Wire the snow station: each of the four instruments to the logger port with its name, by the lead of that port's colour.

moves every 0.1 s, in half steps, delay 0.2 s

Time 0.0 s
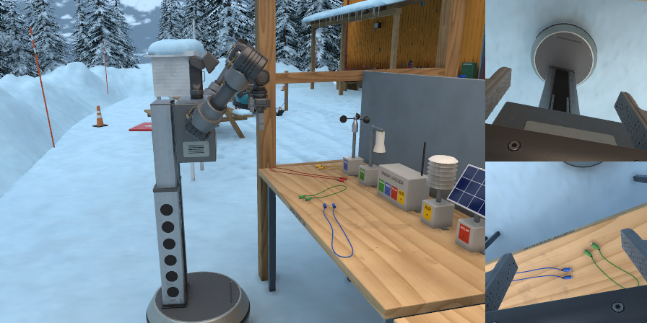C516 R514586678500600500494500600110e503515614 L506576741500600500505500400110e496503806

hold
R500496500 L500496500
R500488500e500488500 L500488500e500488500
R500476500e500476500 L500476500e502476499
R500464500e502462499 L498464501e502462499
R498454501e500456500 L498454501e500456500
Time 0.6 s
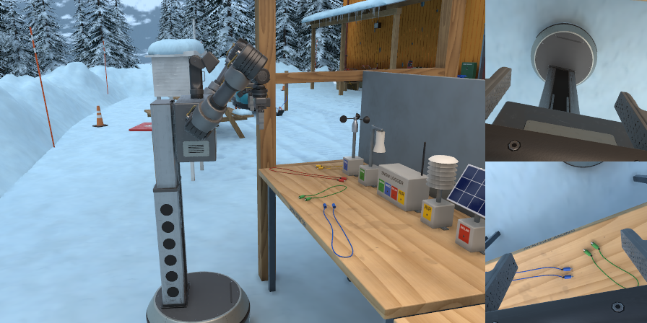C516 R514585678500600500495500600110e503515614 L506574741500600500505500400110e496502806

R498444501e496450500 L500444500e493450499
R500444500e494452501 L500446500e493452499
R500454500e498456501 L500456500e497456499
R500460500e503458501 L500458500e500458500
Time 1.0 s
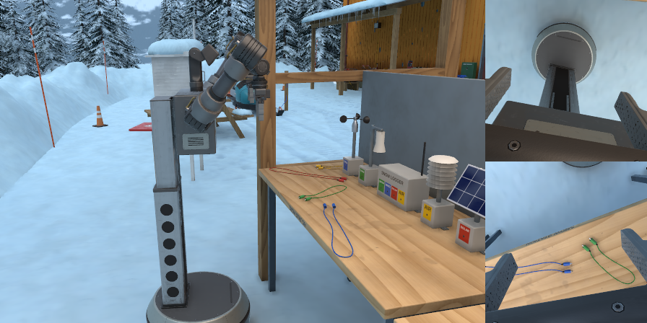C516 R514575678500600500495500600110e503506614 L506564741500600500505500400110e496494806

R500460500e502458499 L500458500e500458500
R500458500e500458500 L500458500e502458499
R500456500e500456500 L500458500e500458500
R498456501e500456500 L498456501e500456500
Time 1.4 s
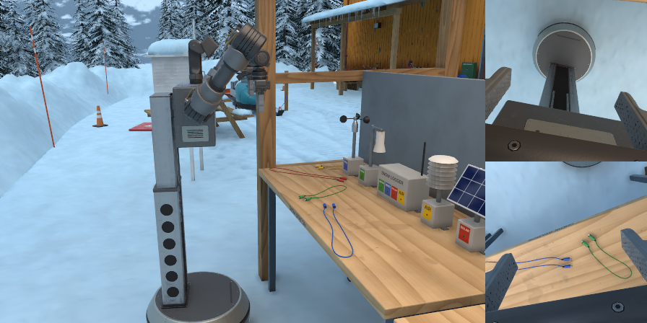C516 R514566678500600500495500600110e502497615 L506555741500600500505500400110e495485806

R500456500e500456500 L498454501e500454500
R500456500e500456500 L500456500e500456500
R500458500e500458500 L500458500e500458500
R500458500e500458500 L500458500e500458500
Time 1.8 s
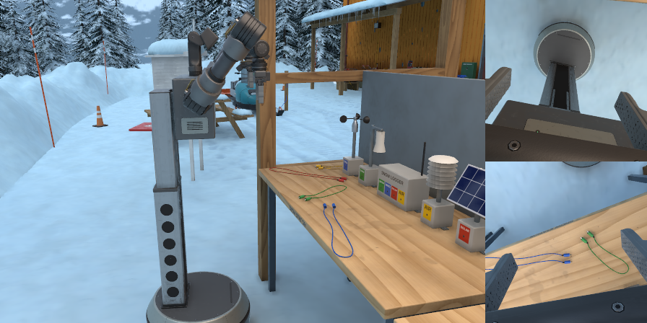C516 R514557678500600500495500600110e502488615 L506546741500600500505500400110e495476806

R500460500e502458499 L500458500e502458499
R500458500e502456499 L500458500e502456499
R498456501e500456500 L500456500e502456499
R500458500e502458499 L500460500e503458501
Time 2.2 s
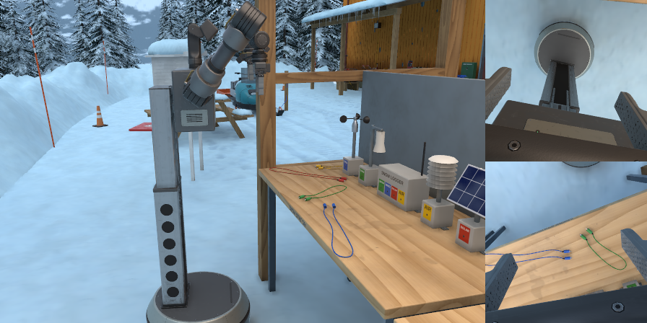C516 R514548678500600500495500600110e502479615 L506537741500600500505500400110e495467806

R500468500e506462499 L500470500e507462501
R500482500e506476499 L500482500e507474501
hold
hold
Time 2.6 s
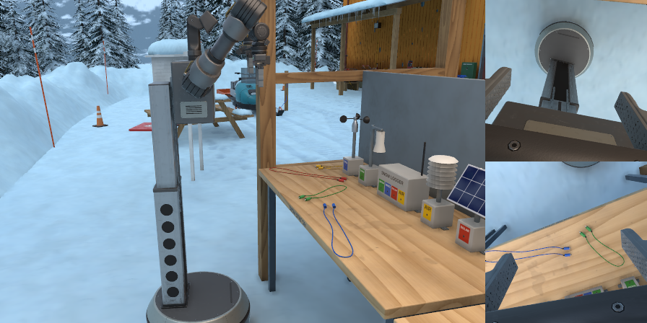C516 R514541678500600500494500600110e503471615 L506530741500600500506500400110e496458806

hold
hold
L498498501
B502500505
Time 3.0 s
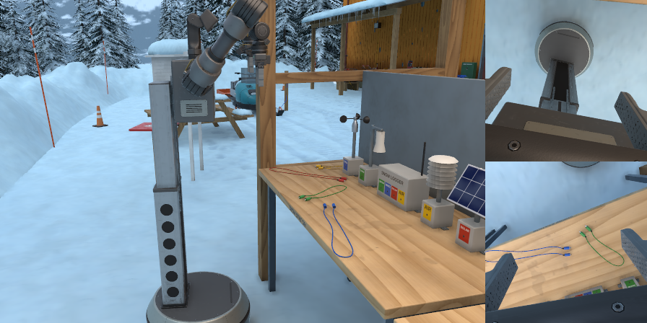C516 R514541678500600500495500600110e503470614 L506530741500600500505500400110e496457806

B506500516
B511500531
B517501545
R508500507 L506502508 B521501557
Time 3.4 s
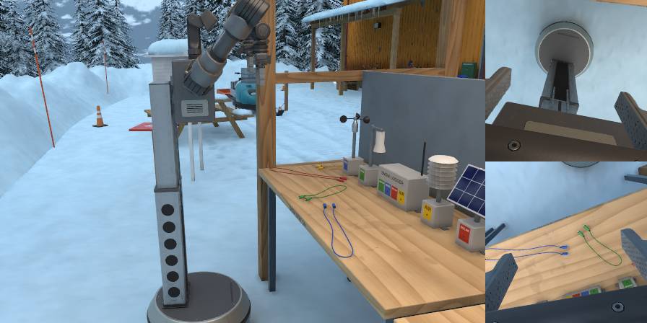C516 R516540680500600500492500600110e506470616 L506530743500600500508500400110e496457807

B525501565
B527502572
B529502578
B529502579
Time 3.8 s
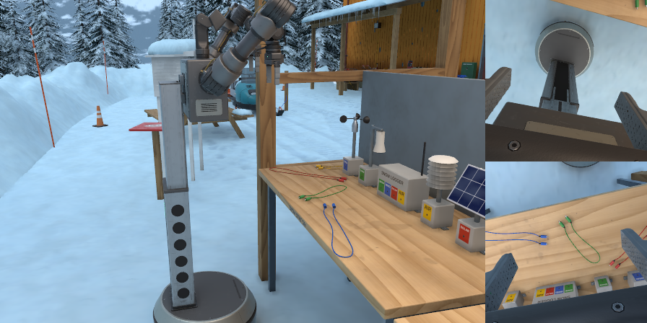C516 R532541697500600500475500597110e529469630 L511530757500600500524500403110e491457817

R496498502 B530502578
B528502574
B526502568
B522502559
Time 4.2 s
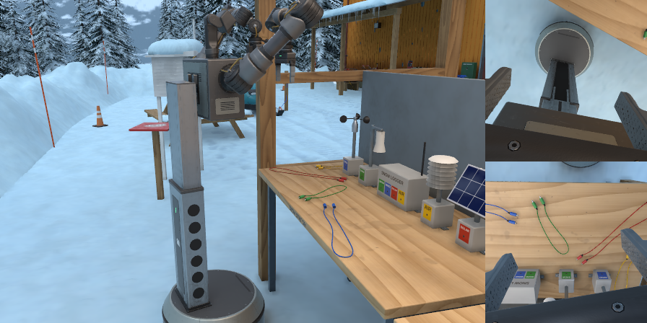C516 R547540723500600500454500589110e560469657 L514530777500600500546500411110e480457831

B518501547
B513501534
B508501521
R498500492 L498498492
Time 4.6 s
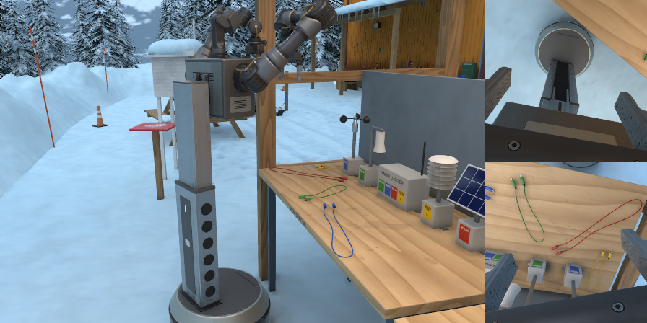C516 R555541744500600500441500580110e579469682 L513530792500600500559500419110e470457839

R498500492
hold
hold
hold
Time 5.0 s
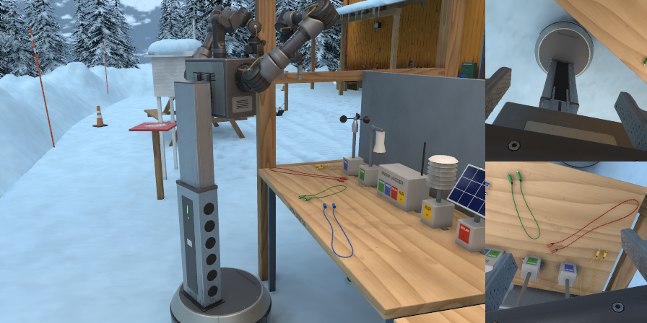C516 R555541746500600500439500579110e582470688 L512530793500600500561500421110e467457841

hold
B500500500
R501504502501504502500
R504510504500514504500
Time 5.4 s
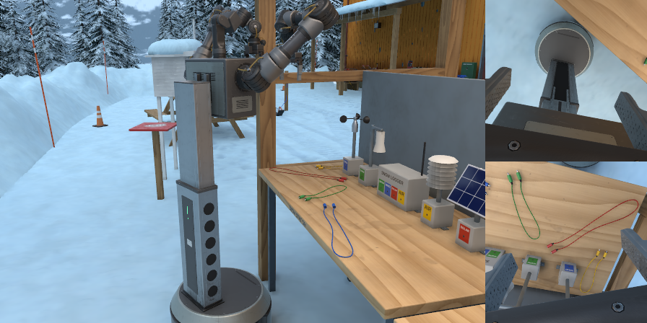C516 R555541746500600500439500579110e582470688 L512530793500600500561500421110e467457841

R513520512500526509500
R521532519499538512500
R526546525498550514500
R532562529497562517500
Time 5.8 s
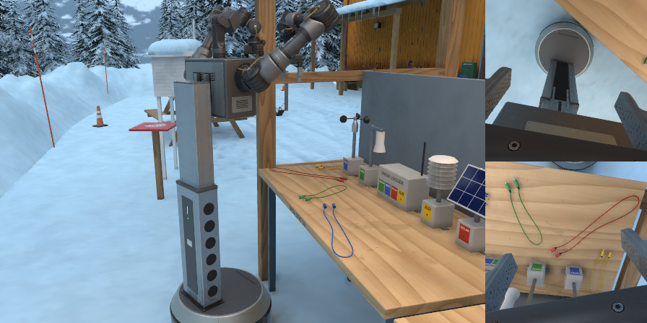C516 R556543747496600501449497586110e584472688 L512530793500600500561500421110e467457841

R537574529494572519500
R540590522490582521500
R544606516484592521500
R546624506479600520500
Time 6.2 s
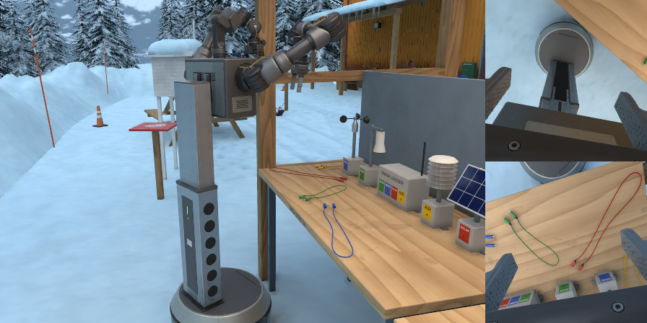C516 R563556753484599501492497600110e593483691 L512530793500600500561500421110e467457841

R547638496470606517500
R542652481465608515500
R538664463459610512500
R528670444454608507500
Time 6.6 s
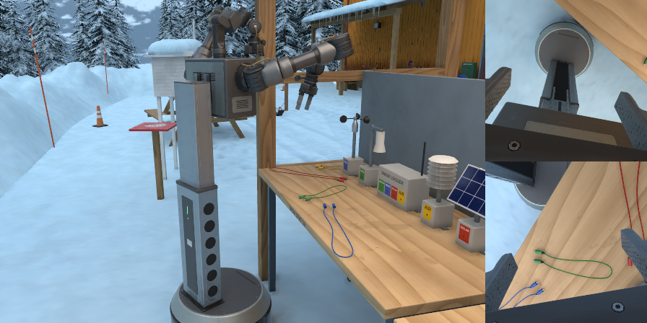C516 R572582754471596500559517579110e602503693 L512530793500600500561500421110e467457841

R519668426450604503500
R506666410448600499500
R498656398446592495500
R490642391447582493500
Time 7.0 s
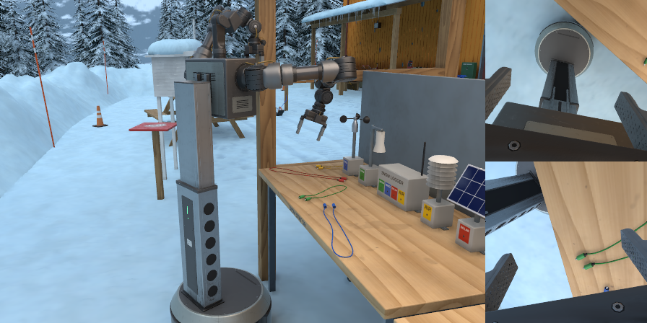C516 R578617742464593493593537509110e607527690 L512530793500600500561500421110e467457841

R484626387448574490500
R480606392454562487500
R477586400458552487500
R479566412465542488500
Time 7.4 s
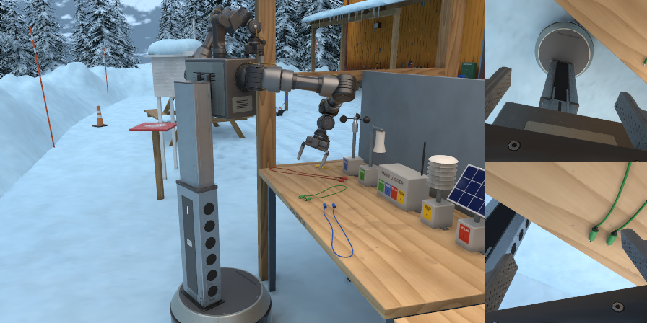C516 R575645719461590480581523446110e606546684 L512530793500600500561500421110e467457841

R481548431473530491500
R488530453481520494500
R493516477491510496500
hold
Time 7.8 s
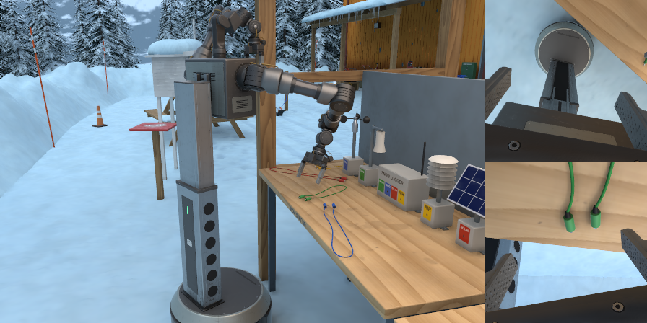C516 R572658703460587470564503423110e604556679 L512530793500600500561500421110e467457841

R497500499500500500500
hold
hold
R501500502500500500460
R501500502500500500460
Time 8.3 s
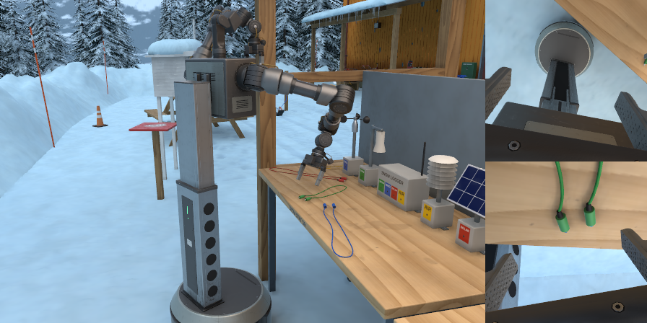C516 R571659701461587469561500421110e603558678 L512530793500600500561500421110e467457841

R500500500500500500460
R500498500500500500460
R500498500500500500460
R500500500500500500467
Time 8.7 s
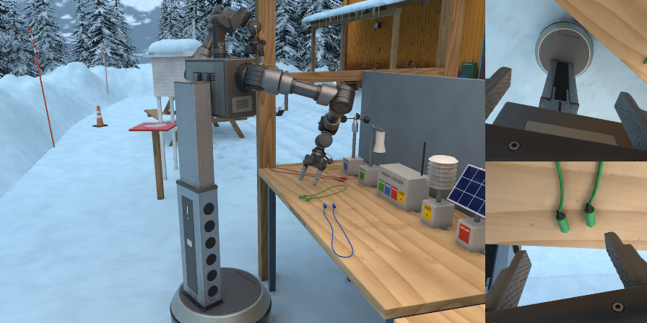C516 R571659701461587469561500421071e603558678 L512530793500600500561500421110e467457841

hold
hold
hold
hold
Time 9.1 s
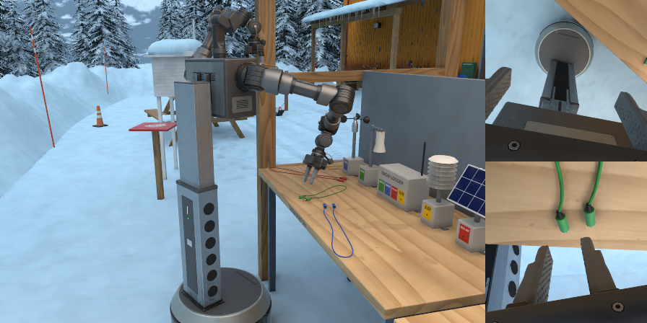C516 R571659701460587469561500421031e603558678 L512530793500600500561500421110e467457841

R498500501
R493516499500498500500
R485536496
R480550492500498500500
R479550488
R480546487
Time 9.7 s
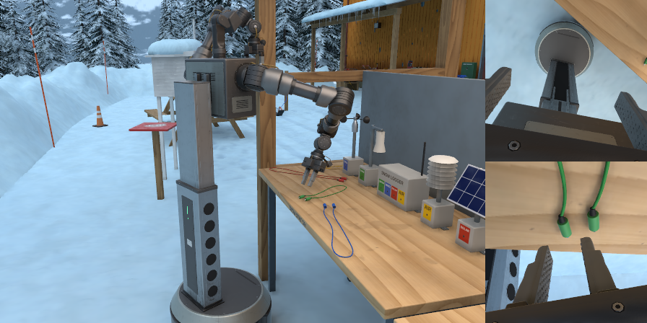C516 R569664700461587469562500421031e603560679 L512530793500600500561500421110e467457841

R482540487
R485532487
R488524490
R493516495
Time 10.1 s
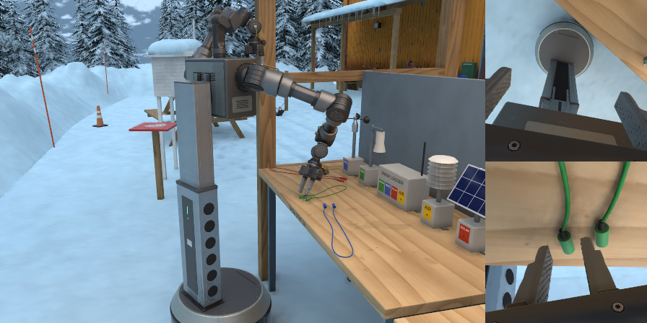C516 R565673698461586469562500422031e601567680 L512530793500600500561500421110e467457841

R496510497
R497504499
hold
hold
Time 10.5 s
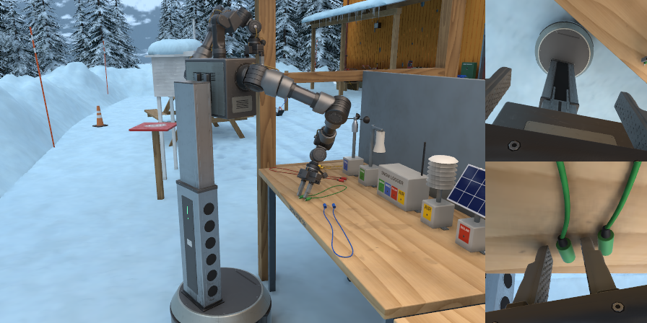C516 R564676697461587469562500422031e600569680 L512530793500600500561500421110e467457841

R500500500500500500469
hold
hold
hold
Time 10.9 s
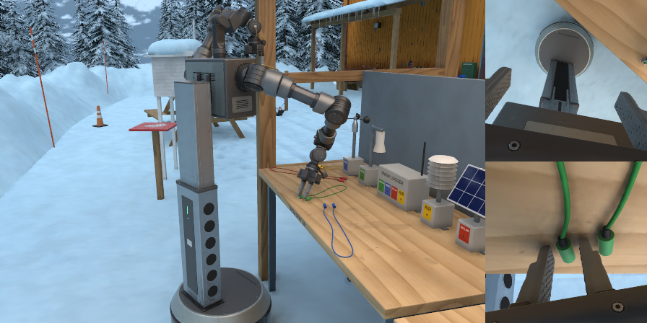C516 R564676697461587469562500422020e599570680 L512530793500600500561500421110e467457841

hold
hold
R500478500
R498458501500504500500
R499456503500516500500
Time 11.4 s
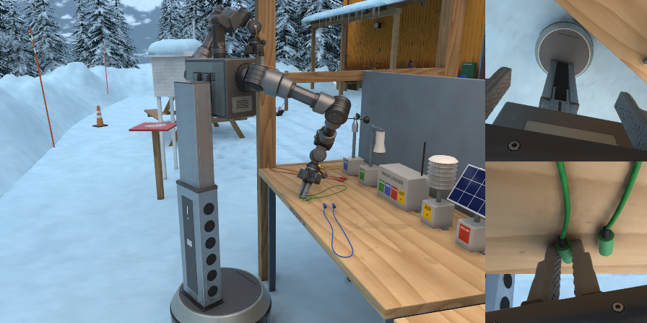C516 R564676697461587469562500422013e599570680 L512530793500600500561500421110e467457841

R499468503500530500500
R504476507500538500500
R504478509500540500500
R507478510501540502500
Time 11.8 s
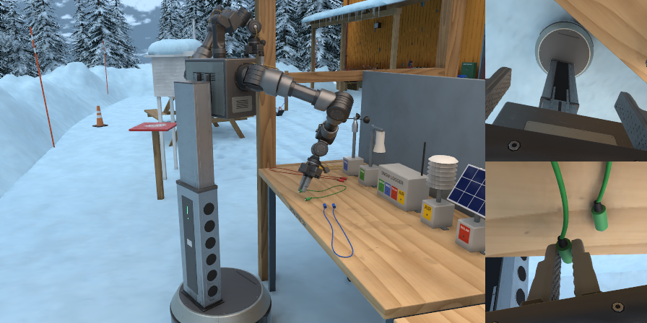C516 R564668697457587475551500414013e600565674 L512530793500600500561500421110e467457841

R509480509501540502500
R511480513500540500500
R513480513500540500500
R516482514500538500500
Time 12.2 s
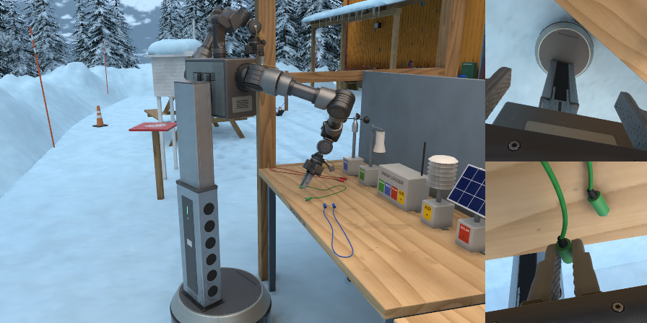C516 R566664699451587488525500403013e599561665 L512530793500600500561500421110e467457841

R519482515500540500500
R520482517500540500500
R522482518500540500500
R522484518500538500500
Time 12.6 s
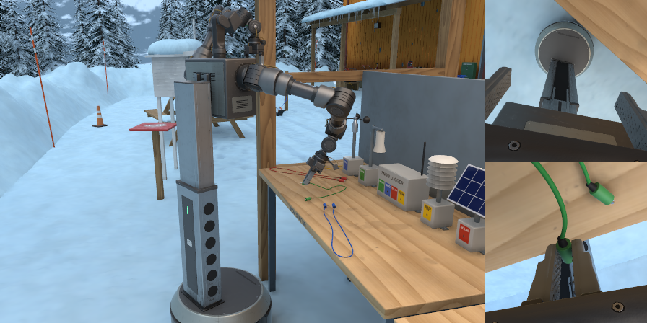C516 R569660702450587502496500400013e597558657 L512530793500600500561500421110e467457841

R525486519500538500500
R528486520500540500500
R528486520500540500500
R530486521502540499500
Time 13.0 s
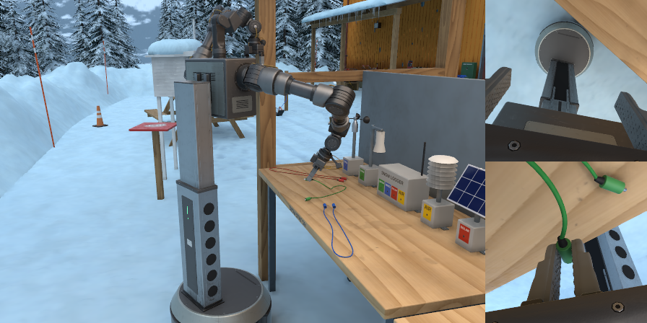C516 R574657706452587515469500405013e595556651 L512530793500600500561500421110e467457841

R532486520502538499500
R533488522500538500500
R533488522500540500500
R536488522500540500500e496488488
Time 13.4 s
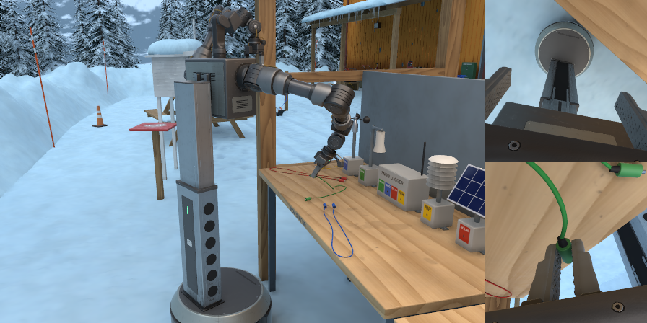C516 R580654710459587528444500417013e592554646 L512530793500600500561500421110e467457841

R538490522500540500500
R538490523500540500500
R538490522502540499500
R538490522502538499500
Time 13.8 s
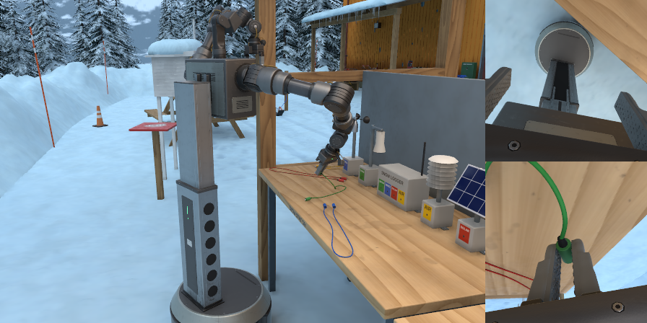C516 R588652715468587538423500436013e591552644 L512530793500600500561500421110e467457841

R537492520500538500500
R539492521500540500500
R540492522500540500500
R539494521500540500500
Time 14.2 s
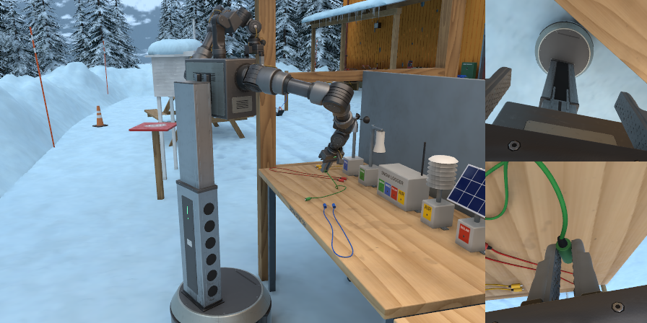C516 R595650719480586546409500459013e590552642 L512530793500600500561500421110e467457841

R538494519500538500500
R538494519500538500500
R538494519500540500500
R539496521499540498500
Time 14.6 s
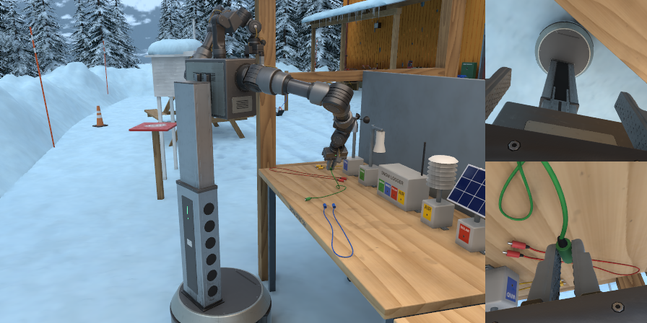C516 R604649723493586550401500486013e590552641 L512530793500600500561500421110e467457841

R538496519499540498500
R538496517500540500500
R538496514500540500500
R537498515500538500500
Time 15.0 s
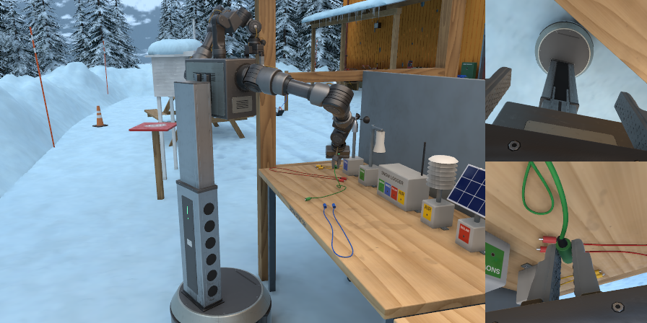C516 R612648727507587549401500515013e590554643 L512530793500600500561500421110e467457841

R536498513500538500500
R536496513500540500500e510506520
R533498513499540498500e511506521
R531498513499540498500e512506523
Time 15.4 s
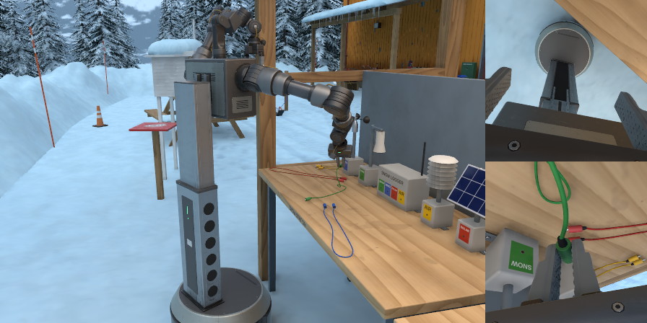C516 R619648730520587546409499541013e591555645 L512530793500600500561500421110e467457841

R530500510500540500500e512508523
R530498510500540500500
R526500507500538500500
R526500507500538500500
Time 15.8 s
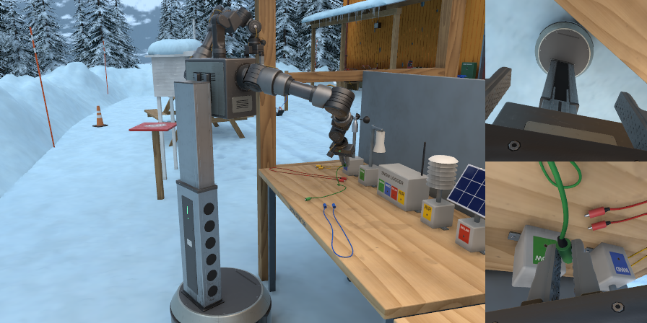C516 R626648732532587538424500565013e594557650 L512530793500600500561500421110e467457841

R524502504500540500500
R522500505500540500500
R520500504499540498500
R517502503499538498500
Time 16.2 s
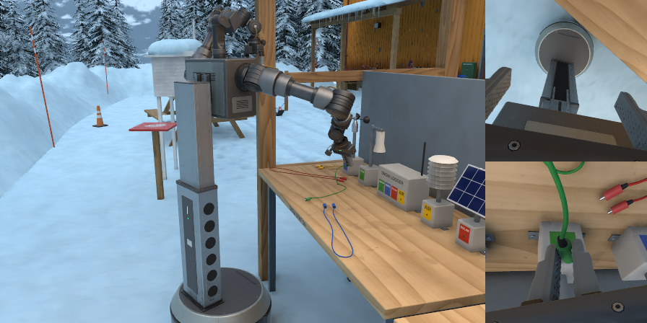C516 R631648733541587528445499584013e596559656 L512530793500600500561500421110e467457841

R514502502500538500500
R511502499500534500500
R506502499500526500500
R504502498500514500500
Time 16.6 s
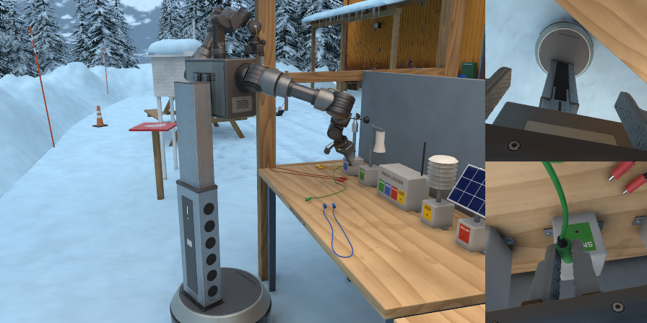C516 R634648734548586516470499595013e598562663 L512530793500600500561500421110e467457841

R501500497498506501500
hold
hold
hold
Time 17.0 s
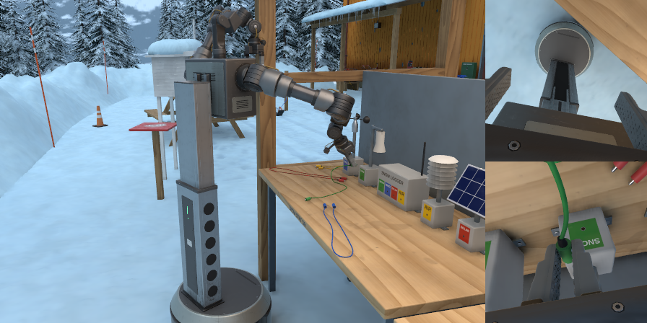C516 R635648734549587511479500598013e599564667 L512530793500600500561500421110e467457841

R499528512e501510515
R500558522e499526530
R505578529501500502500
R512578530
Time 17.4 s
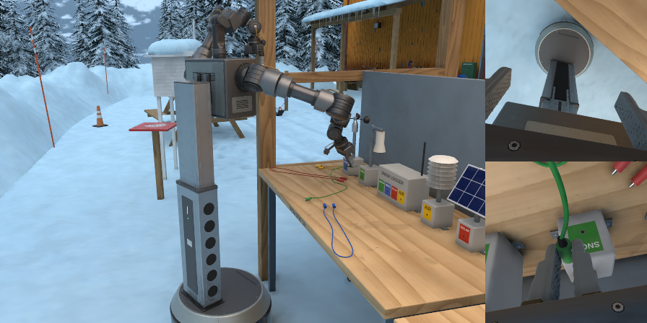C516 R635652735549587511479500598013e599564668 L512530793500600500561500421110e467457841

R520560526
R525536519500500500500
R525514510
R522502505499500503500
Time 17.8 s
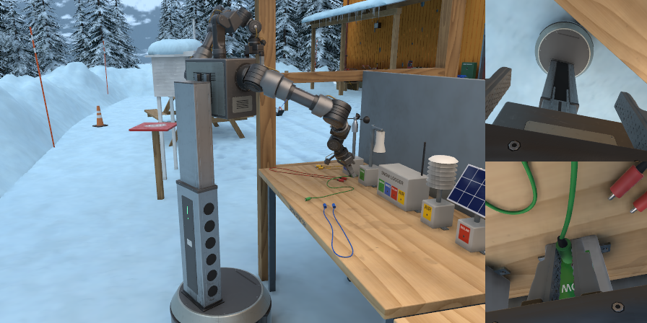C516 R638666741548587511479499598013e598572676 L512530793500600500561500421110e467457841

R520498504
R521498505
R521500505
R525500505501500497500
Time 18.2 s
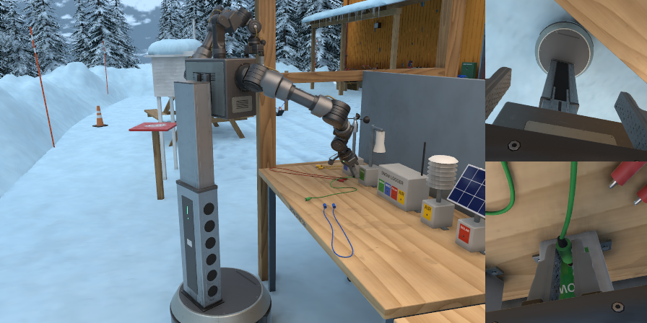C516 R643667742547588510479500598013e598573680 L512530793500600500561500421110e467457841

R525500505
R528502506502500495500
R528502506e504496512
hold
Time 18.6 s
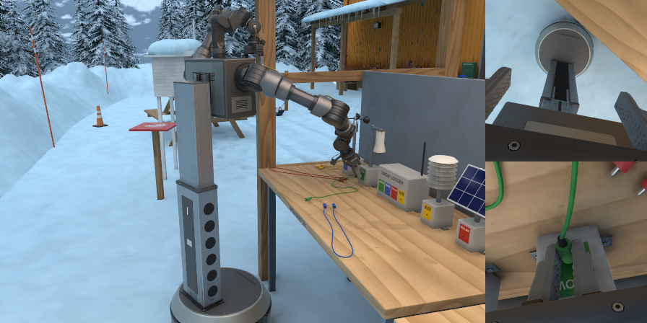C516 R646667742547588510479500598013e598573682 L511530793500600500561500421110e467457841

hold
hold
R508500503
R498498501502502499500
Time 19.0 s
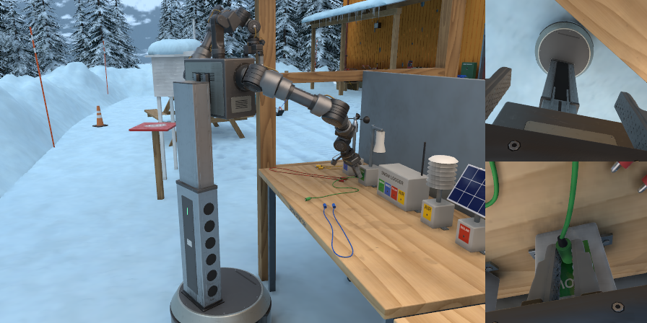C516 R646667742547587510479500598013e599573683 L511530793500600500561500421110e467457841

R498498501500500500500
R496498502
hold
hold
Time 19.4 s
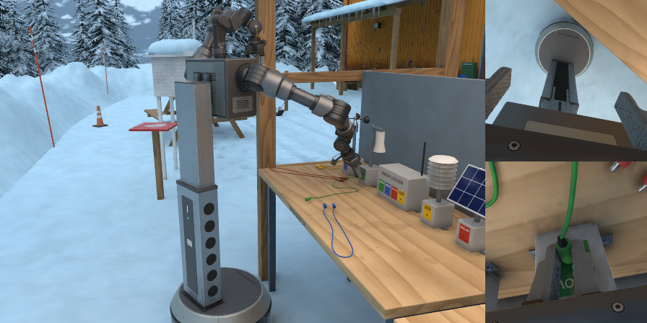C516 R646667742548587510479500598013e599573682 L513530793500600500561500421110e467457841

hold
R496498502500500500518
hold
hold
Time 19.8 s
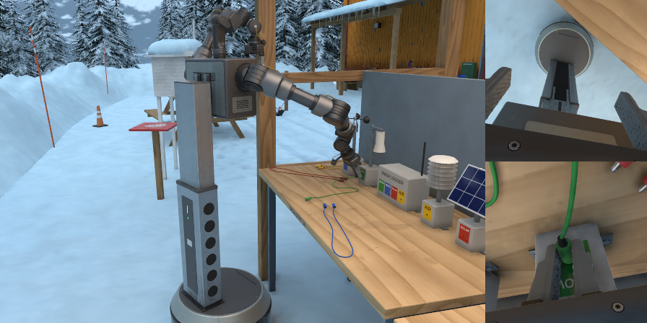C516 R646667742548587510479500598013e599573682 L512530793500600500561500421110e467457841

hold
hold
hold
R495492498
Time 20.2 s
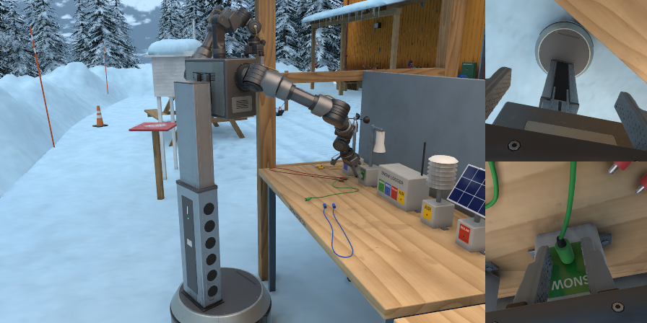C516 R646667743548587510479500598031e599573682 L512530793500600500561500421110e467457841

R479474495
R470462495502494499500
R469462495502482499500
R473470495500470500500
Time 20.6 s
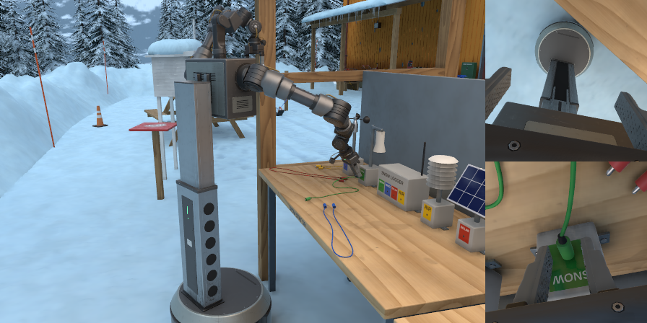C516 R643663742548587510479500598031e599572681 L512530793500600500561500421110e467457841

R478478495500462500500
R480484496500460500500
R479484497500460500500
R478484495500460500500
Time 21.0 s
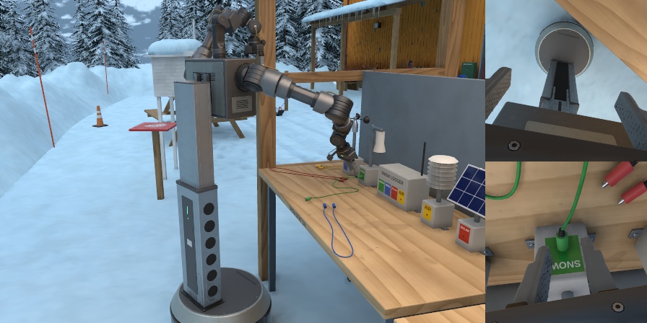C516 R638658741545587521458500591031e599567672 L512530793500600500561500421110e467457841

R476486492500460500500e496476464
R473488491500460500500e496474466
R472488489500460500500
R471490487501460502500
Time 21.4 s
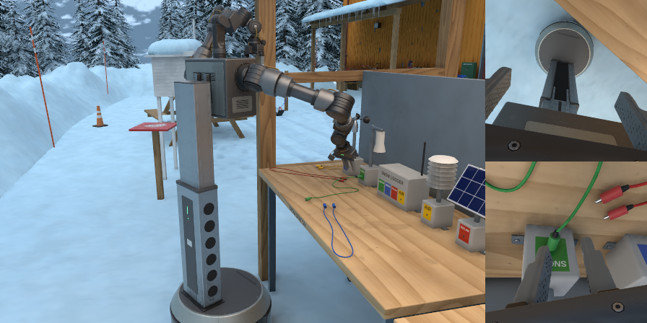C516 R634655740537587532435500576031e598563664 L512530793500600500561500421110e467457841

R471490487501460502500
R471492486500460500500
R471492486500460500500
R468494485500460500500
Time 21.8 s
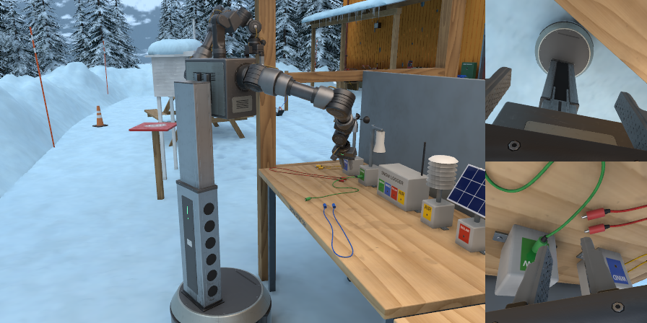C516 R628653737527587541416500554031e597559657 L512530793500600500561500421110e467457841

R469494482500460500500
R466496481500460500500
R468496480500462500500
R466496481500460500500
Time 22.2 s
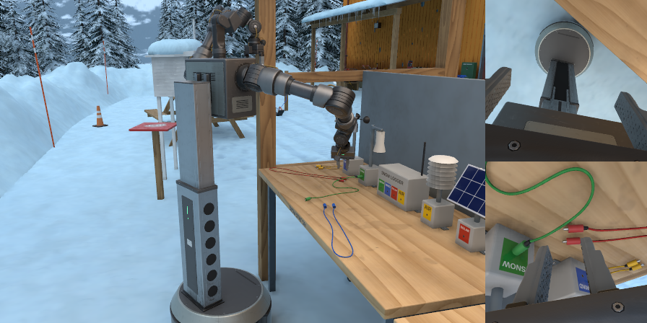C516 R621651734514587547404500528031e595557652 L512530793500600500561500421110e467457841

R467496478501460502500
R466498477501460502500
R466498477500462500500
R466500477500460500500
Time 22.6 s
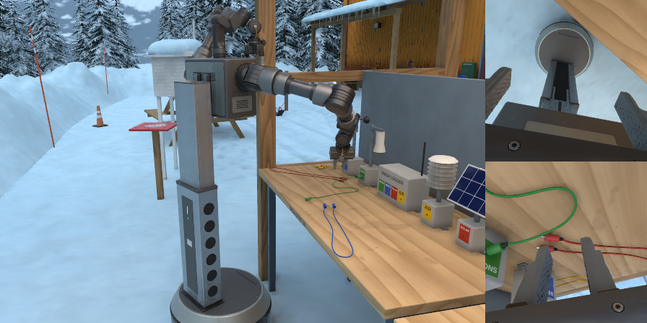C516 R615651730500587550400500500031e594554649 L512530793500600500561500421110e467457841

R466500477500460500500e502488499
R466500477500460500500e503488501
R465500475500460500500e503490501
R467502474500460500500
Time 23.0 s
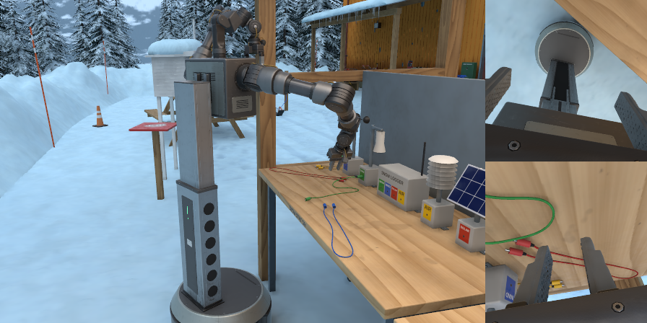C516 R608651725487587548404500473031e593553647 L512530793500600500561500421110e467457841

R467502474500460500500
R467502474500460500500
R467504474500460500500
R467504474500460500500
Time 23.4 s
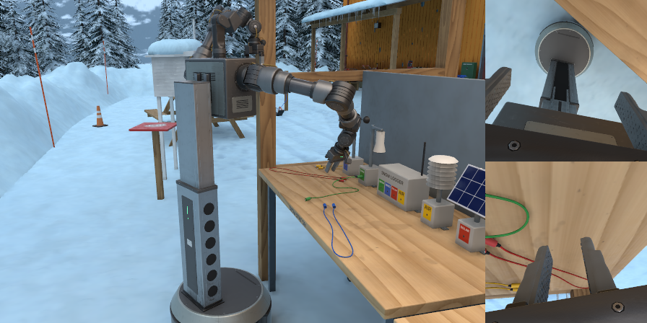C516 R601651719474587542415501447031e594551648 L512530793500600500561500421110e467457841

R469504473498460501500
R470504475498460501500
R471506474500460500500
R471506474500460500500
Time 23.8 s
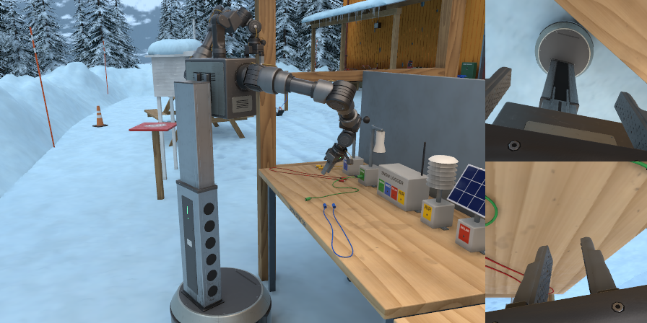C516 R594652714463587533434500425031e595551649 L512530793500600500561500421110e467457841

R473504473500462500500
R474506475500462500500
R474506475500460500500e515496526
R475506477498460501500
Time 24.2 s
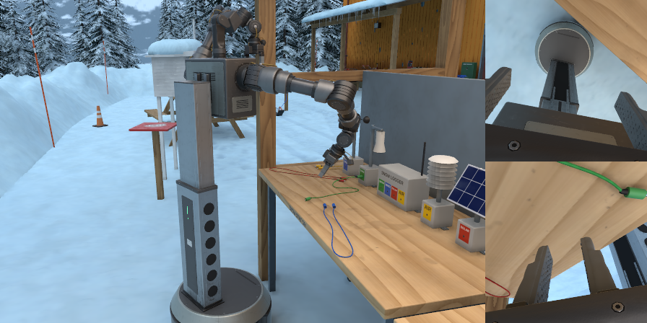C516 R589653708455587522457501410031e596551652 L512530793500600500561500421110e467457841

R478506478500460500500
R478508478500460500500
R479508477500460500500
R480506479500460500500
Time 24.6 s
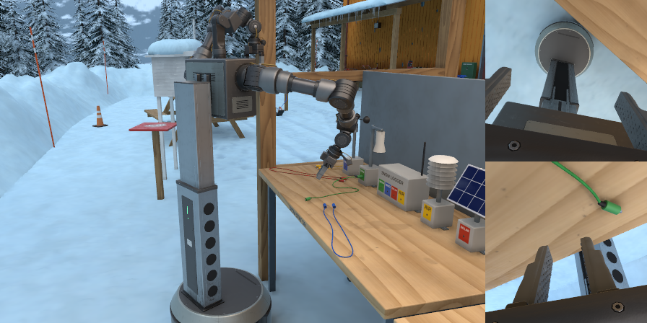C516 R584654704451587509484501401031e599550657 L512530793500600500561500421110e467457841

R481508480500460500500
R484508481500460500500
R487508482497460499500
R488508484497460499500
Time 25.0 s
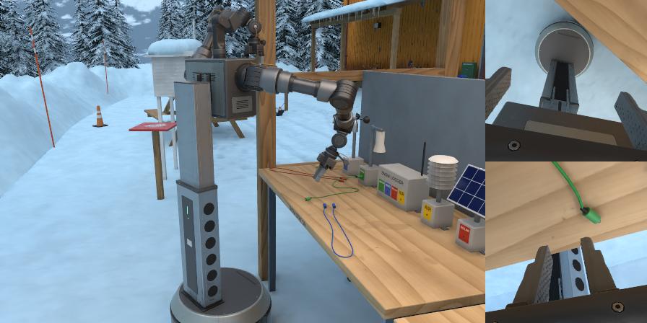C516 R580656699450587495513501401031e600551662 L512530793500600500561500421110e467457841

R488508486500460500500
R491508487500460500500
R494508487500460500500
R496508491500464500500
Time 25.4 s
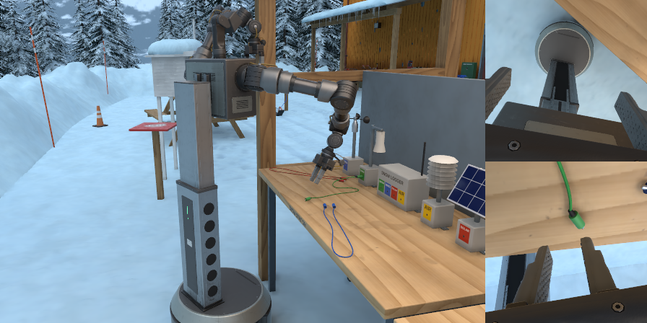C516 R578658696454587481540501408031e602552668 L512530793500600500561500421110e467457841

R496506493500470500500
R498504496500480500500
hold
hold
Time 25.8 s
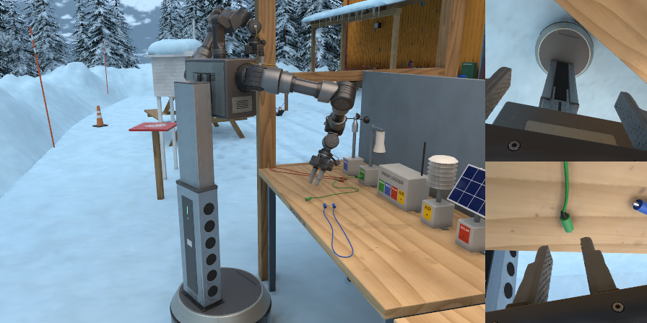C516 R577659694460587470561501420031e603553674 L512530793500600500561500421110e467457841

R499500498
hold
R497502499
R491520496e500508509
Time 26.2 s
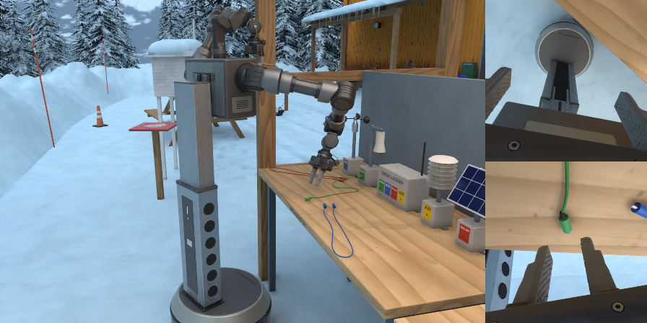C516 R577659694461587470562501422031e604554675 L512530793500600500561500421110e467457841

R484540490497500499500
R481550485
R481548485
R481544485e487536493
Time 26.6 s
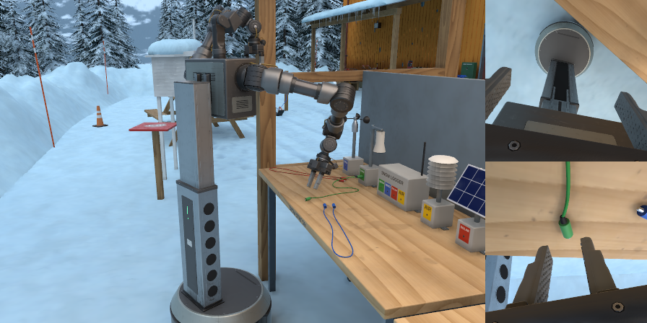C516 R575665693461586469562500422031e603556676 L512530793500600500561500421110e467457841

R481540485e485538487
R485530487
R489522492
R494514496
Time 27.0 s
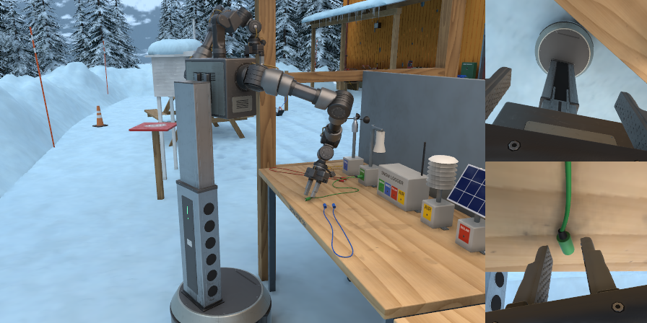C516 R571674689461586468562499422031e601563676 L512530793500600500561500421110e467457841

R496508497
hold
R500500500
R500500500500500500469
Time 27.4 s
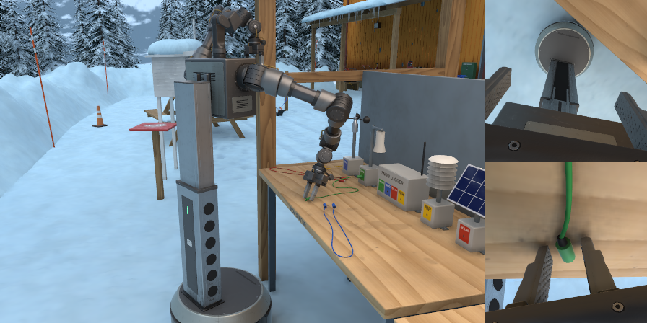C516 R570676689461587469562499422031e600566675 L512530793500600500561500421110e467457841

hold
hold
hold
hold
hold
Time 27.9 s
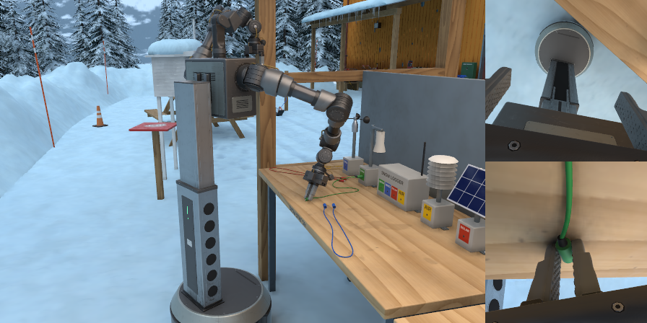C516 R570676689461587469562500422013e600566675 L512530793500600500561500421110e467457841

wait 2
R500478500
R498458501500504500500
R499458503503516501500
R499468503501530502500
R501476502501538502500
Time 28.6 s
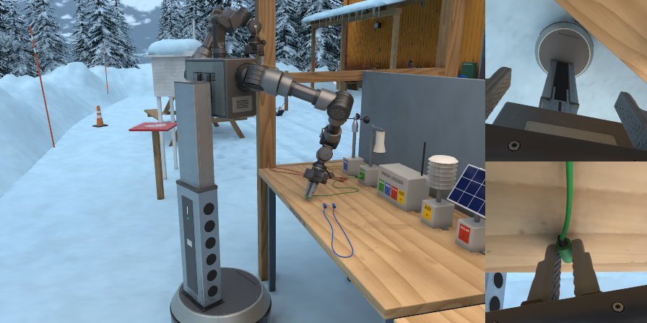C516 R570672689461587469561499421013e601563673 L512530793500600500561500421110e467457841

R504478503500540500500
R506480504500540500500
R509480504500540500500
R512480505500540500500
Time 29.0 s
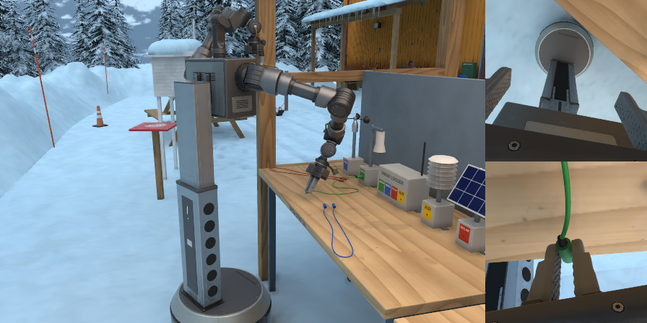C516 R570667689454587480541500409013e599559664 L512530793500600500561500421110e467457841

R514480502500538500500
R517482503500538500500
R520482504500540500500
R521482503500540500500
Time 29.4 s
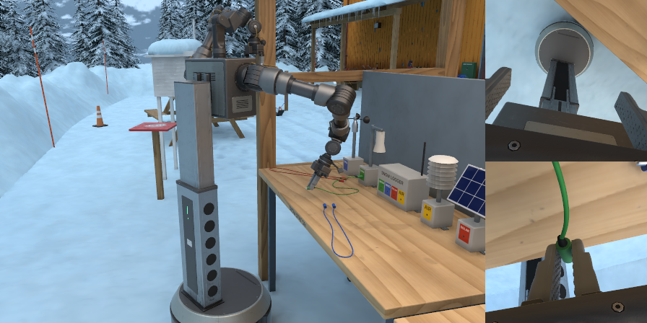C516 R573662690451587493514500401013e597556656 L512530793500600500561500421110e467457841

R523484502500538500500
R526484503501538502500
R528484502501540502500
R530484503502540499500
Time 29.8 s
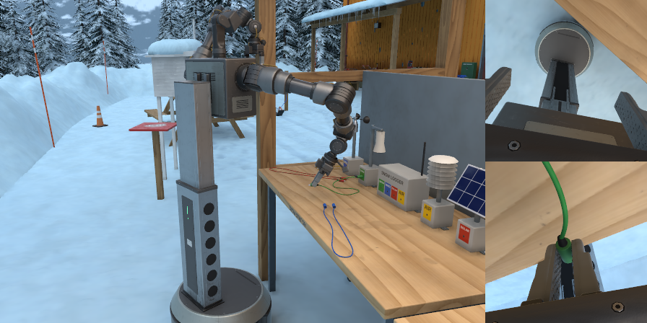C516 R577659691451587507486500401013e594553648 L512530793500600500561500421110e467457841

R530486501500540500500
R532486502500540500500
R534488501500540500500
R534488501500538500500
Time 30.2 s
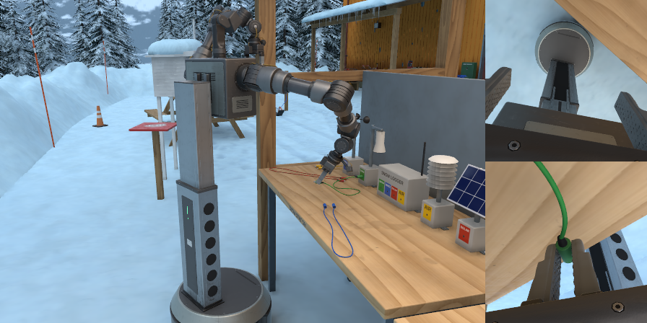C516 R583656691454586521459500409013e590550641 L512530793500600500561500421110e467457841

R535488503500538500500
R538488501500540500500
R538490501500540500500
R539490498500540500500
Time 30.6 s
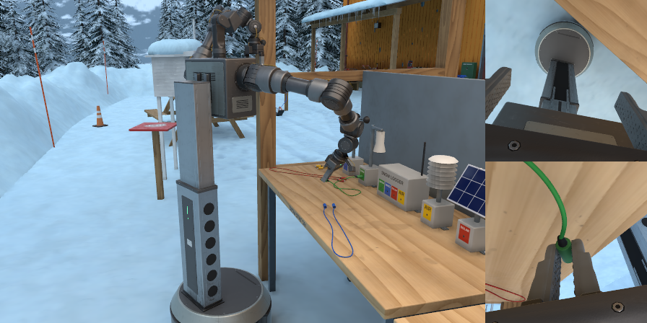C516 R590653691461586532435500424013e587548636 L512530793500600500561500421110e467457841

R538490501501540497500
R539490498499540498500
R540490500500540500500
R542492499500538500500
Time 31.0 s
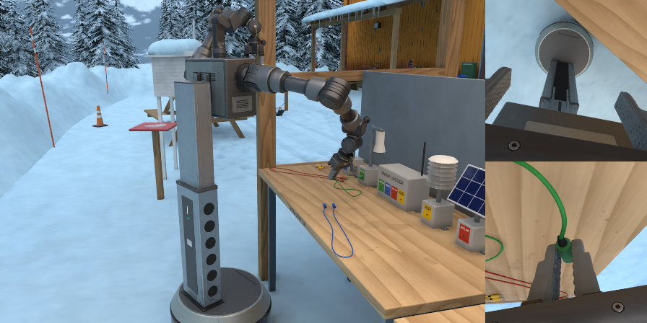C516 R598651691472586542417500445013e584546632 L512530793500600500561500421110e467457841

R541494497500538500500
R542494499502540499500
R542494499502540499500
R541494497500540500500
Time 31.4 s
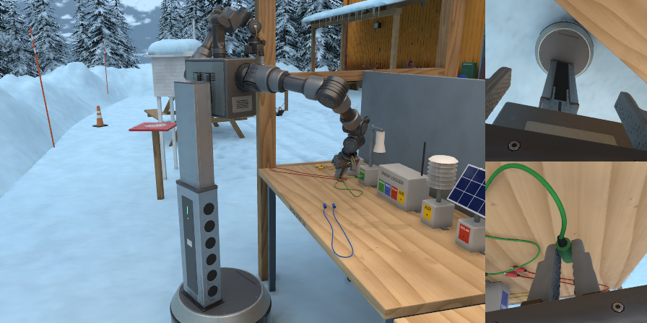C516 R607650691485587548405500469013e582545630 L512530793500600500561500421110e467457841

R541494497500540500500
R540494496500540500500
R541496497500540500500
R541496497500540500500
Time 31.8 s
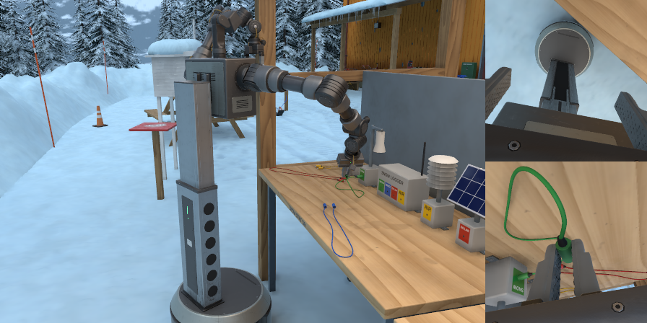C516 R615649691499586551400500498013e580544628 L512530793500600500561500421110e467457841

R538496496499538498500
R538496495499538498500
R536496496500540500500
R534498496500540500500
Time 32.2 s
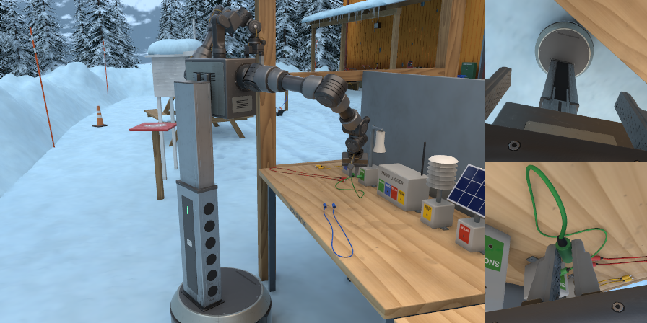C516 R624648690513586549403500525013e580544627 L512530793500600500561500421110e467457841

R535498498500540500500
R534500496500538500500
R531500496500538500500
R530500496500538500500e513500512
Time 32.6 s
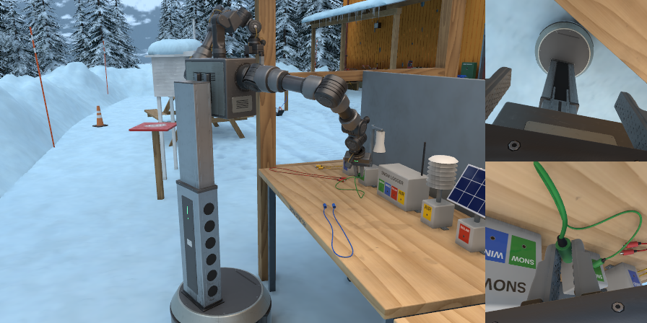C516 R631648689526586543414500551013e580544627 L512530793500600500561500421110e467457841

R528498497500540500500e513498513
R528498497499540498500e510502511
R524502495500540500500
R522502496500538500500
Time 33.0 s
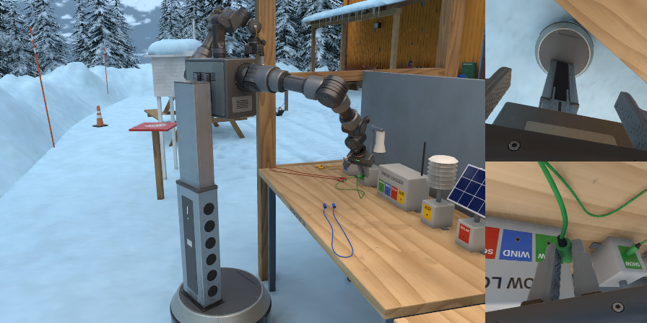C516 R638647689537586535432499573013e582544630 L512530793500600500561500421110e467457841

R521500496500538500500
R518502496500540500500
R513502496500538500500
R510502497498532501500
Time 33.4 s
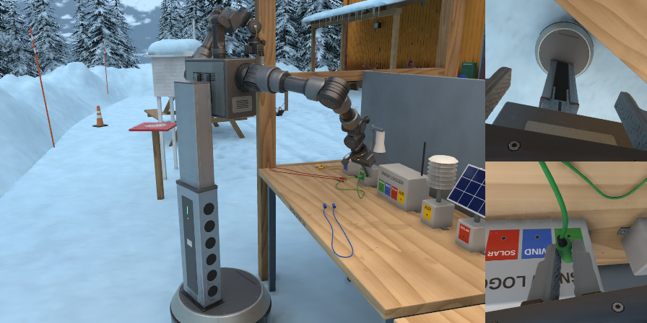C516 R642648687545586524454499589013e584546632 L512530793500600500561500421110e467457841

R508500498498526501500
R504500500500516500500
hold
hold
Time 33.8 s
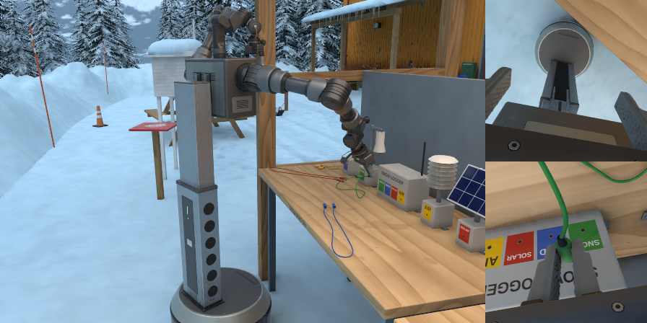C516 R645648687549587512476500597013e586548635 L512530793500600500561500421110e467457841

hold
R500528509
R502558521497500499500
R507578532
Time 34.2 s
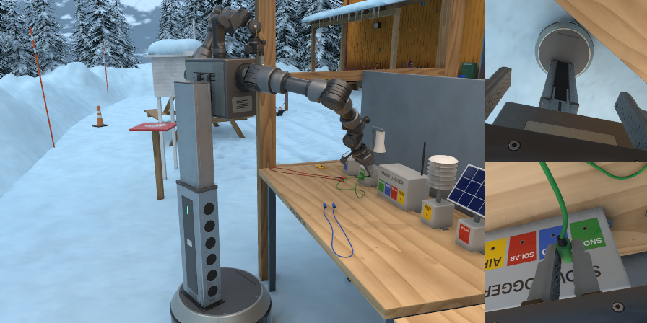C516 R645649687549586511479499598013e586548636 L512530793500600500561500421110e467457841

R515578535
R522560527
R525536519
R525514510501500502500
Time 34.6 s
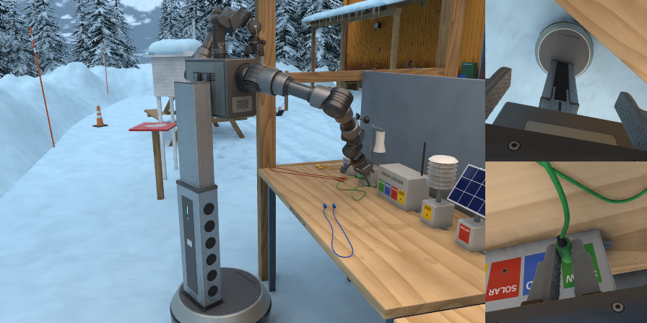C516 R647664693549587510479501598013e590557645 L512530793500600500561500421110e467457841

R521502507e511502521
R521498505
R520498504
R522500505
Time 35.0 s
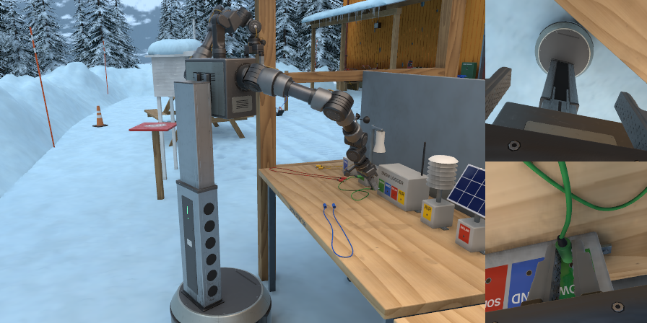C516 R652667695548587510479500598013e593561651 L512530793500600500561500421110e467457841

R525500505
R527500505500500496500
R529502504
R526502503
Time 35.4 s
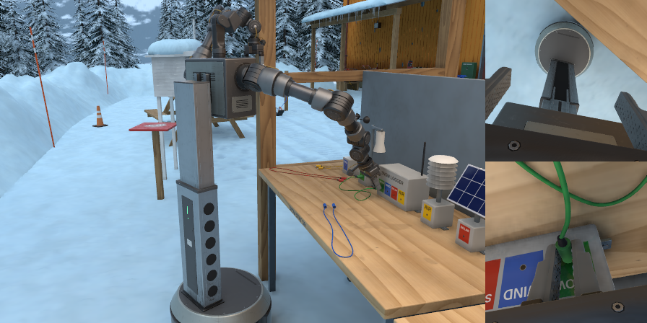C516 R656667696548587510479500598013e594562653 L512530793500600500561500421110e468457841

hold
hold
hold
R511500499
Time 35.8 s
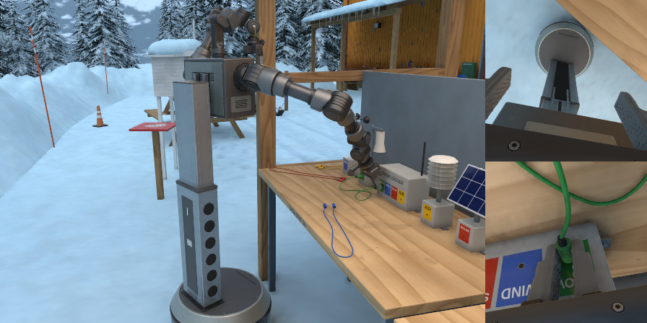C516 R656667696548587511478500598013e594562655 L511530793500600500561500421110e468457841

R499500498501502497500
R496500497
hold
hold
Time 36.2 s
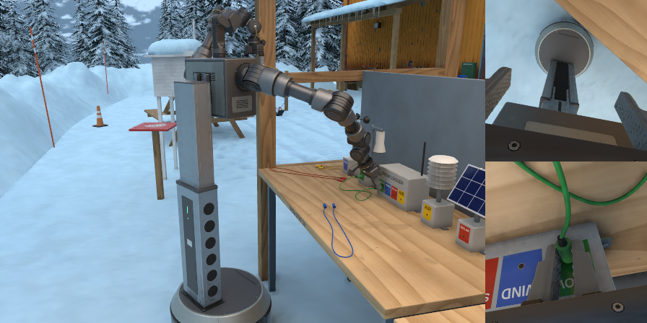C516 R656667696549587510479500598013e594562654 L512530793500600500561500421110e468457841

hold
hold
R497498499500500500518
hold
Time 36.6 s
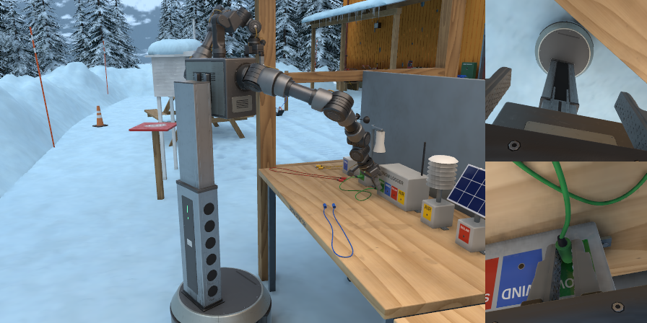C516 R656667696549586511479500598013e594562653 L512530793500600500561500421110e468457841

hold
hold
R500500500
hold
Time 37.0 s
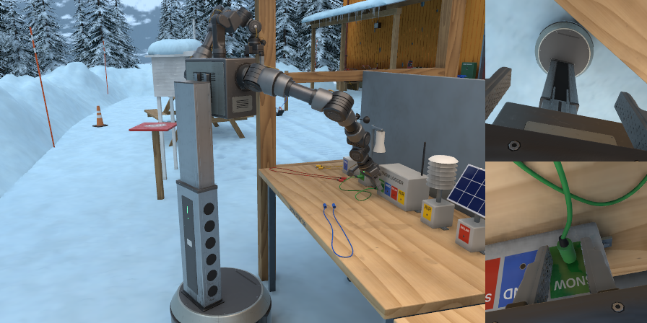C516 R656667696549586511479500598031e594562653 L512530793500600500561500421110e468457841

R496494500
R483478497
R475464495500504500500
R470460493500512500500
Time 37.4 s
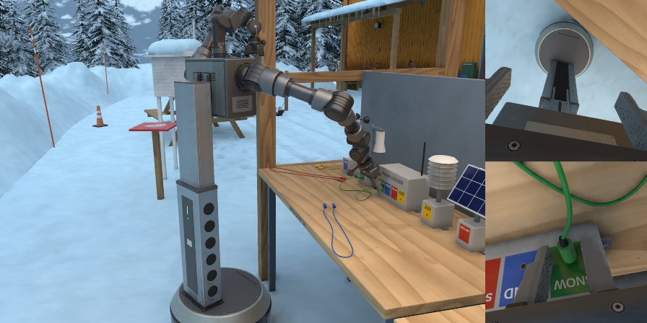C516 R655666696549586510479500598031e593562653 L512530793500600500561500421110e468457841

R473464491500520500500
R480474487498526501500
R487482487498530501500
R490486485500532500500e505494506
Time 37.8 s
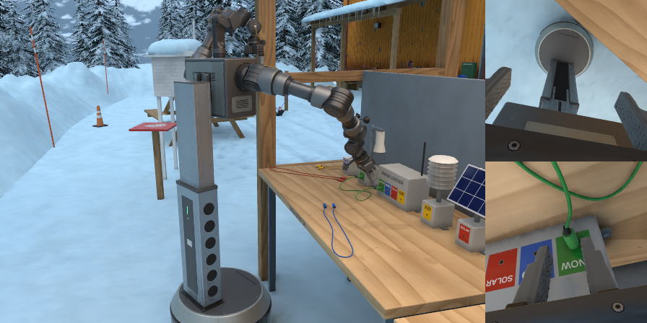C516 R650659694550586505489500599031e592557647 L512530793500600500561500421110e468457841

R490488485500528500500e506494508
R493490486500524500500
R495494489500516500500
R497498495500508500500
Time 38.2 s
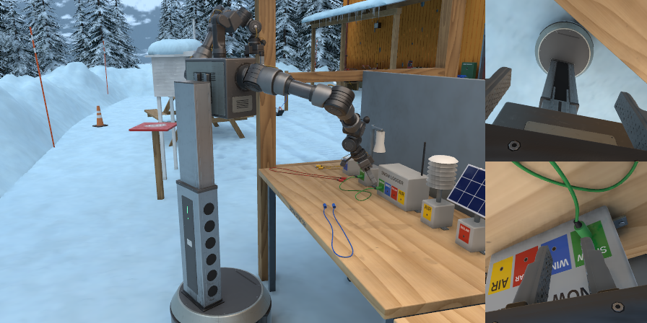C516 R648656691550586495510500600031e593556648 L512530793500600500561500421110e468457841

hold
hold
hold
hold
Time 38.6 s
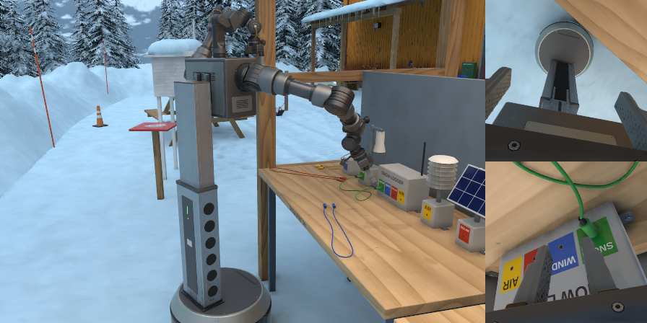C516 R647655690550586492515500599031e593556648 L512530793500600500561500421110e468457841

B497500506
B491500518
B483500532
R496496502 B477499544
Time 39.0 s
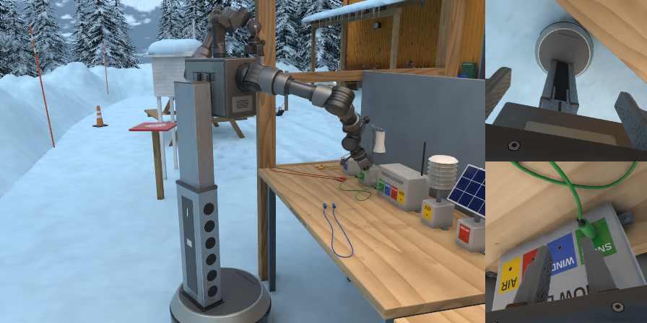C516 R647656691550586493514500599031e593556649 L511530793500600500562500422110e467457841

R495494503 L488498499 B471499555
B466498565
R498498501 B462498572
R498498501 B459497578
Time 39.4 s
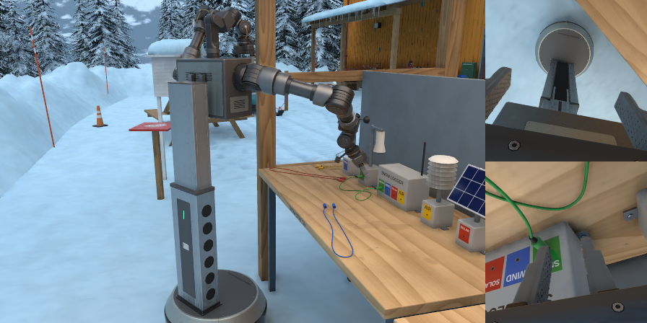C516 R644655710550586499501500600031e596556659 L495530793500600500572500430110e448457835

B458497579
R500500500 B457497580
B459497577
R500500500 B460497575
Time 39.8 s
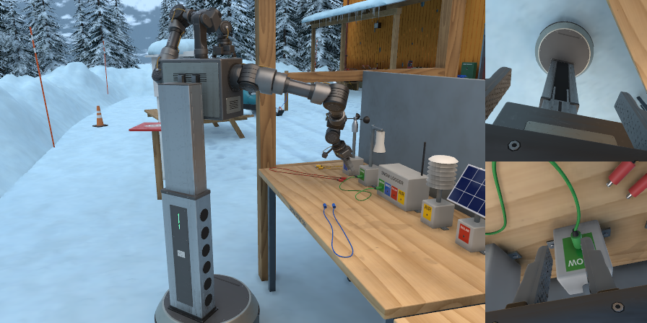C516 R632655741549586511478500598031e597556679 L469530788500600500586500448110e414457819

B463497570
B467498561
B473498550
R504502498 B479499539
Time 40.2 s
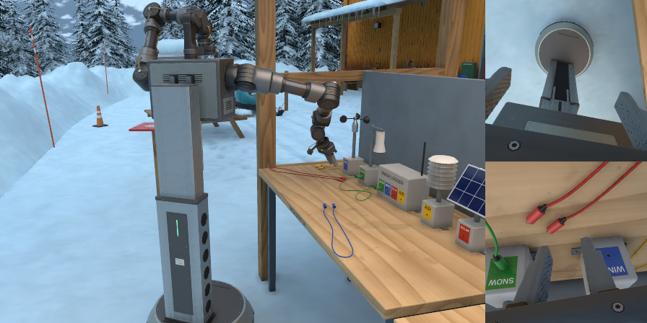C516 R615655766546586521458500591031e593556699 L445530777500600500595500467110e385457796

B485499528
R504504498 B492499514
R504504500 L504502504
R504502498
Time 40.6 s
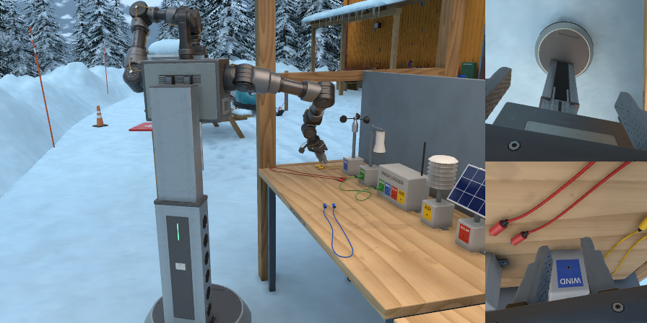C516 R605655776544586525449500586031e590556709 L435530770500600500597500477110e371457780

L504500503
hold
hold
R499498498500502500500 B500500500
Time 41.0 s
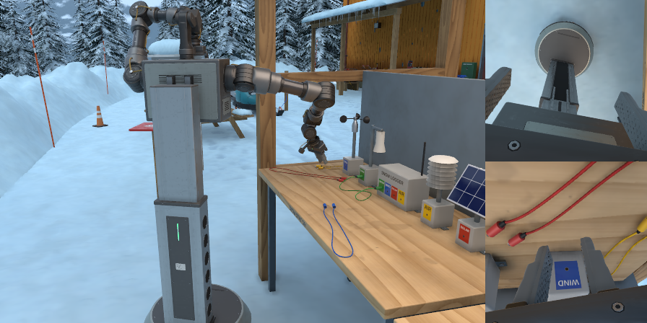C516 R606655776543586525449500586031e590556709 L436530771500600500597500478110e371457779

R502498495500510500500
R506498490500518500500
R510496484500528500500
R513494476500534500500
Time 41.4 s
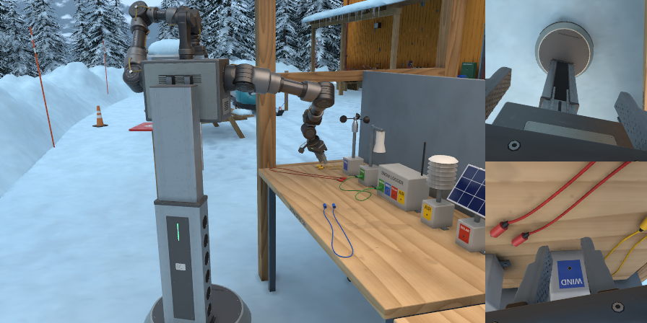C516 R606655775544586524453500588031e590556710 L435530770500600500597500478110e371457779

R513494473500536500500
R514498475500536500500e494516510
R512500479500534500500e489540496
R512502483500530500500e484562481
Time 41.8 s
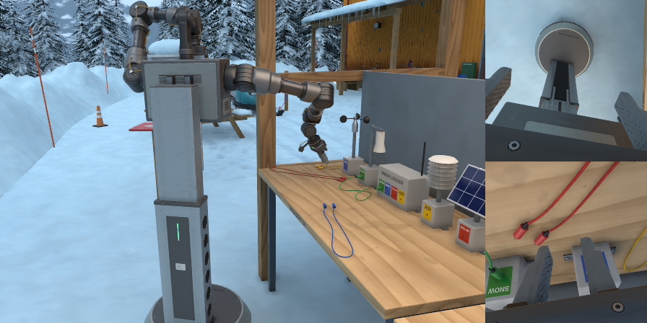C516 R608654771548587513474500597031e589557712 L435530770500600500597500478110e371457779

R515502481500528500500e479572477
R518502478500530500500e471580481
R518504478500534500500e464582491
R518506478499538498500e460580500
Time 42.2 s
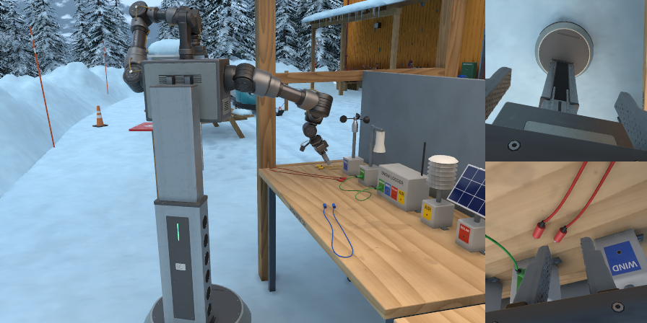C516 R611655767550587502496500600031e586567709 L435530770500600500597500478110e371457779

R517506480501538497500e457570512
R516508483502538499500e460558518
R514510484500538500500e463546525
R513512485500538500500e468536529
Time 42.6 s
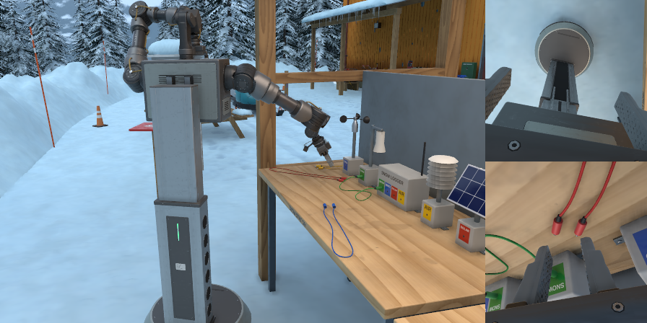C516 R615656762549587489521500598031e578583709 L435530770500600500597500478110e371457779

R510510488499536498500e475526530
R506508490499530498500e478520527
R502506495499522498500e482516518
R501502497502512499500
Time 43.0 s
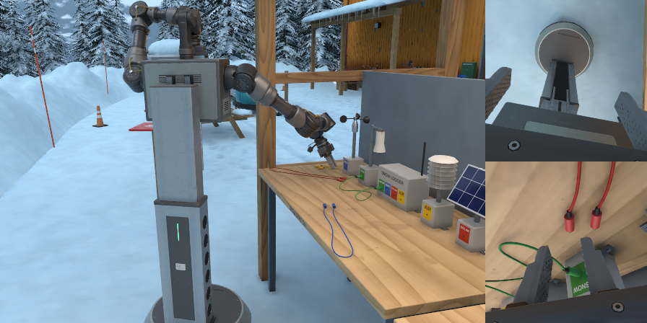C516 R617659759544587477546501589031e572591714 L436530770500600500597500478110e371457779

hold
hold
hold
R501504502500502500500
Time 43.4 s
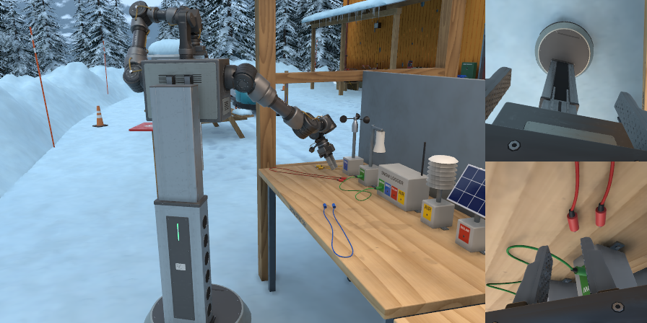C516 R617659758542587474553500585031e570593716 L435530770500600500597500478110e371457779

R511520504500504500500
R522538505499506498500e499500503
R530548501499506498500e498504501
R529552495500504500500e496506500
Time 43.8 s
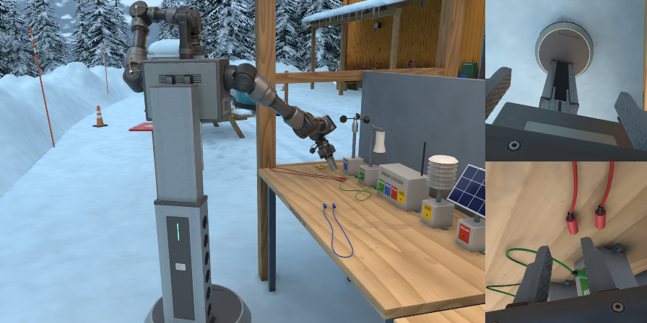C516 R619662758542587473554500584031e570592716 L435530770500600500597500478110e371457779

R524546490
R519540488
R515530490
R512522492
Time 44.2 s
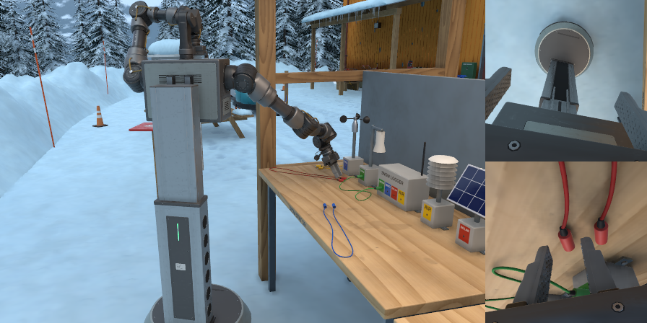C516 R624672757541586471556501583031e569593717 L436530770500600500597500478110e371457779

R507514496
R504508498
hold
hold
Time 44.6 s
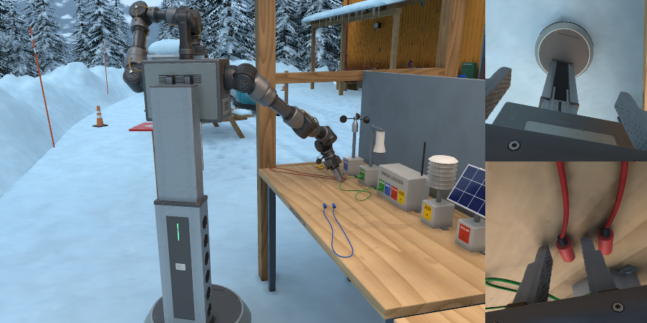C516 R626676756541587471556500583031e569592718 L435530770500600500597500478110e371457779

R500500500500500500469
hold
hold
hold
hold
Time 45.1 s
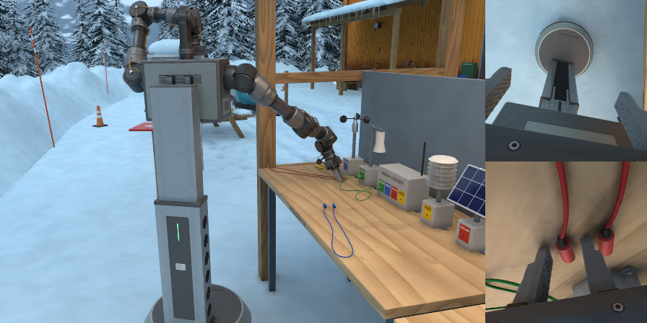C516 R627676756541586471556500583029e569592718 L435530770500600500597500478110e371457779

hold
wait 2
R498478501
R495456503
R479432511502492499500e496516466
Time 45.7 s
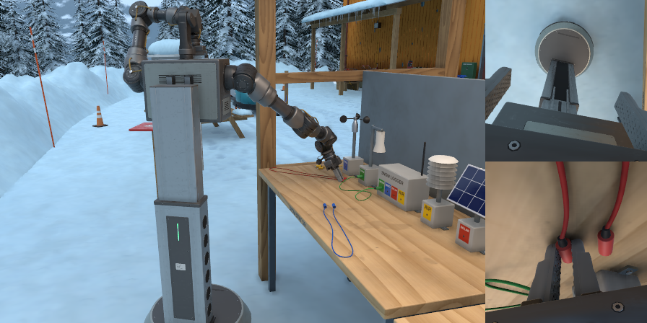C516 R627676756541586471556500583013e569592718 L435530770500600500597500478110e371457779

R460418518500482500500e475540463
R462406501500476500500e455558464
R480404479499474498500e440566474
R504412449499474498500e435564477
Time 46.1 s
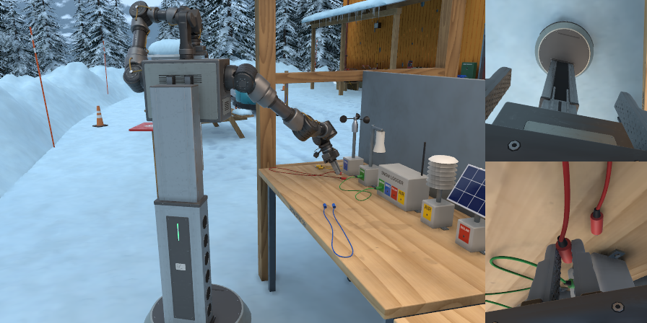C516 R622664758543587475551499586013e568596712 L436530770500600500597500478110e371457779

R518426428497478499500e438554479
R529438414497480499500e451542473
R532448408497480499500e462532470
R533456405497482499500e473522464
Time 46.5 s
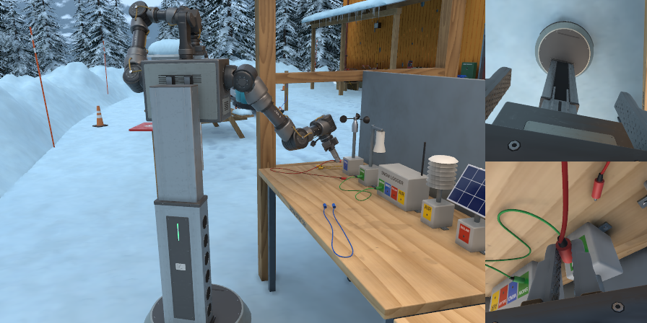C516 R621646750547587484535498594013e556608707 L435530770500600500597500478110e371457779

R536464406497482499500e481514462
R537474403497484499500
R537480403500484500500
R536488402500484500500e499502471
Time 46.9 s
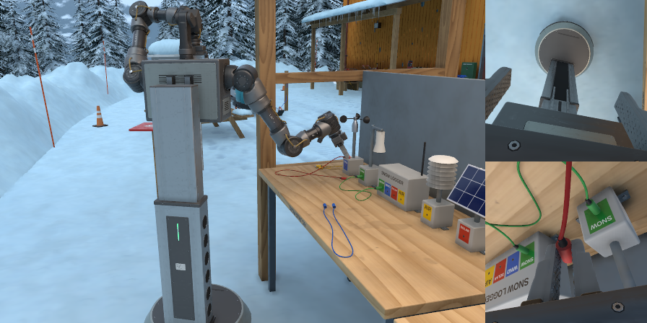C516 R629637731549587489522500598013e549613700 L436530770500600500597500478110e371457779

R536494402500484500500
R535502400499484498500
R532508399499482498500e507494447
R528518399500482500500e505492433
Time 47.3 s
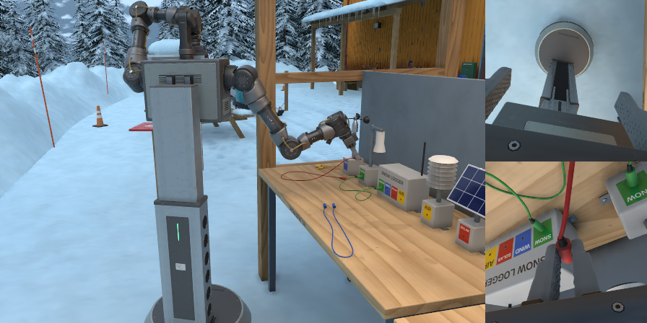C516 R636635711550587495510499599013e549614695 L436530770500600500597500478110e371457779

R525528403500482500500e503486416
R521540407499480498500
R518548415499476498500
R515548437500476500500e496476411
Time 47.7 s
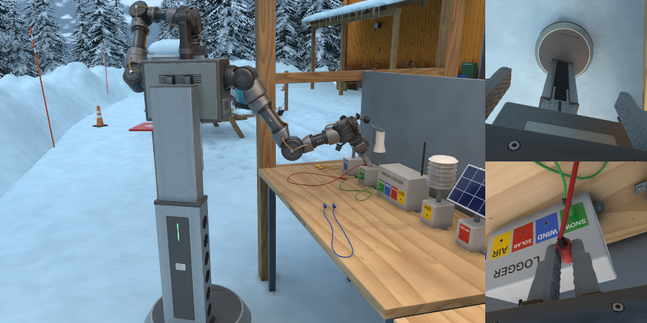C516 R642638691550586502498499600013e551612681 L435530770500600500597500478110e371457779

R513540462500480500500
R508524485500488500500
hold
hold
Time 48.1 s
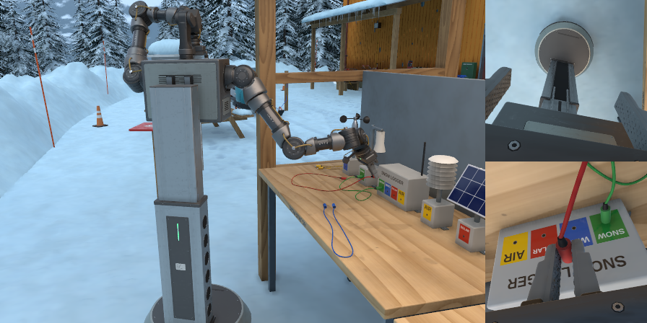C516 R646647677550586509482500598013e550607664 L435530770500600500597500478110e371457779

hold
hold
hold
R505528484
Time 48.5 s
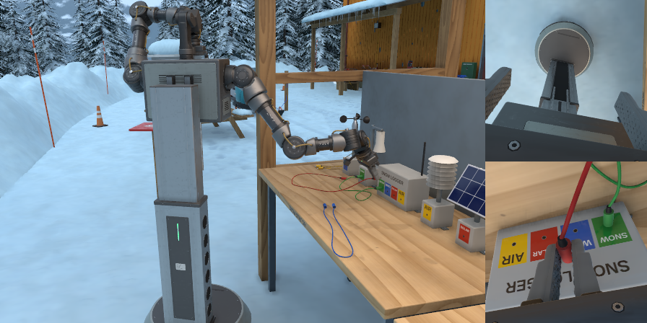C516 R646648677549586510480500598013e550607663 L435530771500600500597500478110e371457779

R513558469498498501500
R522578460
R530578458
R535560467
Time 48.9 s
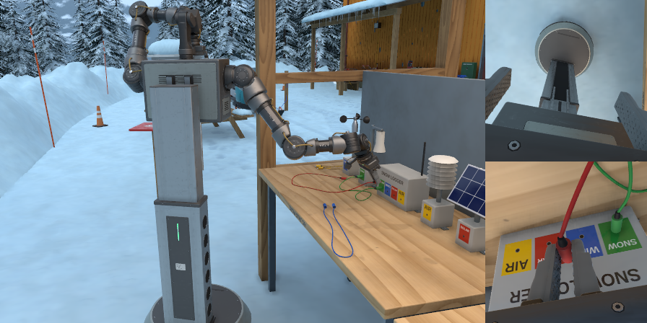C516 R648654674549587511479500598013e550606660 L435530770500600500597500478110e371457779

R535538480
R531514496
R524504504498500501500
R520498504
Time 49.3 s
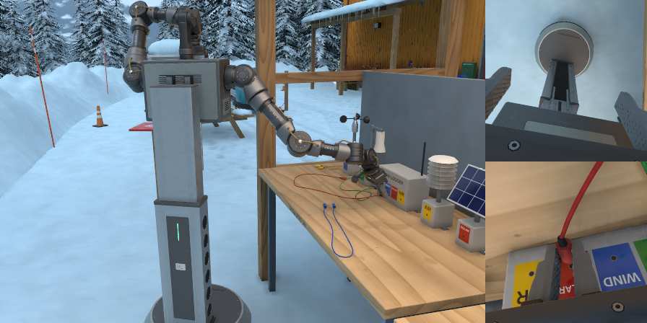C516 R654667668549587511479500598013e556601659 L436530770500600500597500478110e371457779

R520498504
R520498504
R523500506
R527502505501502497500
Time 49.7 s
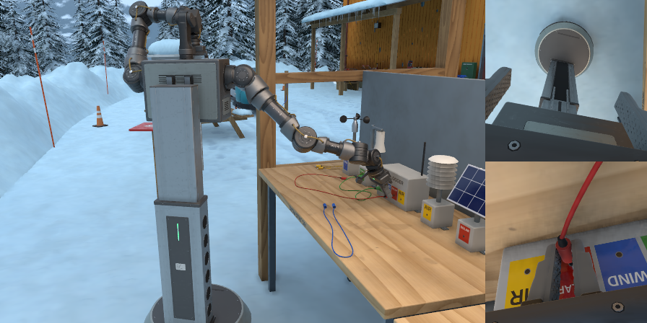C516 R659667669548587510479501598013e561597662 L435530770500600500597500478110e371457779

R531502505502502495500
R531504505
hold
R523502502500500496500
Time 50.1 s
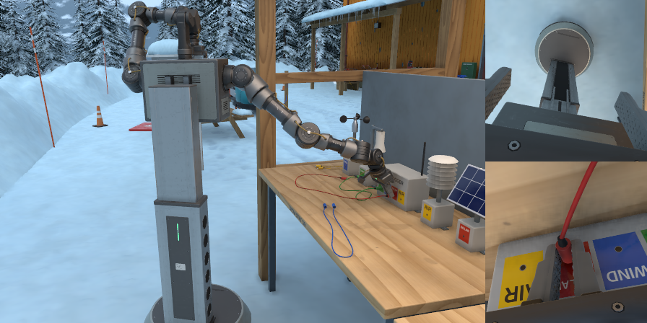C516 R661667669548587511479500598013e566594664 L434530770500600500597500478110e371457779

hold
hold
R511502499
R501500497501500497500
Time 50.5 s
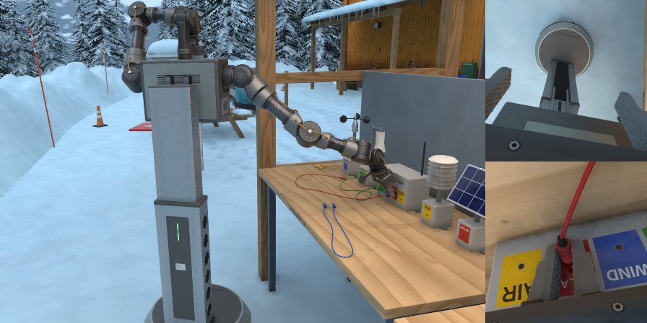C516 R662667670548587510479500598013e566593665 L434530770500600500597500478110e371457779

R498500496
hold
hold
hold
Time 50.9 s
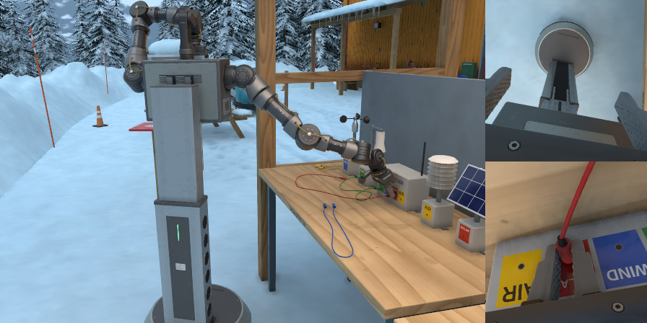C516 R662667670549587511479500598013e564595663 L436530770500600500597500478110e371457779

hold
R497500499498500501518
hold
hold
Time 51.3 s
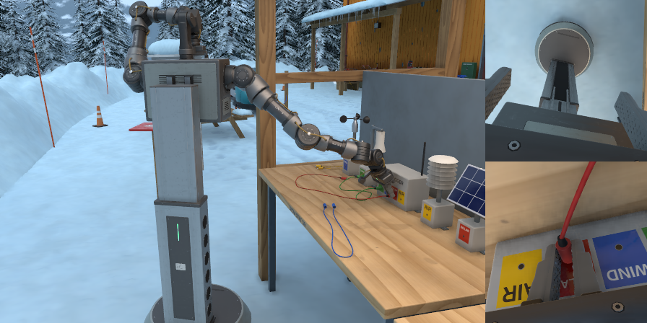C516 R662667670549586511479500598013e564595663 L436530770500600500597500478110e371457779

hold
R495492498
R483478497
R467460496500506500500
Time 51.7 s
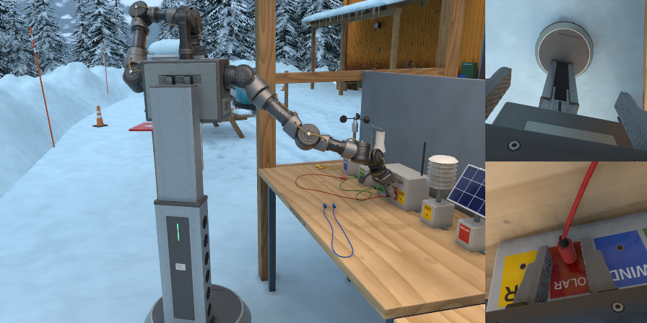C516 R661667669549587510479500598031e564595663 L435530770500600500597500478110e371457779

R454446498500514500500
R447444506500524500500
R445452523499530498500
R445466543500534500500
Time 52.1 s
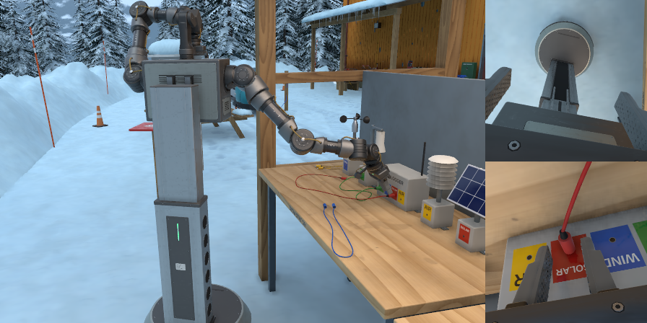C516 R656660669549587508483501599031e556601660 L436530770500600500597500478110e371457779

R447476560500536500500
R451486571500536500500
R451496580500534500500
R453502581502534499500
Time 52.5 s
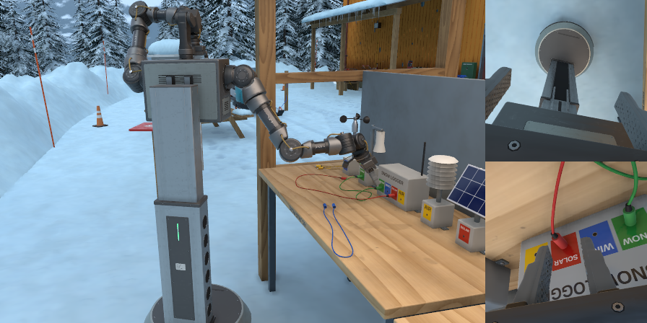C516 R645652676550586496506501600031e545611665 L435530770500600500597500478110e371457779

R456508582502534499500
R464514571500532500500
R474514555500526500500
R484512535500518500500
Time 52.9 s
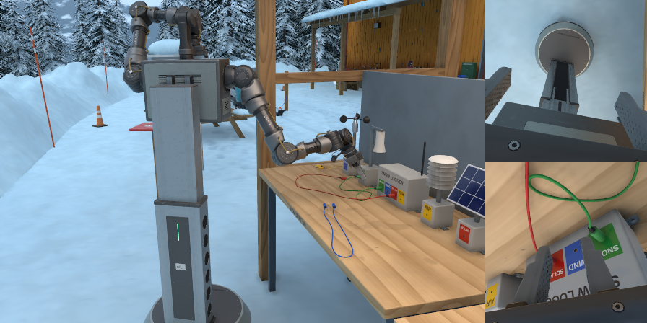C516 R635652692548586484530500595031e540616670 L435530770500600500597500478110e371457779

hold
R499500503501502502500
hold
hold
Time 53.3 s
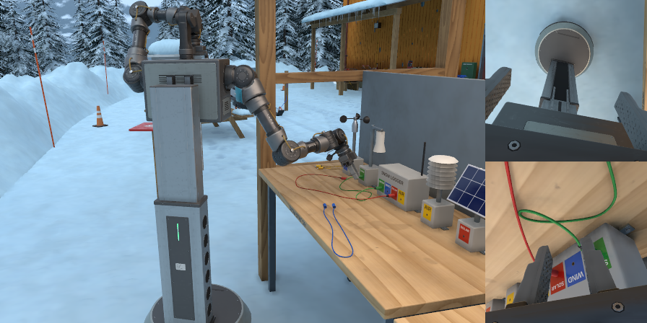C516 R631654700546586478543501590031e542614670 L436530770500600500597500478110e371457779

R500500500 B501500501
B505500511
B513500528
R500500504 B522501547
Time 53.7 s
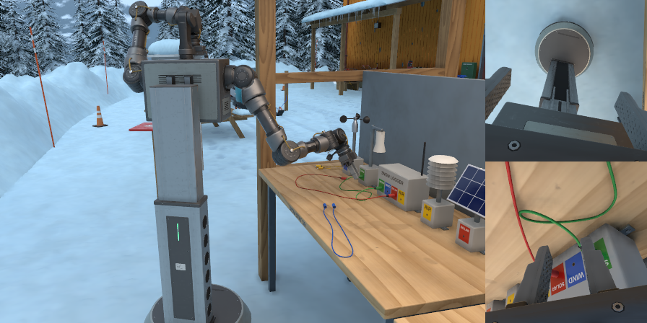C516 R631654700545587478543501590031e542615671 L435530770500600500597500478110e371457779

R499498512 L496502511 B529501559
R497498513 B530502562
B528501557
B521501542
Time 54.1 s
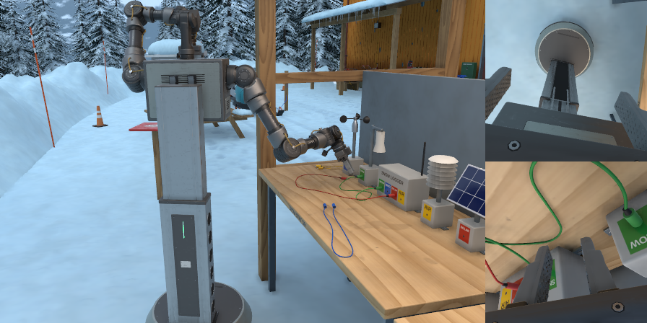C516 R631655730547587484533500595031e545615692 L428529777500600500599500489110e363457779

B511500521
R503500487
hold
hold
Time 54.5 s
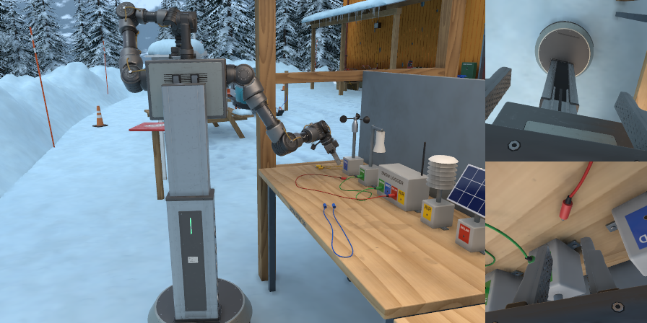C516 R625654766549586489520501598031e546615715 L418530787500600499600500501110e353457779

R500500500
hold
R497498504 L496502506
hold
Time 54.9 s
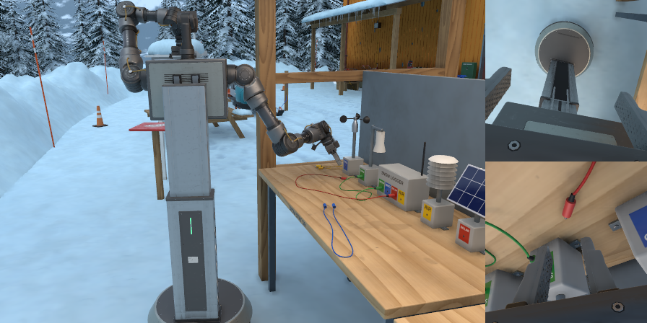C516 R626655763549587489520500598031e546615714 L419530785500600500600500501110e353457779

hold
hold
hold
R495504512500506500500
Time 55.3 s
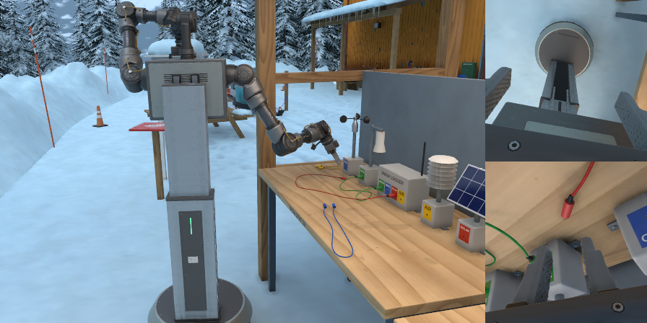C516 R625654764549587489521501598031e546615714 L418530786500600500600500501110e353457779

R489508519502514499500
R487514522502520499500
R489520519500524500500
R495520512500524500500
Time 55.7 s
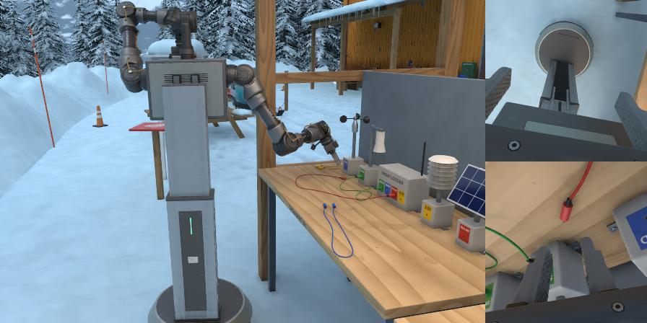C516 R624655765549587487525500597031e547614715 L418530786500600500600500501110e354457779

R500516504500518500500
R500508500500510500500
R500502500
hold
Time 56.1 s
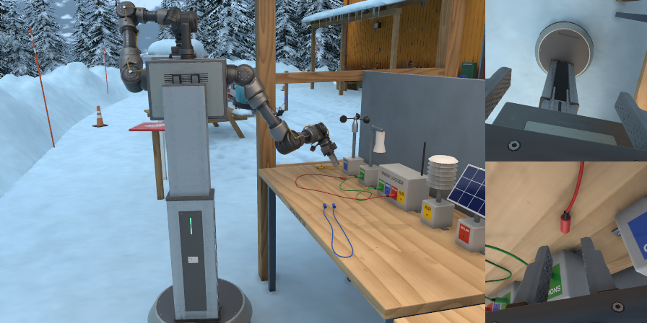C516 R623659768546586480539500592031e550613718 L419530786500600500600500501110e354457779

hold
hold
R508516494501490502500
R516534488501480502500
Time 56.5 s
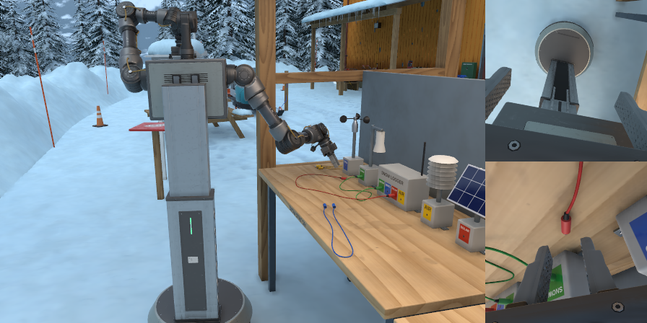C516 R623659768546586479541500591031e550612718 L418530786500600500600500501110e354457779

R523552484500480500500
R528556484500484500500
R528550488
R522542491
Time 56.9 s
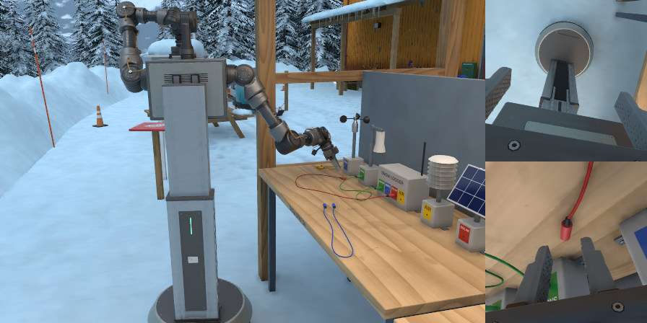C516 R626665766547587484532500595031e550613716 L418530786500600500600500501110e354457779

R516530496
R512522496
R508512498
R504508498
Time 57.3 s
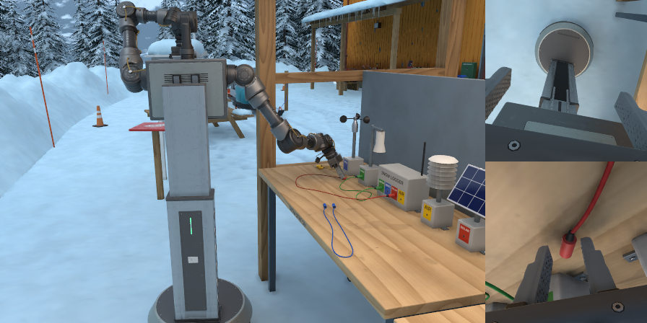C516 R631675764547587486528500596031e552611717 L419530786500600500600500501110e353457779

hold
hold
hold
R500500500500500500469
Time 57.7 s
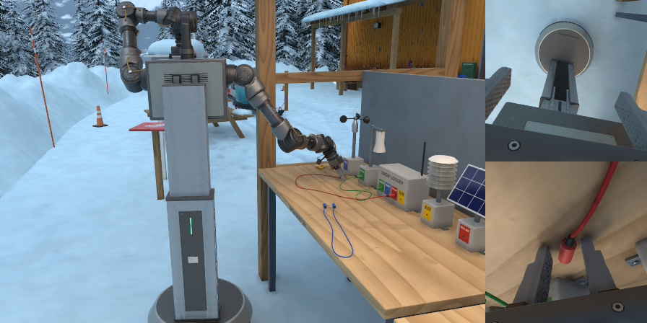C516 R632676764548587486528500596031e553611718 L418530786500600500600500501110e354457779

hold
hold
hold
hold
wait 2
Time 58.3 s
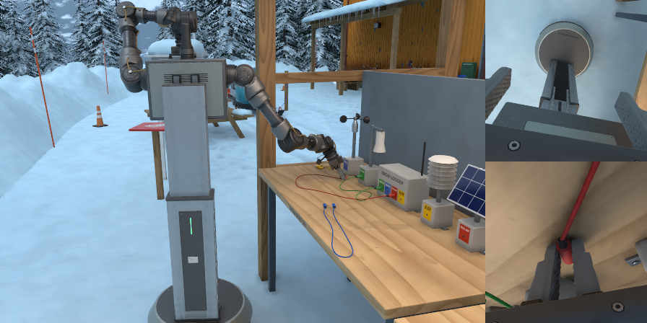C516 R632676764548587486528500596013e553611718 L418530786500600500600500501110e354457779

hold
R500482500
R499460498500498500500
R496436487501494497500
R490422471501490497500
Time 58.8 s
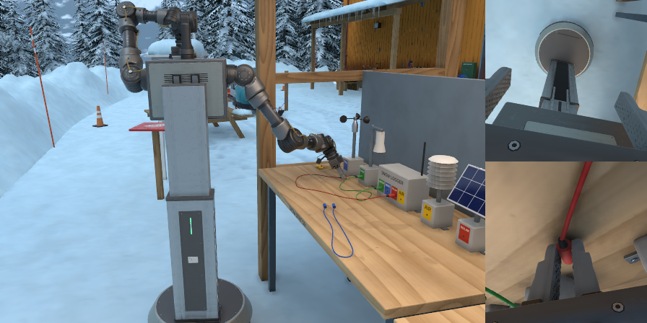C516 R632674764548587486528500596013e553611718 L419530786500600500600500501110e354457779

R490424449498488496500
R490436431498490496500
R493450419498490496500e458514456
R495458413498488496500e455516464
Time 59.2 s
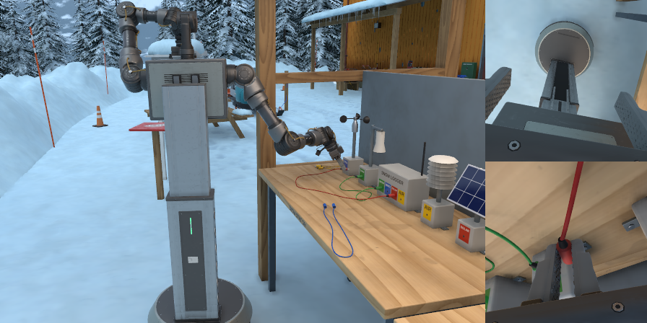C516 R630660757550586489521500598013e548613711 L418530786500600500600500501110e354457779

R496462411498488496500e453518477
R495464413499490498500e453522495
R495466427499492498500e463520512
R495472445499494498500e476516519
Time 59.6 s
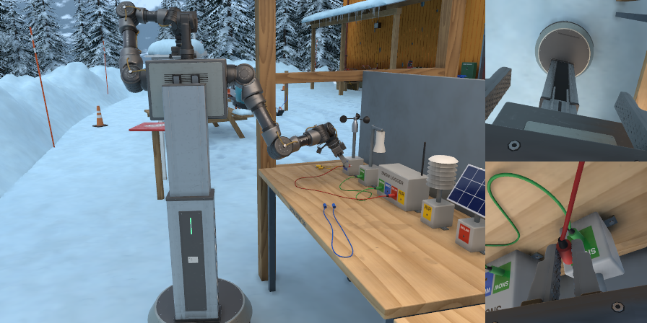C516 R629651739553585493513500599013e538617704 L419530786500600500600500501110e354457779

R496484469499496498500
hold
R502500499
hold
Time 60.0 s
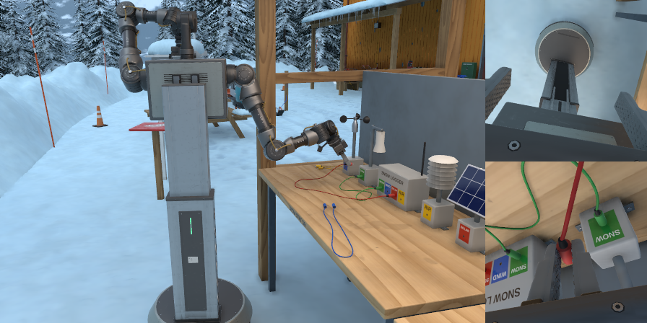C516 R628646729554584495509500600013e533620707 L418530786500600500600500501110e354457779

hold
B498500501
B491500507
B479500516
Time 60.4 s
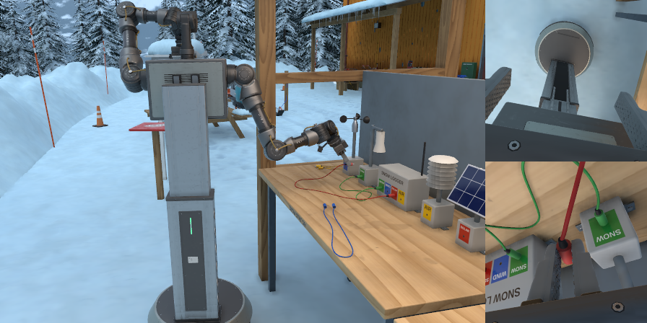C516 R629646729554584495509500600013e533620707 L419530786500600500600500501110e354457779

B466499525
R498496492 B455499532
B445498539
L499498489 B438498544
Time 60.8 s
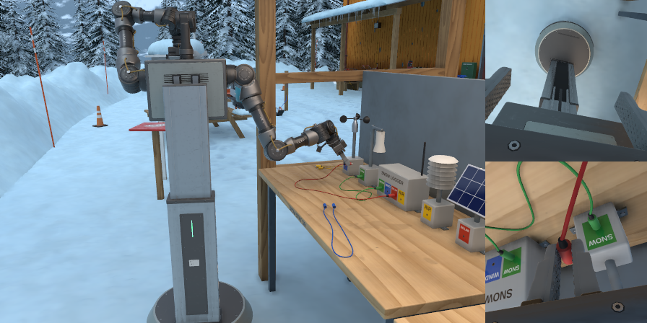C516 R628646732554584498504500600013e533620704 L415530777500600499600500507110e351457768

R500502500 B433497549
B432497550
B433497550
B437498546
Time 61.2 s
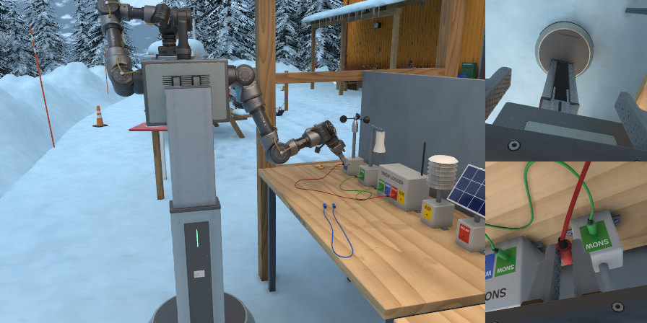C516 R625646731554584506490500600013e535620692 L408530746500600500598500520110e346457733

B444498541
L500500504 B451498536
B462499529
B474499519
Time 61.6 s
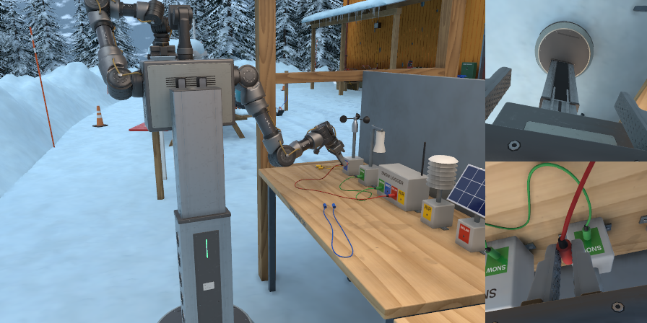C516 R622646729553584513478499597013e538620679 L405530716500600500595500532110e345457694

R499500503 B487500509
R500500504 L499502512 B493500498
B490500485
B480500469
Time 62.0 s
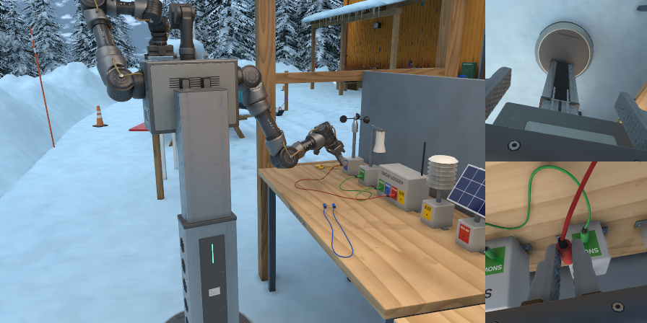C516 R622646728552584515473499596013e540620674 L406530705500600500593500537110e347457677

R504500491 B470501454
R507500483 B462502439
L509496482 B455503429
R501500493 B452503425
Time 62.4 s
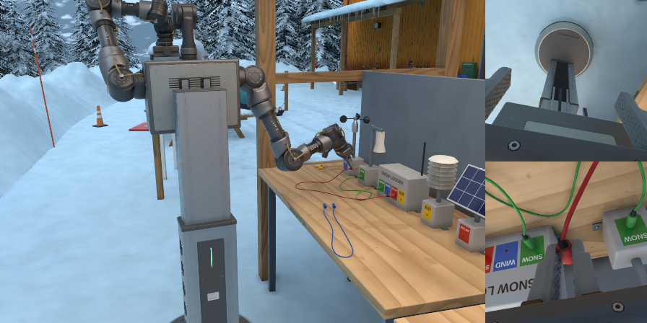C516 R632646704554584509483501598013e545620660 L414530703500600499596500528110e353457678

B450504422
B451504423
L495500503 B453503427
B459503437
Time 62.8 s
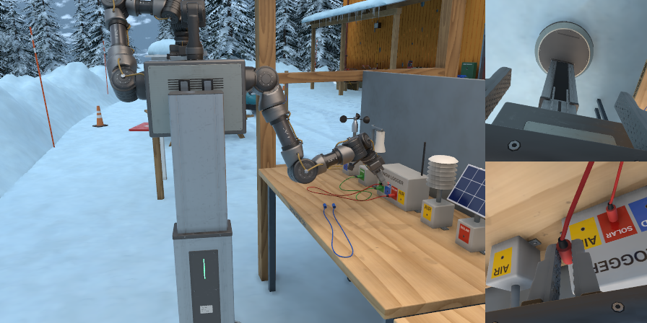C516 R648646643554584498504500600013e552620621 L435530688500600500600500507110e368457678

B466502447
B475502461
R499498512 B484501478
L495504512 B494501492
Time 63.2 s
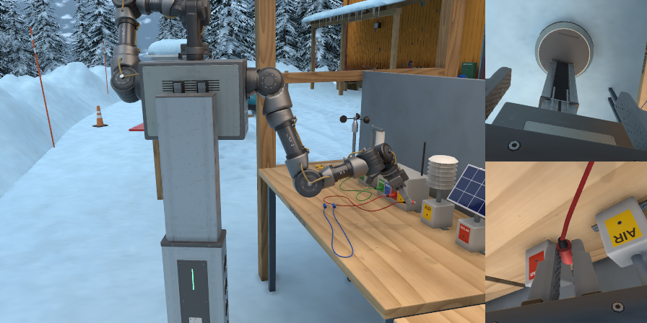C516 R650646591553584490521499598013e552620585 L449529672500600500599500489110e382457675

R499498512 L494502510
hold
R499500503
hold
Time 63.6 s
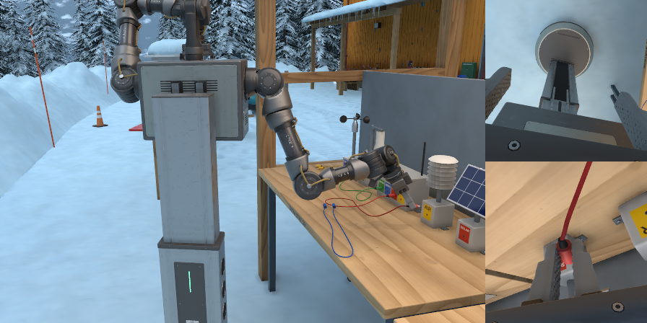C516 R649646586553584487523500597013e551620577 L449530672500600500599500487110e384457674

hold
hold
hold
hold
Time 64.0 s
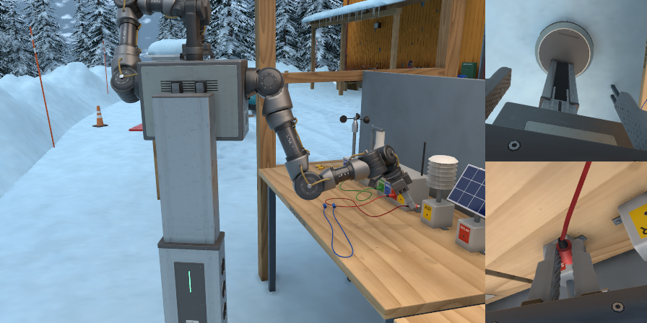C516 R649646585553584488524500597013e551620577 L450530671500600500599500487110e384457674

hold
B500500500
R505500493500496500500
R518500482501488502500
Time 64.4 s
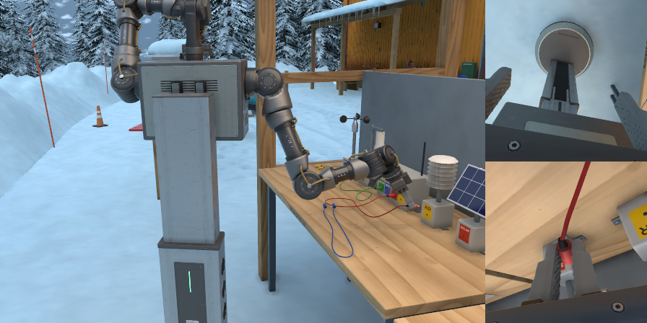C516 R649646586553584487524500597013e551620577 L449530672500600500599500487110e384457674

R534500470499478503500
R550502453499470503500
R558504442500464504500
R563506442500462504500
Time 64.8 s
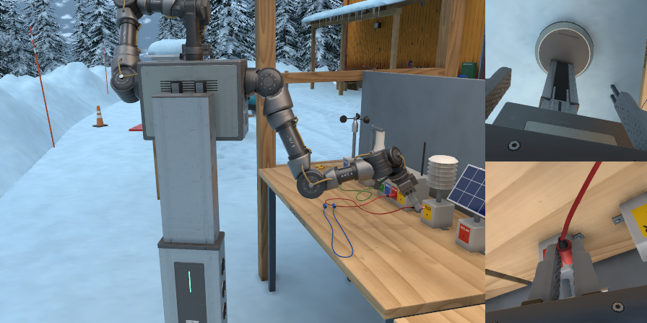C516 R654646581553585493513500599013e554619579 L449530672500600500599500487110e384457674

R557506454500462504500
R545506473499468503500
R529504490499478503500
R513502498
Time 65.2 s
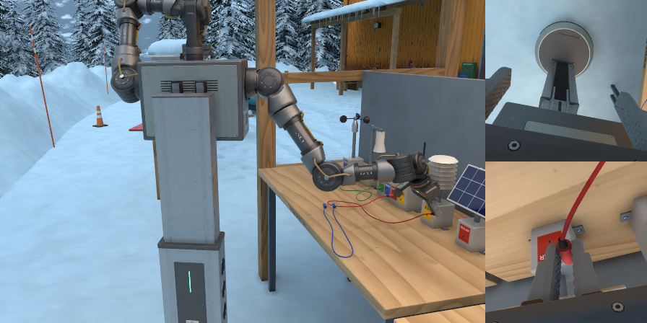C516 R666648571550586507487500599013e567610571 L450530671500600500599500487110e384457674

hold
hold
hold
R500500500
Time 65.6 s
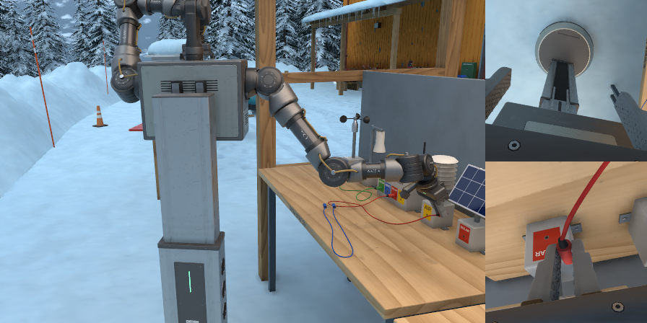C516 R669648570549587510480500598013e572605568 L449530672500600500599500487110e384457674

hold
R503510496500498500500
R507536483
R512562470
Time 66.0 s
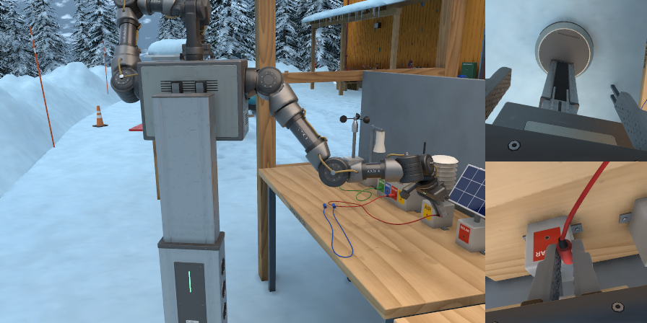C516 R669649570549587510480500598013e572605568 L449530671500600500599500487110e384457674

R521578461502500499500
R529574463
R534554474
R532530488498500501500
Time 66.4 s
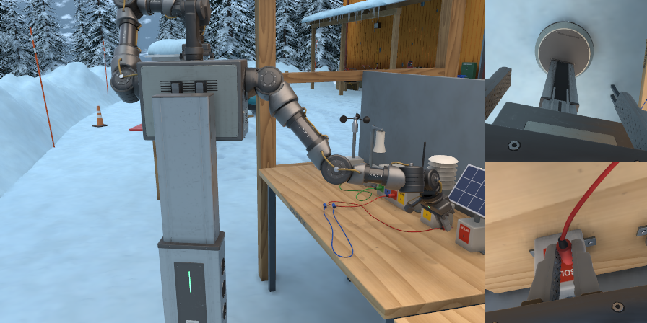C516 R672661564549587511479499598013e573603565 L449530671500600500599500487110e384457674

R528510497
R521500503498500501500
R518496504498500501500
R520498504
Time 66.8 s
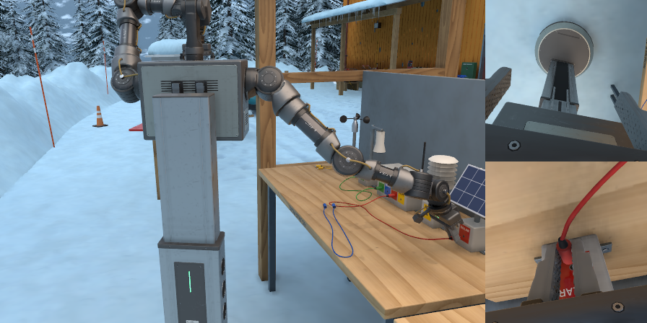C516 R679667562548587511479499598013e582596565 L450530671500600500599500487110e384457674

R522500505
R525500505501500497500
R528502506
R532502506502500495500
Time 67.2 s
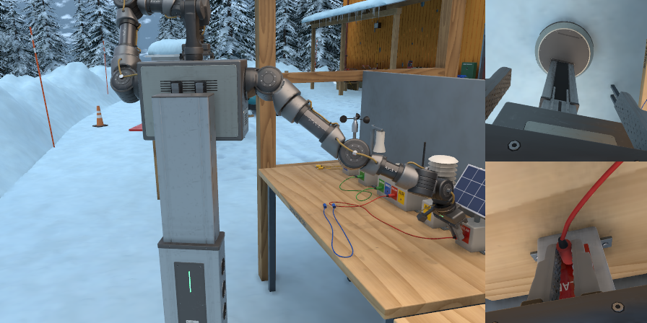C516 R682667563547587511479500598013e587591567 L449530671500600500599500487110e384457674

hold
hold
hold
R512500501500502496500
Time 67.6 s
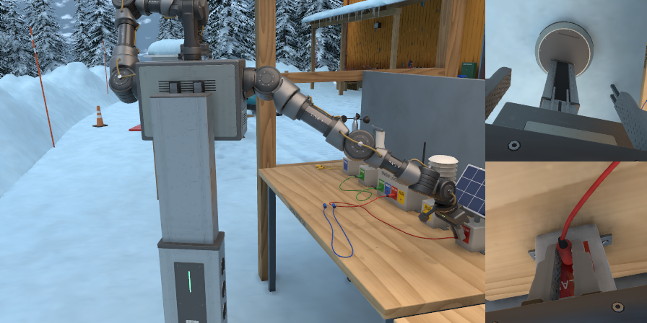C516 R683667563548587511478499598013e593585570 L448530671501600500599499487110e384457674

R502500499498502496500
R500500500
R498500501
hold
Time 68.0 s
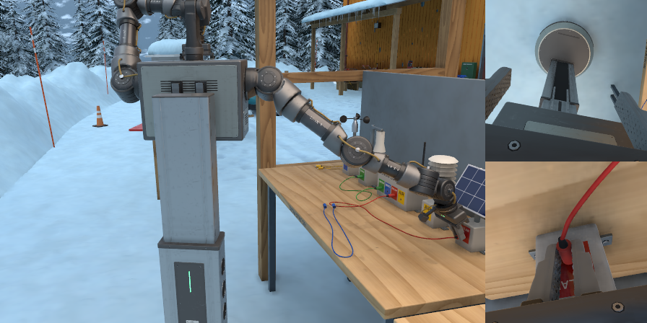C516 R683667563548587511479500598013e589589568 L450530671500600500599500487110e384457674

hold
hold
R498500501500498500518
hold
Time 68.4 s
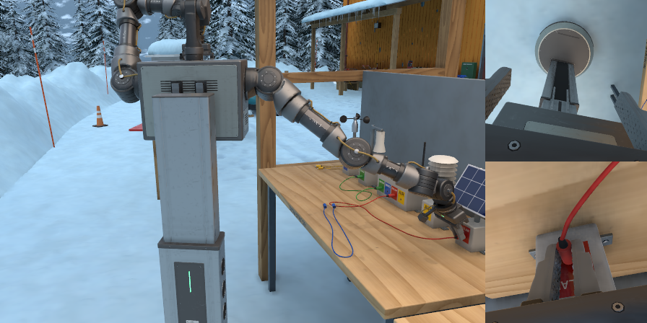C516 R683667563549587510479500598013e588590568 L449530671500600500599500487110e384457674

hold
R500498500
hold
hold
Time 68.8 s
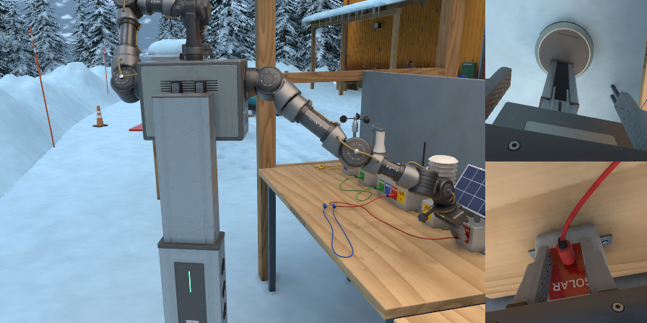C516 R683667563549587511478500598031e588590568 L449530671500600500599500487110e384457674

R492490497
R479474495503500501500
R467462496502494504500
R460460504499484507500
R455466522496474511500
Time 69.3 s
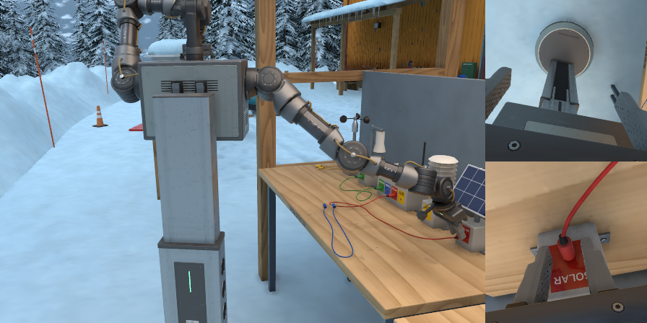C516 R681664563548587511478499598031e585592566 L450530672500600500599500487110e384457674

R448472544496466513500
R438476564495464516500
R430478579495466516500
R428476585494468514500
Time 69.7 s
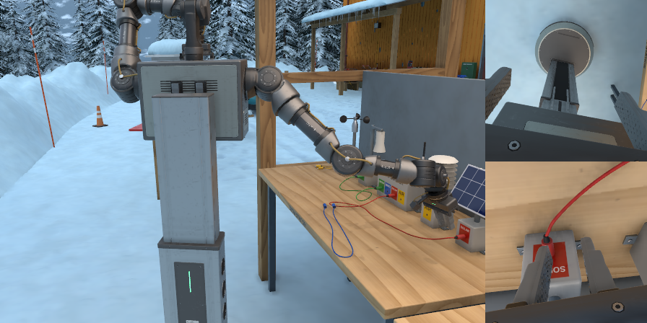C516 R671657568539590517460500592031e581595562 L449530671500600500599500487110e384457674

R435476581494472510500e497504504
R438478582494474510500e504470458
R433482585494476510500e512444434
R424484589495474512500e521438443
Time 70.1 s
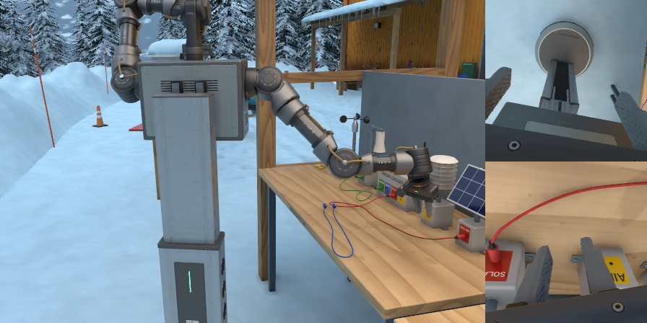C516 R658652585529594519443501582031e579598565 L449530672500600500599500487110e384457674

R423484592496476511500e528442466
R426484593496476511500e536446487
R426482593494476510500e543446501
R427480592494478510500e551440513
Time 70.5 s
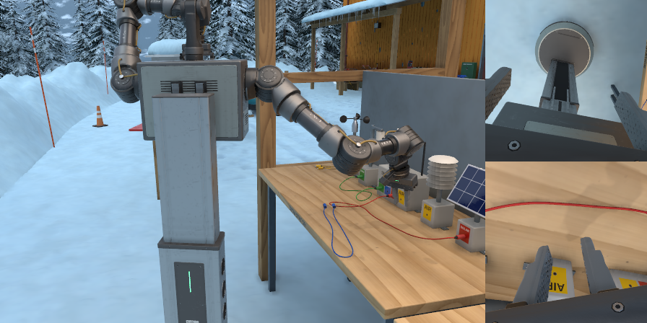C516 R643649602520596518430501571031e582588554 L449530671500600500599500487110e384457674

R429480591494478510500e561428523
R428480589493478508500e568418538
R428480589493478508500e572414556
R427478592493478508500e573412575
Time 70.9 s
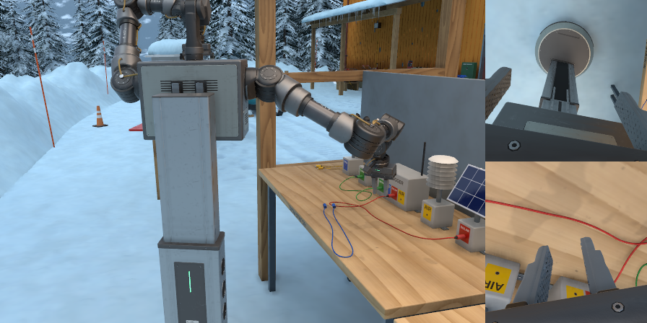C516 R629645620512598516420500560031e592575556 L449530671500600500599500487110e384457674

R428480589493478508500e564424589
R431478586492478506500
R442480571494480505500
R457484553496486504500
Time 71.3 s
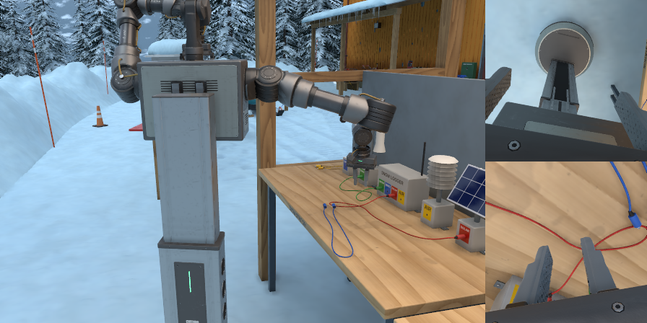C516 R614641638506599511412500547031e605559570 L449530671500600500599500487110e384457674

R478492527
R494496510
hold
R500498500500498500500
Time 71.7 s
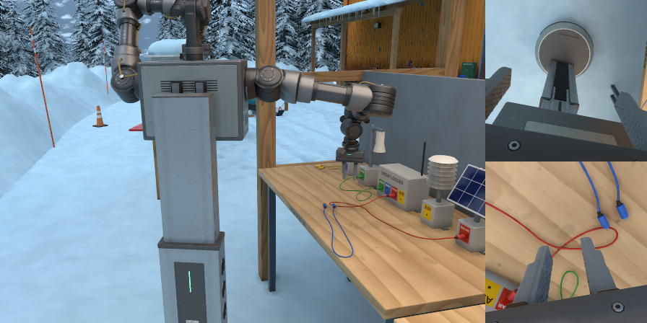C516 R607638647503600508408500540031e612549585 L449530672500600500599500487110e384457674

hold
hold
hold
R498502501500498500500
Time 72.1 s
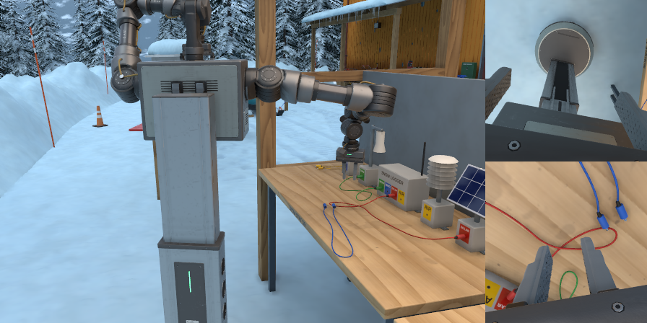C516 R607638647503600508408500539031e612549585 L450530671500600500599500487110e384457674

R495502503501492502500
R489504505501486502500e500502504
R484506508499482503500e502502508
R480506510500478504500e501504515
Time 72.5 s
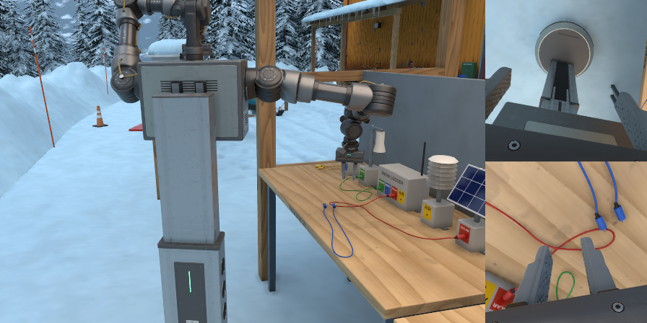C516 R606639647502600509407499536031e612549585 L449530671500600500599500487110e384457674

R478506509500472504500e502500513
R473508509500468504500e502502513
R471508510501464506500e502502517
R472508512501460506500e503500519
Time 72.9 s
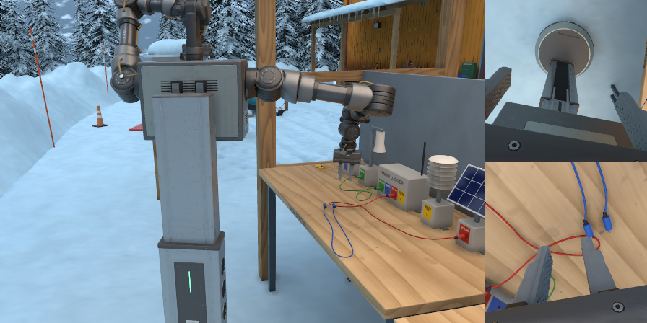C516 R602640649498600508402497519031e612549587 L449530672500600500599500487110e384457674

R471506510501456506500e503498519
R472506507501452506500e503496519
R472504507502450508500e503494519
R475504504504450507500e503490519
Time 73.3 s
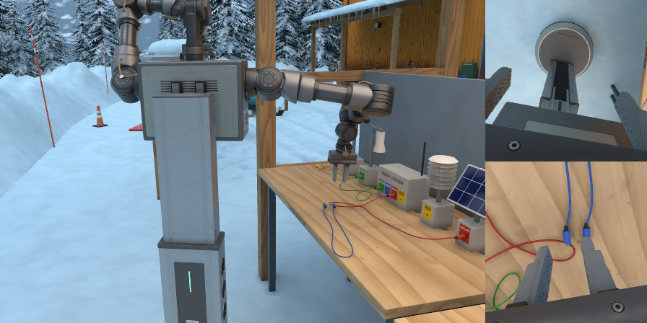C516 R596642651492599507401492490031e613549591 L449530671500600500599500487110e384457674

R476502501504448507500e504486516
R479500497504448507500e504484516
R483498497505448506500e504482516
R486498494505450506500e503484510
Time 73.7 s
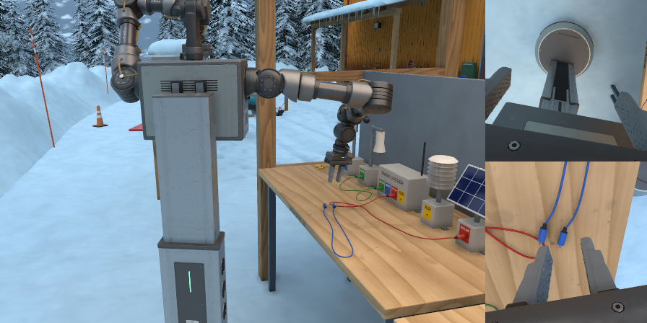C516 R591643652484599505412488455031e613547595 L449530671500600500599500487110e384457674

R486500489505448506500e503484510
R488498486505450506500
R491498487508452507500
R493498481508454507500
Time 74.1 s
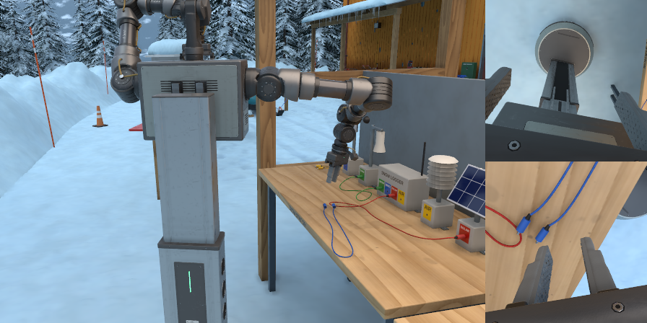C516 R588642650479598502434487426031e614544597 L449530671500600500599500487110e384457674

R494498483508456507500e504484498
R494498483508458507500e503482496
R495496485509462509500e501484493
R495498480509464509500e500488491
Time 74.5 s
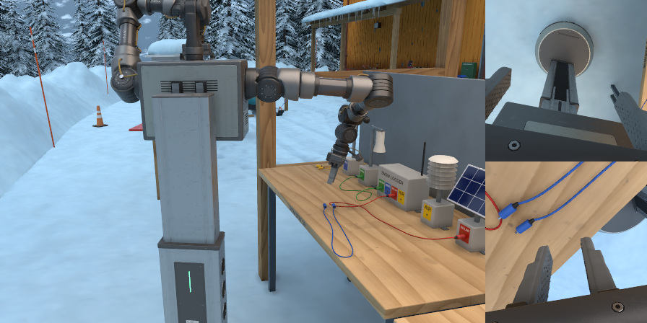C516 R587642647474596500462489408031e614541597 L449530671500600500599500487110e384457674

R496500482508468507500
R494500483508472507500
R495500485507476505500
R496498487507480505500
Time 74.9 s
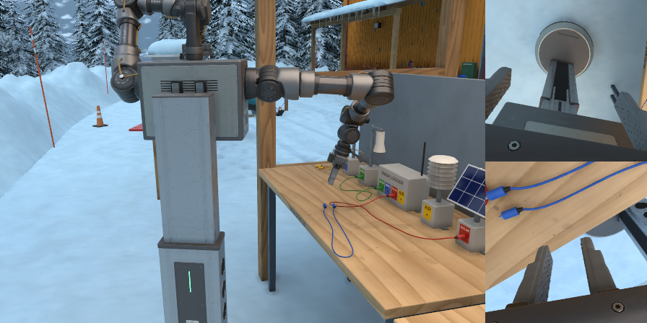C516 R586642644468595498486494401031e614539596 L449530671500600500599500487110e384457674

R495500489506482504500
R496500491504486504500
R496500493504490503500
R498500496504494503500
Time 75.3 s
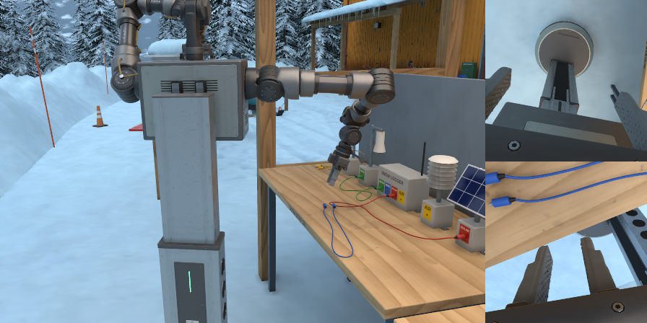C516 R585642641465594498501498400031e614537594 L449530671500600500599500487110e384457674

R499500498501496502500
hold
hold
hold
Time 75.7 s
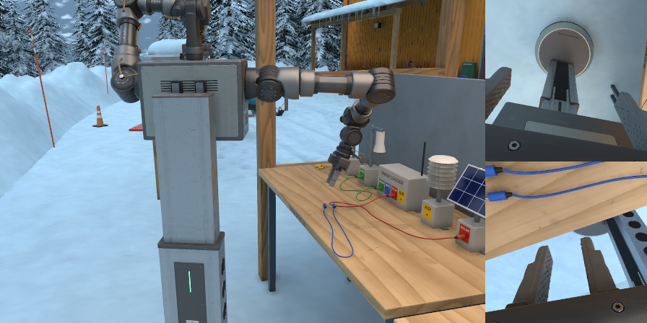C516 R585642640464593498505500400031e614537594 L449530671500600500599500487110e384457674

B501500500
B506500501
B513500503
R499500503 B521500505
B529500507
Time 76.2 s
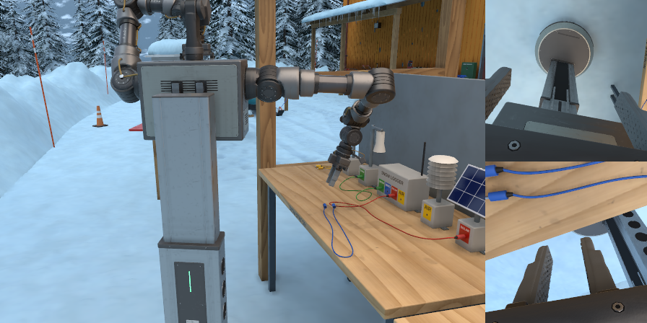C516 R585642641464593498505500400031e614537595 L449530672500600500599500487110e384457675

B536500508
B543500510
B549501511
B554501513
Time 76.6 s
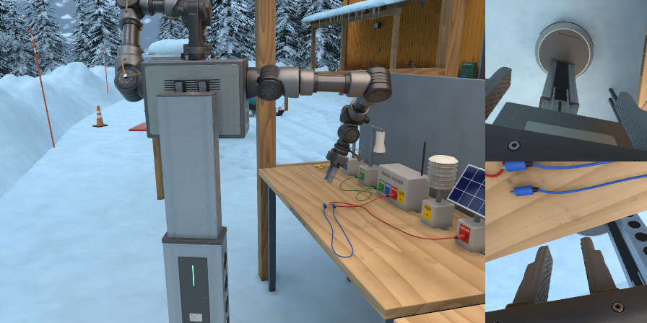C516 R585642654464593498507500400031e616537609 L449530682500600500599500489110e384457685

B559501513
B564501513
B569501515
B572501515
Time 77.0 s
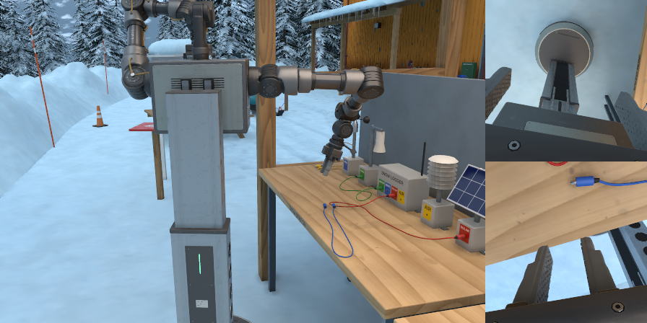C516 R585642680464593496510500401031e617537636 L449530704500600500600500492110e383457704

B574501516
B575501517
B576501517
B575501517
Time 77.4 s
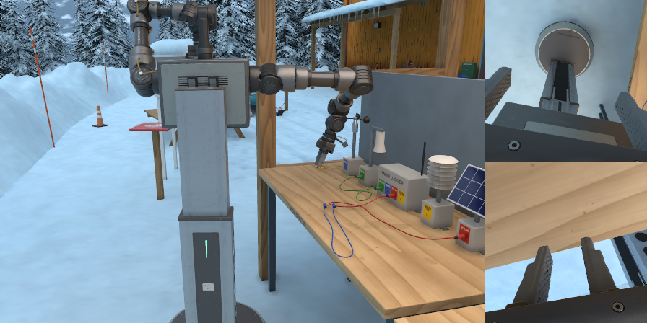C516 R585642716464593494515500401031e618537672 L447530733500600500600500497110e382457730

B576501517
B574501517
B573501516
B569501516
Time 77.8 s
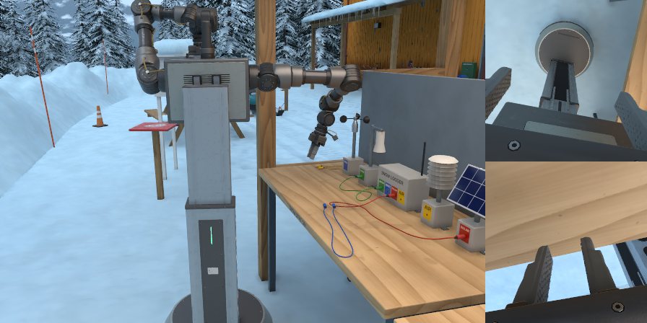C516 R582642753464593493519500402031e618537712 L444530764500600500600500501110e378457757

B564501514
B560501513
B555501512
B549501511
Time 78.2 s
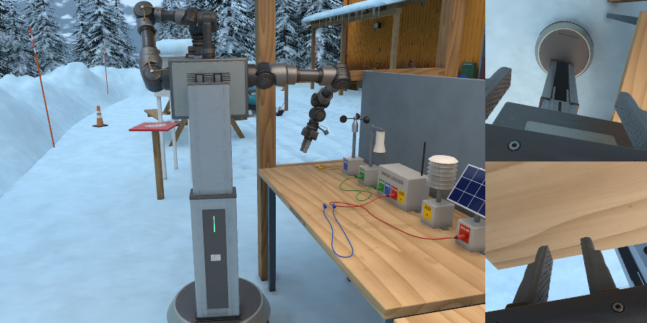C516 R577642788465593491524499403031e615537748 L439530793500600500600500506110e374457782

B543501509
B537500507
B529500505
B522500505
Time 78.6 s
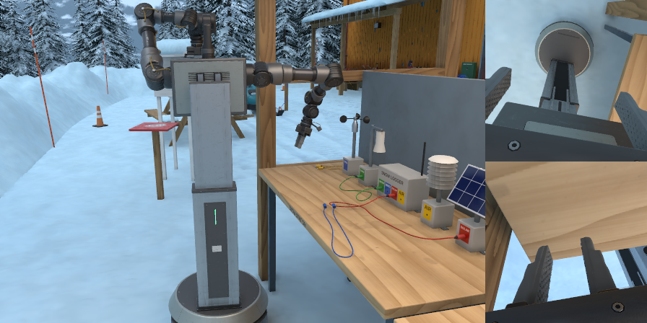C516 R573642813465593490527500404031e613537774 L435530813500600500600500509110e370457800

B514500505
B507500502
hold
hold
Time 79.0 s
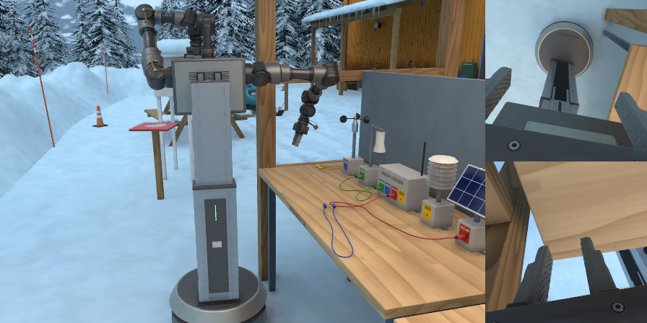C516 R571642824465593489528499404031e611537786 L433530822500600500599500511110e369457809

hold
hold
hold
hold
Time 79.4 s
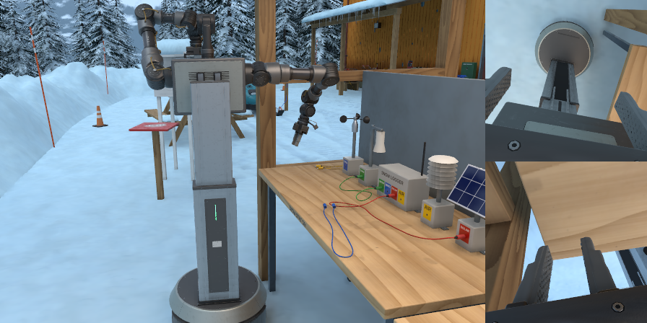C516 R571642824465593490528500404031e611537786 L433530822500600500599500511110e369457809

hold
hold
R521508501500502500500
R544518503501504502500
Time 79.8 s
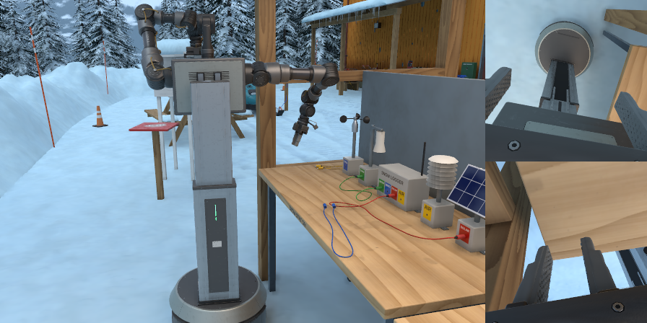C516 R571642824465593489529500404031e611537786 L433530822500600500599500511110e369457809

R566530503499506503500
R579538505499506503500
R584542503499506503500
R584542503500506504500
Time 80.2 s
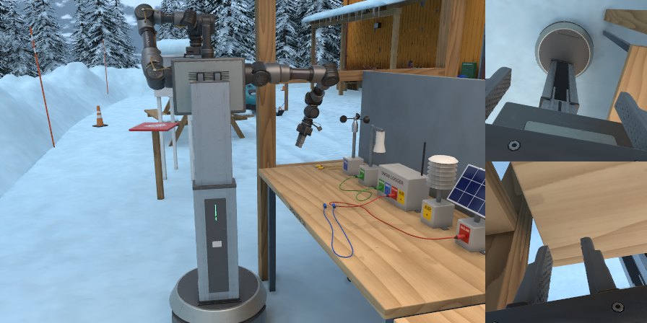C516 R579645825464593490526500404031e611538786 L432530822500600500599500511110e369457809

R587540504499508503500
R586538506499508503500
R589534507501508502500
R588528510501506502500
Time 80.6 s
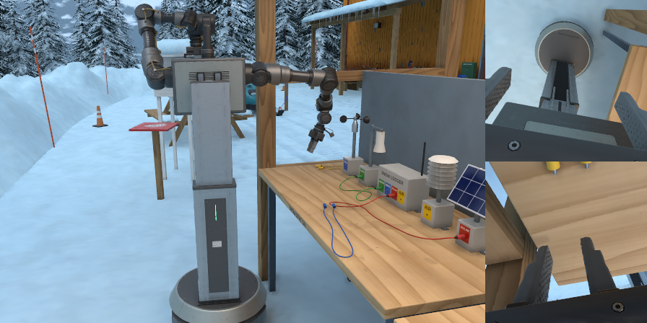C516 R596653825461592491522500402031e610544789 L433530822500600500599500511110e369457809

R578520508498506501500
R559510511498506501500
R533502508
R512498505
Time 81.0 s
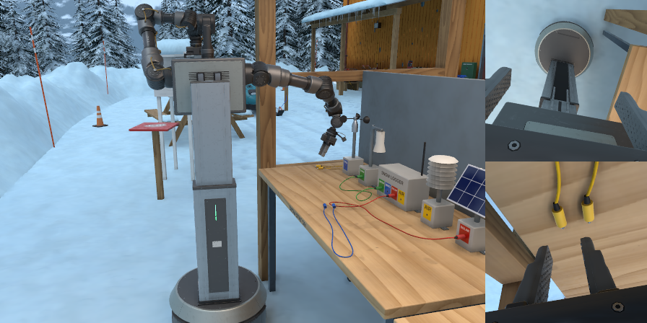C516 R614659827458591493517500401031e606557797 L433530822500600500599500511110e369457809

hold
hold
hold
R487518502502498499500
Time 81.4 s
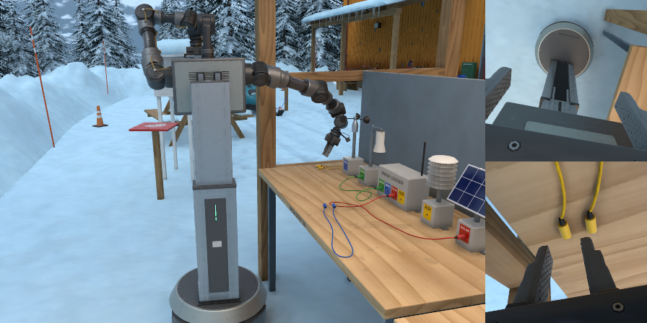C516 R618660828458591493515500401031e602561804 L433530822500600500599500511110e369457809

R475538504
R467550501500498500500
R470550499500498500500
R477546498
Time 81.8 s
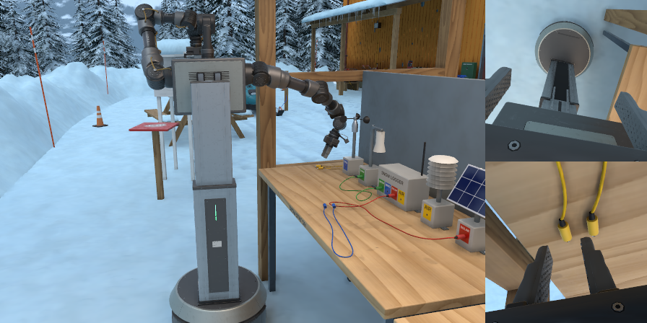C516 R615663828459591493516500401031e602562802 L433530822500600500599500511110e369457809

R481540498
R486532498
R490522498
R493514499
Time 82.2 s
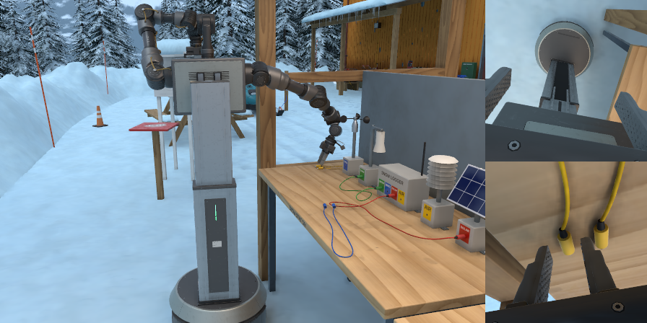C516 R610673828458591493517500401031e600568803 L433530822500600500599500511110e369457809

R496508500
R497504499
hold
hold
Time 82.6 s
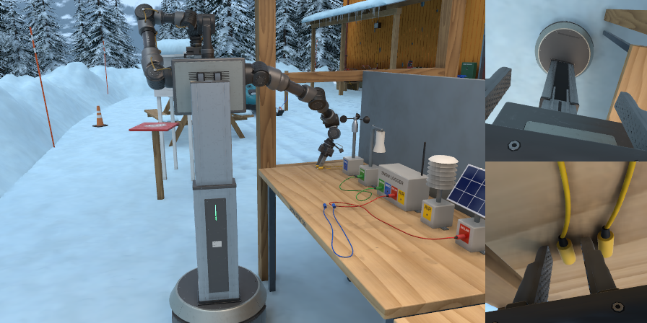C516 R609676828458591493517500401031e598571803 L433530822500600500599500511110e369457809

R500500500500500500469
hold
hold
hold
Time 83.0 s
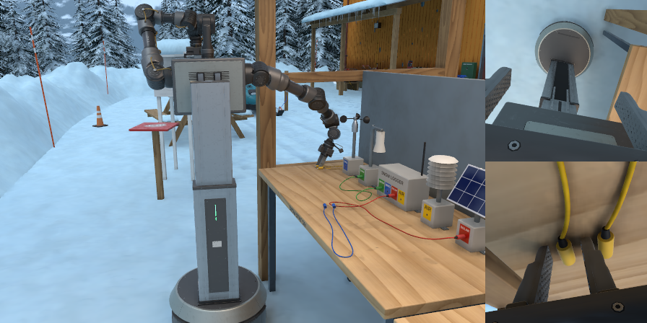C516 R609677827459591493517500401027e598571803 L433530822500600500599500511110e369457809

hold
hold
R498478501
R493460499500502500500
R471462496499516498500
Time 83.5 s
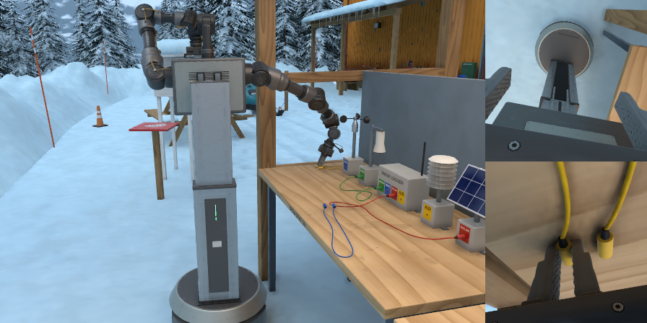C516 R609677827459591493517500401013e598571803 L433530822500600500599500511110e369457809

R445478496499530498500
R435484499501536497500
R436484501502538499500
R441486498502540499500
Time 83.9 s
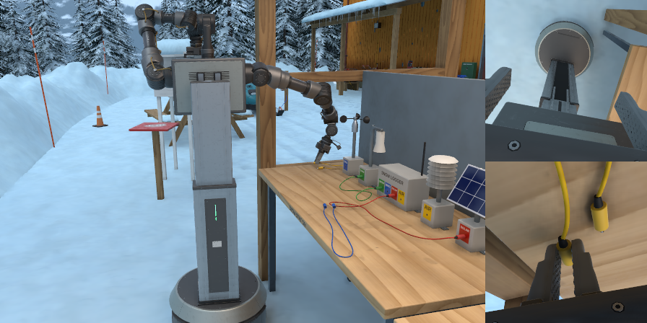C516 R603671827459591496507499400013e605562793 L433530822500600500599500511110e369457809

R449486496500540500500
R455486495500540500500
R461486493499538498500
R467486492499538498500
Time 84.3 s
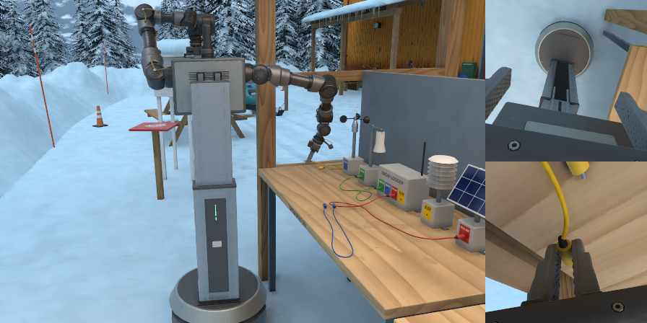C516 R591668827461592508480500402013e610552785 L433530822500600500599500511110e369457809

R470486490499538498500
R475486490500538500500
R477488489499540498500
R481488489499538498500
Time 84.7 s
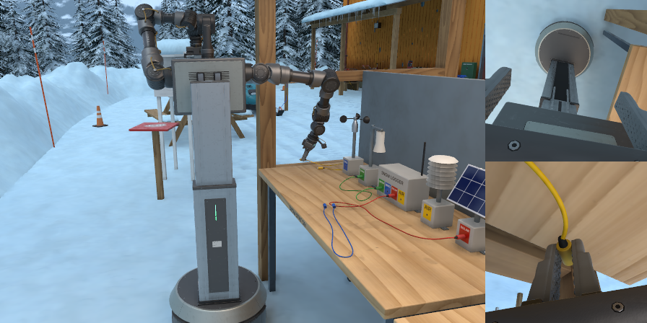C516 R584665825466592517454500411013e611544784 L433530822500600500599500511110e369457809

R483486488499538498500
R487486487499538498500
R487486487499538498500
R487488488499538498500
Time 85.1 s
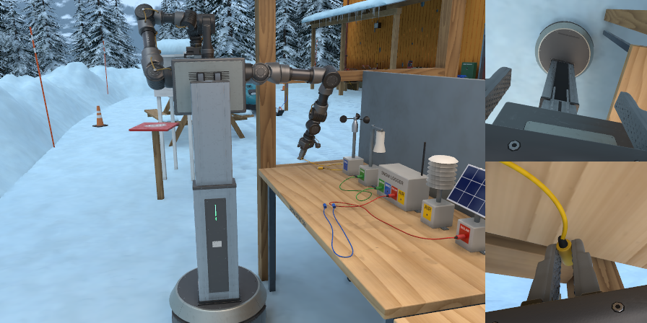C516 R580662823473593525432500427013e611539784 L433530822500600500599500511110e369457809

R487488488498538501500
R489488487498538501500
R489486487497538499500
R487486487499538498500
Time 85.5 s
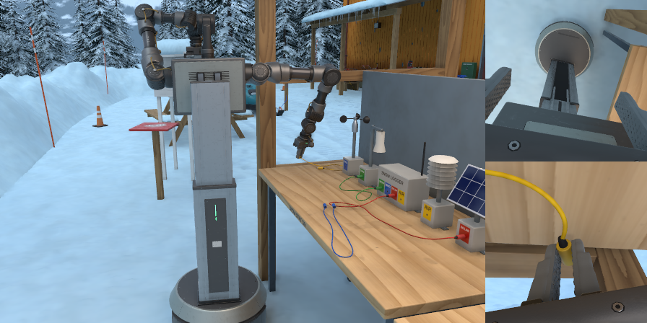C516 R577660821481593531414500448013e611537784 L433530822500600500599500511110e369457809

R487488487499536498500
R485488487497538499500
R483488488497536499500
R482490491498532501500
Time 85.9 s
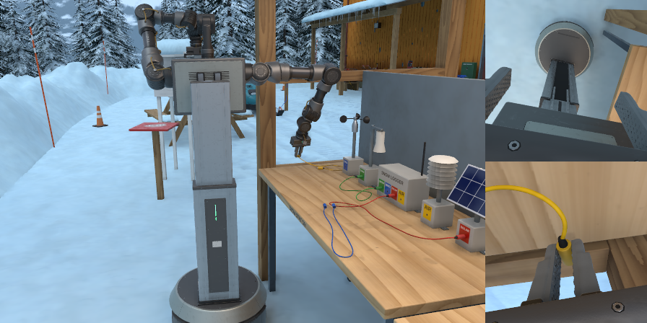C516 R575657818491594533404500473013e611536784 L433530822500600500599500511110e369457809

R485492492500526500500
R491496496500514500500
R496498497
hold
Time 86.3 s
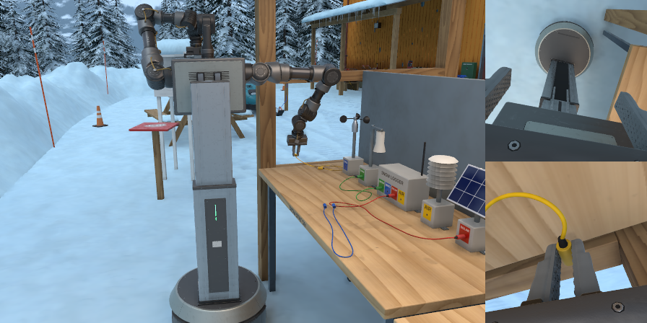C516 R572655816499594534400500496013e611537784 L433530822500600500599500511110e369457809

hold
B497500501
B486500502
B471500505
B457500507
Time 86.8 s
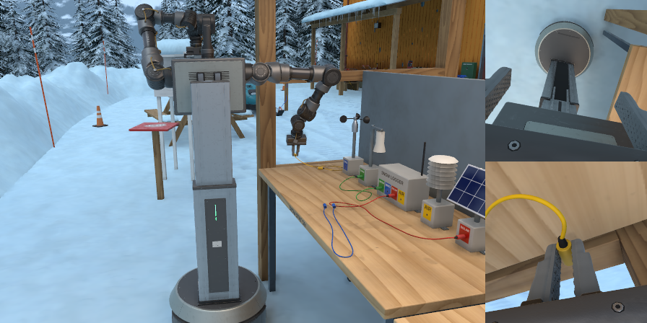C516 R571655816499594533400500497013e611537783 L433530822500600500599500511110e369457809

B446500510
B440499510
R500498496 B438499511
B442499510
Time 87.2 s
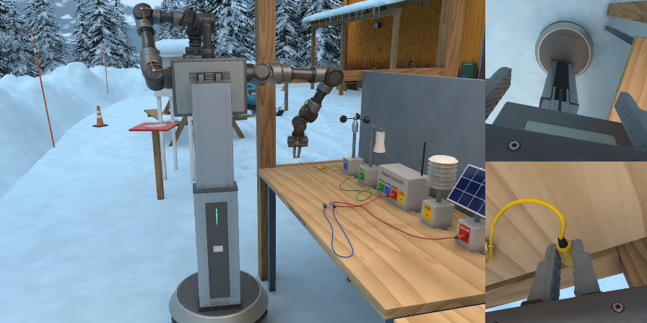C516 R572655803499594533400500496013e613537771 L433530807500600499599500512110e369457792

B450500507
B460500506
B474500504
B489500502
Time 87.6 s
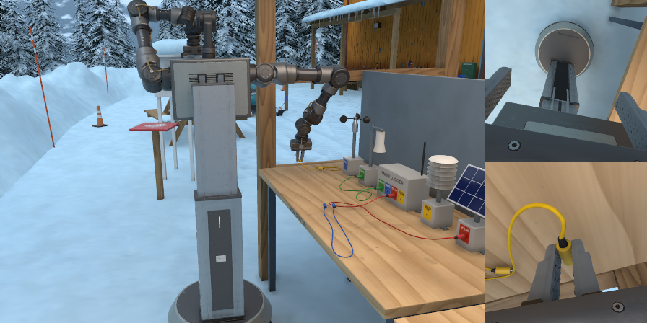C516 R573654781498594534400500493013e615537751 L434529780500600500599500515110e371457765

B496500493
B496500479
R500502504 B492500464
R504500494500502500500 B488500451
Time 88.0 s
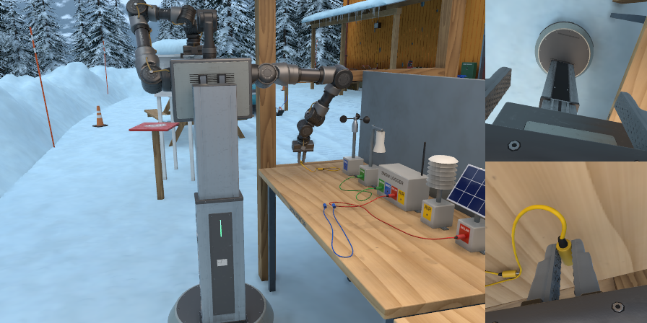C516 R574654774497594534400500492013e616537745 L435529773500600500599500516110e372457758

L508496485 B484501440
R502498490 B482501430
R500498496 B481501424
L497500504 B480501422
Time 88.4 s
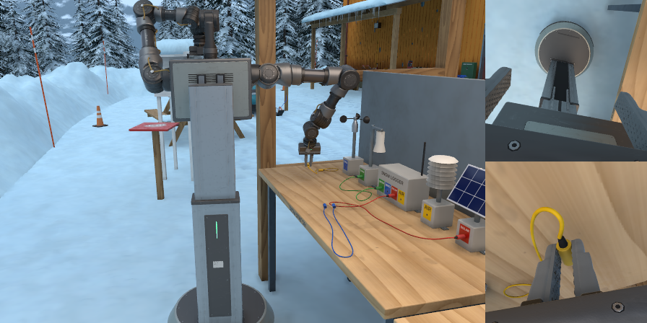C516 R583655756502594533400500506013e621537720 L445530773500600500600500503110e380457765

B480501421
B480501423
B482501427
B483501434
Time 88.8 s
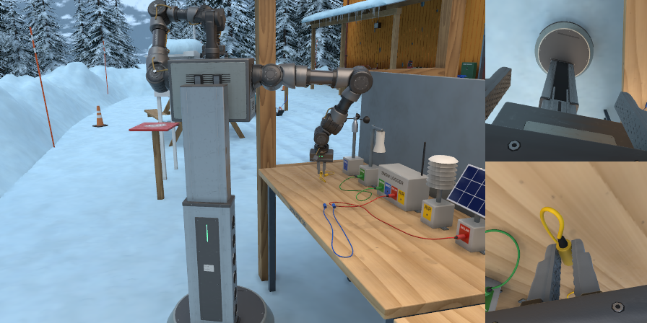C516 R593655719509594532404500528013e622537676 L463530766500600500598500481110e397457773

B486501444
B488501456
B492500470
R498500505 L496502506 B496500484
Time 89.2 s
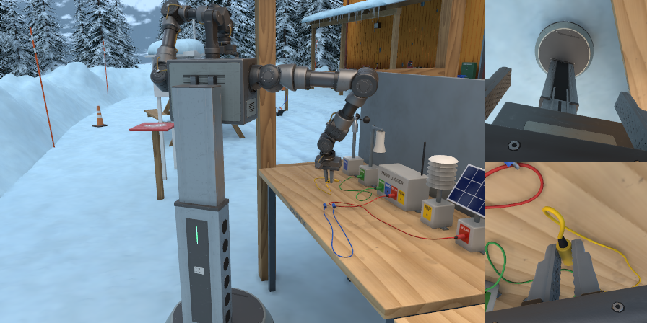C516 R595655686515594530411500546013e615537639 L476529757500600500593500462110e413457776

R498500505
hold
L500500504
L498500501
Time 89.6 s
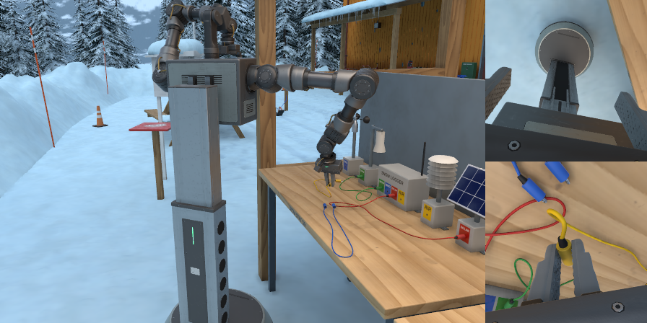C516 R594655676517594529414500551013e611537628 L479530754500600500590500457110e418457777

hold
hold
hold
hold
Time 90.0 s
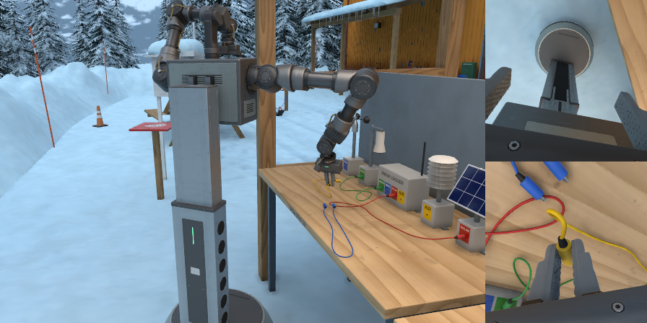C516 R594655677517594528414500551013e611537628 L479530755500600500590500457110e418457777

R503500501500502500500
R521496496502508499500
R542494490502516499500
R567490482504526498500
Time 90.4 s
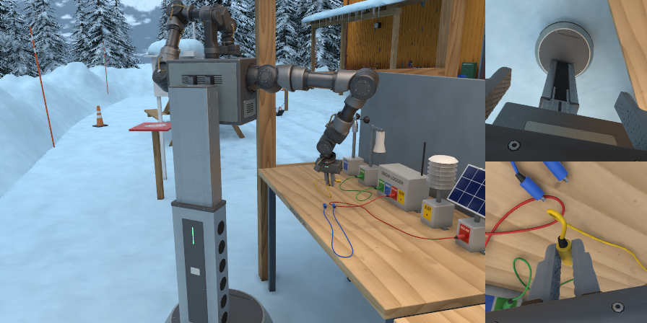C516 R594655677517594528414500551013e611537628 L479530755500600500590500457110e418457777

R585486478504534498500
R595484475503538496500
R599482475503538496500
R601482474503538496500
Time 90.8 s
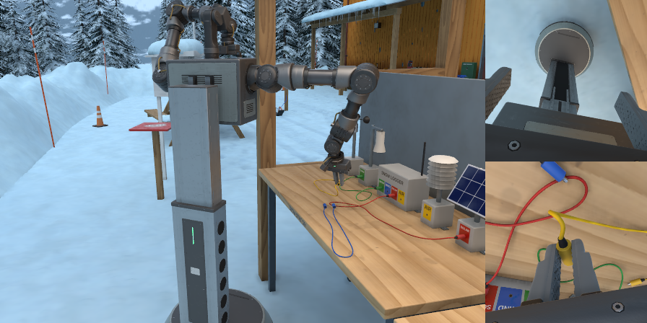C516 R606653674523594527424500565013e612532630 L479530754500600500590500457110e418457777

R597484474503538496500
R593486476502538495500
R590488480502538495500
R583492483500536496500
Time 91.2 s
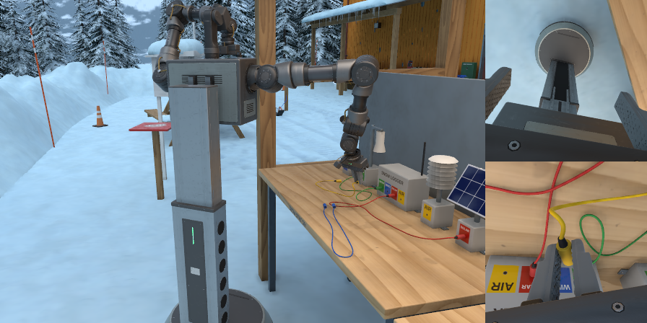C516 R627650669531593522444499583013e612525632 L479530755500600500590500457110e418457777

R574498488500536496500
R559500493500532496500
R539504498501526497500
R519502502
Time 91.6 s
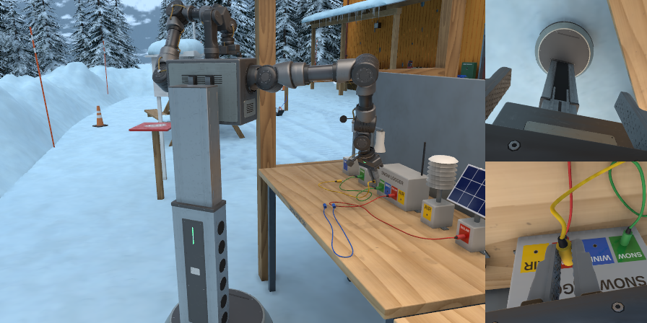C516 R644648665539591513467500594013e612525632 L479530755500600500590500457110e418457777

hold
R500498500
hold
hold
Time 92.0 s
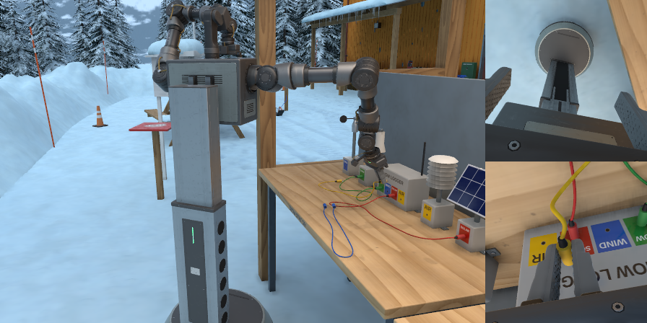C516 R649649665541591509478500598013e612528631 L479530755500600500590500457110e418457777

R504528485500502500500
R510558466
R517580454
R529578454
R533562468
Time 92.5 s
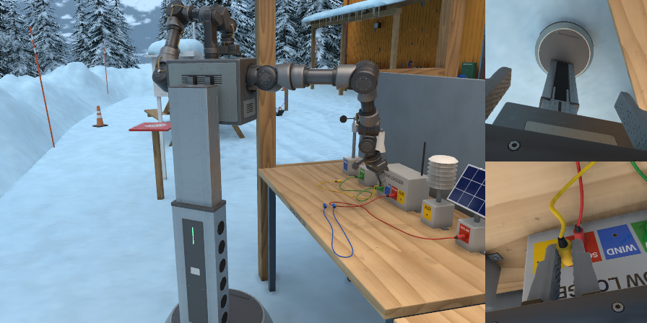C516 R650654662541591509479500598013e612533630 L479530755500600500590500457110e418457777

R534538483
R528514497500502500500
R521502503
R520498504
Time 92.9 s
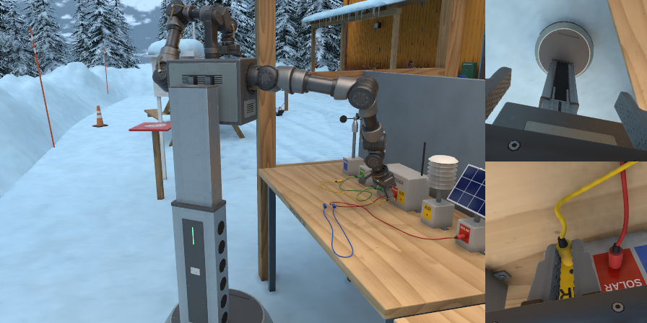C516 R657667655541591509479500598013e610546628 L479530754500600500590500457110e418457777

R521498505
R522498505
R522500505
R527502505501500497500
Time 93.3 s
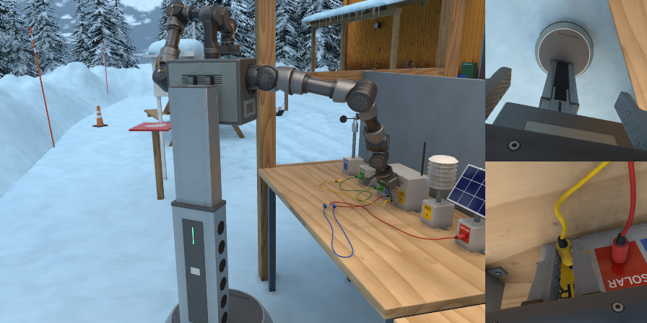C516 R661667656541591508480500598013e610549628 L479530755500600500590500457110e418457777

R530504505500500496500
R530504505
hold
hold
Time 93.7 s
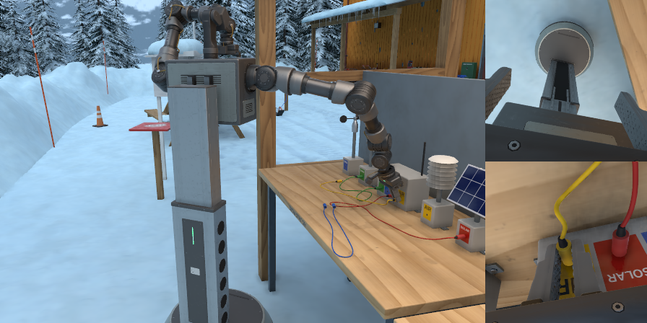C516 R664667656541591509479500598013e610551629 L478530755500600500590500457110e418457777

R509502500
R499502498501500497500
R496500497
R497500499500500500500
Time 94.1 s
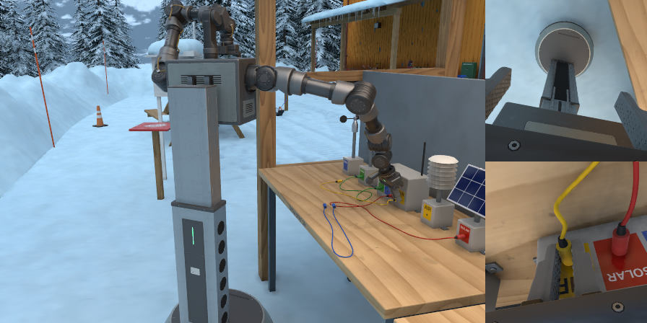C516 R664667656541591509480500598013e610551629 L478530754500600500590500457110e418457777

hold
hold
hold
R497500499500500500518
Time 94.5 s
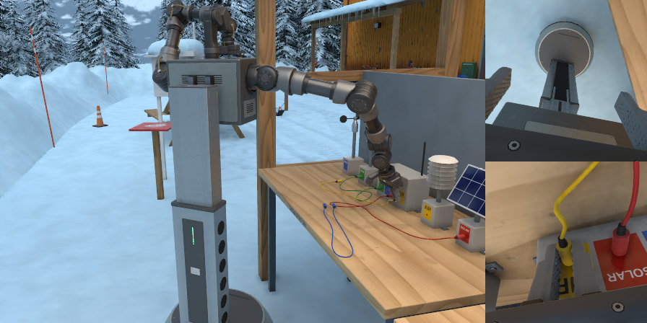C516 R664667656542591509480500598013e610550629 L479530755500600500590500457110e418457777

hold
hold
hold
hold
hold
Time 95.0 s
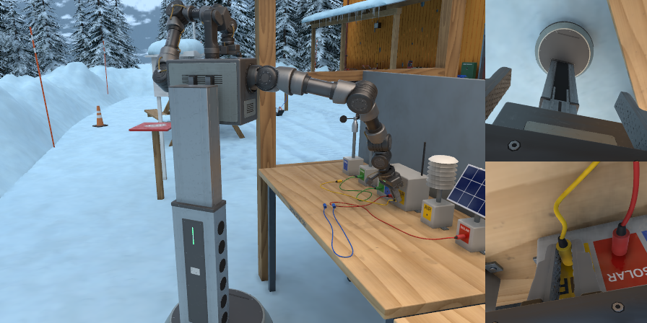C516 R664667656542590509480500598013e610550629 L479530755500600500590500457110e418457777

hold
hold
R493490499
R480474496
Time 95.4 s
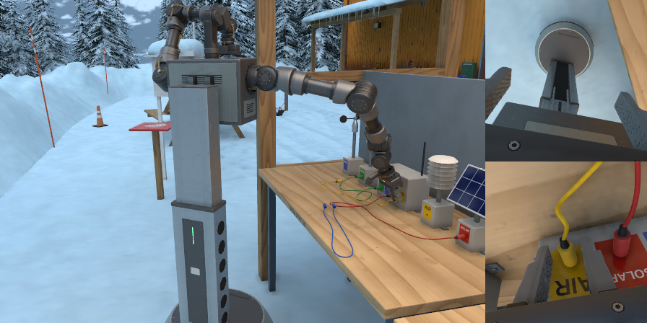C516 R664667656542590509480500598031e610550629 L479530754500600500590500457110e418457777

R461458506500498500500
R443448524500494500500
R430450548501492502500
R432464570499492503500
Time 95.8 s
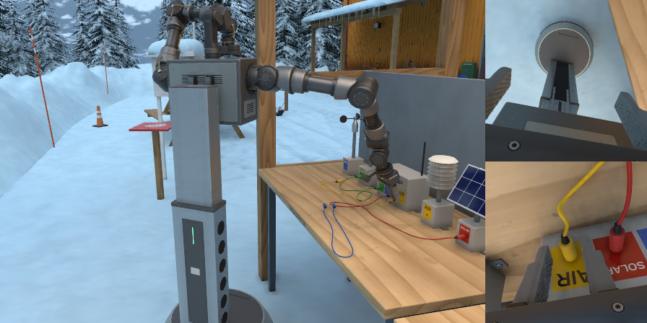C516 R660663656542591509479500598031e611543629 L479530755500600500590500457110e418457777

R436478588499492503500
R445486597500494500500
R447492596500494500500
R448496597500494500500
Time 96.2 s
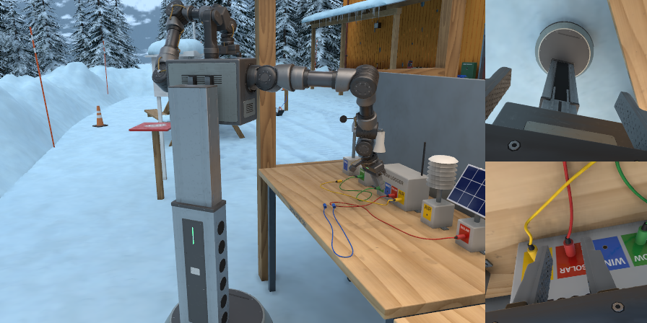C516 R646655669540591511474500597031e612536630 L479530755500600500590500457110e418457777

R449498599501494502500
R451500603501494502500
R452500602500494500500
R454502601
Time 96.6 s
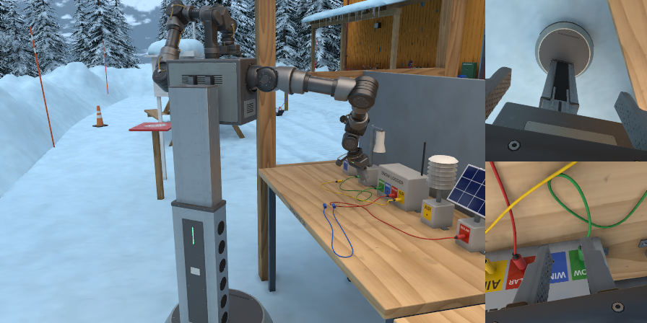C516 R635654689540591513470500595031e611548631 L479530754500600500590500457110e418457777

R457504602500496500500
R458508604498494501500
R459508601498494501500
R459510601500494500500
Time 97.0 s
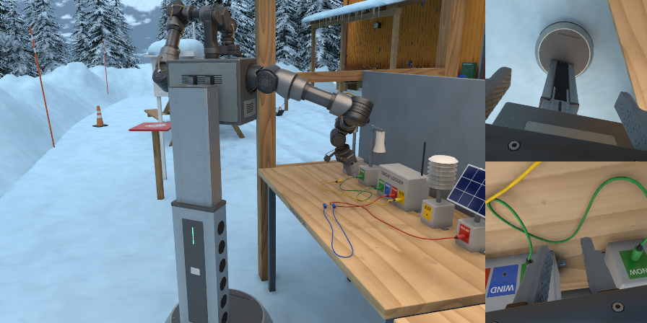C516 R626654709539591514467500594031e609568641 L479530755500600500590500457110e418457777

R460512603500494500500
R462514604500492500500
R469516596500492500500
R479518580500492500500
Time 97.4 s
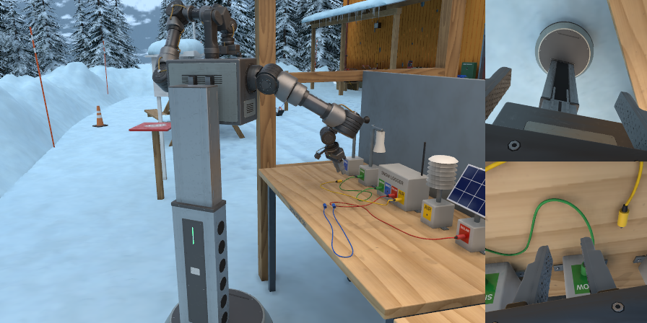C516 R618656730538591516463500593031e605582660 L479530755500600500590500457110e418457777

R487514551500494500500
R494506523500496500500
hold
R499500498
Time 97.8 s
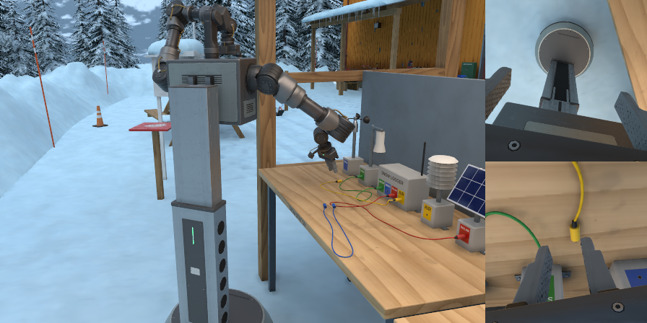C516 R613659747537591517458500591031e601589674 L479530755500600500590500457110e418457777

hold
R503502501500502500500
R514514511500510500500
R526530521500518500500
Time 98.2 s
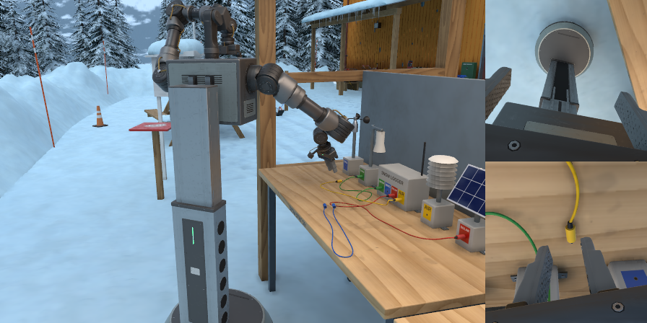C516 R613660747537591518457500590031e601589675 L479530754500600500590500457110e418457777

R532546524500518500500
R532552520500514500500
R527550513500508500500
R521544507
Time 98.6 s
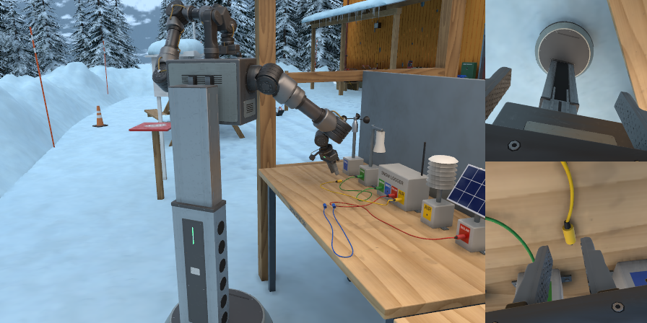C516 R617665751538591514466500594031e599591679 L479530755500600500590500457110e418457777

R515532504502500499500e500500504
R510522502e502498504
R506512504
R504508503
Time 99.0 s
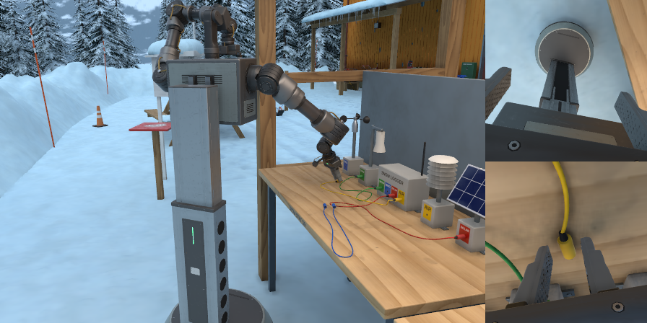C516 R622674753538592512469500595031e597593682 L479530755500600500590500457110e418457777

hold
hold
hold
R499500498500500500469
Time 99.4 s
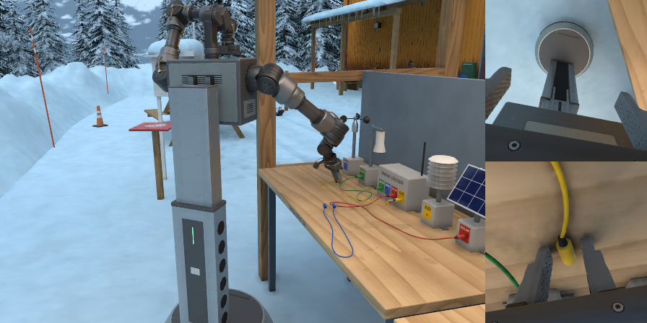C516 R623676753539591513469500595031e597593682 L479530755500600500590500457110e418457777

hold
R500500500
hold
hold
hold
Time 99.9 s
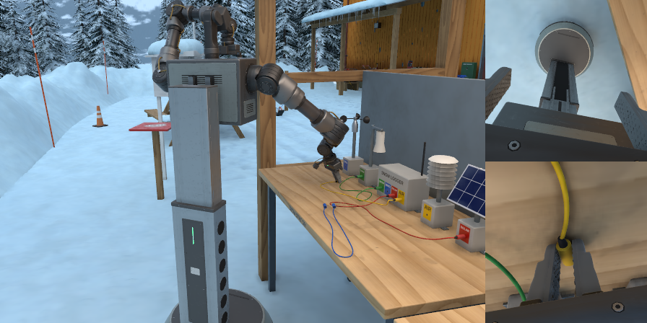C516 R623677753539591513469500595013e597593682 L479530755500600500590500457110e418457777

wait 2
R500478500
R499454494
R504436467500496500500
R504432436500492500500
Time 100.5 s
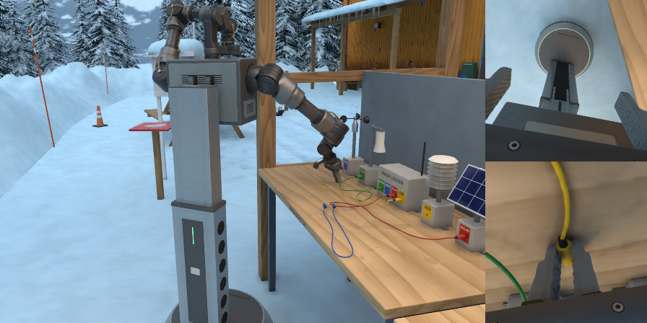C516 R622675753539591513469500595013e597592682 L479530755500600500590500457110e418457777

R510436412500490500500
R512448403498492501500e537448408
R514458394499494503500
R514466393499496503500
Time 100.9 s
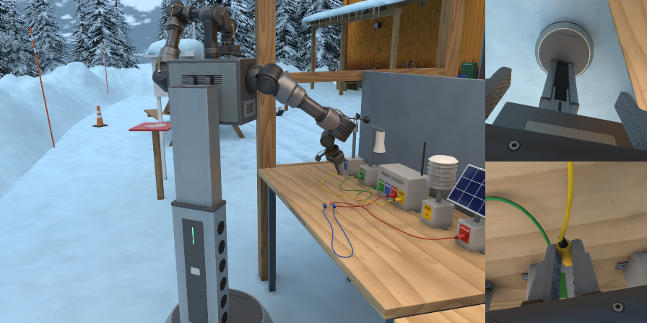C516 R623662742538591515465500594013e603587670 L479530755500600500590500457110e418457777

R515470392
R518474393500498500500
R520478392
R519480390500498500500
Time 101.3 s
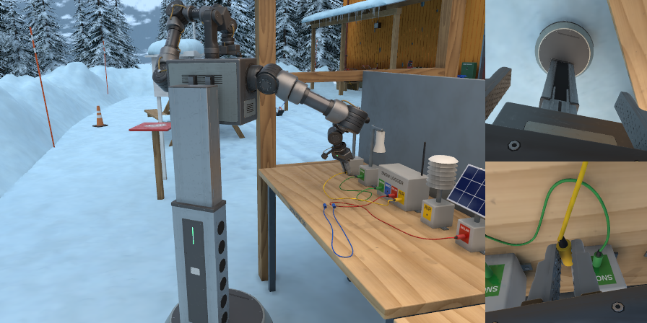C516 R627654721537591516462500592013e609574650 L479530755500600500590500457110e418457777

R520482392
R522484391
R523488390500502500500
R524488392
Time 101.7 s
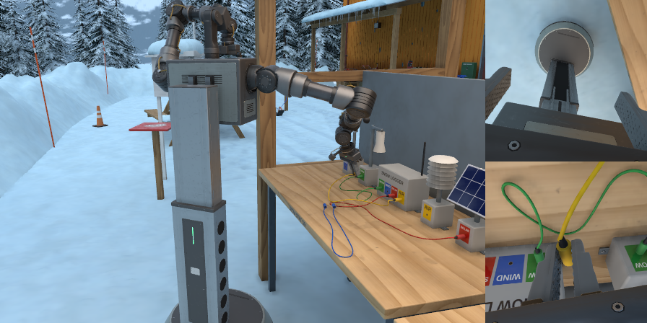C516 R631650699537591516461500592013e611553634 L479530754500600500590500457110e418457777

R524490392500502500500
R527490393500504500500
R529492392
R531494391500506500500
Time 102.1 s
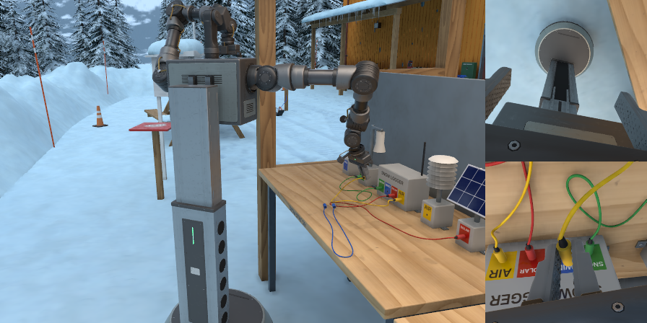C516 R636648677537591516462500592013e612530631 L479530755500600500590500457110e418457777

R532498390500506500500
R534498394500506500500
R536500393500508500500
R540502395499510498500
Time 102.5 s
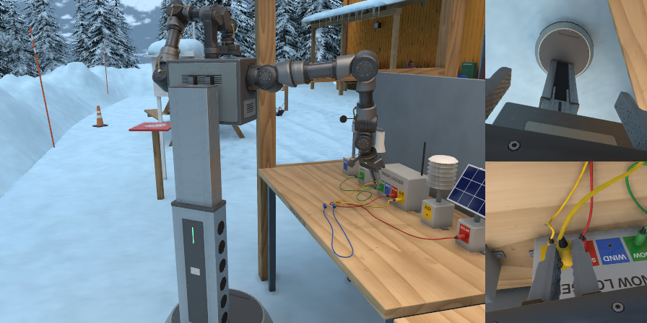C516 R642647655538592514465500594013e612520632 L479530755500600500590500457110e418457777

R542506396499512498500
R548508403499514498500
R547510419500514500500
R541508439500512500500
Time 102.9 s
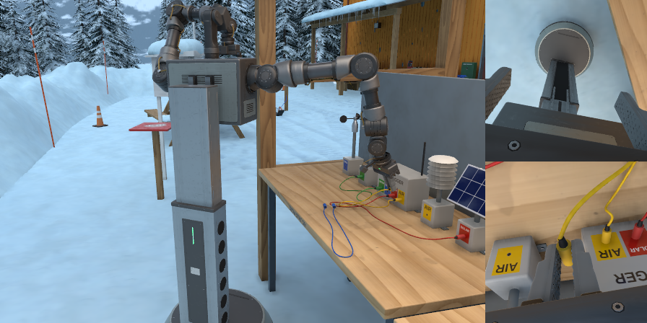C516 R650647633539591512471500596013e612522631 L479530755500600500590500457110e418457777

R524506468500508500500
hold
hold
hold
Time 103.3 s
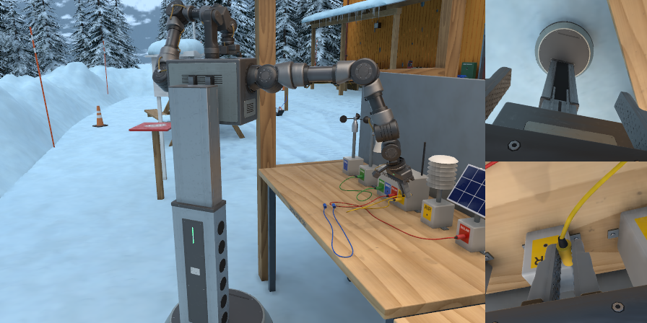C516 R658649620539592509479500598013e611527629 L479530754500600500590500457110e418457777

hold
R505526484
R512556470
R520578459
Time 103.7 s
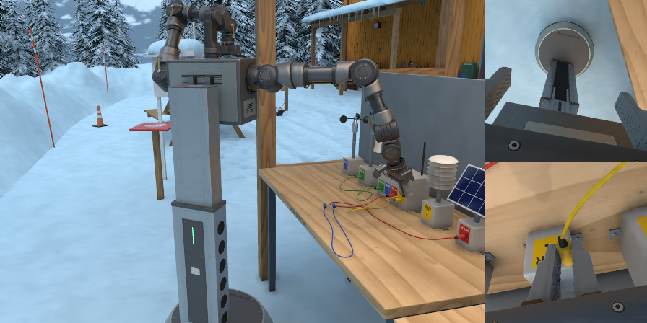C516 R658649620539592508480500598013e611527629 L479530755500600500590500457110e418457777

R530578461
R532560471499500498500
R533536486
R530512498
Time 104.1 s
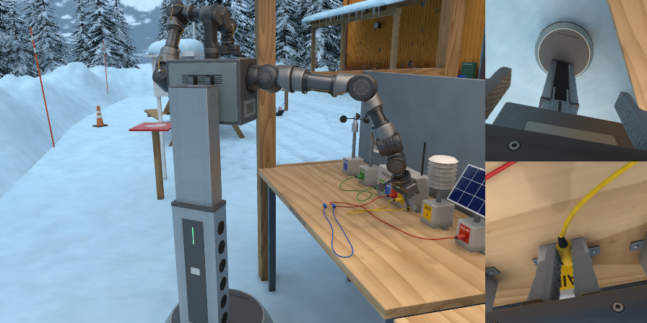C516 R662662613539592509479499598013e609544624 L479530754500600500590500457110e418457777

R522502505499500503500
R521496505
R520498504
R521502503499500498500
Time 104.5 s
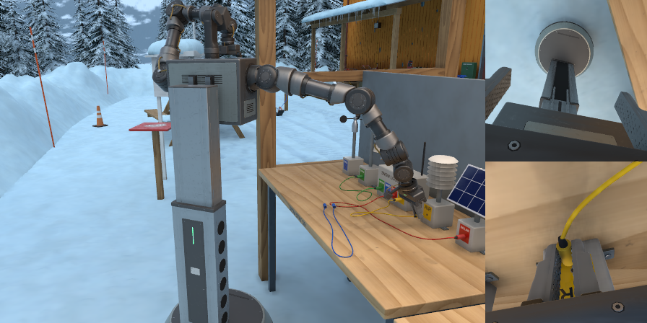C516 R668667611539592508479500598013e607553623 L479530755500600500590500457110e418457777

R525502505501500497500
R527500505500502496500
R532500506501502493500
R531500505
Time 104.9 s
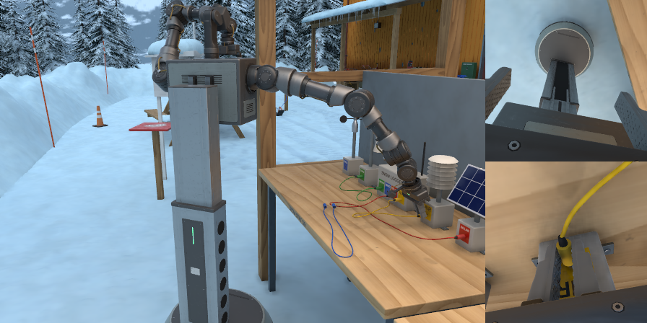C516 R671667612538592508479500598013e606556624 L479530755500600500590500457110e418457777

R531500505
R530500503
R531500505
hold
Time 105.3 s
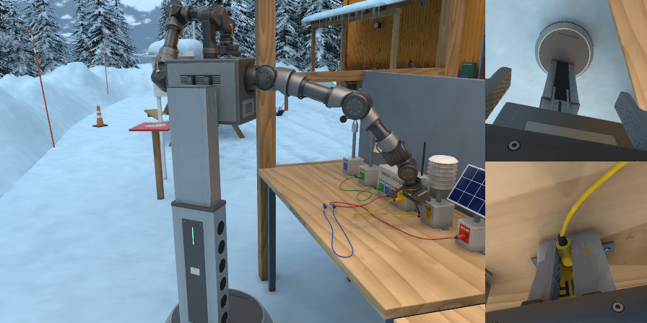C516 R672667612538592508480500598013e606558624 L478530754500600500590500457110e418457777

hold
R514500502500500496500
R502500499502500499510
R496500497502500499508
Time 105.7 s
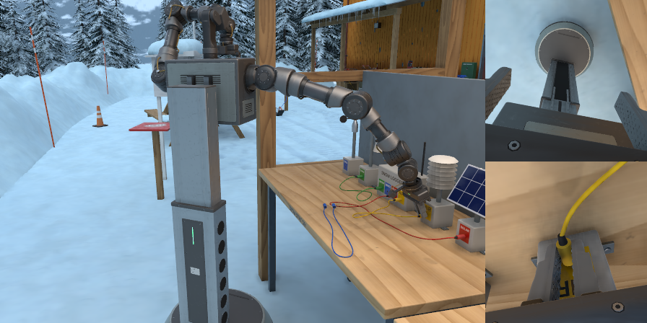C516 R672667612538592508480500598013e606558624 L477530754500600500590500457110e418457777

R497500499
hold
R496494497
R498498496502500490500 L497500499
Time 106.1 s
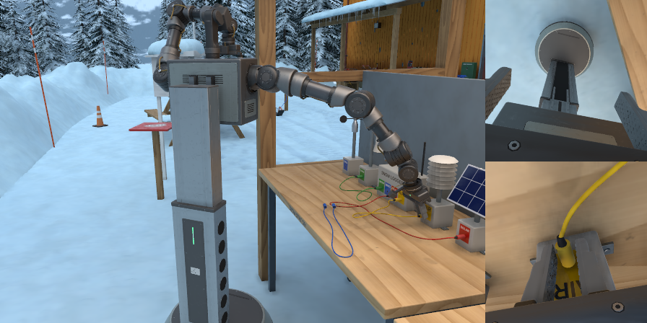C516 R672668613538592509480499598021e606556624 L479530755500600500590500457110e418457777

R504500498504500480500
R503502501505500475500
R504500503505500475500
R499498503503500483500
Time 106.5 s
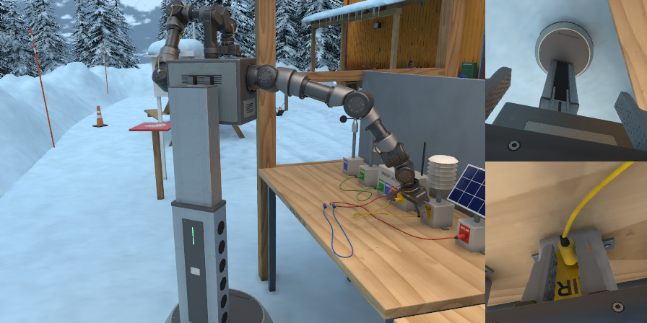C516 R672667612546588510480499598021e606556623 L479530755500600500590500457110e418457777

hold
hold
L498500501
R502502499500500500479
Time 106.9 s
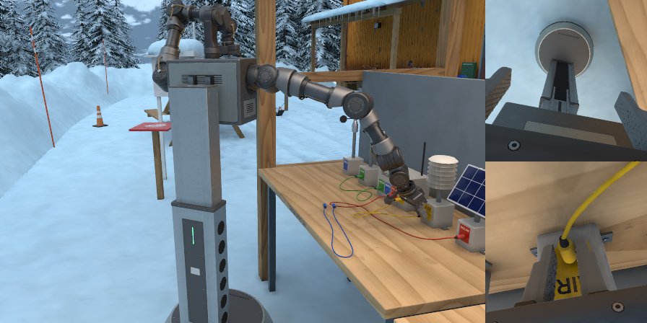C516 R672667612555583512480500598021e605557622 L479530754500600500590500457110e418457777

hold
R500500500
hold
hold
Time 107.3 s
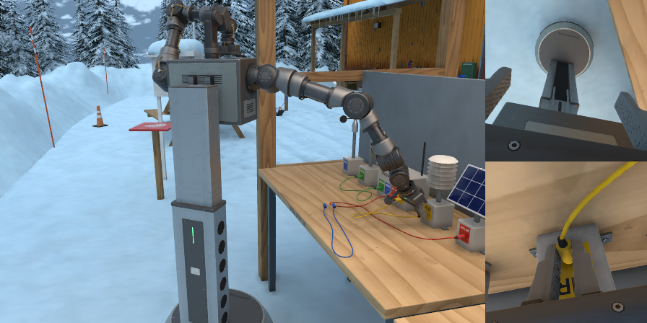C516 R672667612555583512479500598013e605557622 L479530755500600500590500457110e418457777

hold
R500498500498500510500
R499496498496500518500
R499496498496500515500
R500498500498500505500
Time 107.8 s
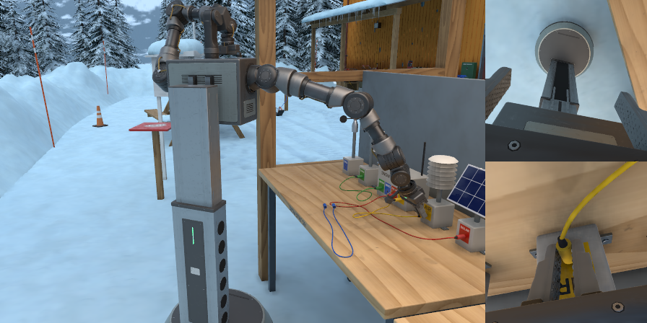C516 R672667612551585511479500598013e605557622 L479530755500600500590500457110e418457777

R505500502
R512500501
R520500504
R529502504500500496500
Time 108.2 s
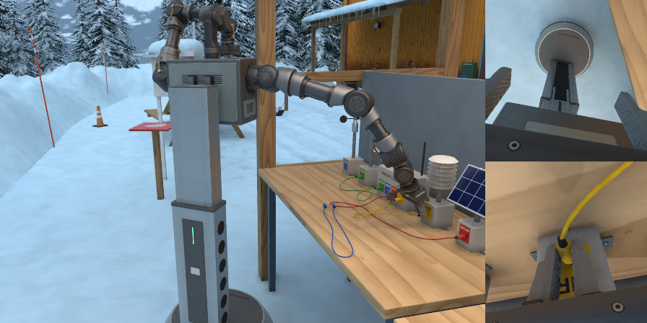C516 R672667612546588510479500598013e606555623 L479530755500600500590500457110e418457777

R530502505
R529502504
hold
hold
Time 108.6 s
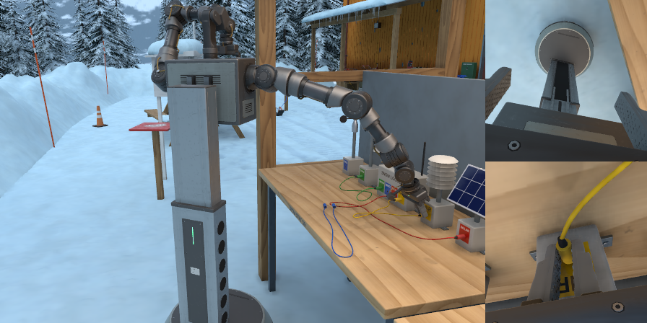C516 R673667612546588510479500598013e605557623 L478530755500600500590500457110e418457777

hold
R509500500
R499500498499500498500
R497500499
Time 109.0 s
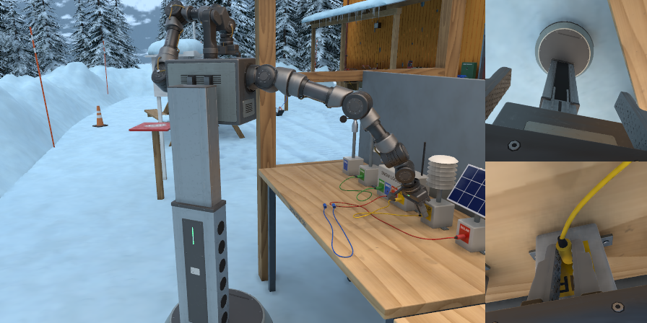C516 R673667612546588510479500598013e605557623 L478530755500600500590500457110e418457777

R497498499500500500500
hold
hold
hold
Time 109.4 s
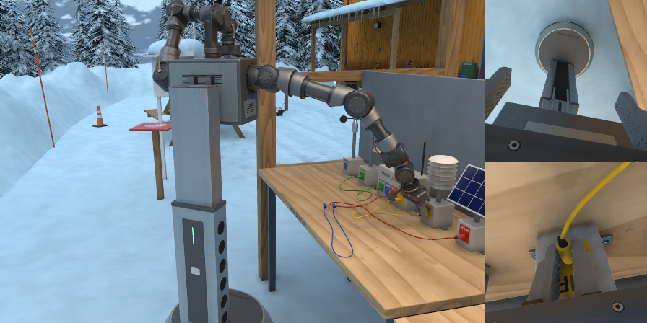C516 R673667612547588510479500598013e606555623 L479530755500600500590500457110e418457777

R497498499500500500518
hold
hold
R498500501
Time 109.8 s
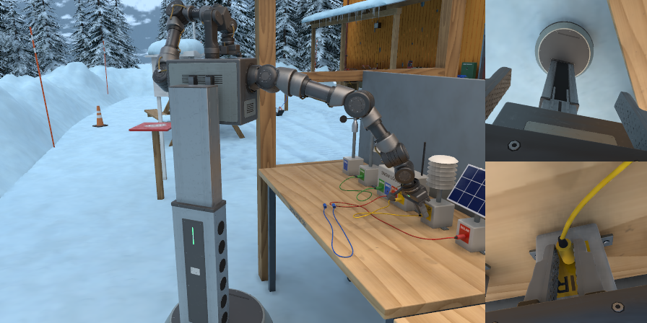C516 R673667612547588510479500598024e606555623 L479530754500600500590500457110e418457777

R493492499
R480476496
R465456497500494500500
R453446499502482499500
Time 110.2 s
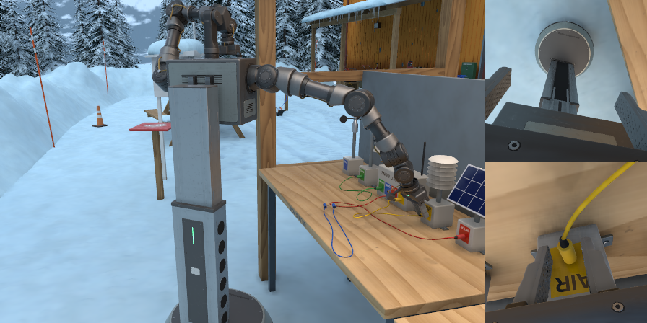C516 R672666612547588510479500598031e606555623 L479530754500600500590500457110e418457777

R441448507502470499500
R430458517500464500500
R421468530500462500500
R414478538502462499500
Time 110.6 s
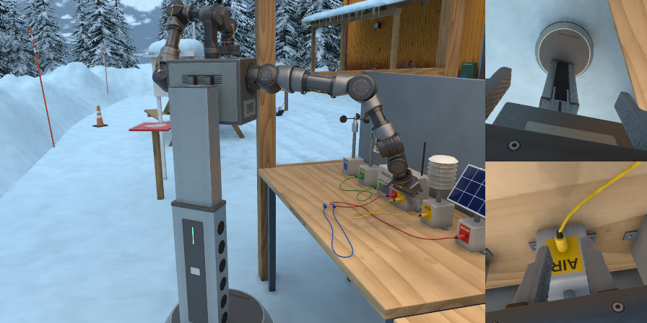C516 R662656613545588517466500594031e609542624 L479530755500600500590500457110e418457777

R407484546502460499500
R401488552500460500500
R398494555500462500500
R398498560503462501500
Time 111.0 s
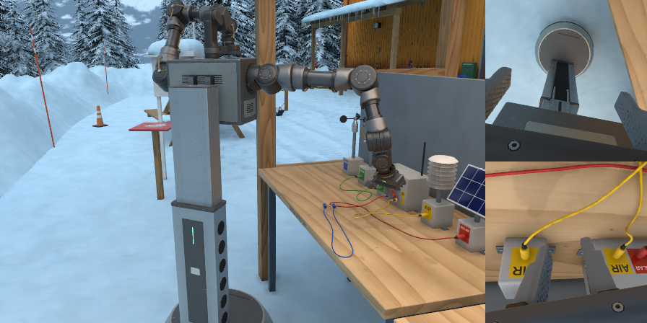C516 R644651620540587528442500581031e610535626 L479530754500600500590500457110e418457777

R399504562503462501500
R400508563503462501500
R402512564502462499500
R406514562502460499500
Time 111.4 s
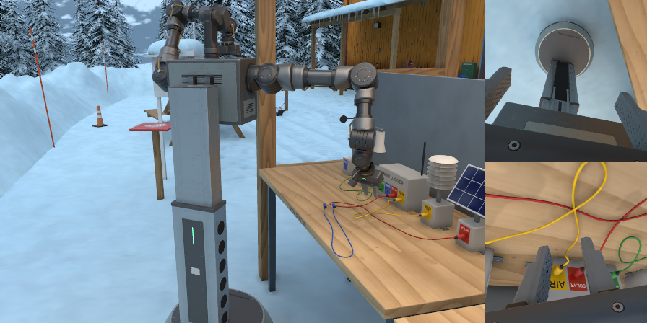C516 R623651632531587538423500563031e611533627 L479530755500600500590500457110e418457777

R412516562500460500500
R420518555501460502500
R432520552501460502500
R444522544503460501500
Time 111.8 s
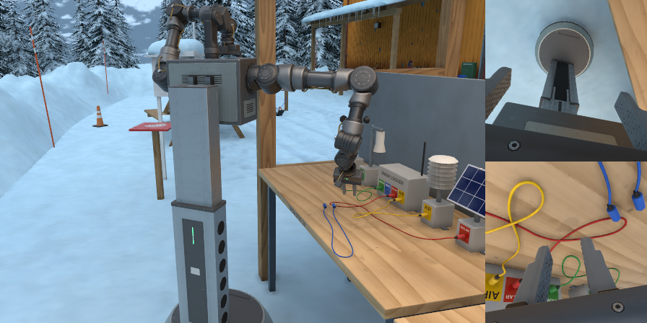C516 R605654645521587545409501540031e610536625 L479530754500600500590500457110e418457777

R461522535502464499500
R478518522500470500500
R490512512500480500500
hold
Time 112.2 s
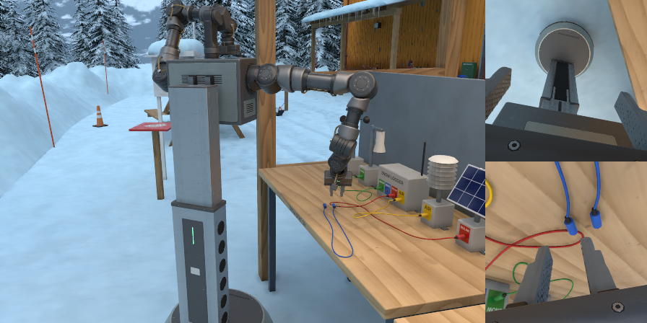C516 R595658653508586550401501515031e609540624 L479530755500600500590500457110e418457777

hold
hold
R504518516499498503488
R510538533
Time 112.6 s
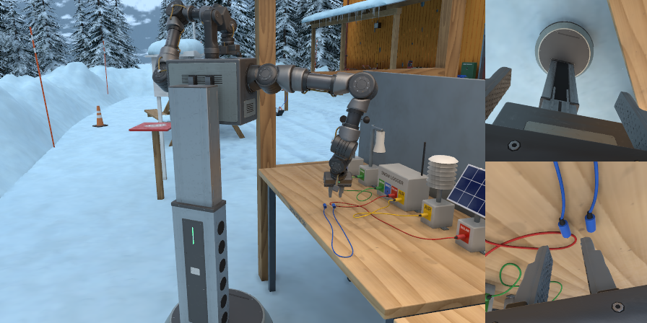C516 R594659654505586550400500509031e609540624 L479530755500600500590500457110e418457777

R510550542
R508550538
R504548531
R503540523
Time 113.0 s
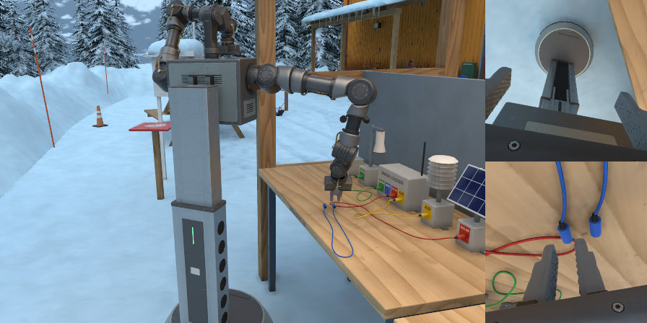C516 R595667660503586550400499508019e608545623 L479530755500600500590500457110e418457777

R500530518
R500520513
R499514507
R502508504
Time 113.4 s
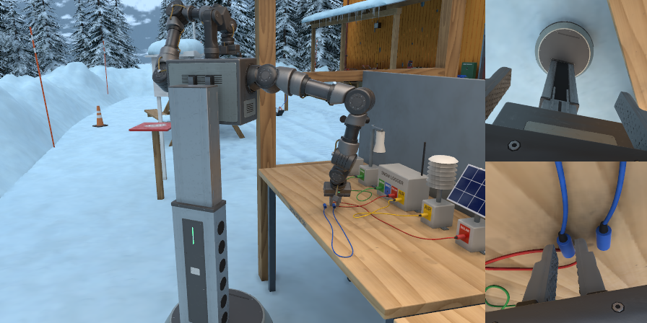C516 R596675665503587550400499508019e606553623 L479530754500600500590500457110e418457777

hold
hold
R498500501
R498500501500500500481
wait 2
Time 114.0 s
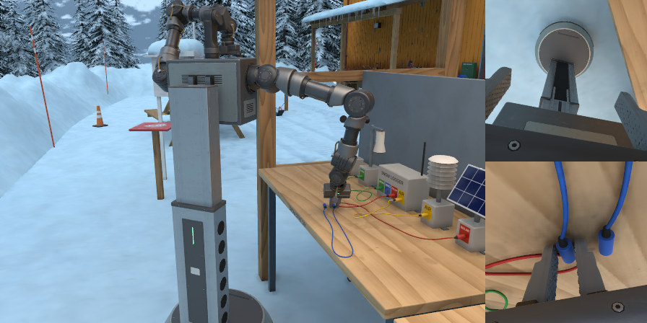C516 R596676666503587550400499508019e606555622 L479530754500600500590500457110e418457777

hold
hold
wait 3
R500478500499500498500
R500456500499502498500
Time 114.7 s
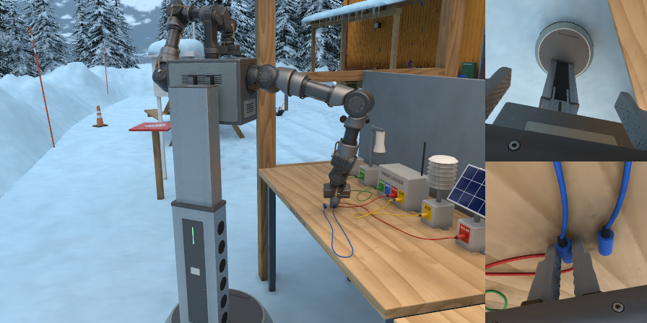C516 R596676666503587550400499508013e606555622 L479530755500600500590500457110e418457777

R507436501499514498500
R514430502500528500500
R524430504500536500500
R534432505502538499500
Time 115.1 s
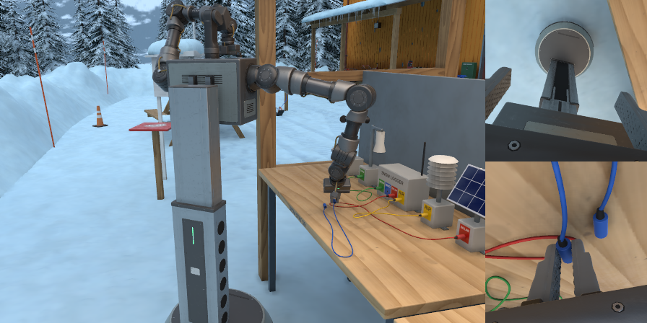C516 R597669666506587549401500512013e608548624 L479530754500600500590500457110e418457777

R544438507502538499500
R552444510500536500500
R557452512500536500500
R562456512500538500500
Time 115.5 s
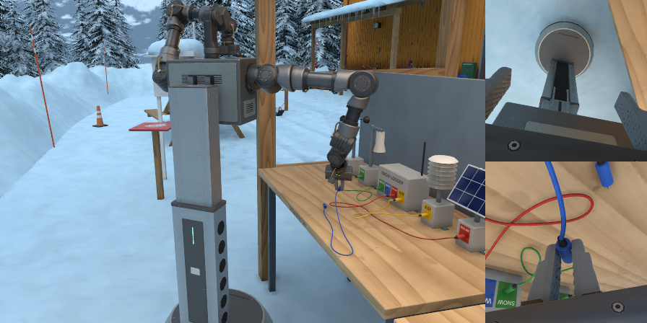C516 R603655667519587546407500537013e611536627 L479530755500600500590500457110e418457777

R566466512500538500500
R571474512500538500500e499468507
R572484511499538498500
R571490512500538500500
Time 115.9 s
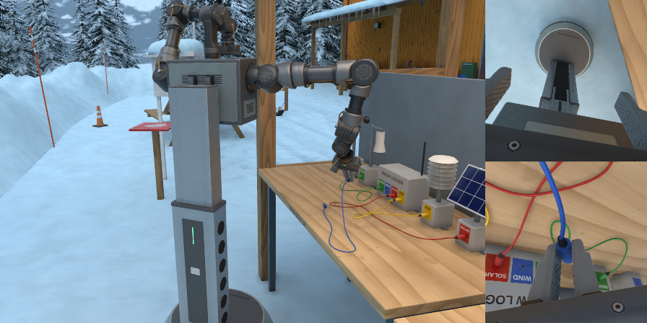C516 R615646669530587540420500560013e612526631 L479530755500600500590500457110e418457777

R571496512500538500500
R568502511500538500500
R563510511500538500500
R558514509499536498500
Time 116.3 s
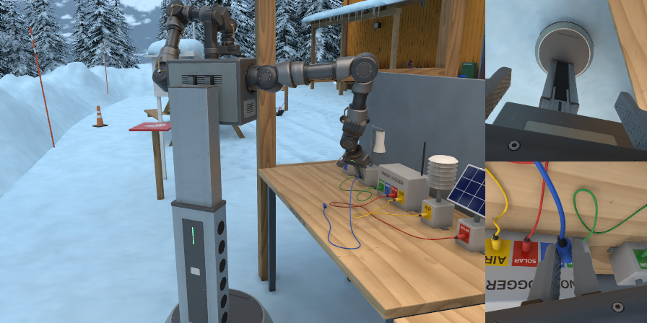C516 R630644671539587531439500579013e612523631 L479530754500600500590500457110e418457777

R553514507499536498500
R547514504500536500500
R534512501500532500500
R521508501500526500500
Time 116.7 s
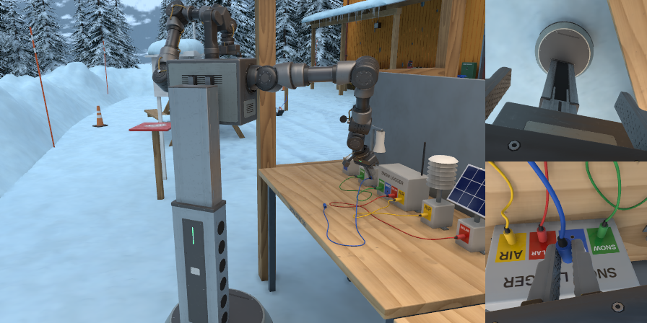C516 R642646673547586519461501592013e612528631 L479530755500600500590500457110e418457777

R509504500500514500500
R503500501500506500500
hold
hold
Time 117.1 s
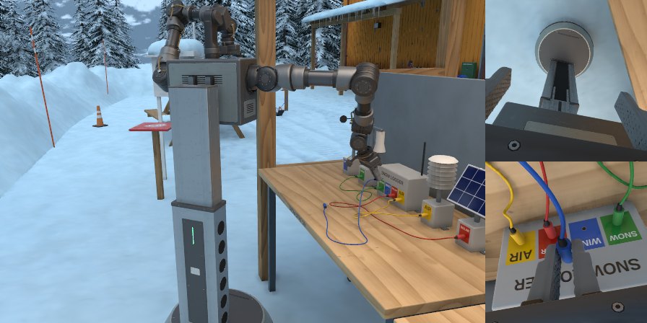C516 R648648674549586511478500598013e612534630 L479530755500600500590500457110e418457777

hold
R499528512
R500558522
R506580530
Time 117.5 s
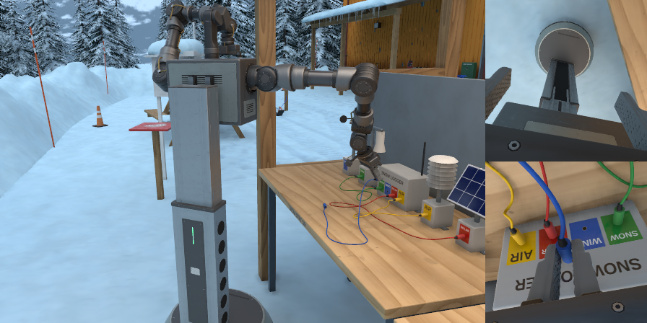C516 R648648674549586510479500598013e612534630 L479530754500600500590500457110e418457777

R515580530
R522560527
R525536519
R523512511500500500500
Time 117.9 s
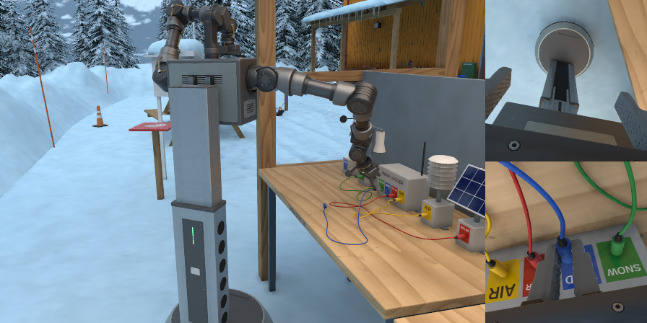C516 R649664680549587510479500598013e610552630 L479530754500600500590500457110e418457777

R519502506499500503500
R521496505
R520500504
R522500505
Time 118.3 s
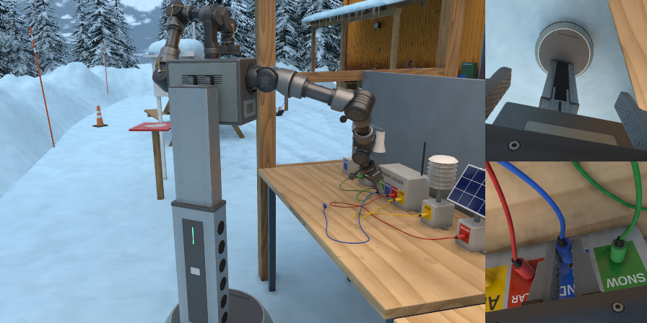C516 R654667682548587510479500598013e609559632 L479530755500600500590500457110e418457777

R524500504501500497500
R525502505501500497500
R528502506502502495500
R525502505
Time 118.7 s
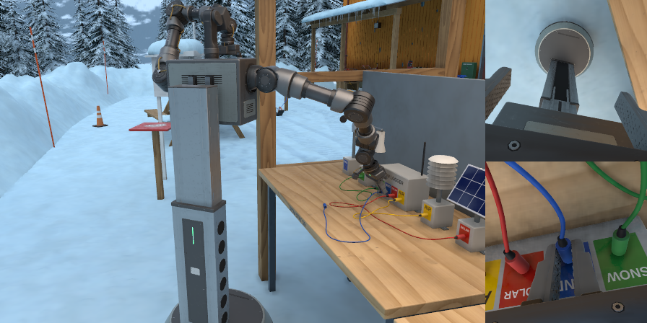C516 R658667683548587510479500598013e609560633 L479530754500600500590500457110e418457777

hold
hold
R509502500501500497500
R499500498
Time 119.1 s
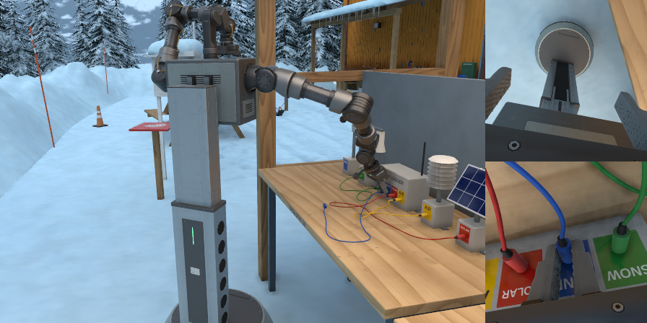C516 R659667683549587510479500598013e609562634 L478530754500600500590500457110e418457777

R497500499500500500500
hold
hold
R497500499500500500518
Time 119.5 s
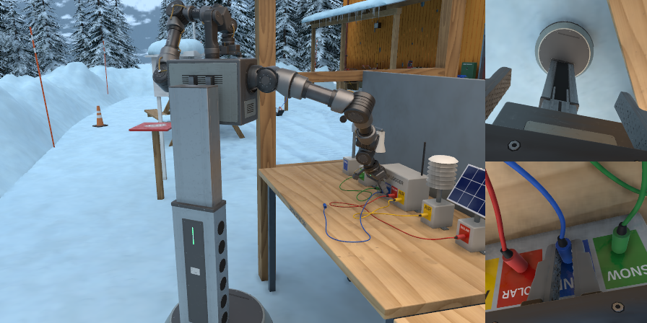C516 R659667683549587510480500598013e609561633 L479530755500600500590500457110e418457777

hold
hold
hold
R496496500
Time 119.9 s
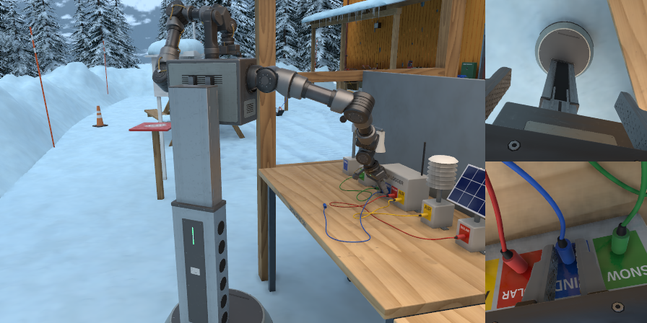C516 R659667683549587510480500598027e609561633 L479530755500600500590500457110e418457777

R485480496
R472464494500498500500
R457450490500486500500
R442446486500474500500
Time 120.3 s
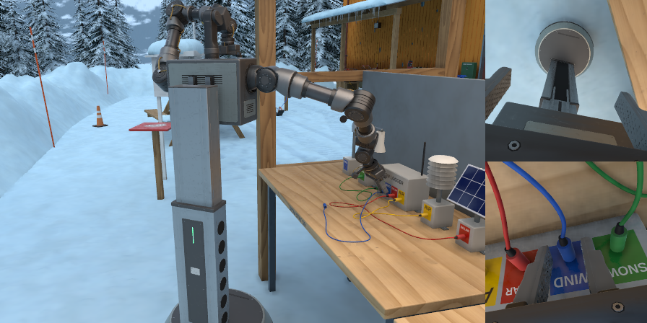C516 R657665682549587510479500598031e609559633 L479530755500600500590500457110e418457777

R428450480500464500500
R415462473500462500500
R404474465500460500500
R397482460501460502500
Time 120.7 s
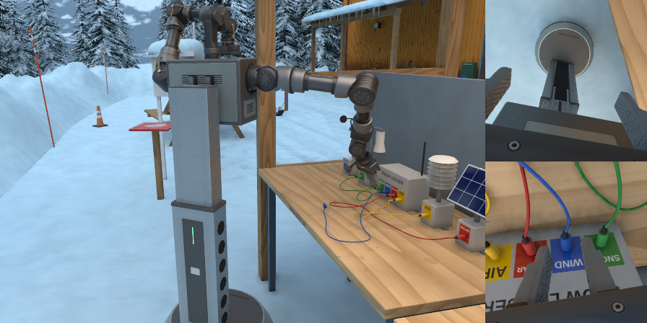C516 R644655679546587519462500592031e611543630 L479530754500600500590500457110e418457777

R395488456501460502500
R395494454502460499500
R395502454502462499500
R394506452500462500500
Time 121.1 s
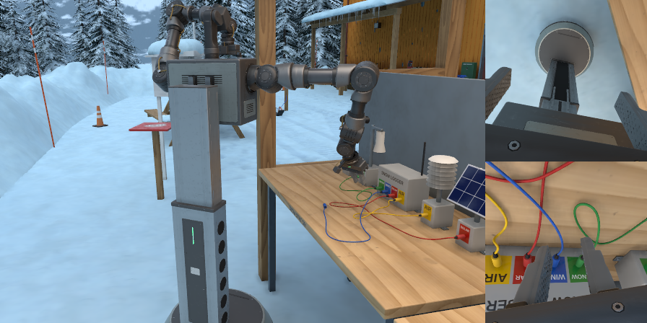C516 R624651671539587531438500578031e612531630 L479530755500600500590500457110e418457777

R396510453500460500500
R399514454502460499500
R406520460502460499500
R415522469500460500500
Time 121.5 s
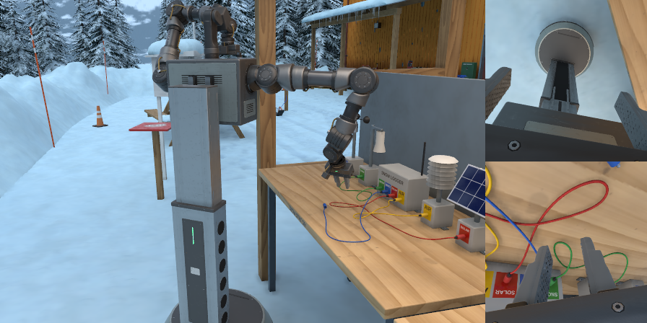C516 R602652661529587540419500558031e611535627 L479530755500600500590500457110e418457777

R433524478500460500500
R445526485500460500500
R466522495500466500500
R482516500500474500500
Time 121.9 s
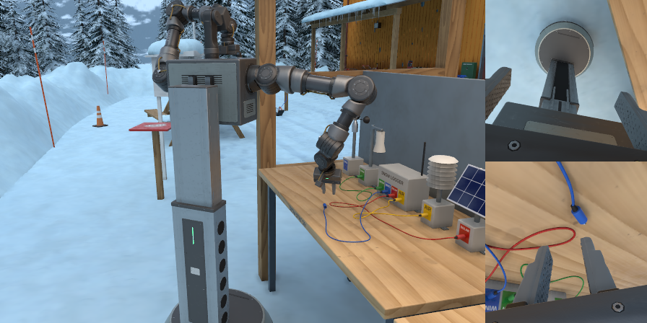C516 R586657655517587547406500533031e608544622 L479530754500600500590500457110e418457777

R493510504500484500500
hold
hold
hold
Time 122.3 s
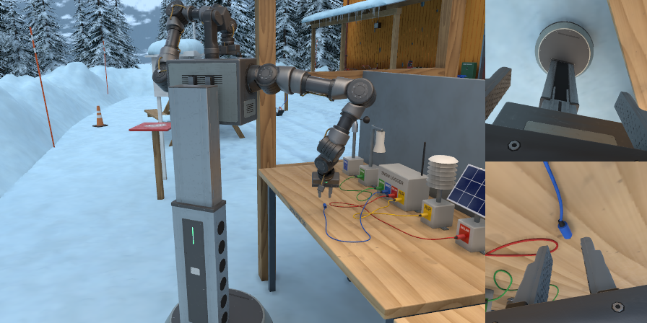C516 R583660655509587549402501517031e607546621 L479530755500600500590500457110e418457777

R508516516501492502500
R516534532501486502500
R518548540500486500500
R512550537498490501500
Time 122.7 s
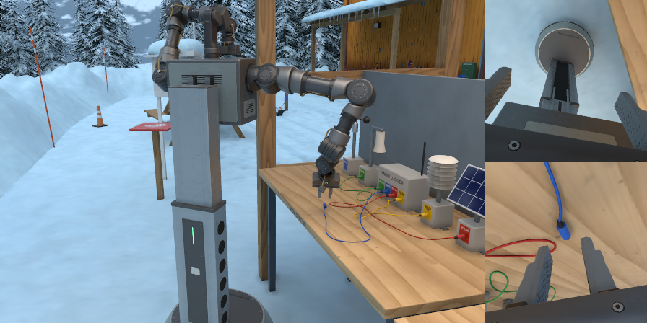C516 R584662657507586550401500514031e607546621 L479530754500600500590500457110e418457777

R507548532
R504540525500498500500
R499530516
R502520513
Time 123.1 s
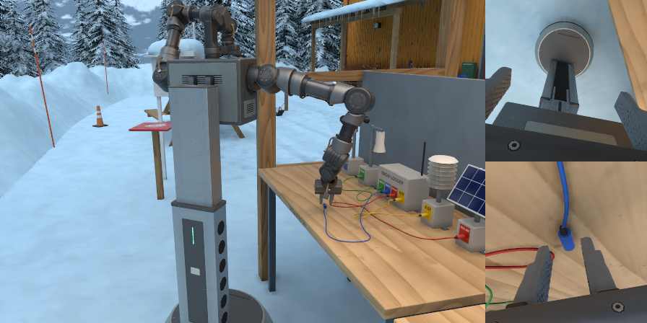C516 R586672664503587550400499508031e606553621 L479530755500600500590500457110e418457777

R502514508
R500508504
hold
hold
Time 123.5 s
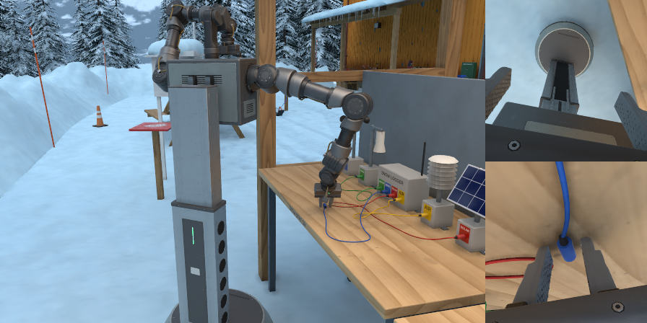C516 R586676666504586550400500508031e604557621 L479530755500600500590500457110e418457777

R500500500500500500469
hold
hold
hold
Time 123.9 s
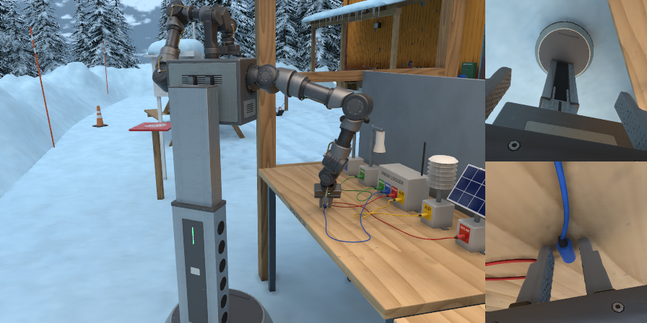C516 R586676666504586550400500508020e604558621 L479530754500600500590500457110e418457777

hold
hold
R498476501
R499454507499502498500
R504436536499510498500
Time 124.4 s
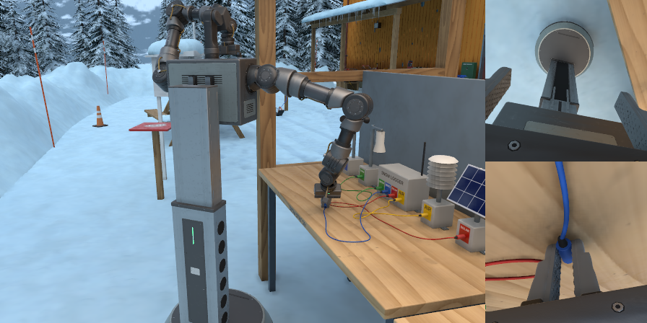C516 R586676666504586550400500508013e604558621 L479530755500600500590500457110e418457777

R508434570500520500500
R516442595501526502500
R521454606500526500500
R527464607500524500500
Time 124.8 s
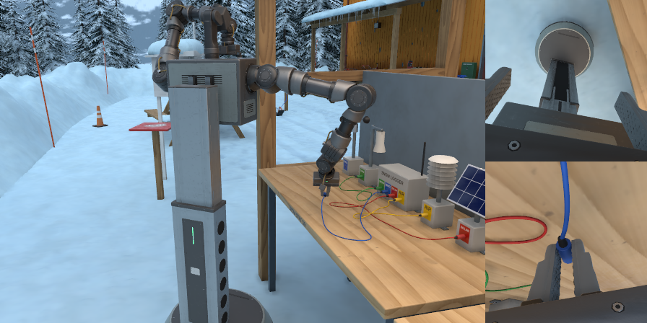C516 R587664675509587549401500517013e608549623 L479530754500600500590500457110e418457777

R529470608500524500500
R531476607501524502500
R532480609500524500500
R534482608500524500500
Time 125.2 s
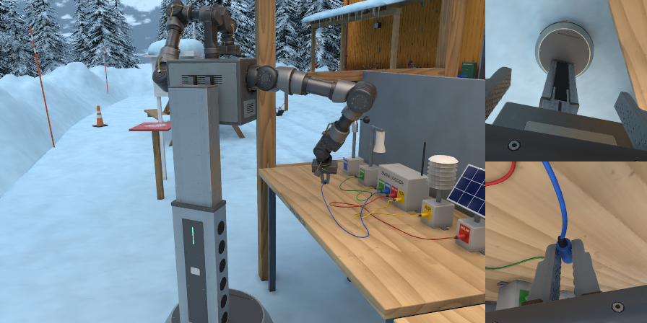C516 R593657697517587547406500534013e609550627 L479530755500600500590500457110e418457777

R536484607500524500500
R537486606500526500500e502566571
R537486606498528501500
R539488606498530501500
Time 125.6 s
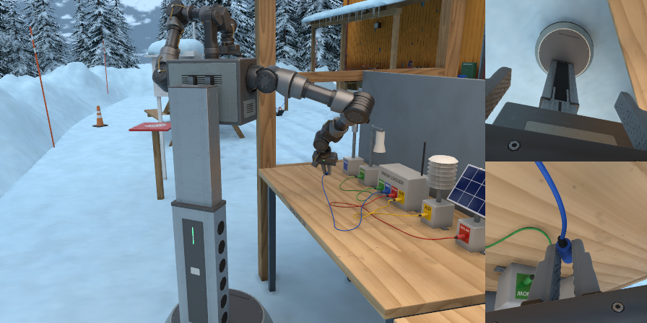C516 R600653720525586544413499550013e609561634 L479530754500600500590500457110e418457777

R538490604497530499500
R539492606499530498500
R540492603499532498500
R542494602500536500500
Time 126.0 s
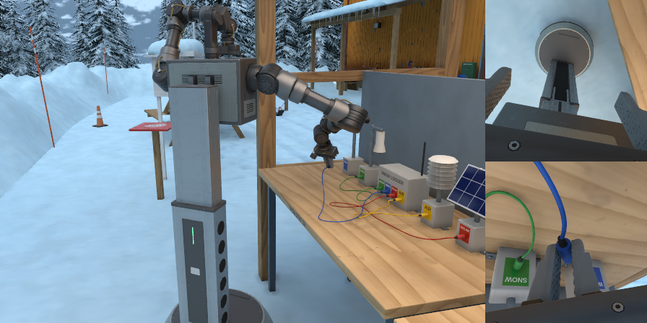C516 R608651742533587537426500567013e609575654 L479530755500600500590500457110e418457777

R542494598500538500500
R541496591500540500500e470516624
R539496583497540499500e469504621
R535498570499540498500e467498608
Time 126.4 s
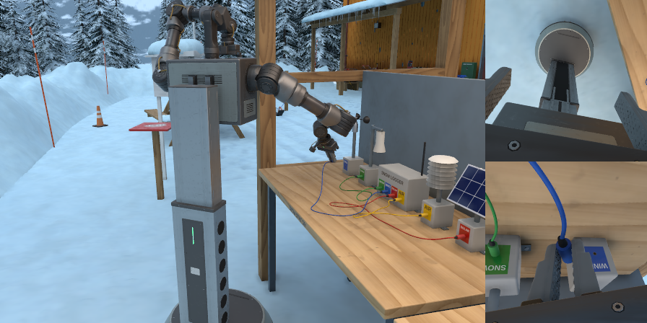C516 R617649762541587528445499583013e604583678 L479530755500600500590500457110e418457777

R532498560500540500500
R527500540500534500500
R520498526500526500500
R511502508499516498500
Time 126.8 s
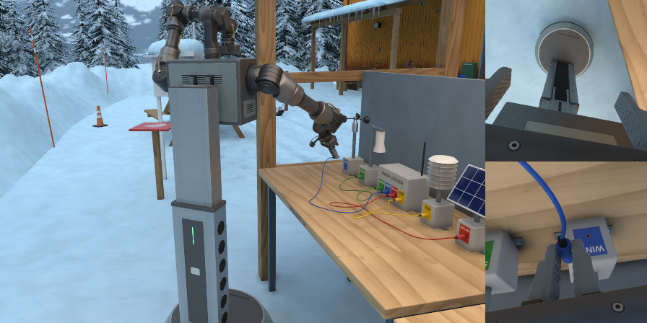C516 R623649777547587515470500595013e598583701 L479530755500600500590500457110e418457777

R504500503
hold
hold
hold
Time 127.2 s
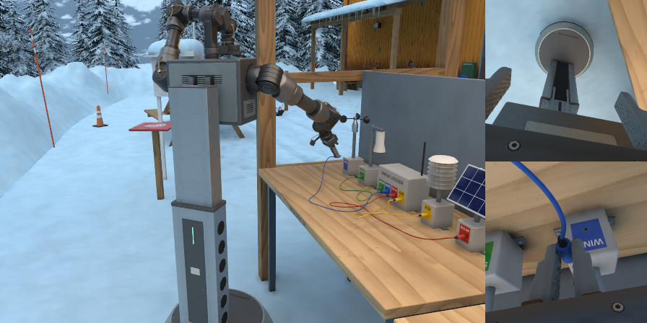C516 R625649779549587510480500598013e594582708 L479530755500600500590500457110e418457777

R501530511
R502558521
R506580530
R512578534
R521560530
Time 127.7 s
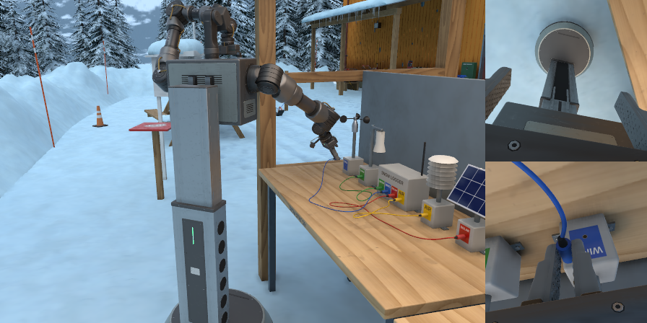C516 R625654781549587509480501598013e593583710 L479530754500600500590500457110e418457777

R526534521
R528514511
R523504506
R522498505
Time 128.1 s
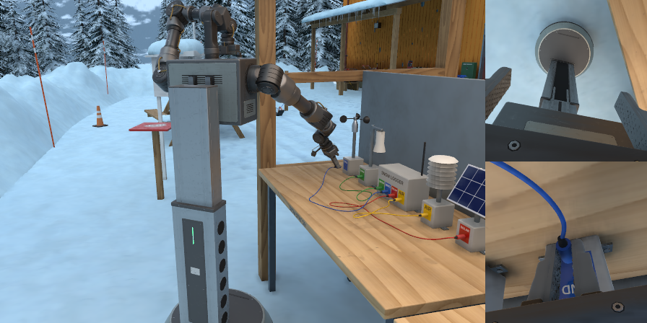C516 R629667787549587509480501598013e586584718 L479530755500600500590500457110e418457777

R520498504
R521500505
R523500506
R529502504501500497500e480484532
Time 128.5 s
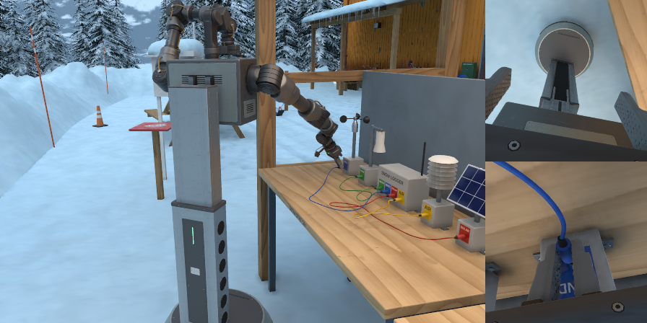C516 R634667788549587510479500598013e584582722 L479530754500600500590500457110e418457777

R531502505502500495500
hold
R521502503
hold
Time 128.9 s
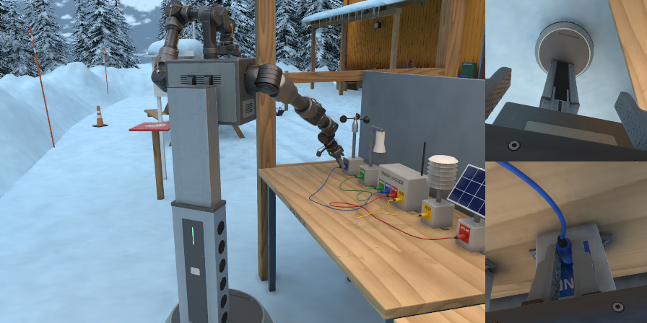C516 R637667789549587510478500598013e580579728 L478530754500600500590500457110e417457777

hold
hold
R512502501503502496500
R501500497
R498500496502500499500
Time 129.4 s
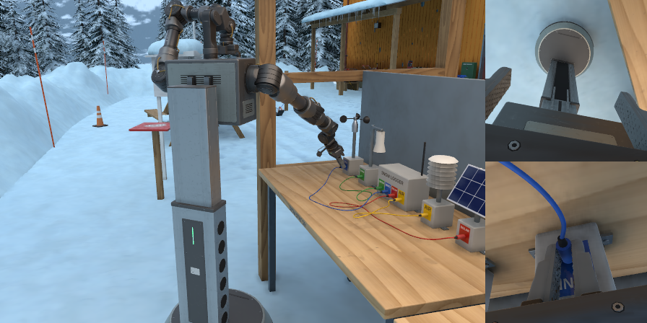C516 R637667789549587510479501598013e580579729 L478530754500600500590500457110e417457777

hold
hold
hold
hold
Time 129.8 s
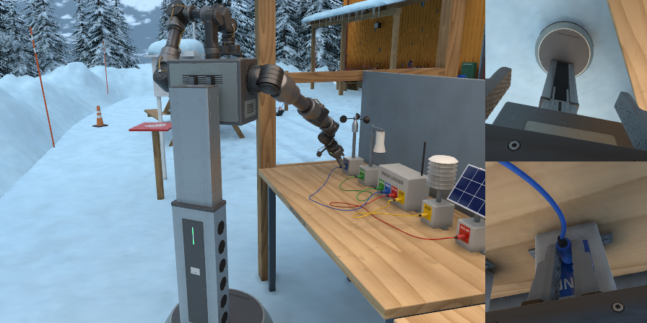C516 R637667789549587511479499598013e583580725 L479530755500600500590500457110e418457777

R499500498498500501518
R498500496500500500500
hold
R499500498
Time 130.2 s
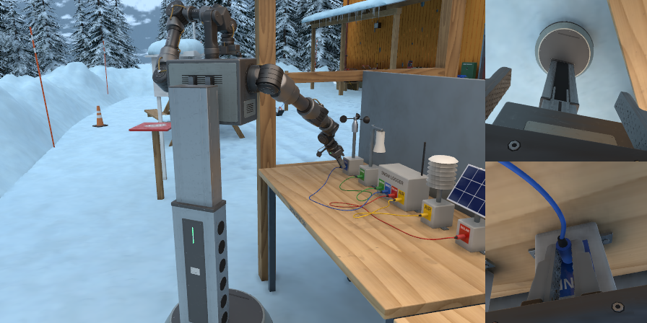C516 R637667789549586511479500598013e583580725 L479530755500600500590500457110e418457777

hold
hold
R491490500
R478474495498500501500
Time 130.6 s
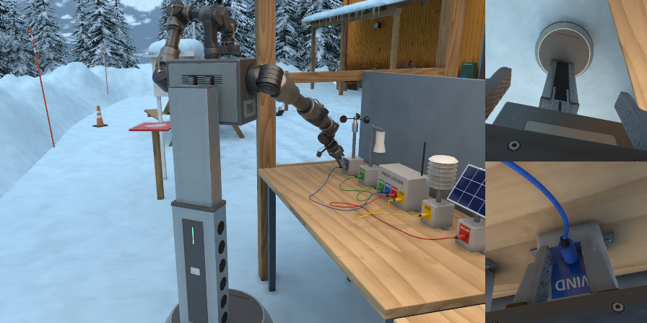C516 R636667788549586511479500598031e583580724 L479530754500600500590500457110e418457777

R460452491498498501500
R439434486498492501500e544496449
R423426480498486501500e539498449
R415426478500482500500
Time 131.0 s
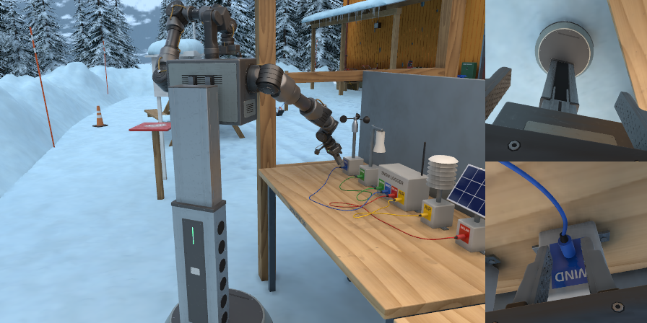C516 R632662788549587510479500598031e588580719 L479530755500600500590500457110e418457777

R420436478500482500529
R432448480498486501500
R454466485498490501500
R479484493
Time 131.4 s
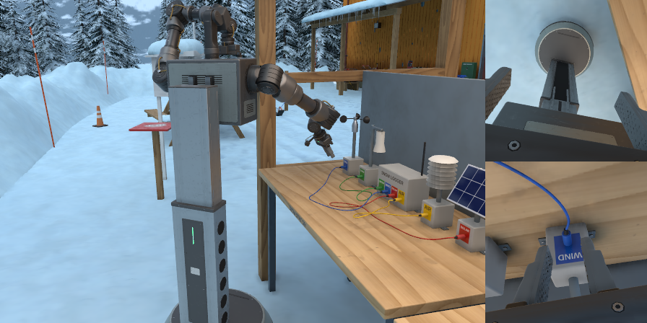C516 R616648784548586516468500595031e594581710 L479530754500600500590500457110e418457777

hold
R500500500
hold
hold
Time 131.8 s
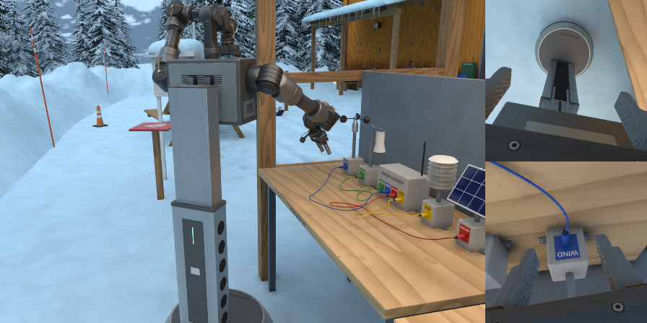C516 R610643782547587518463500593060e593582710 L479530755500600500590500457110e418457777

hold
hold
hold
hold
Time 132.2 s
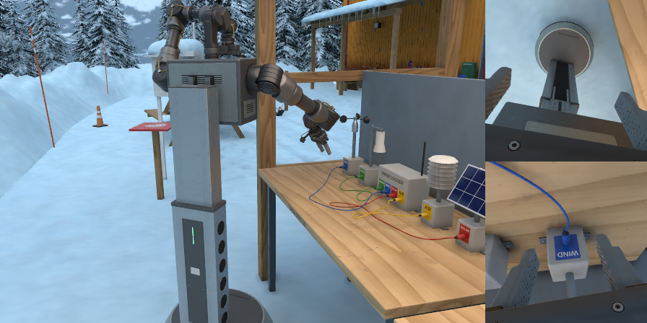C516 R610643782547587518463501593060e593582710 L479530755500600500590500457110e418457777

hold
hold
hold
hold
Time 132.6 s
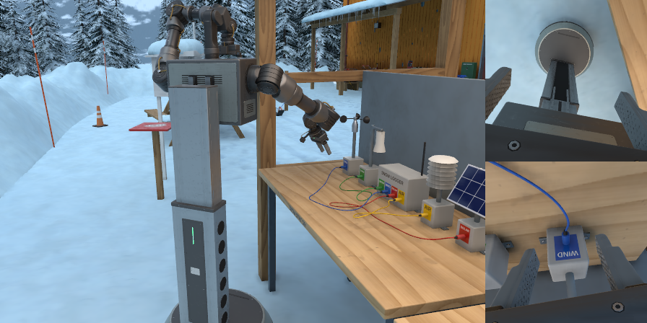C516 R610643782547587518463500593060e593582710 L479530755500600500590500457110e418457777

hold
hold
hold
hold
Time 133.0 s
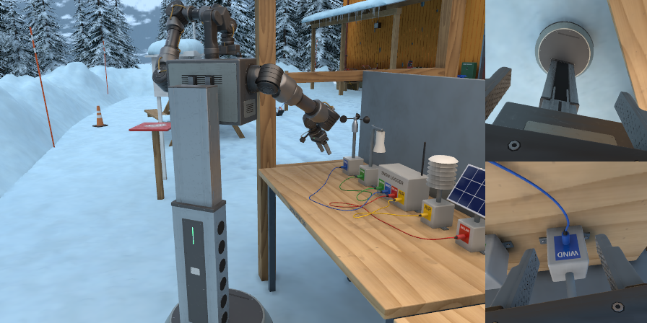C516 R610643782547587518463500593060e593582710 L479530755500600500590500457110e418457777

done
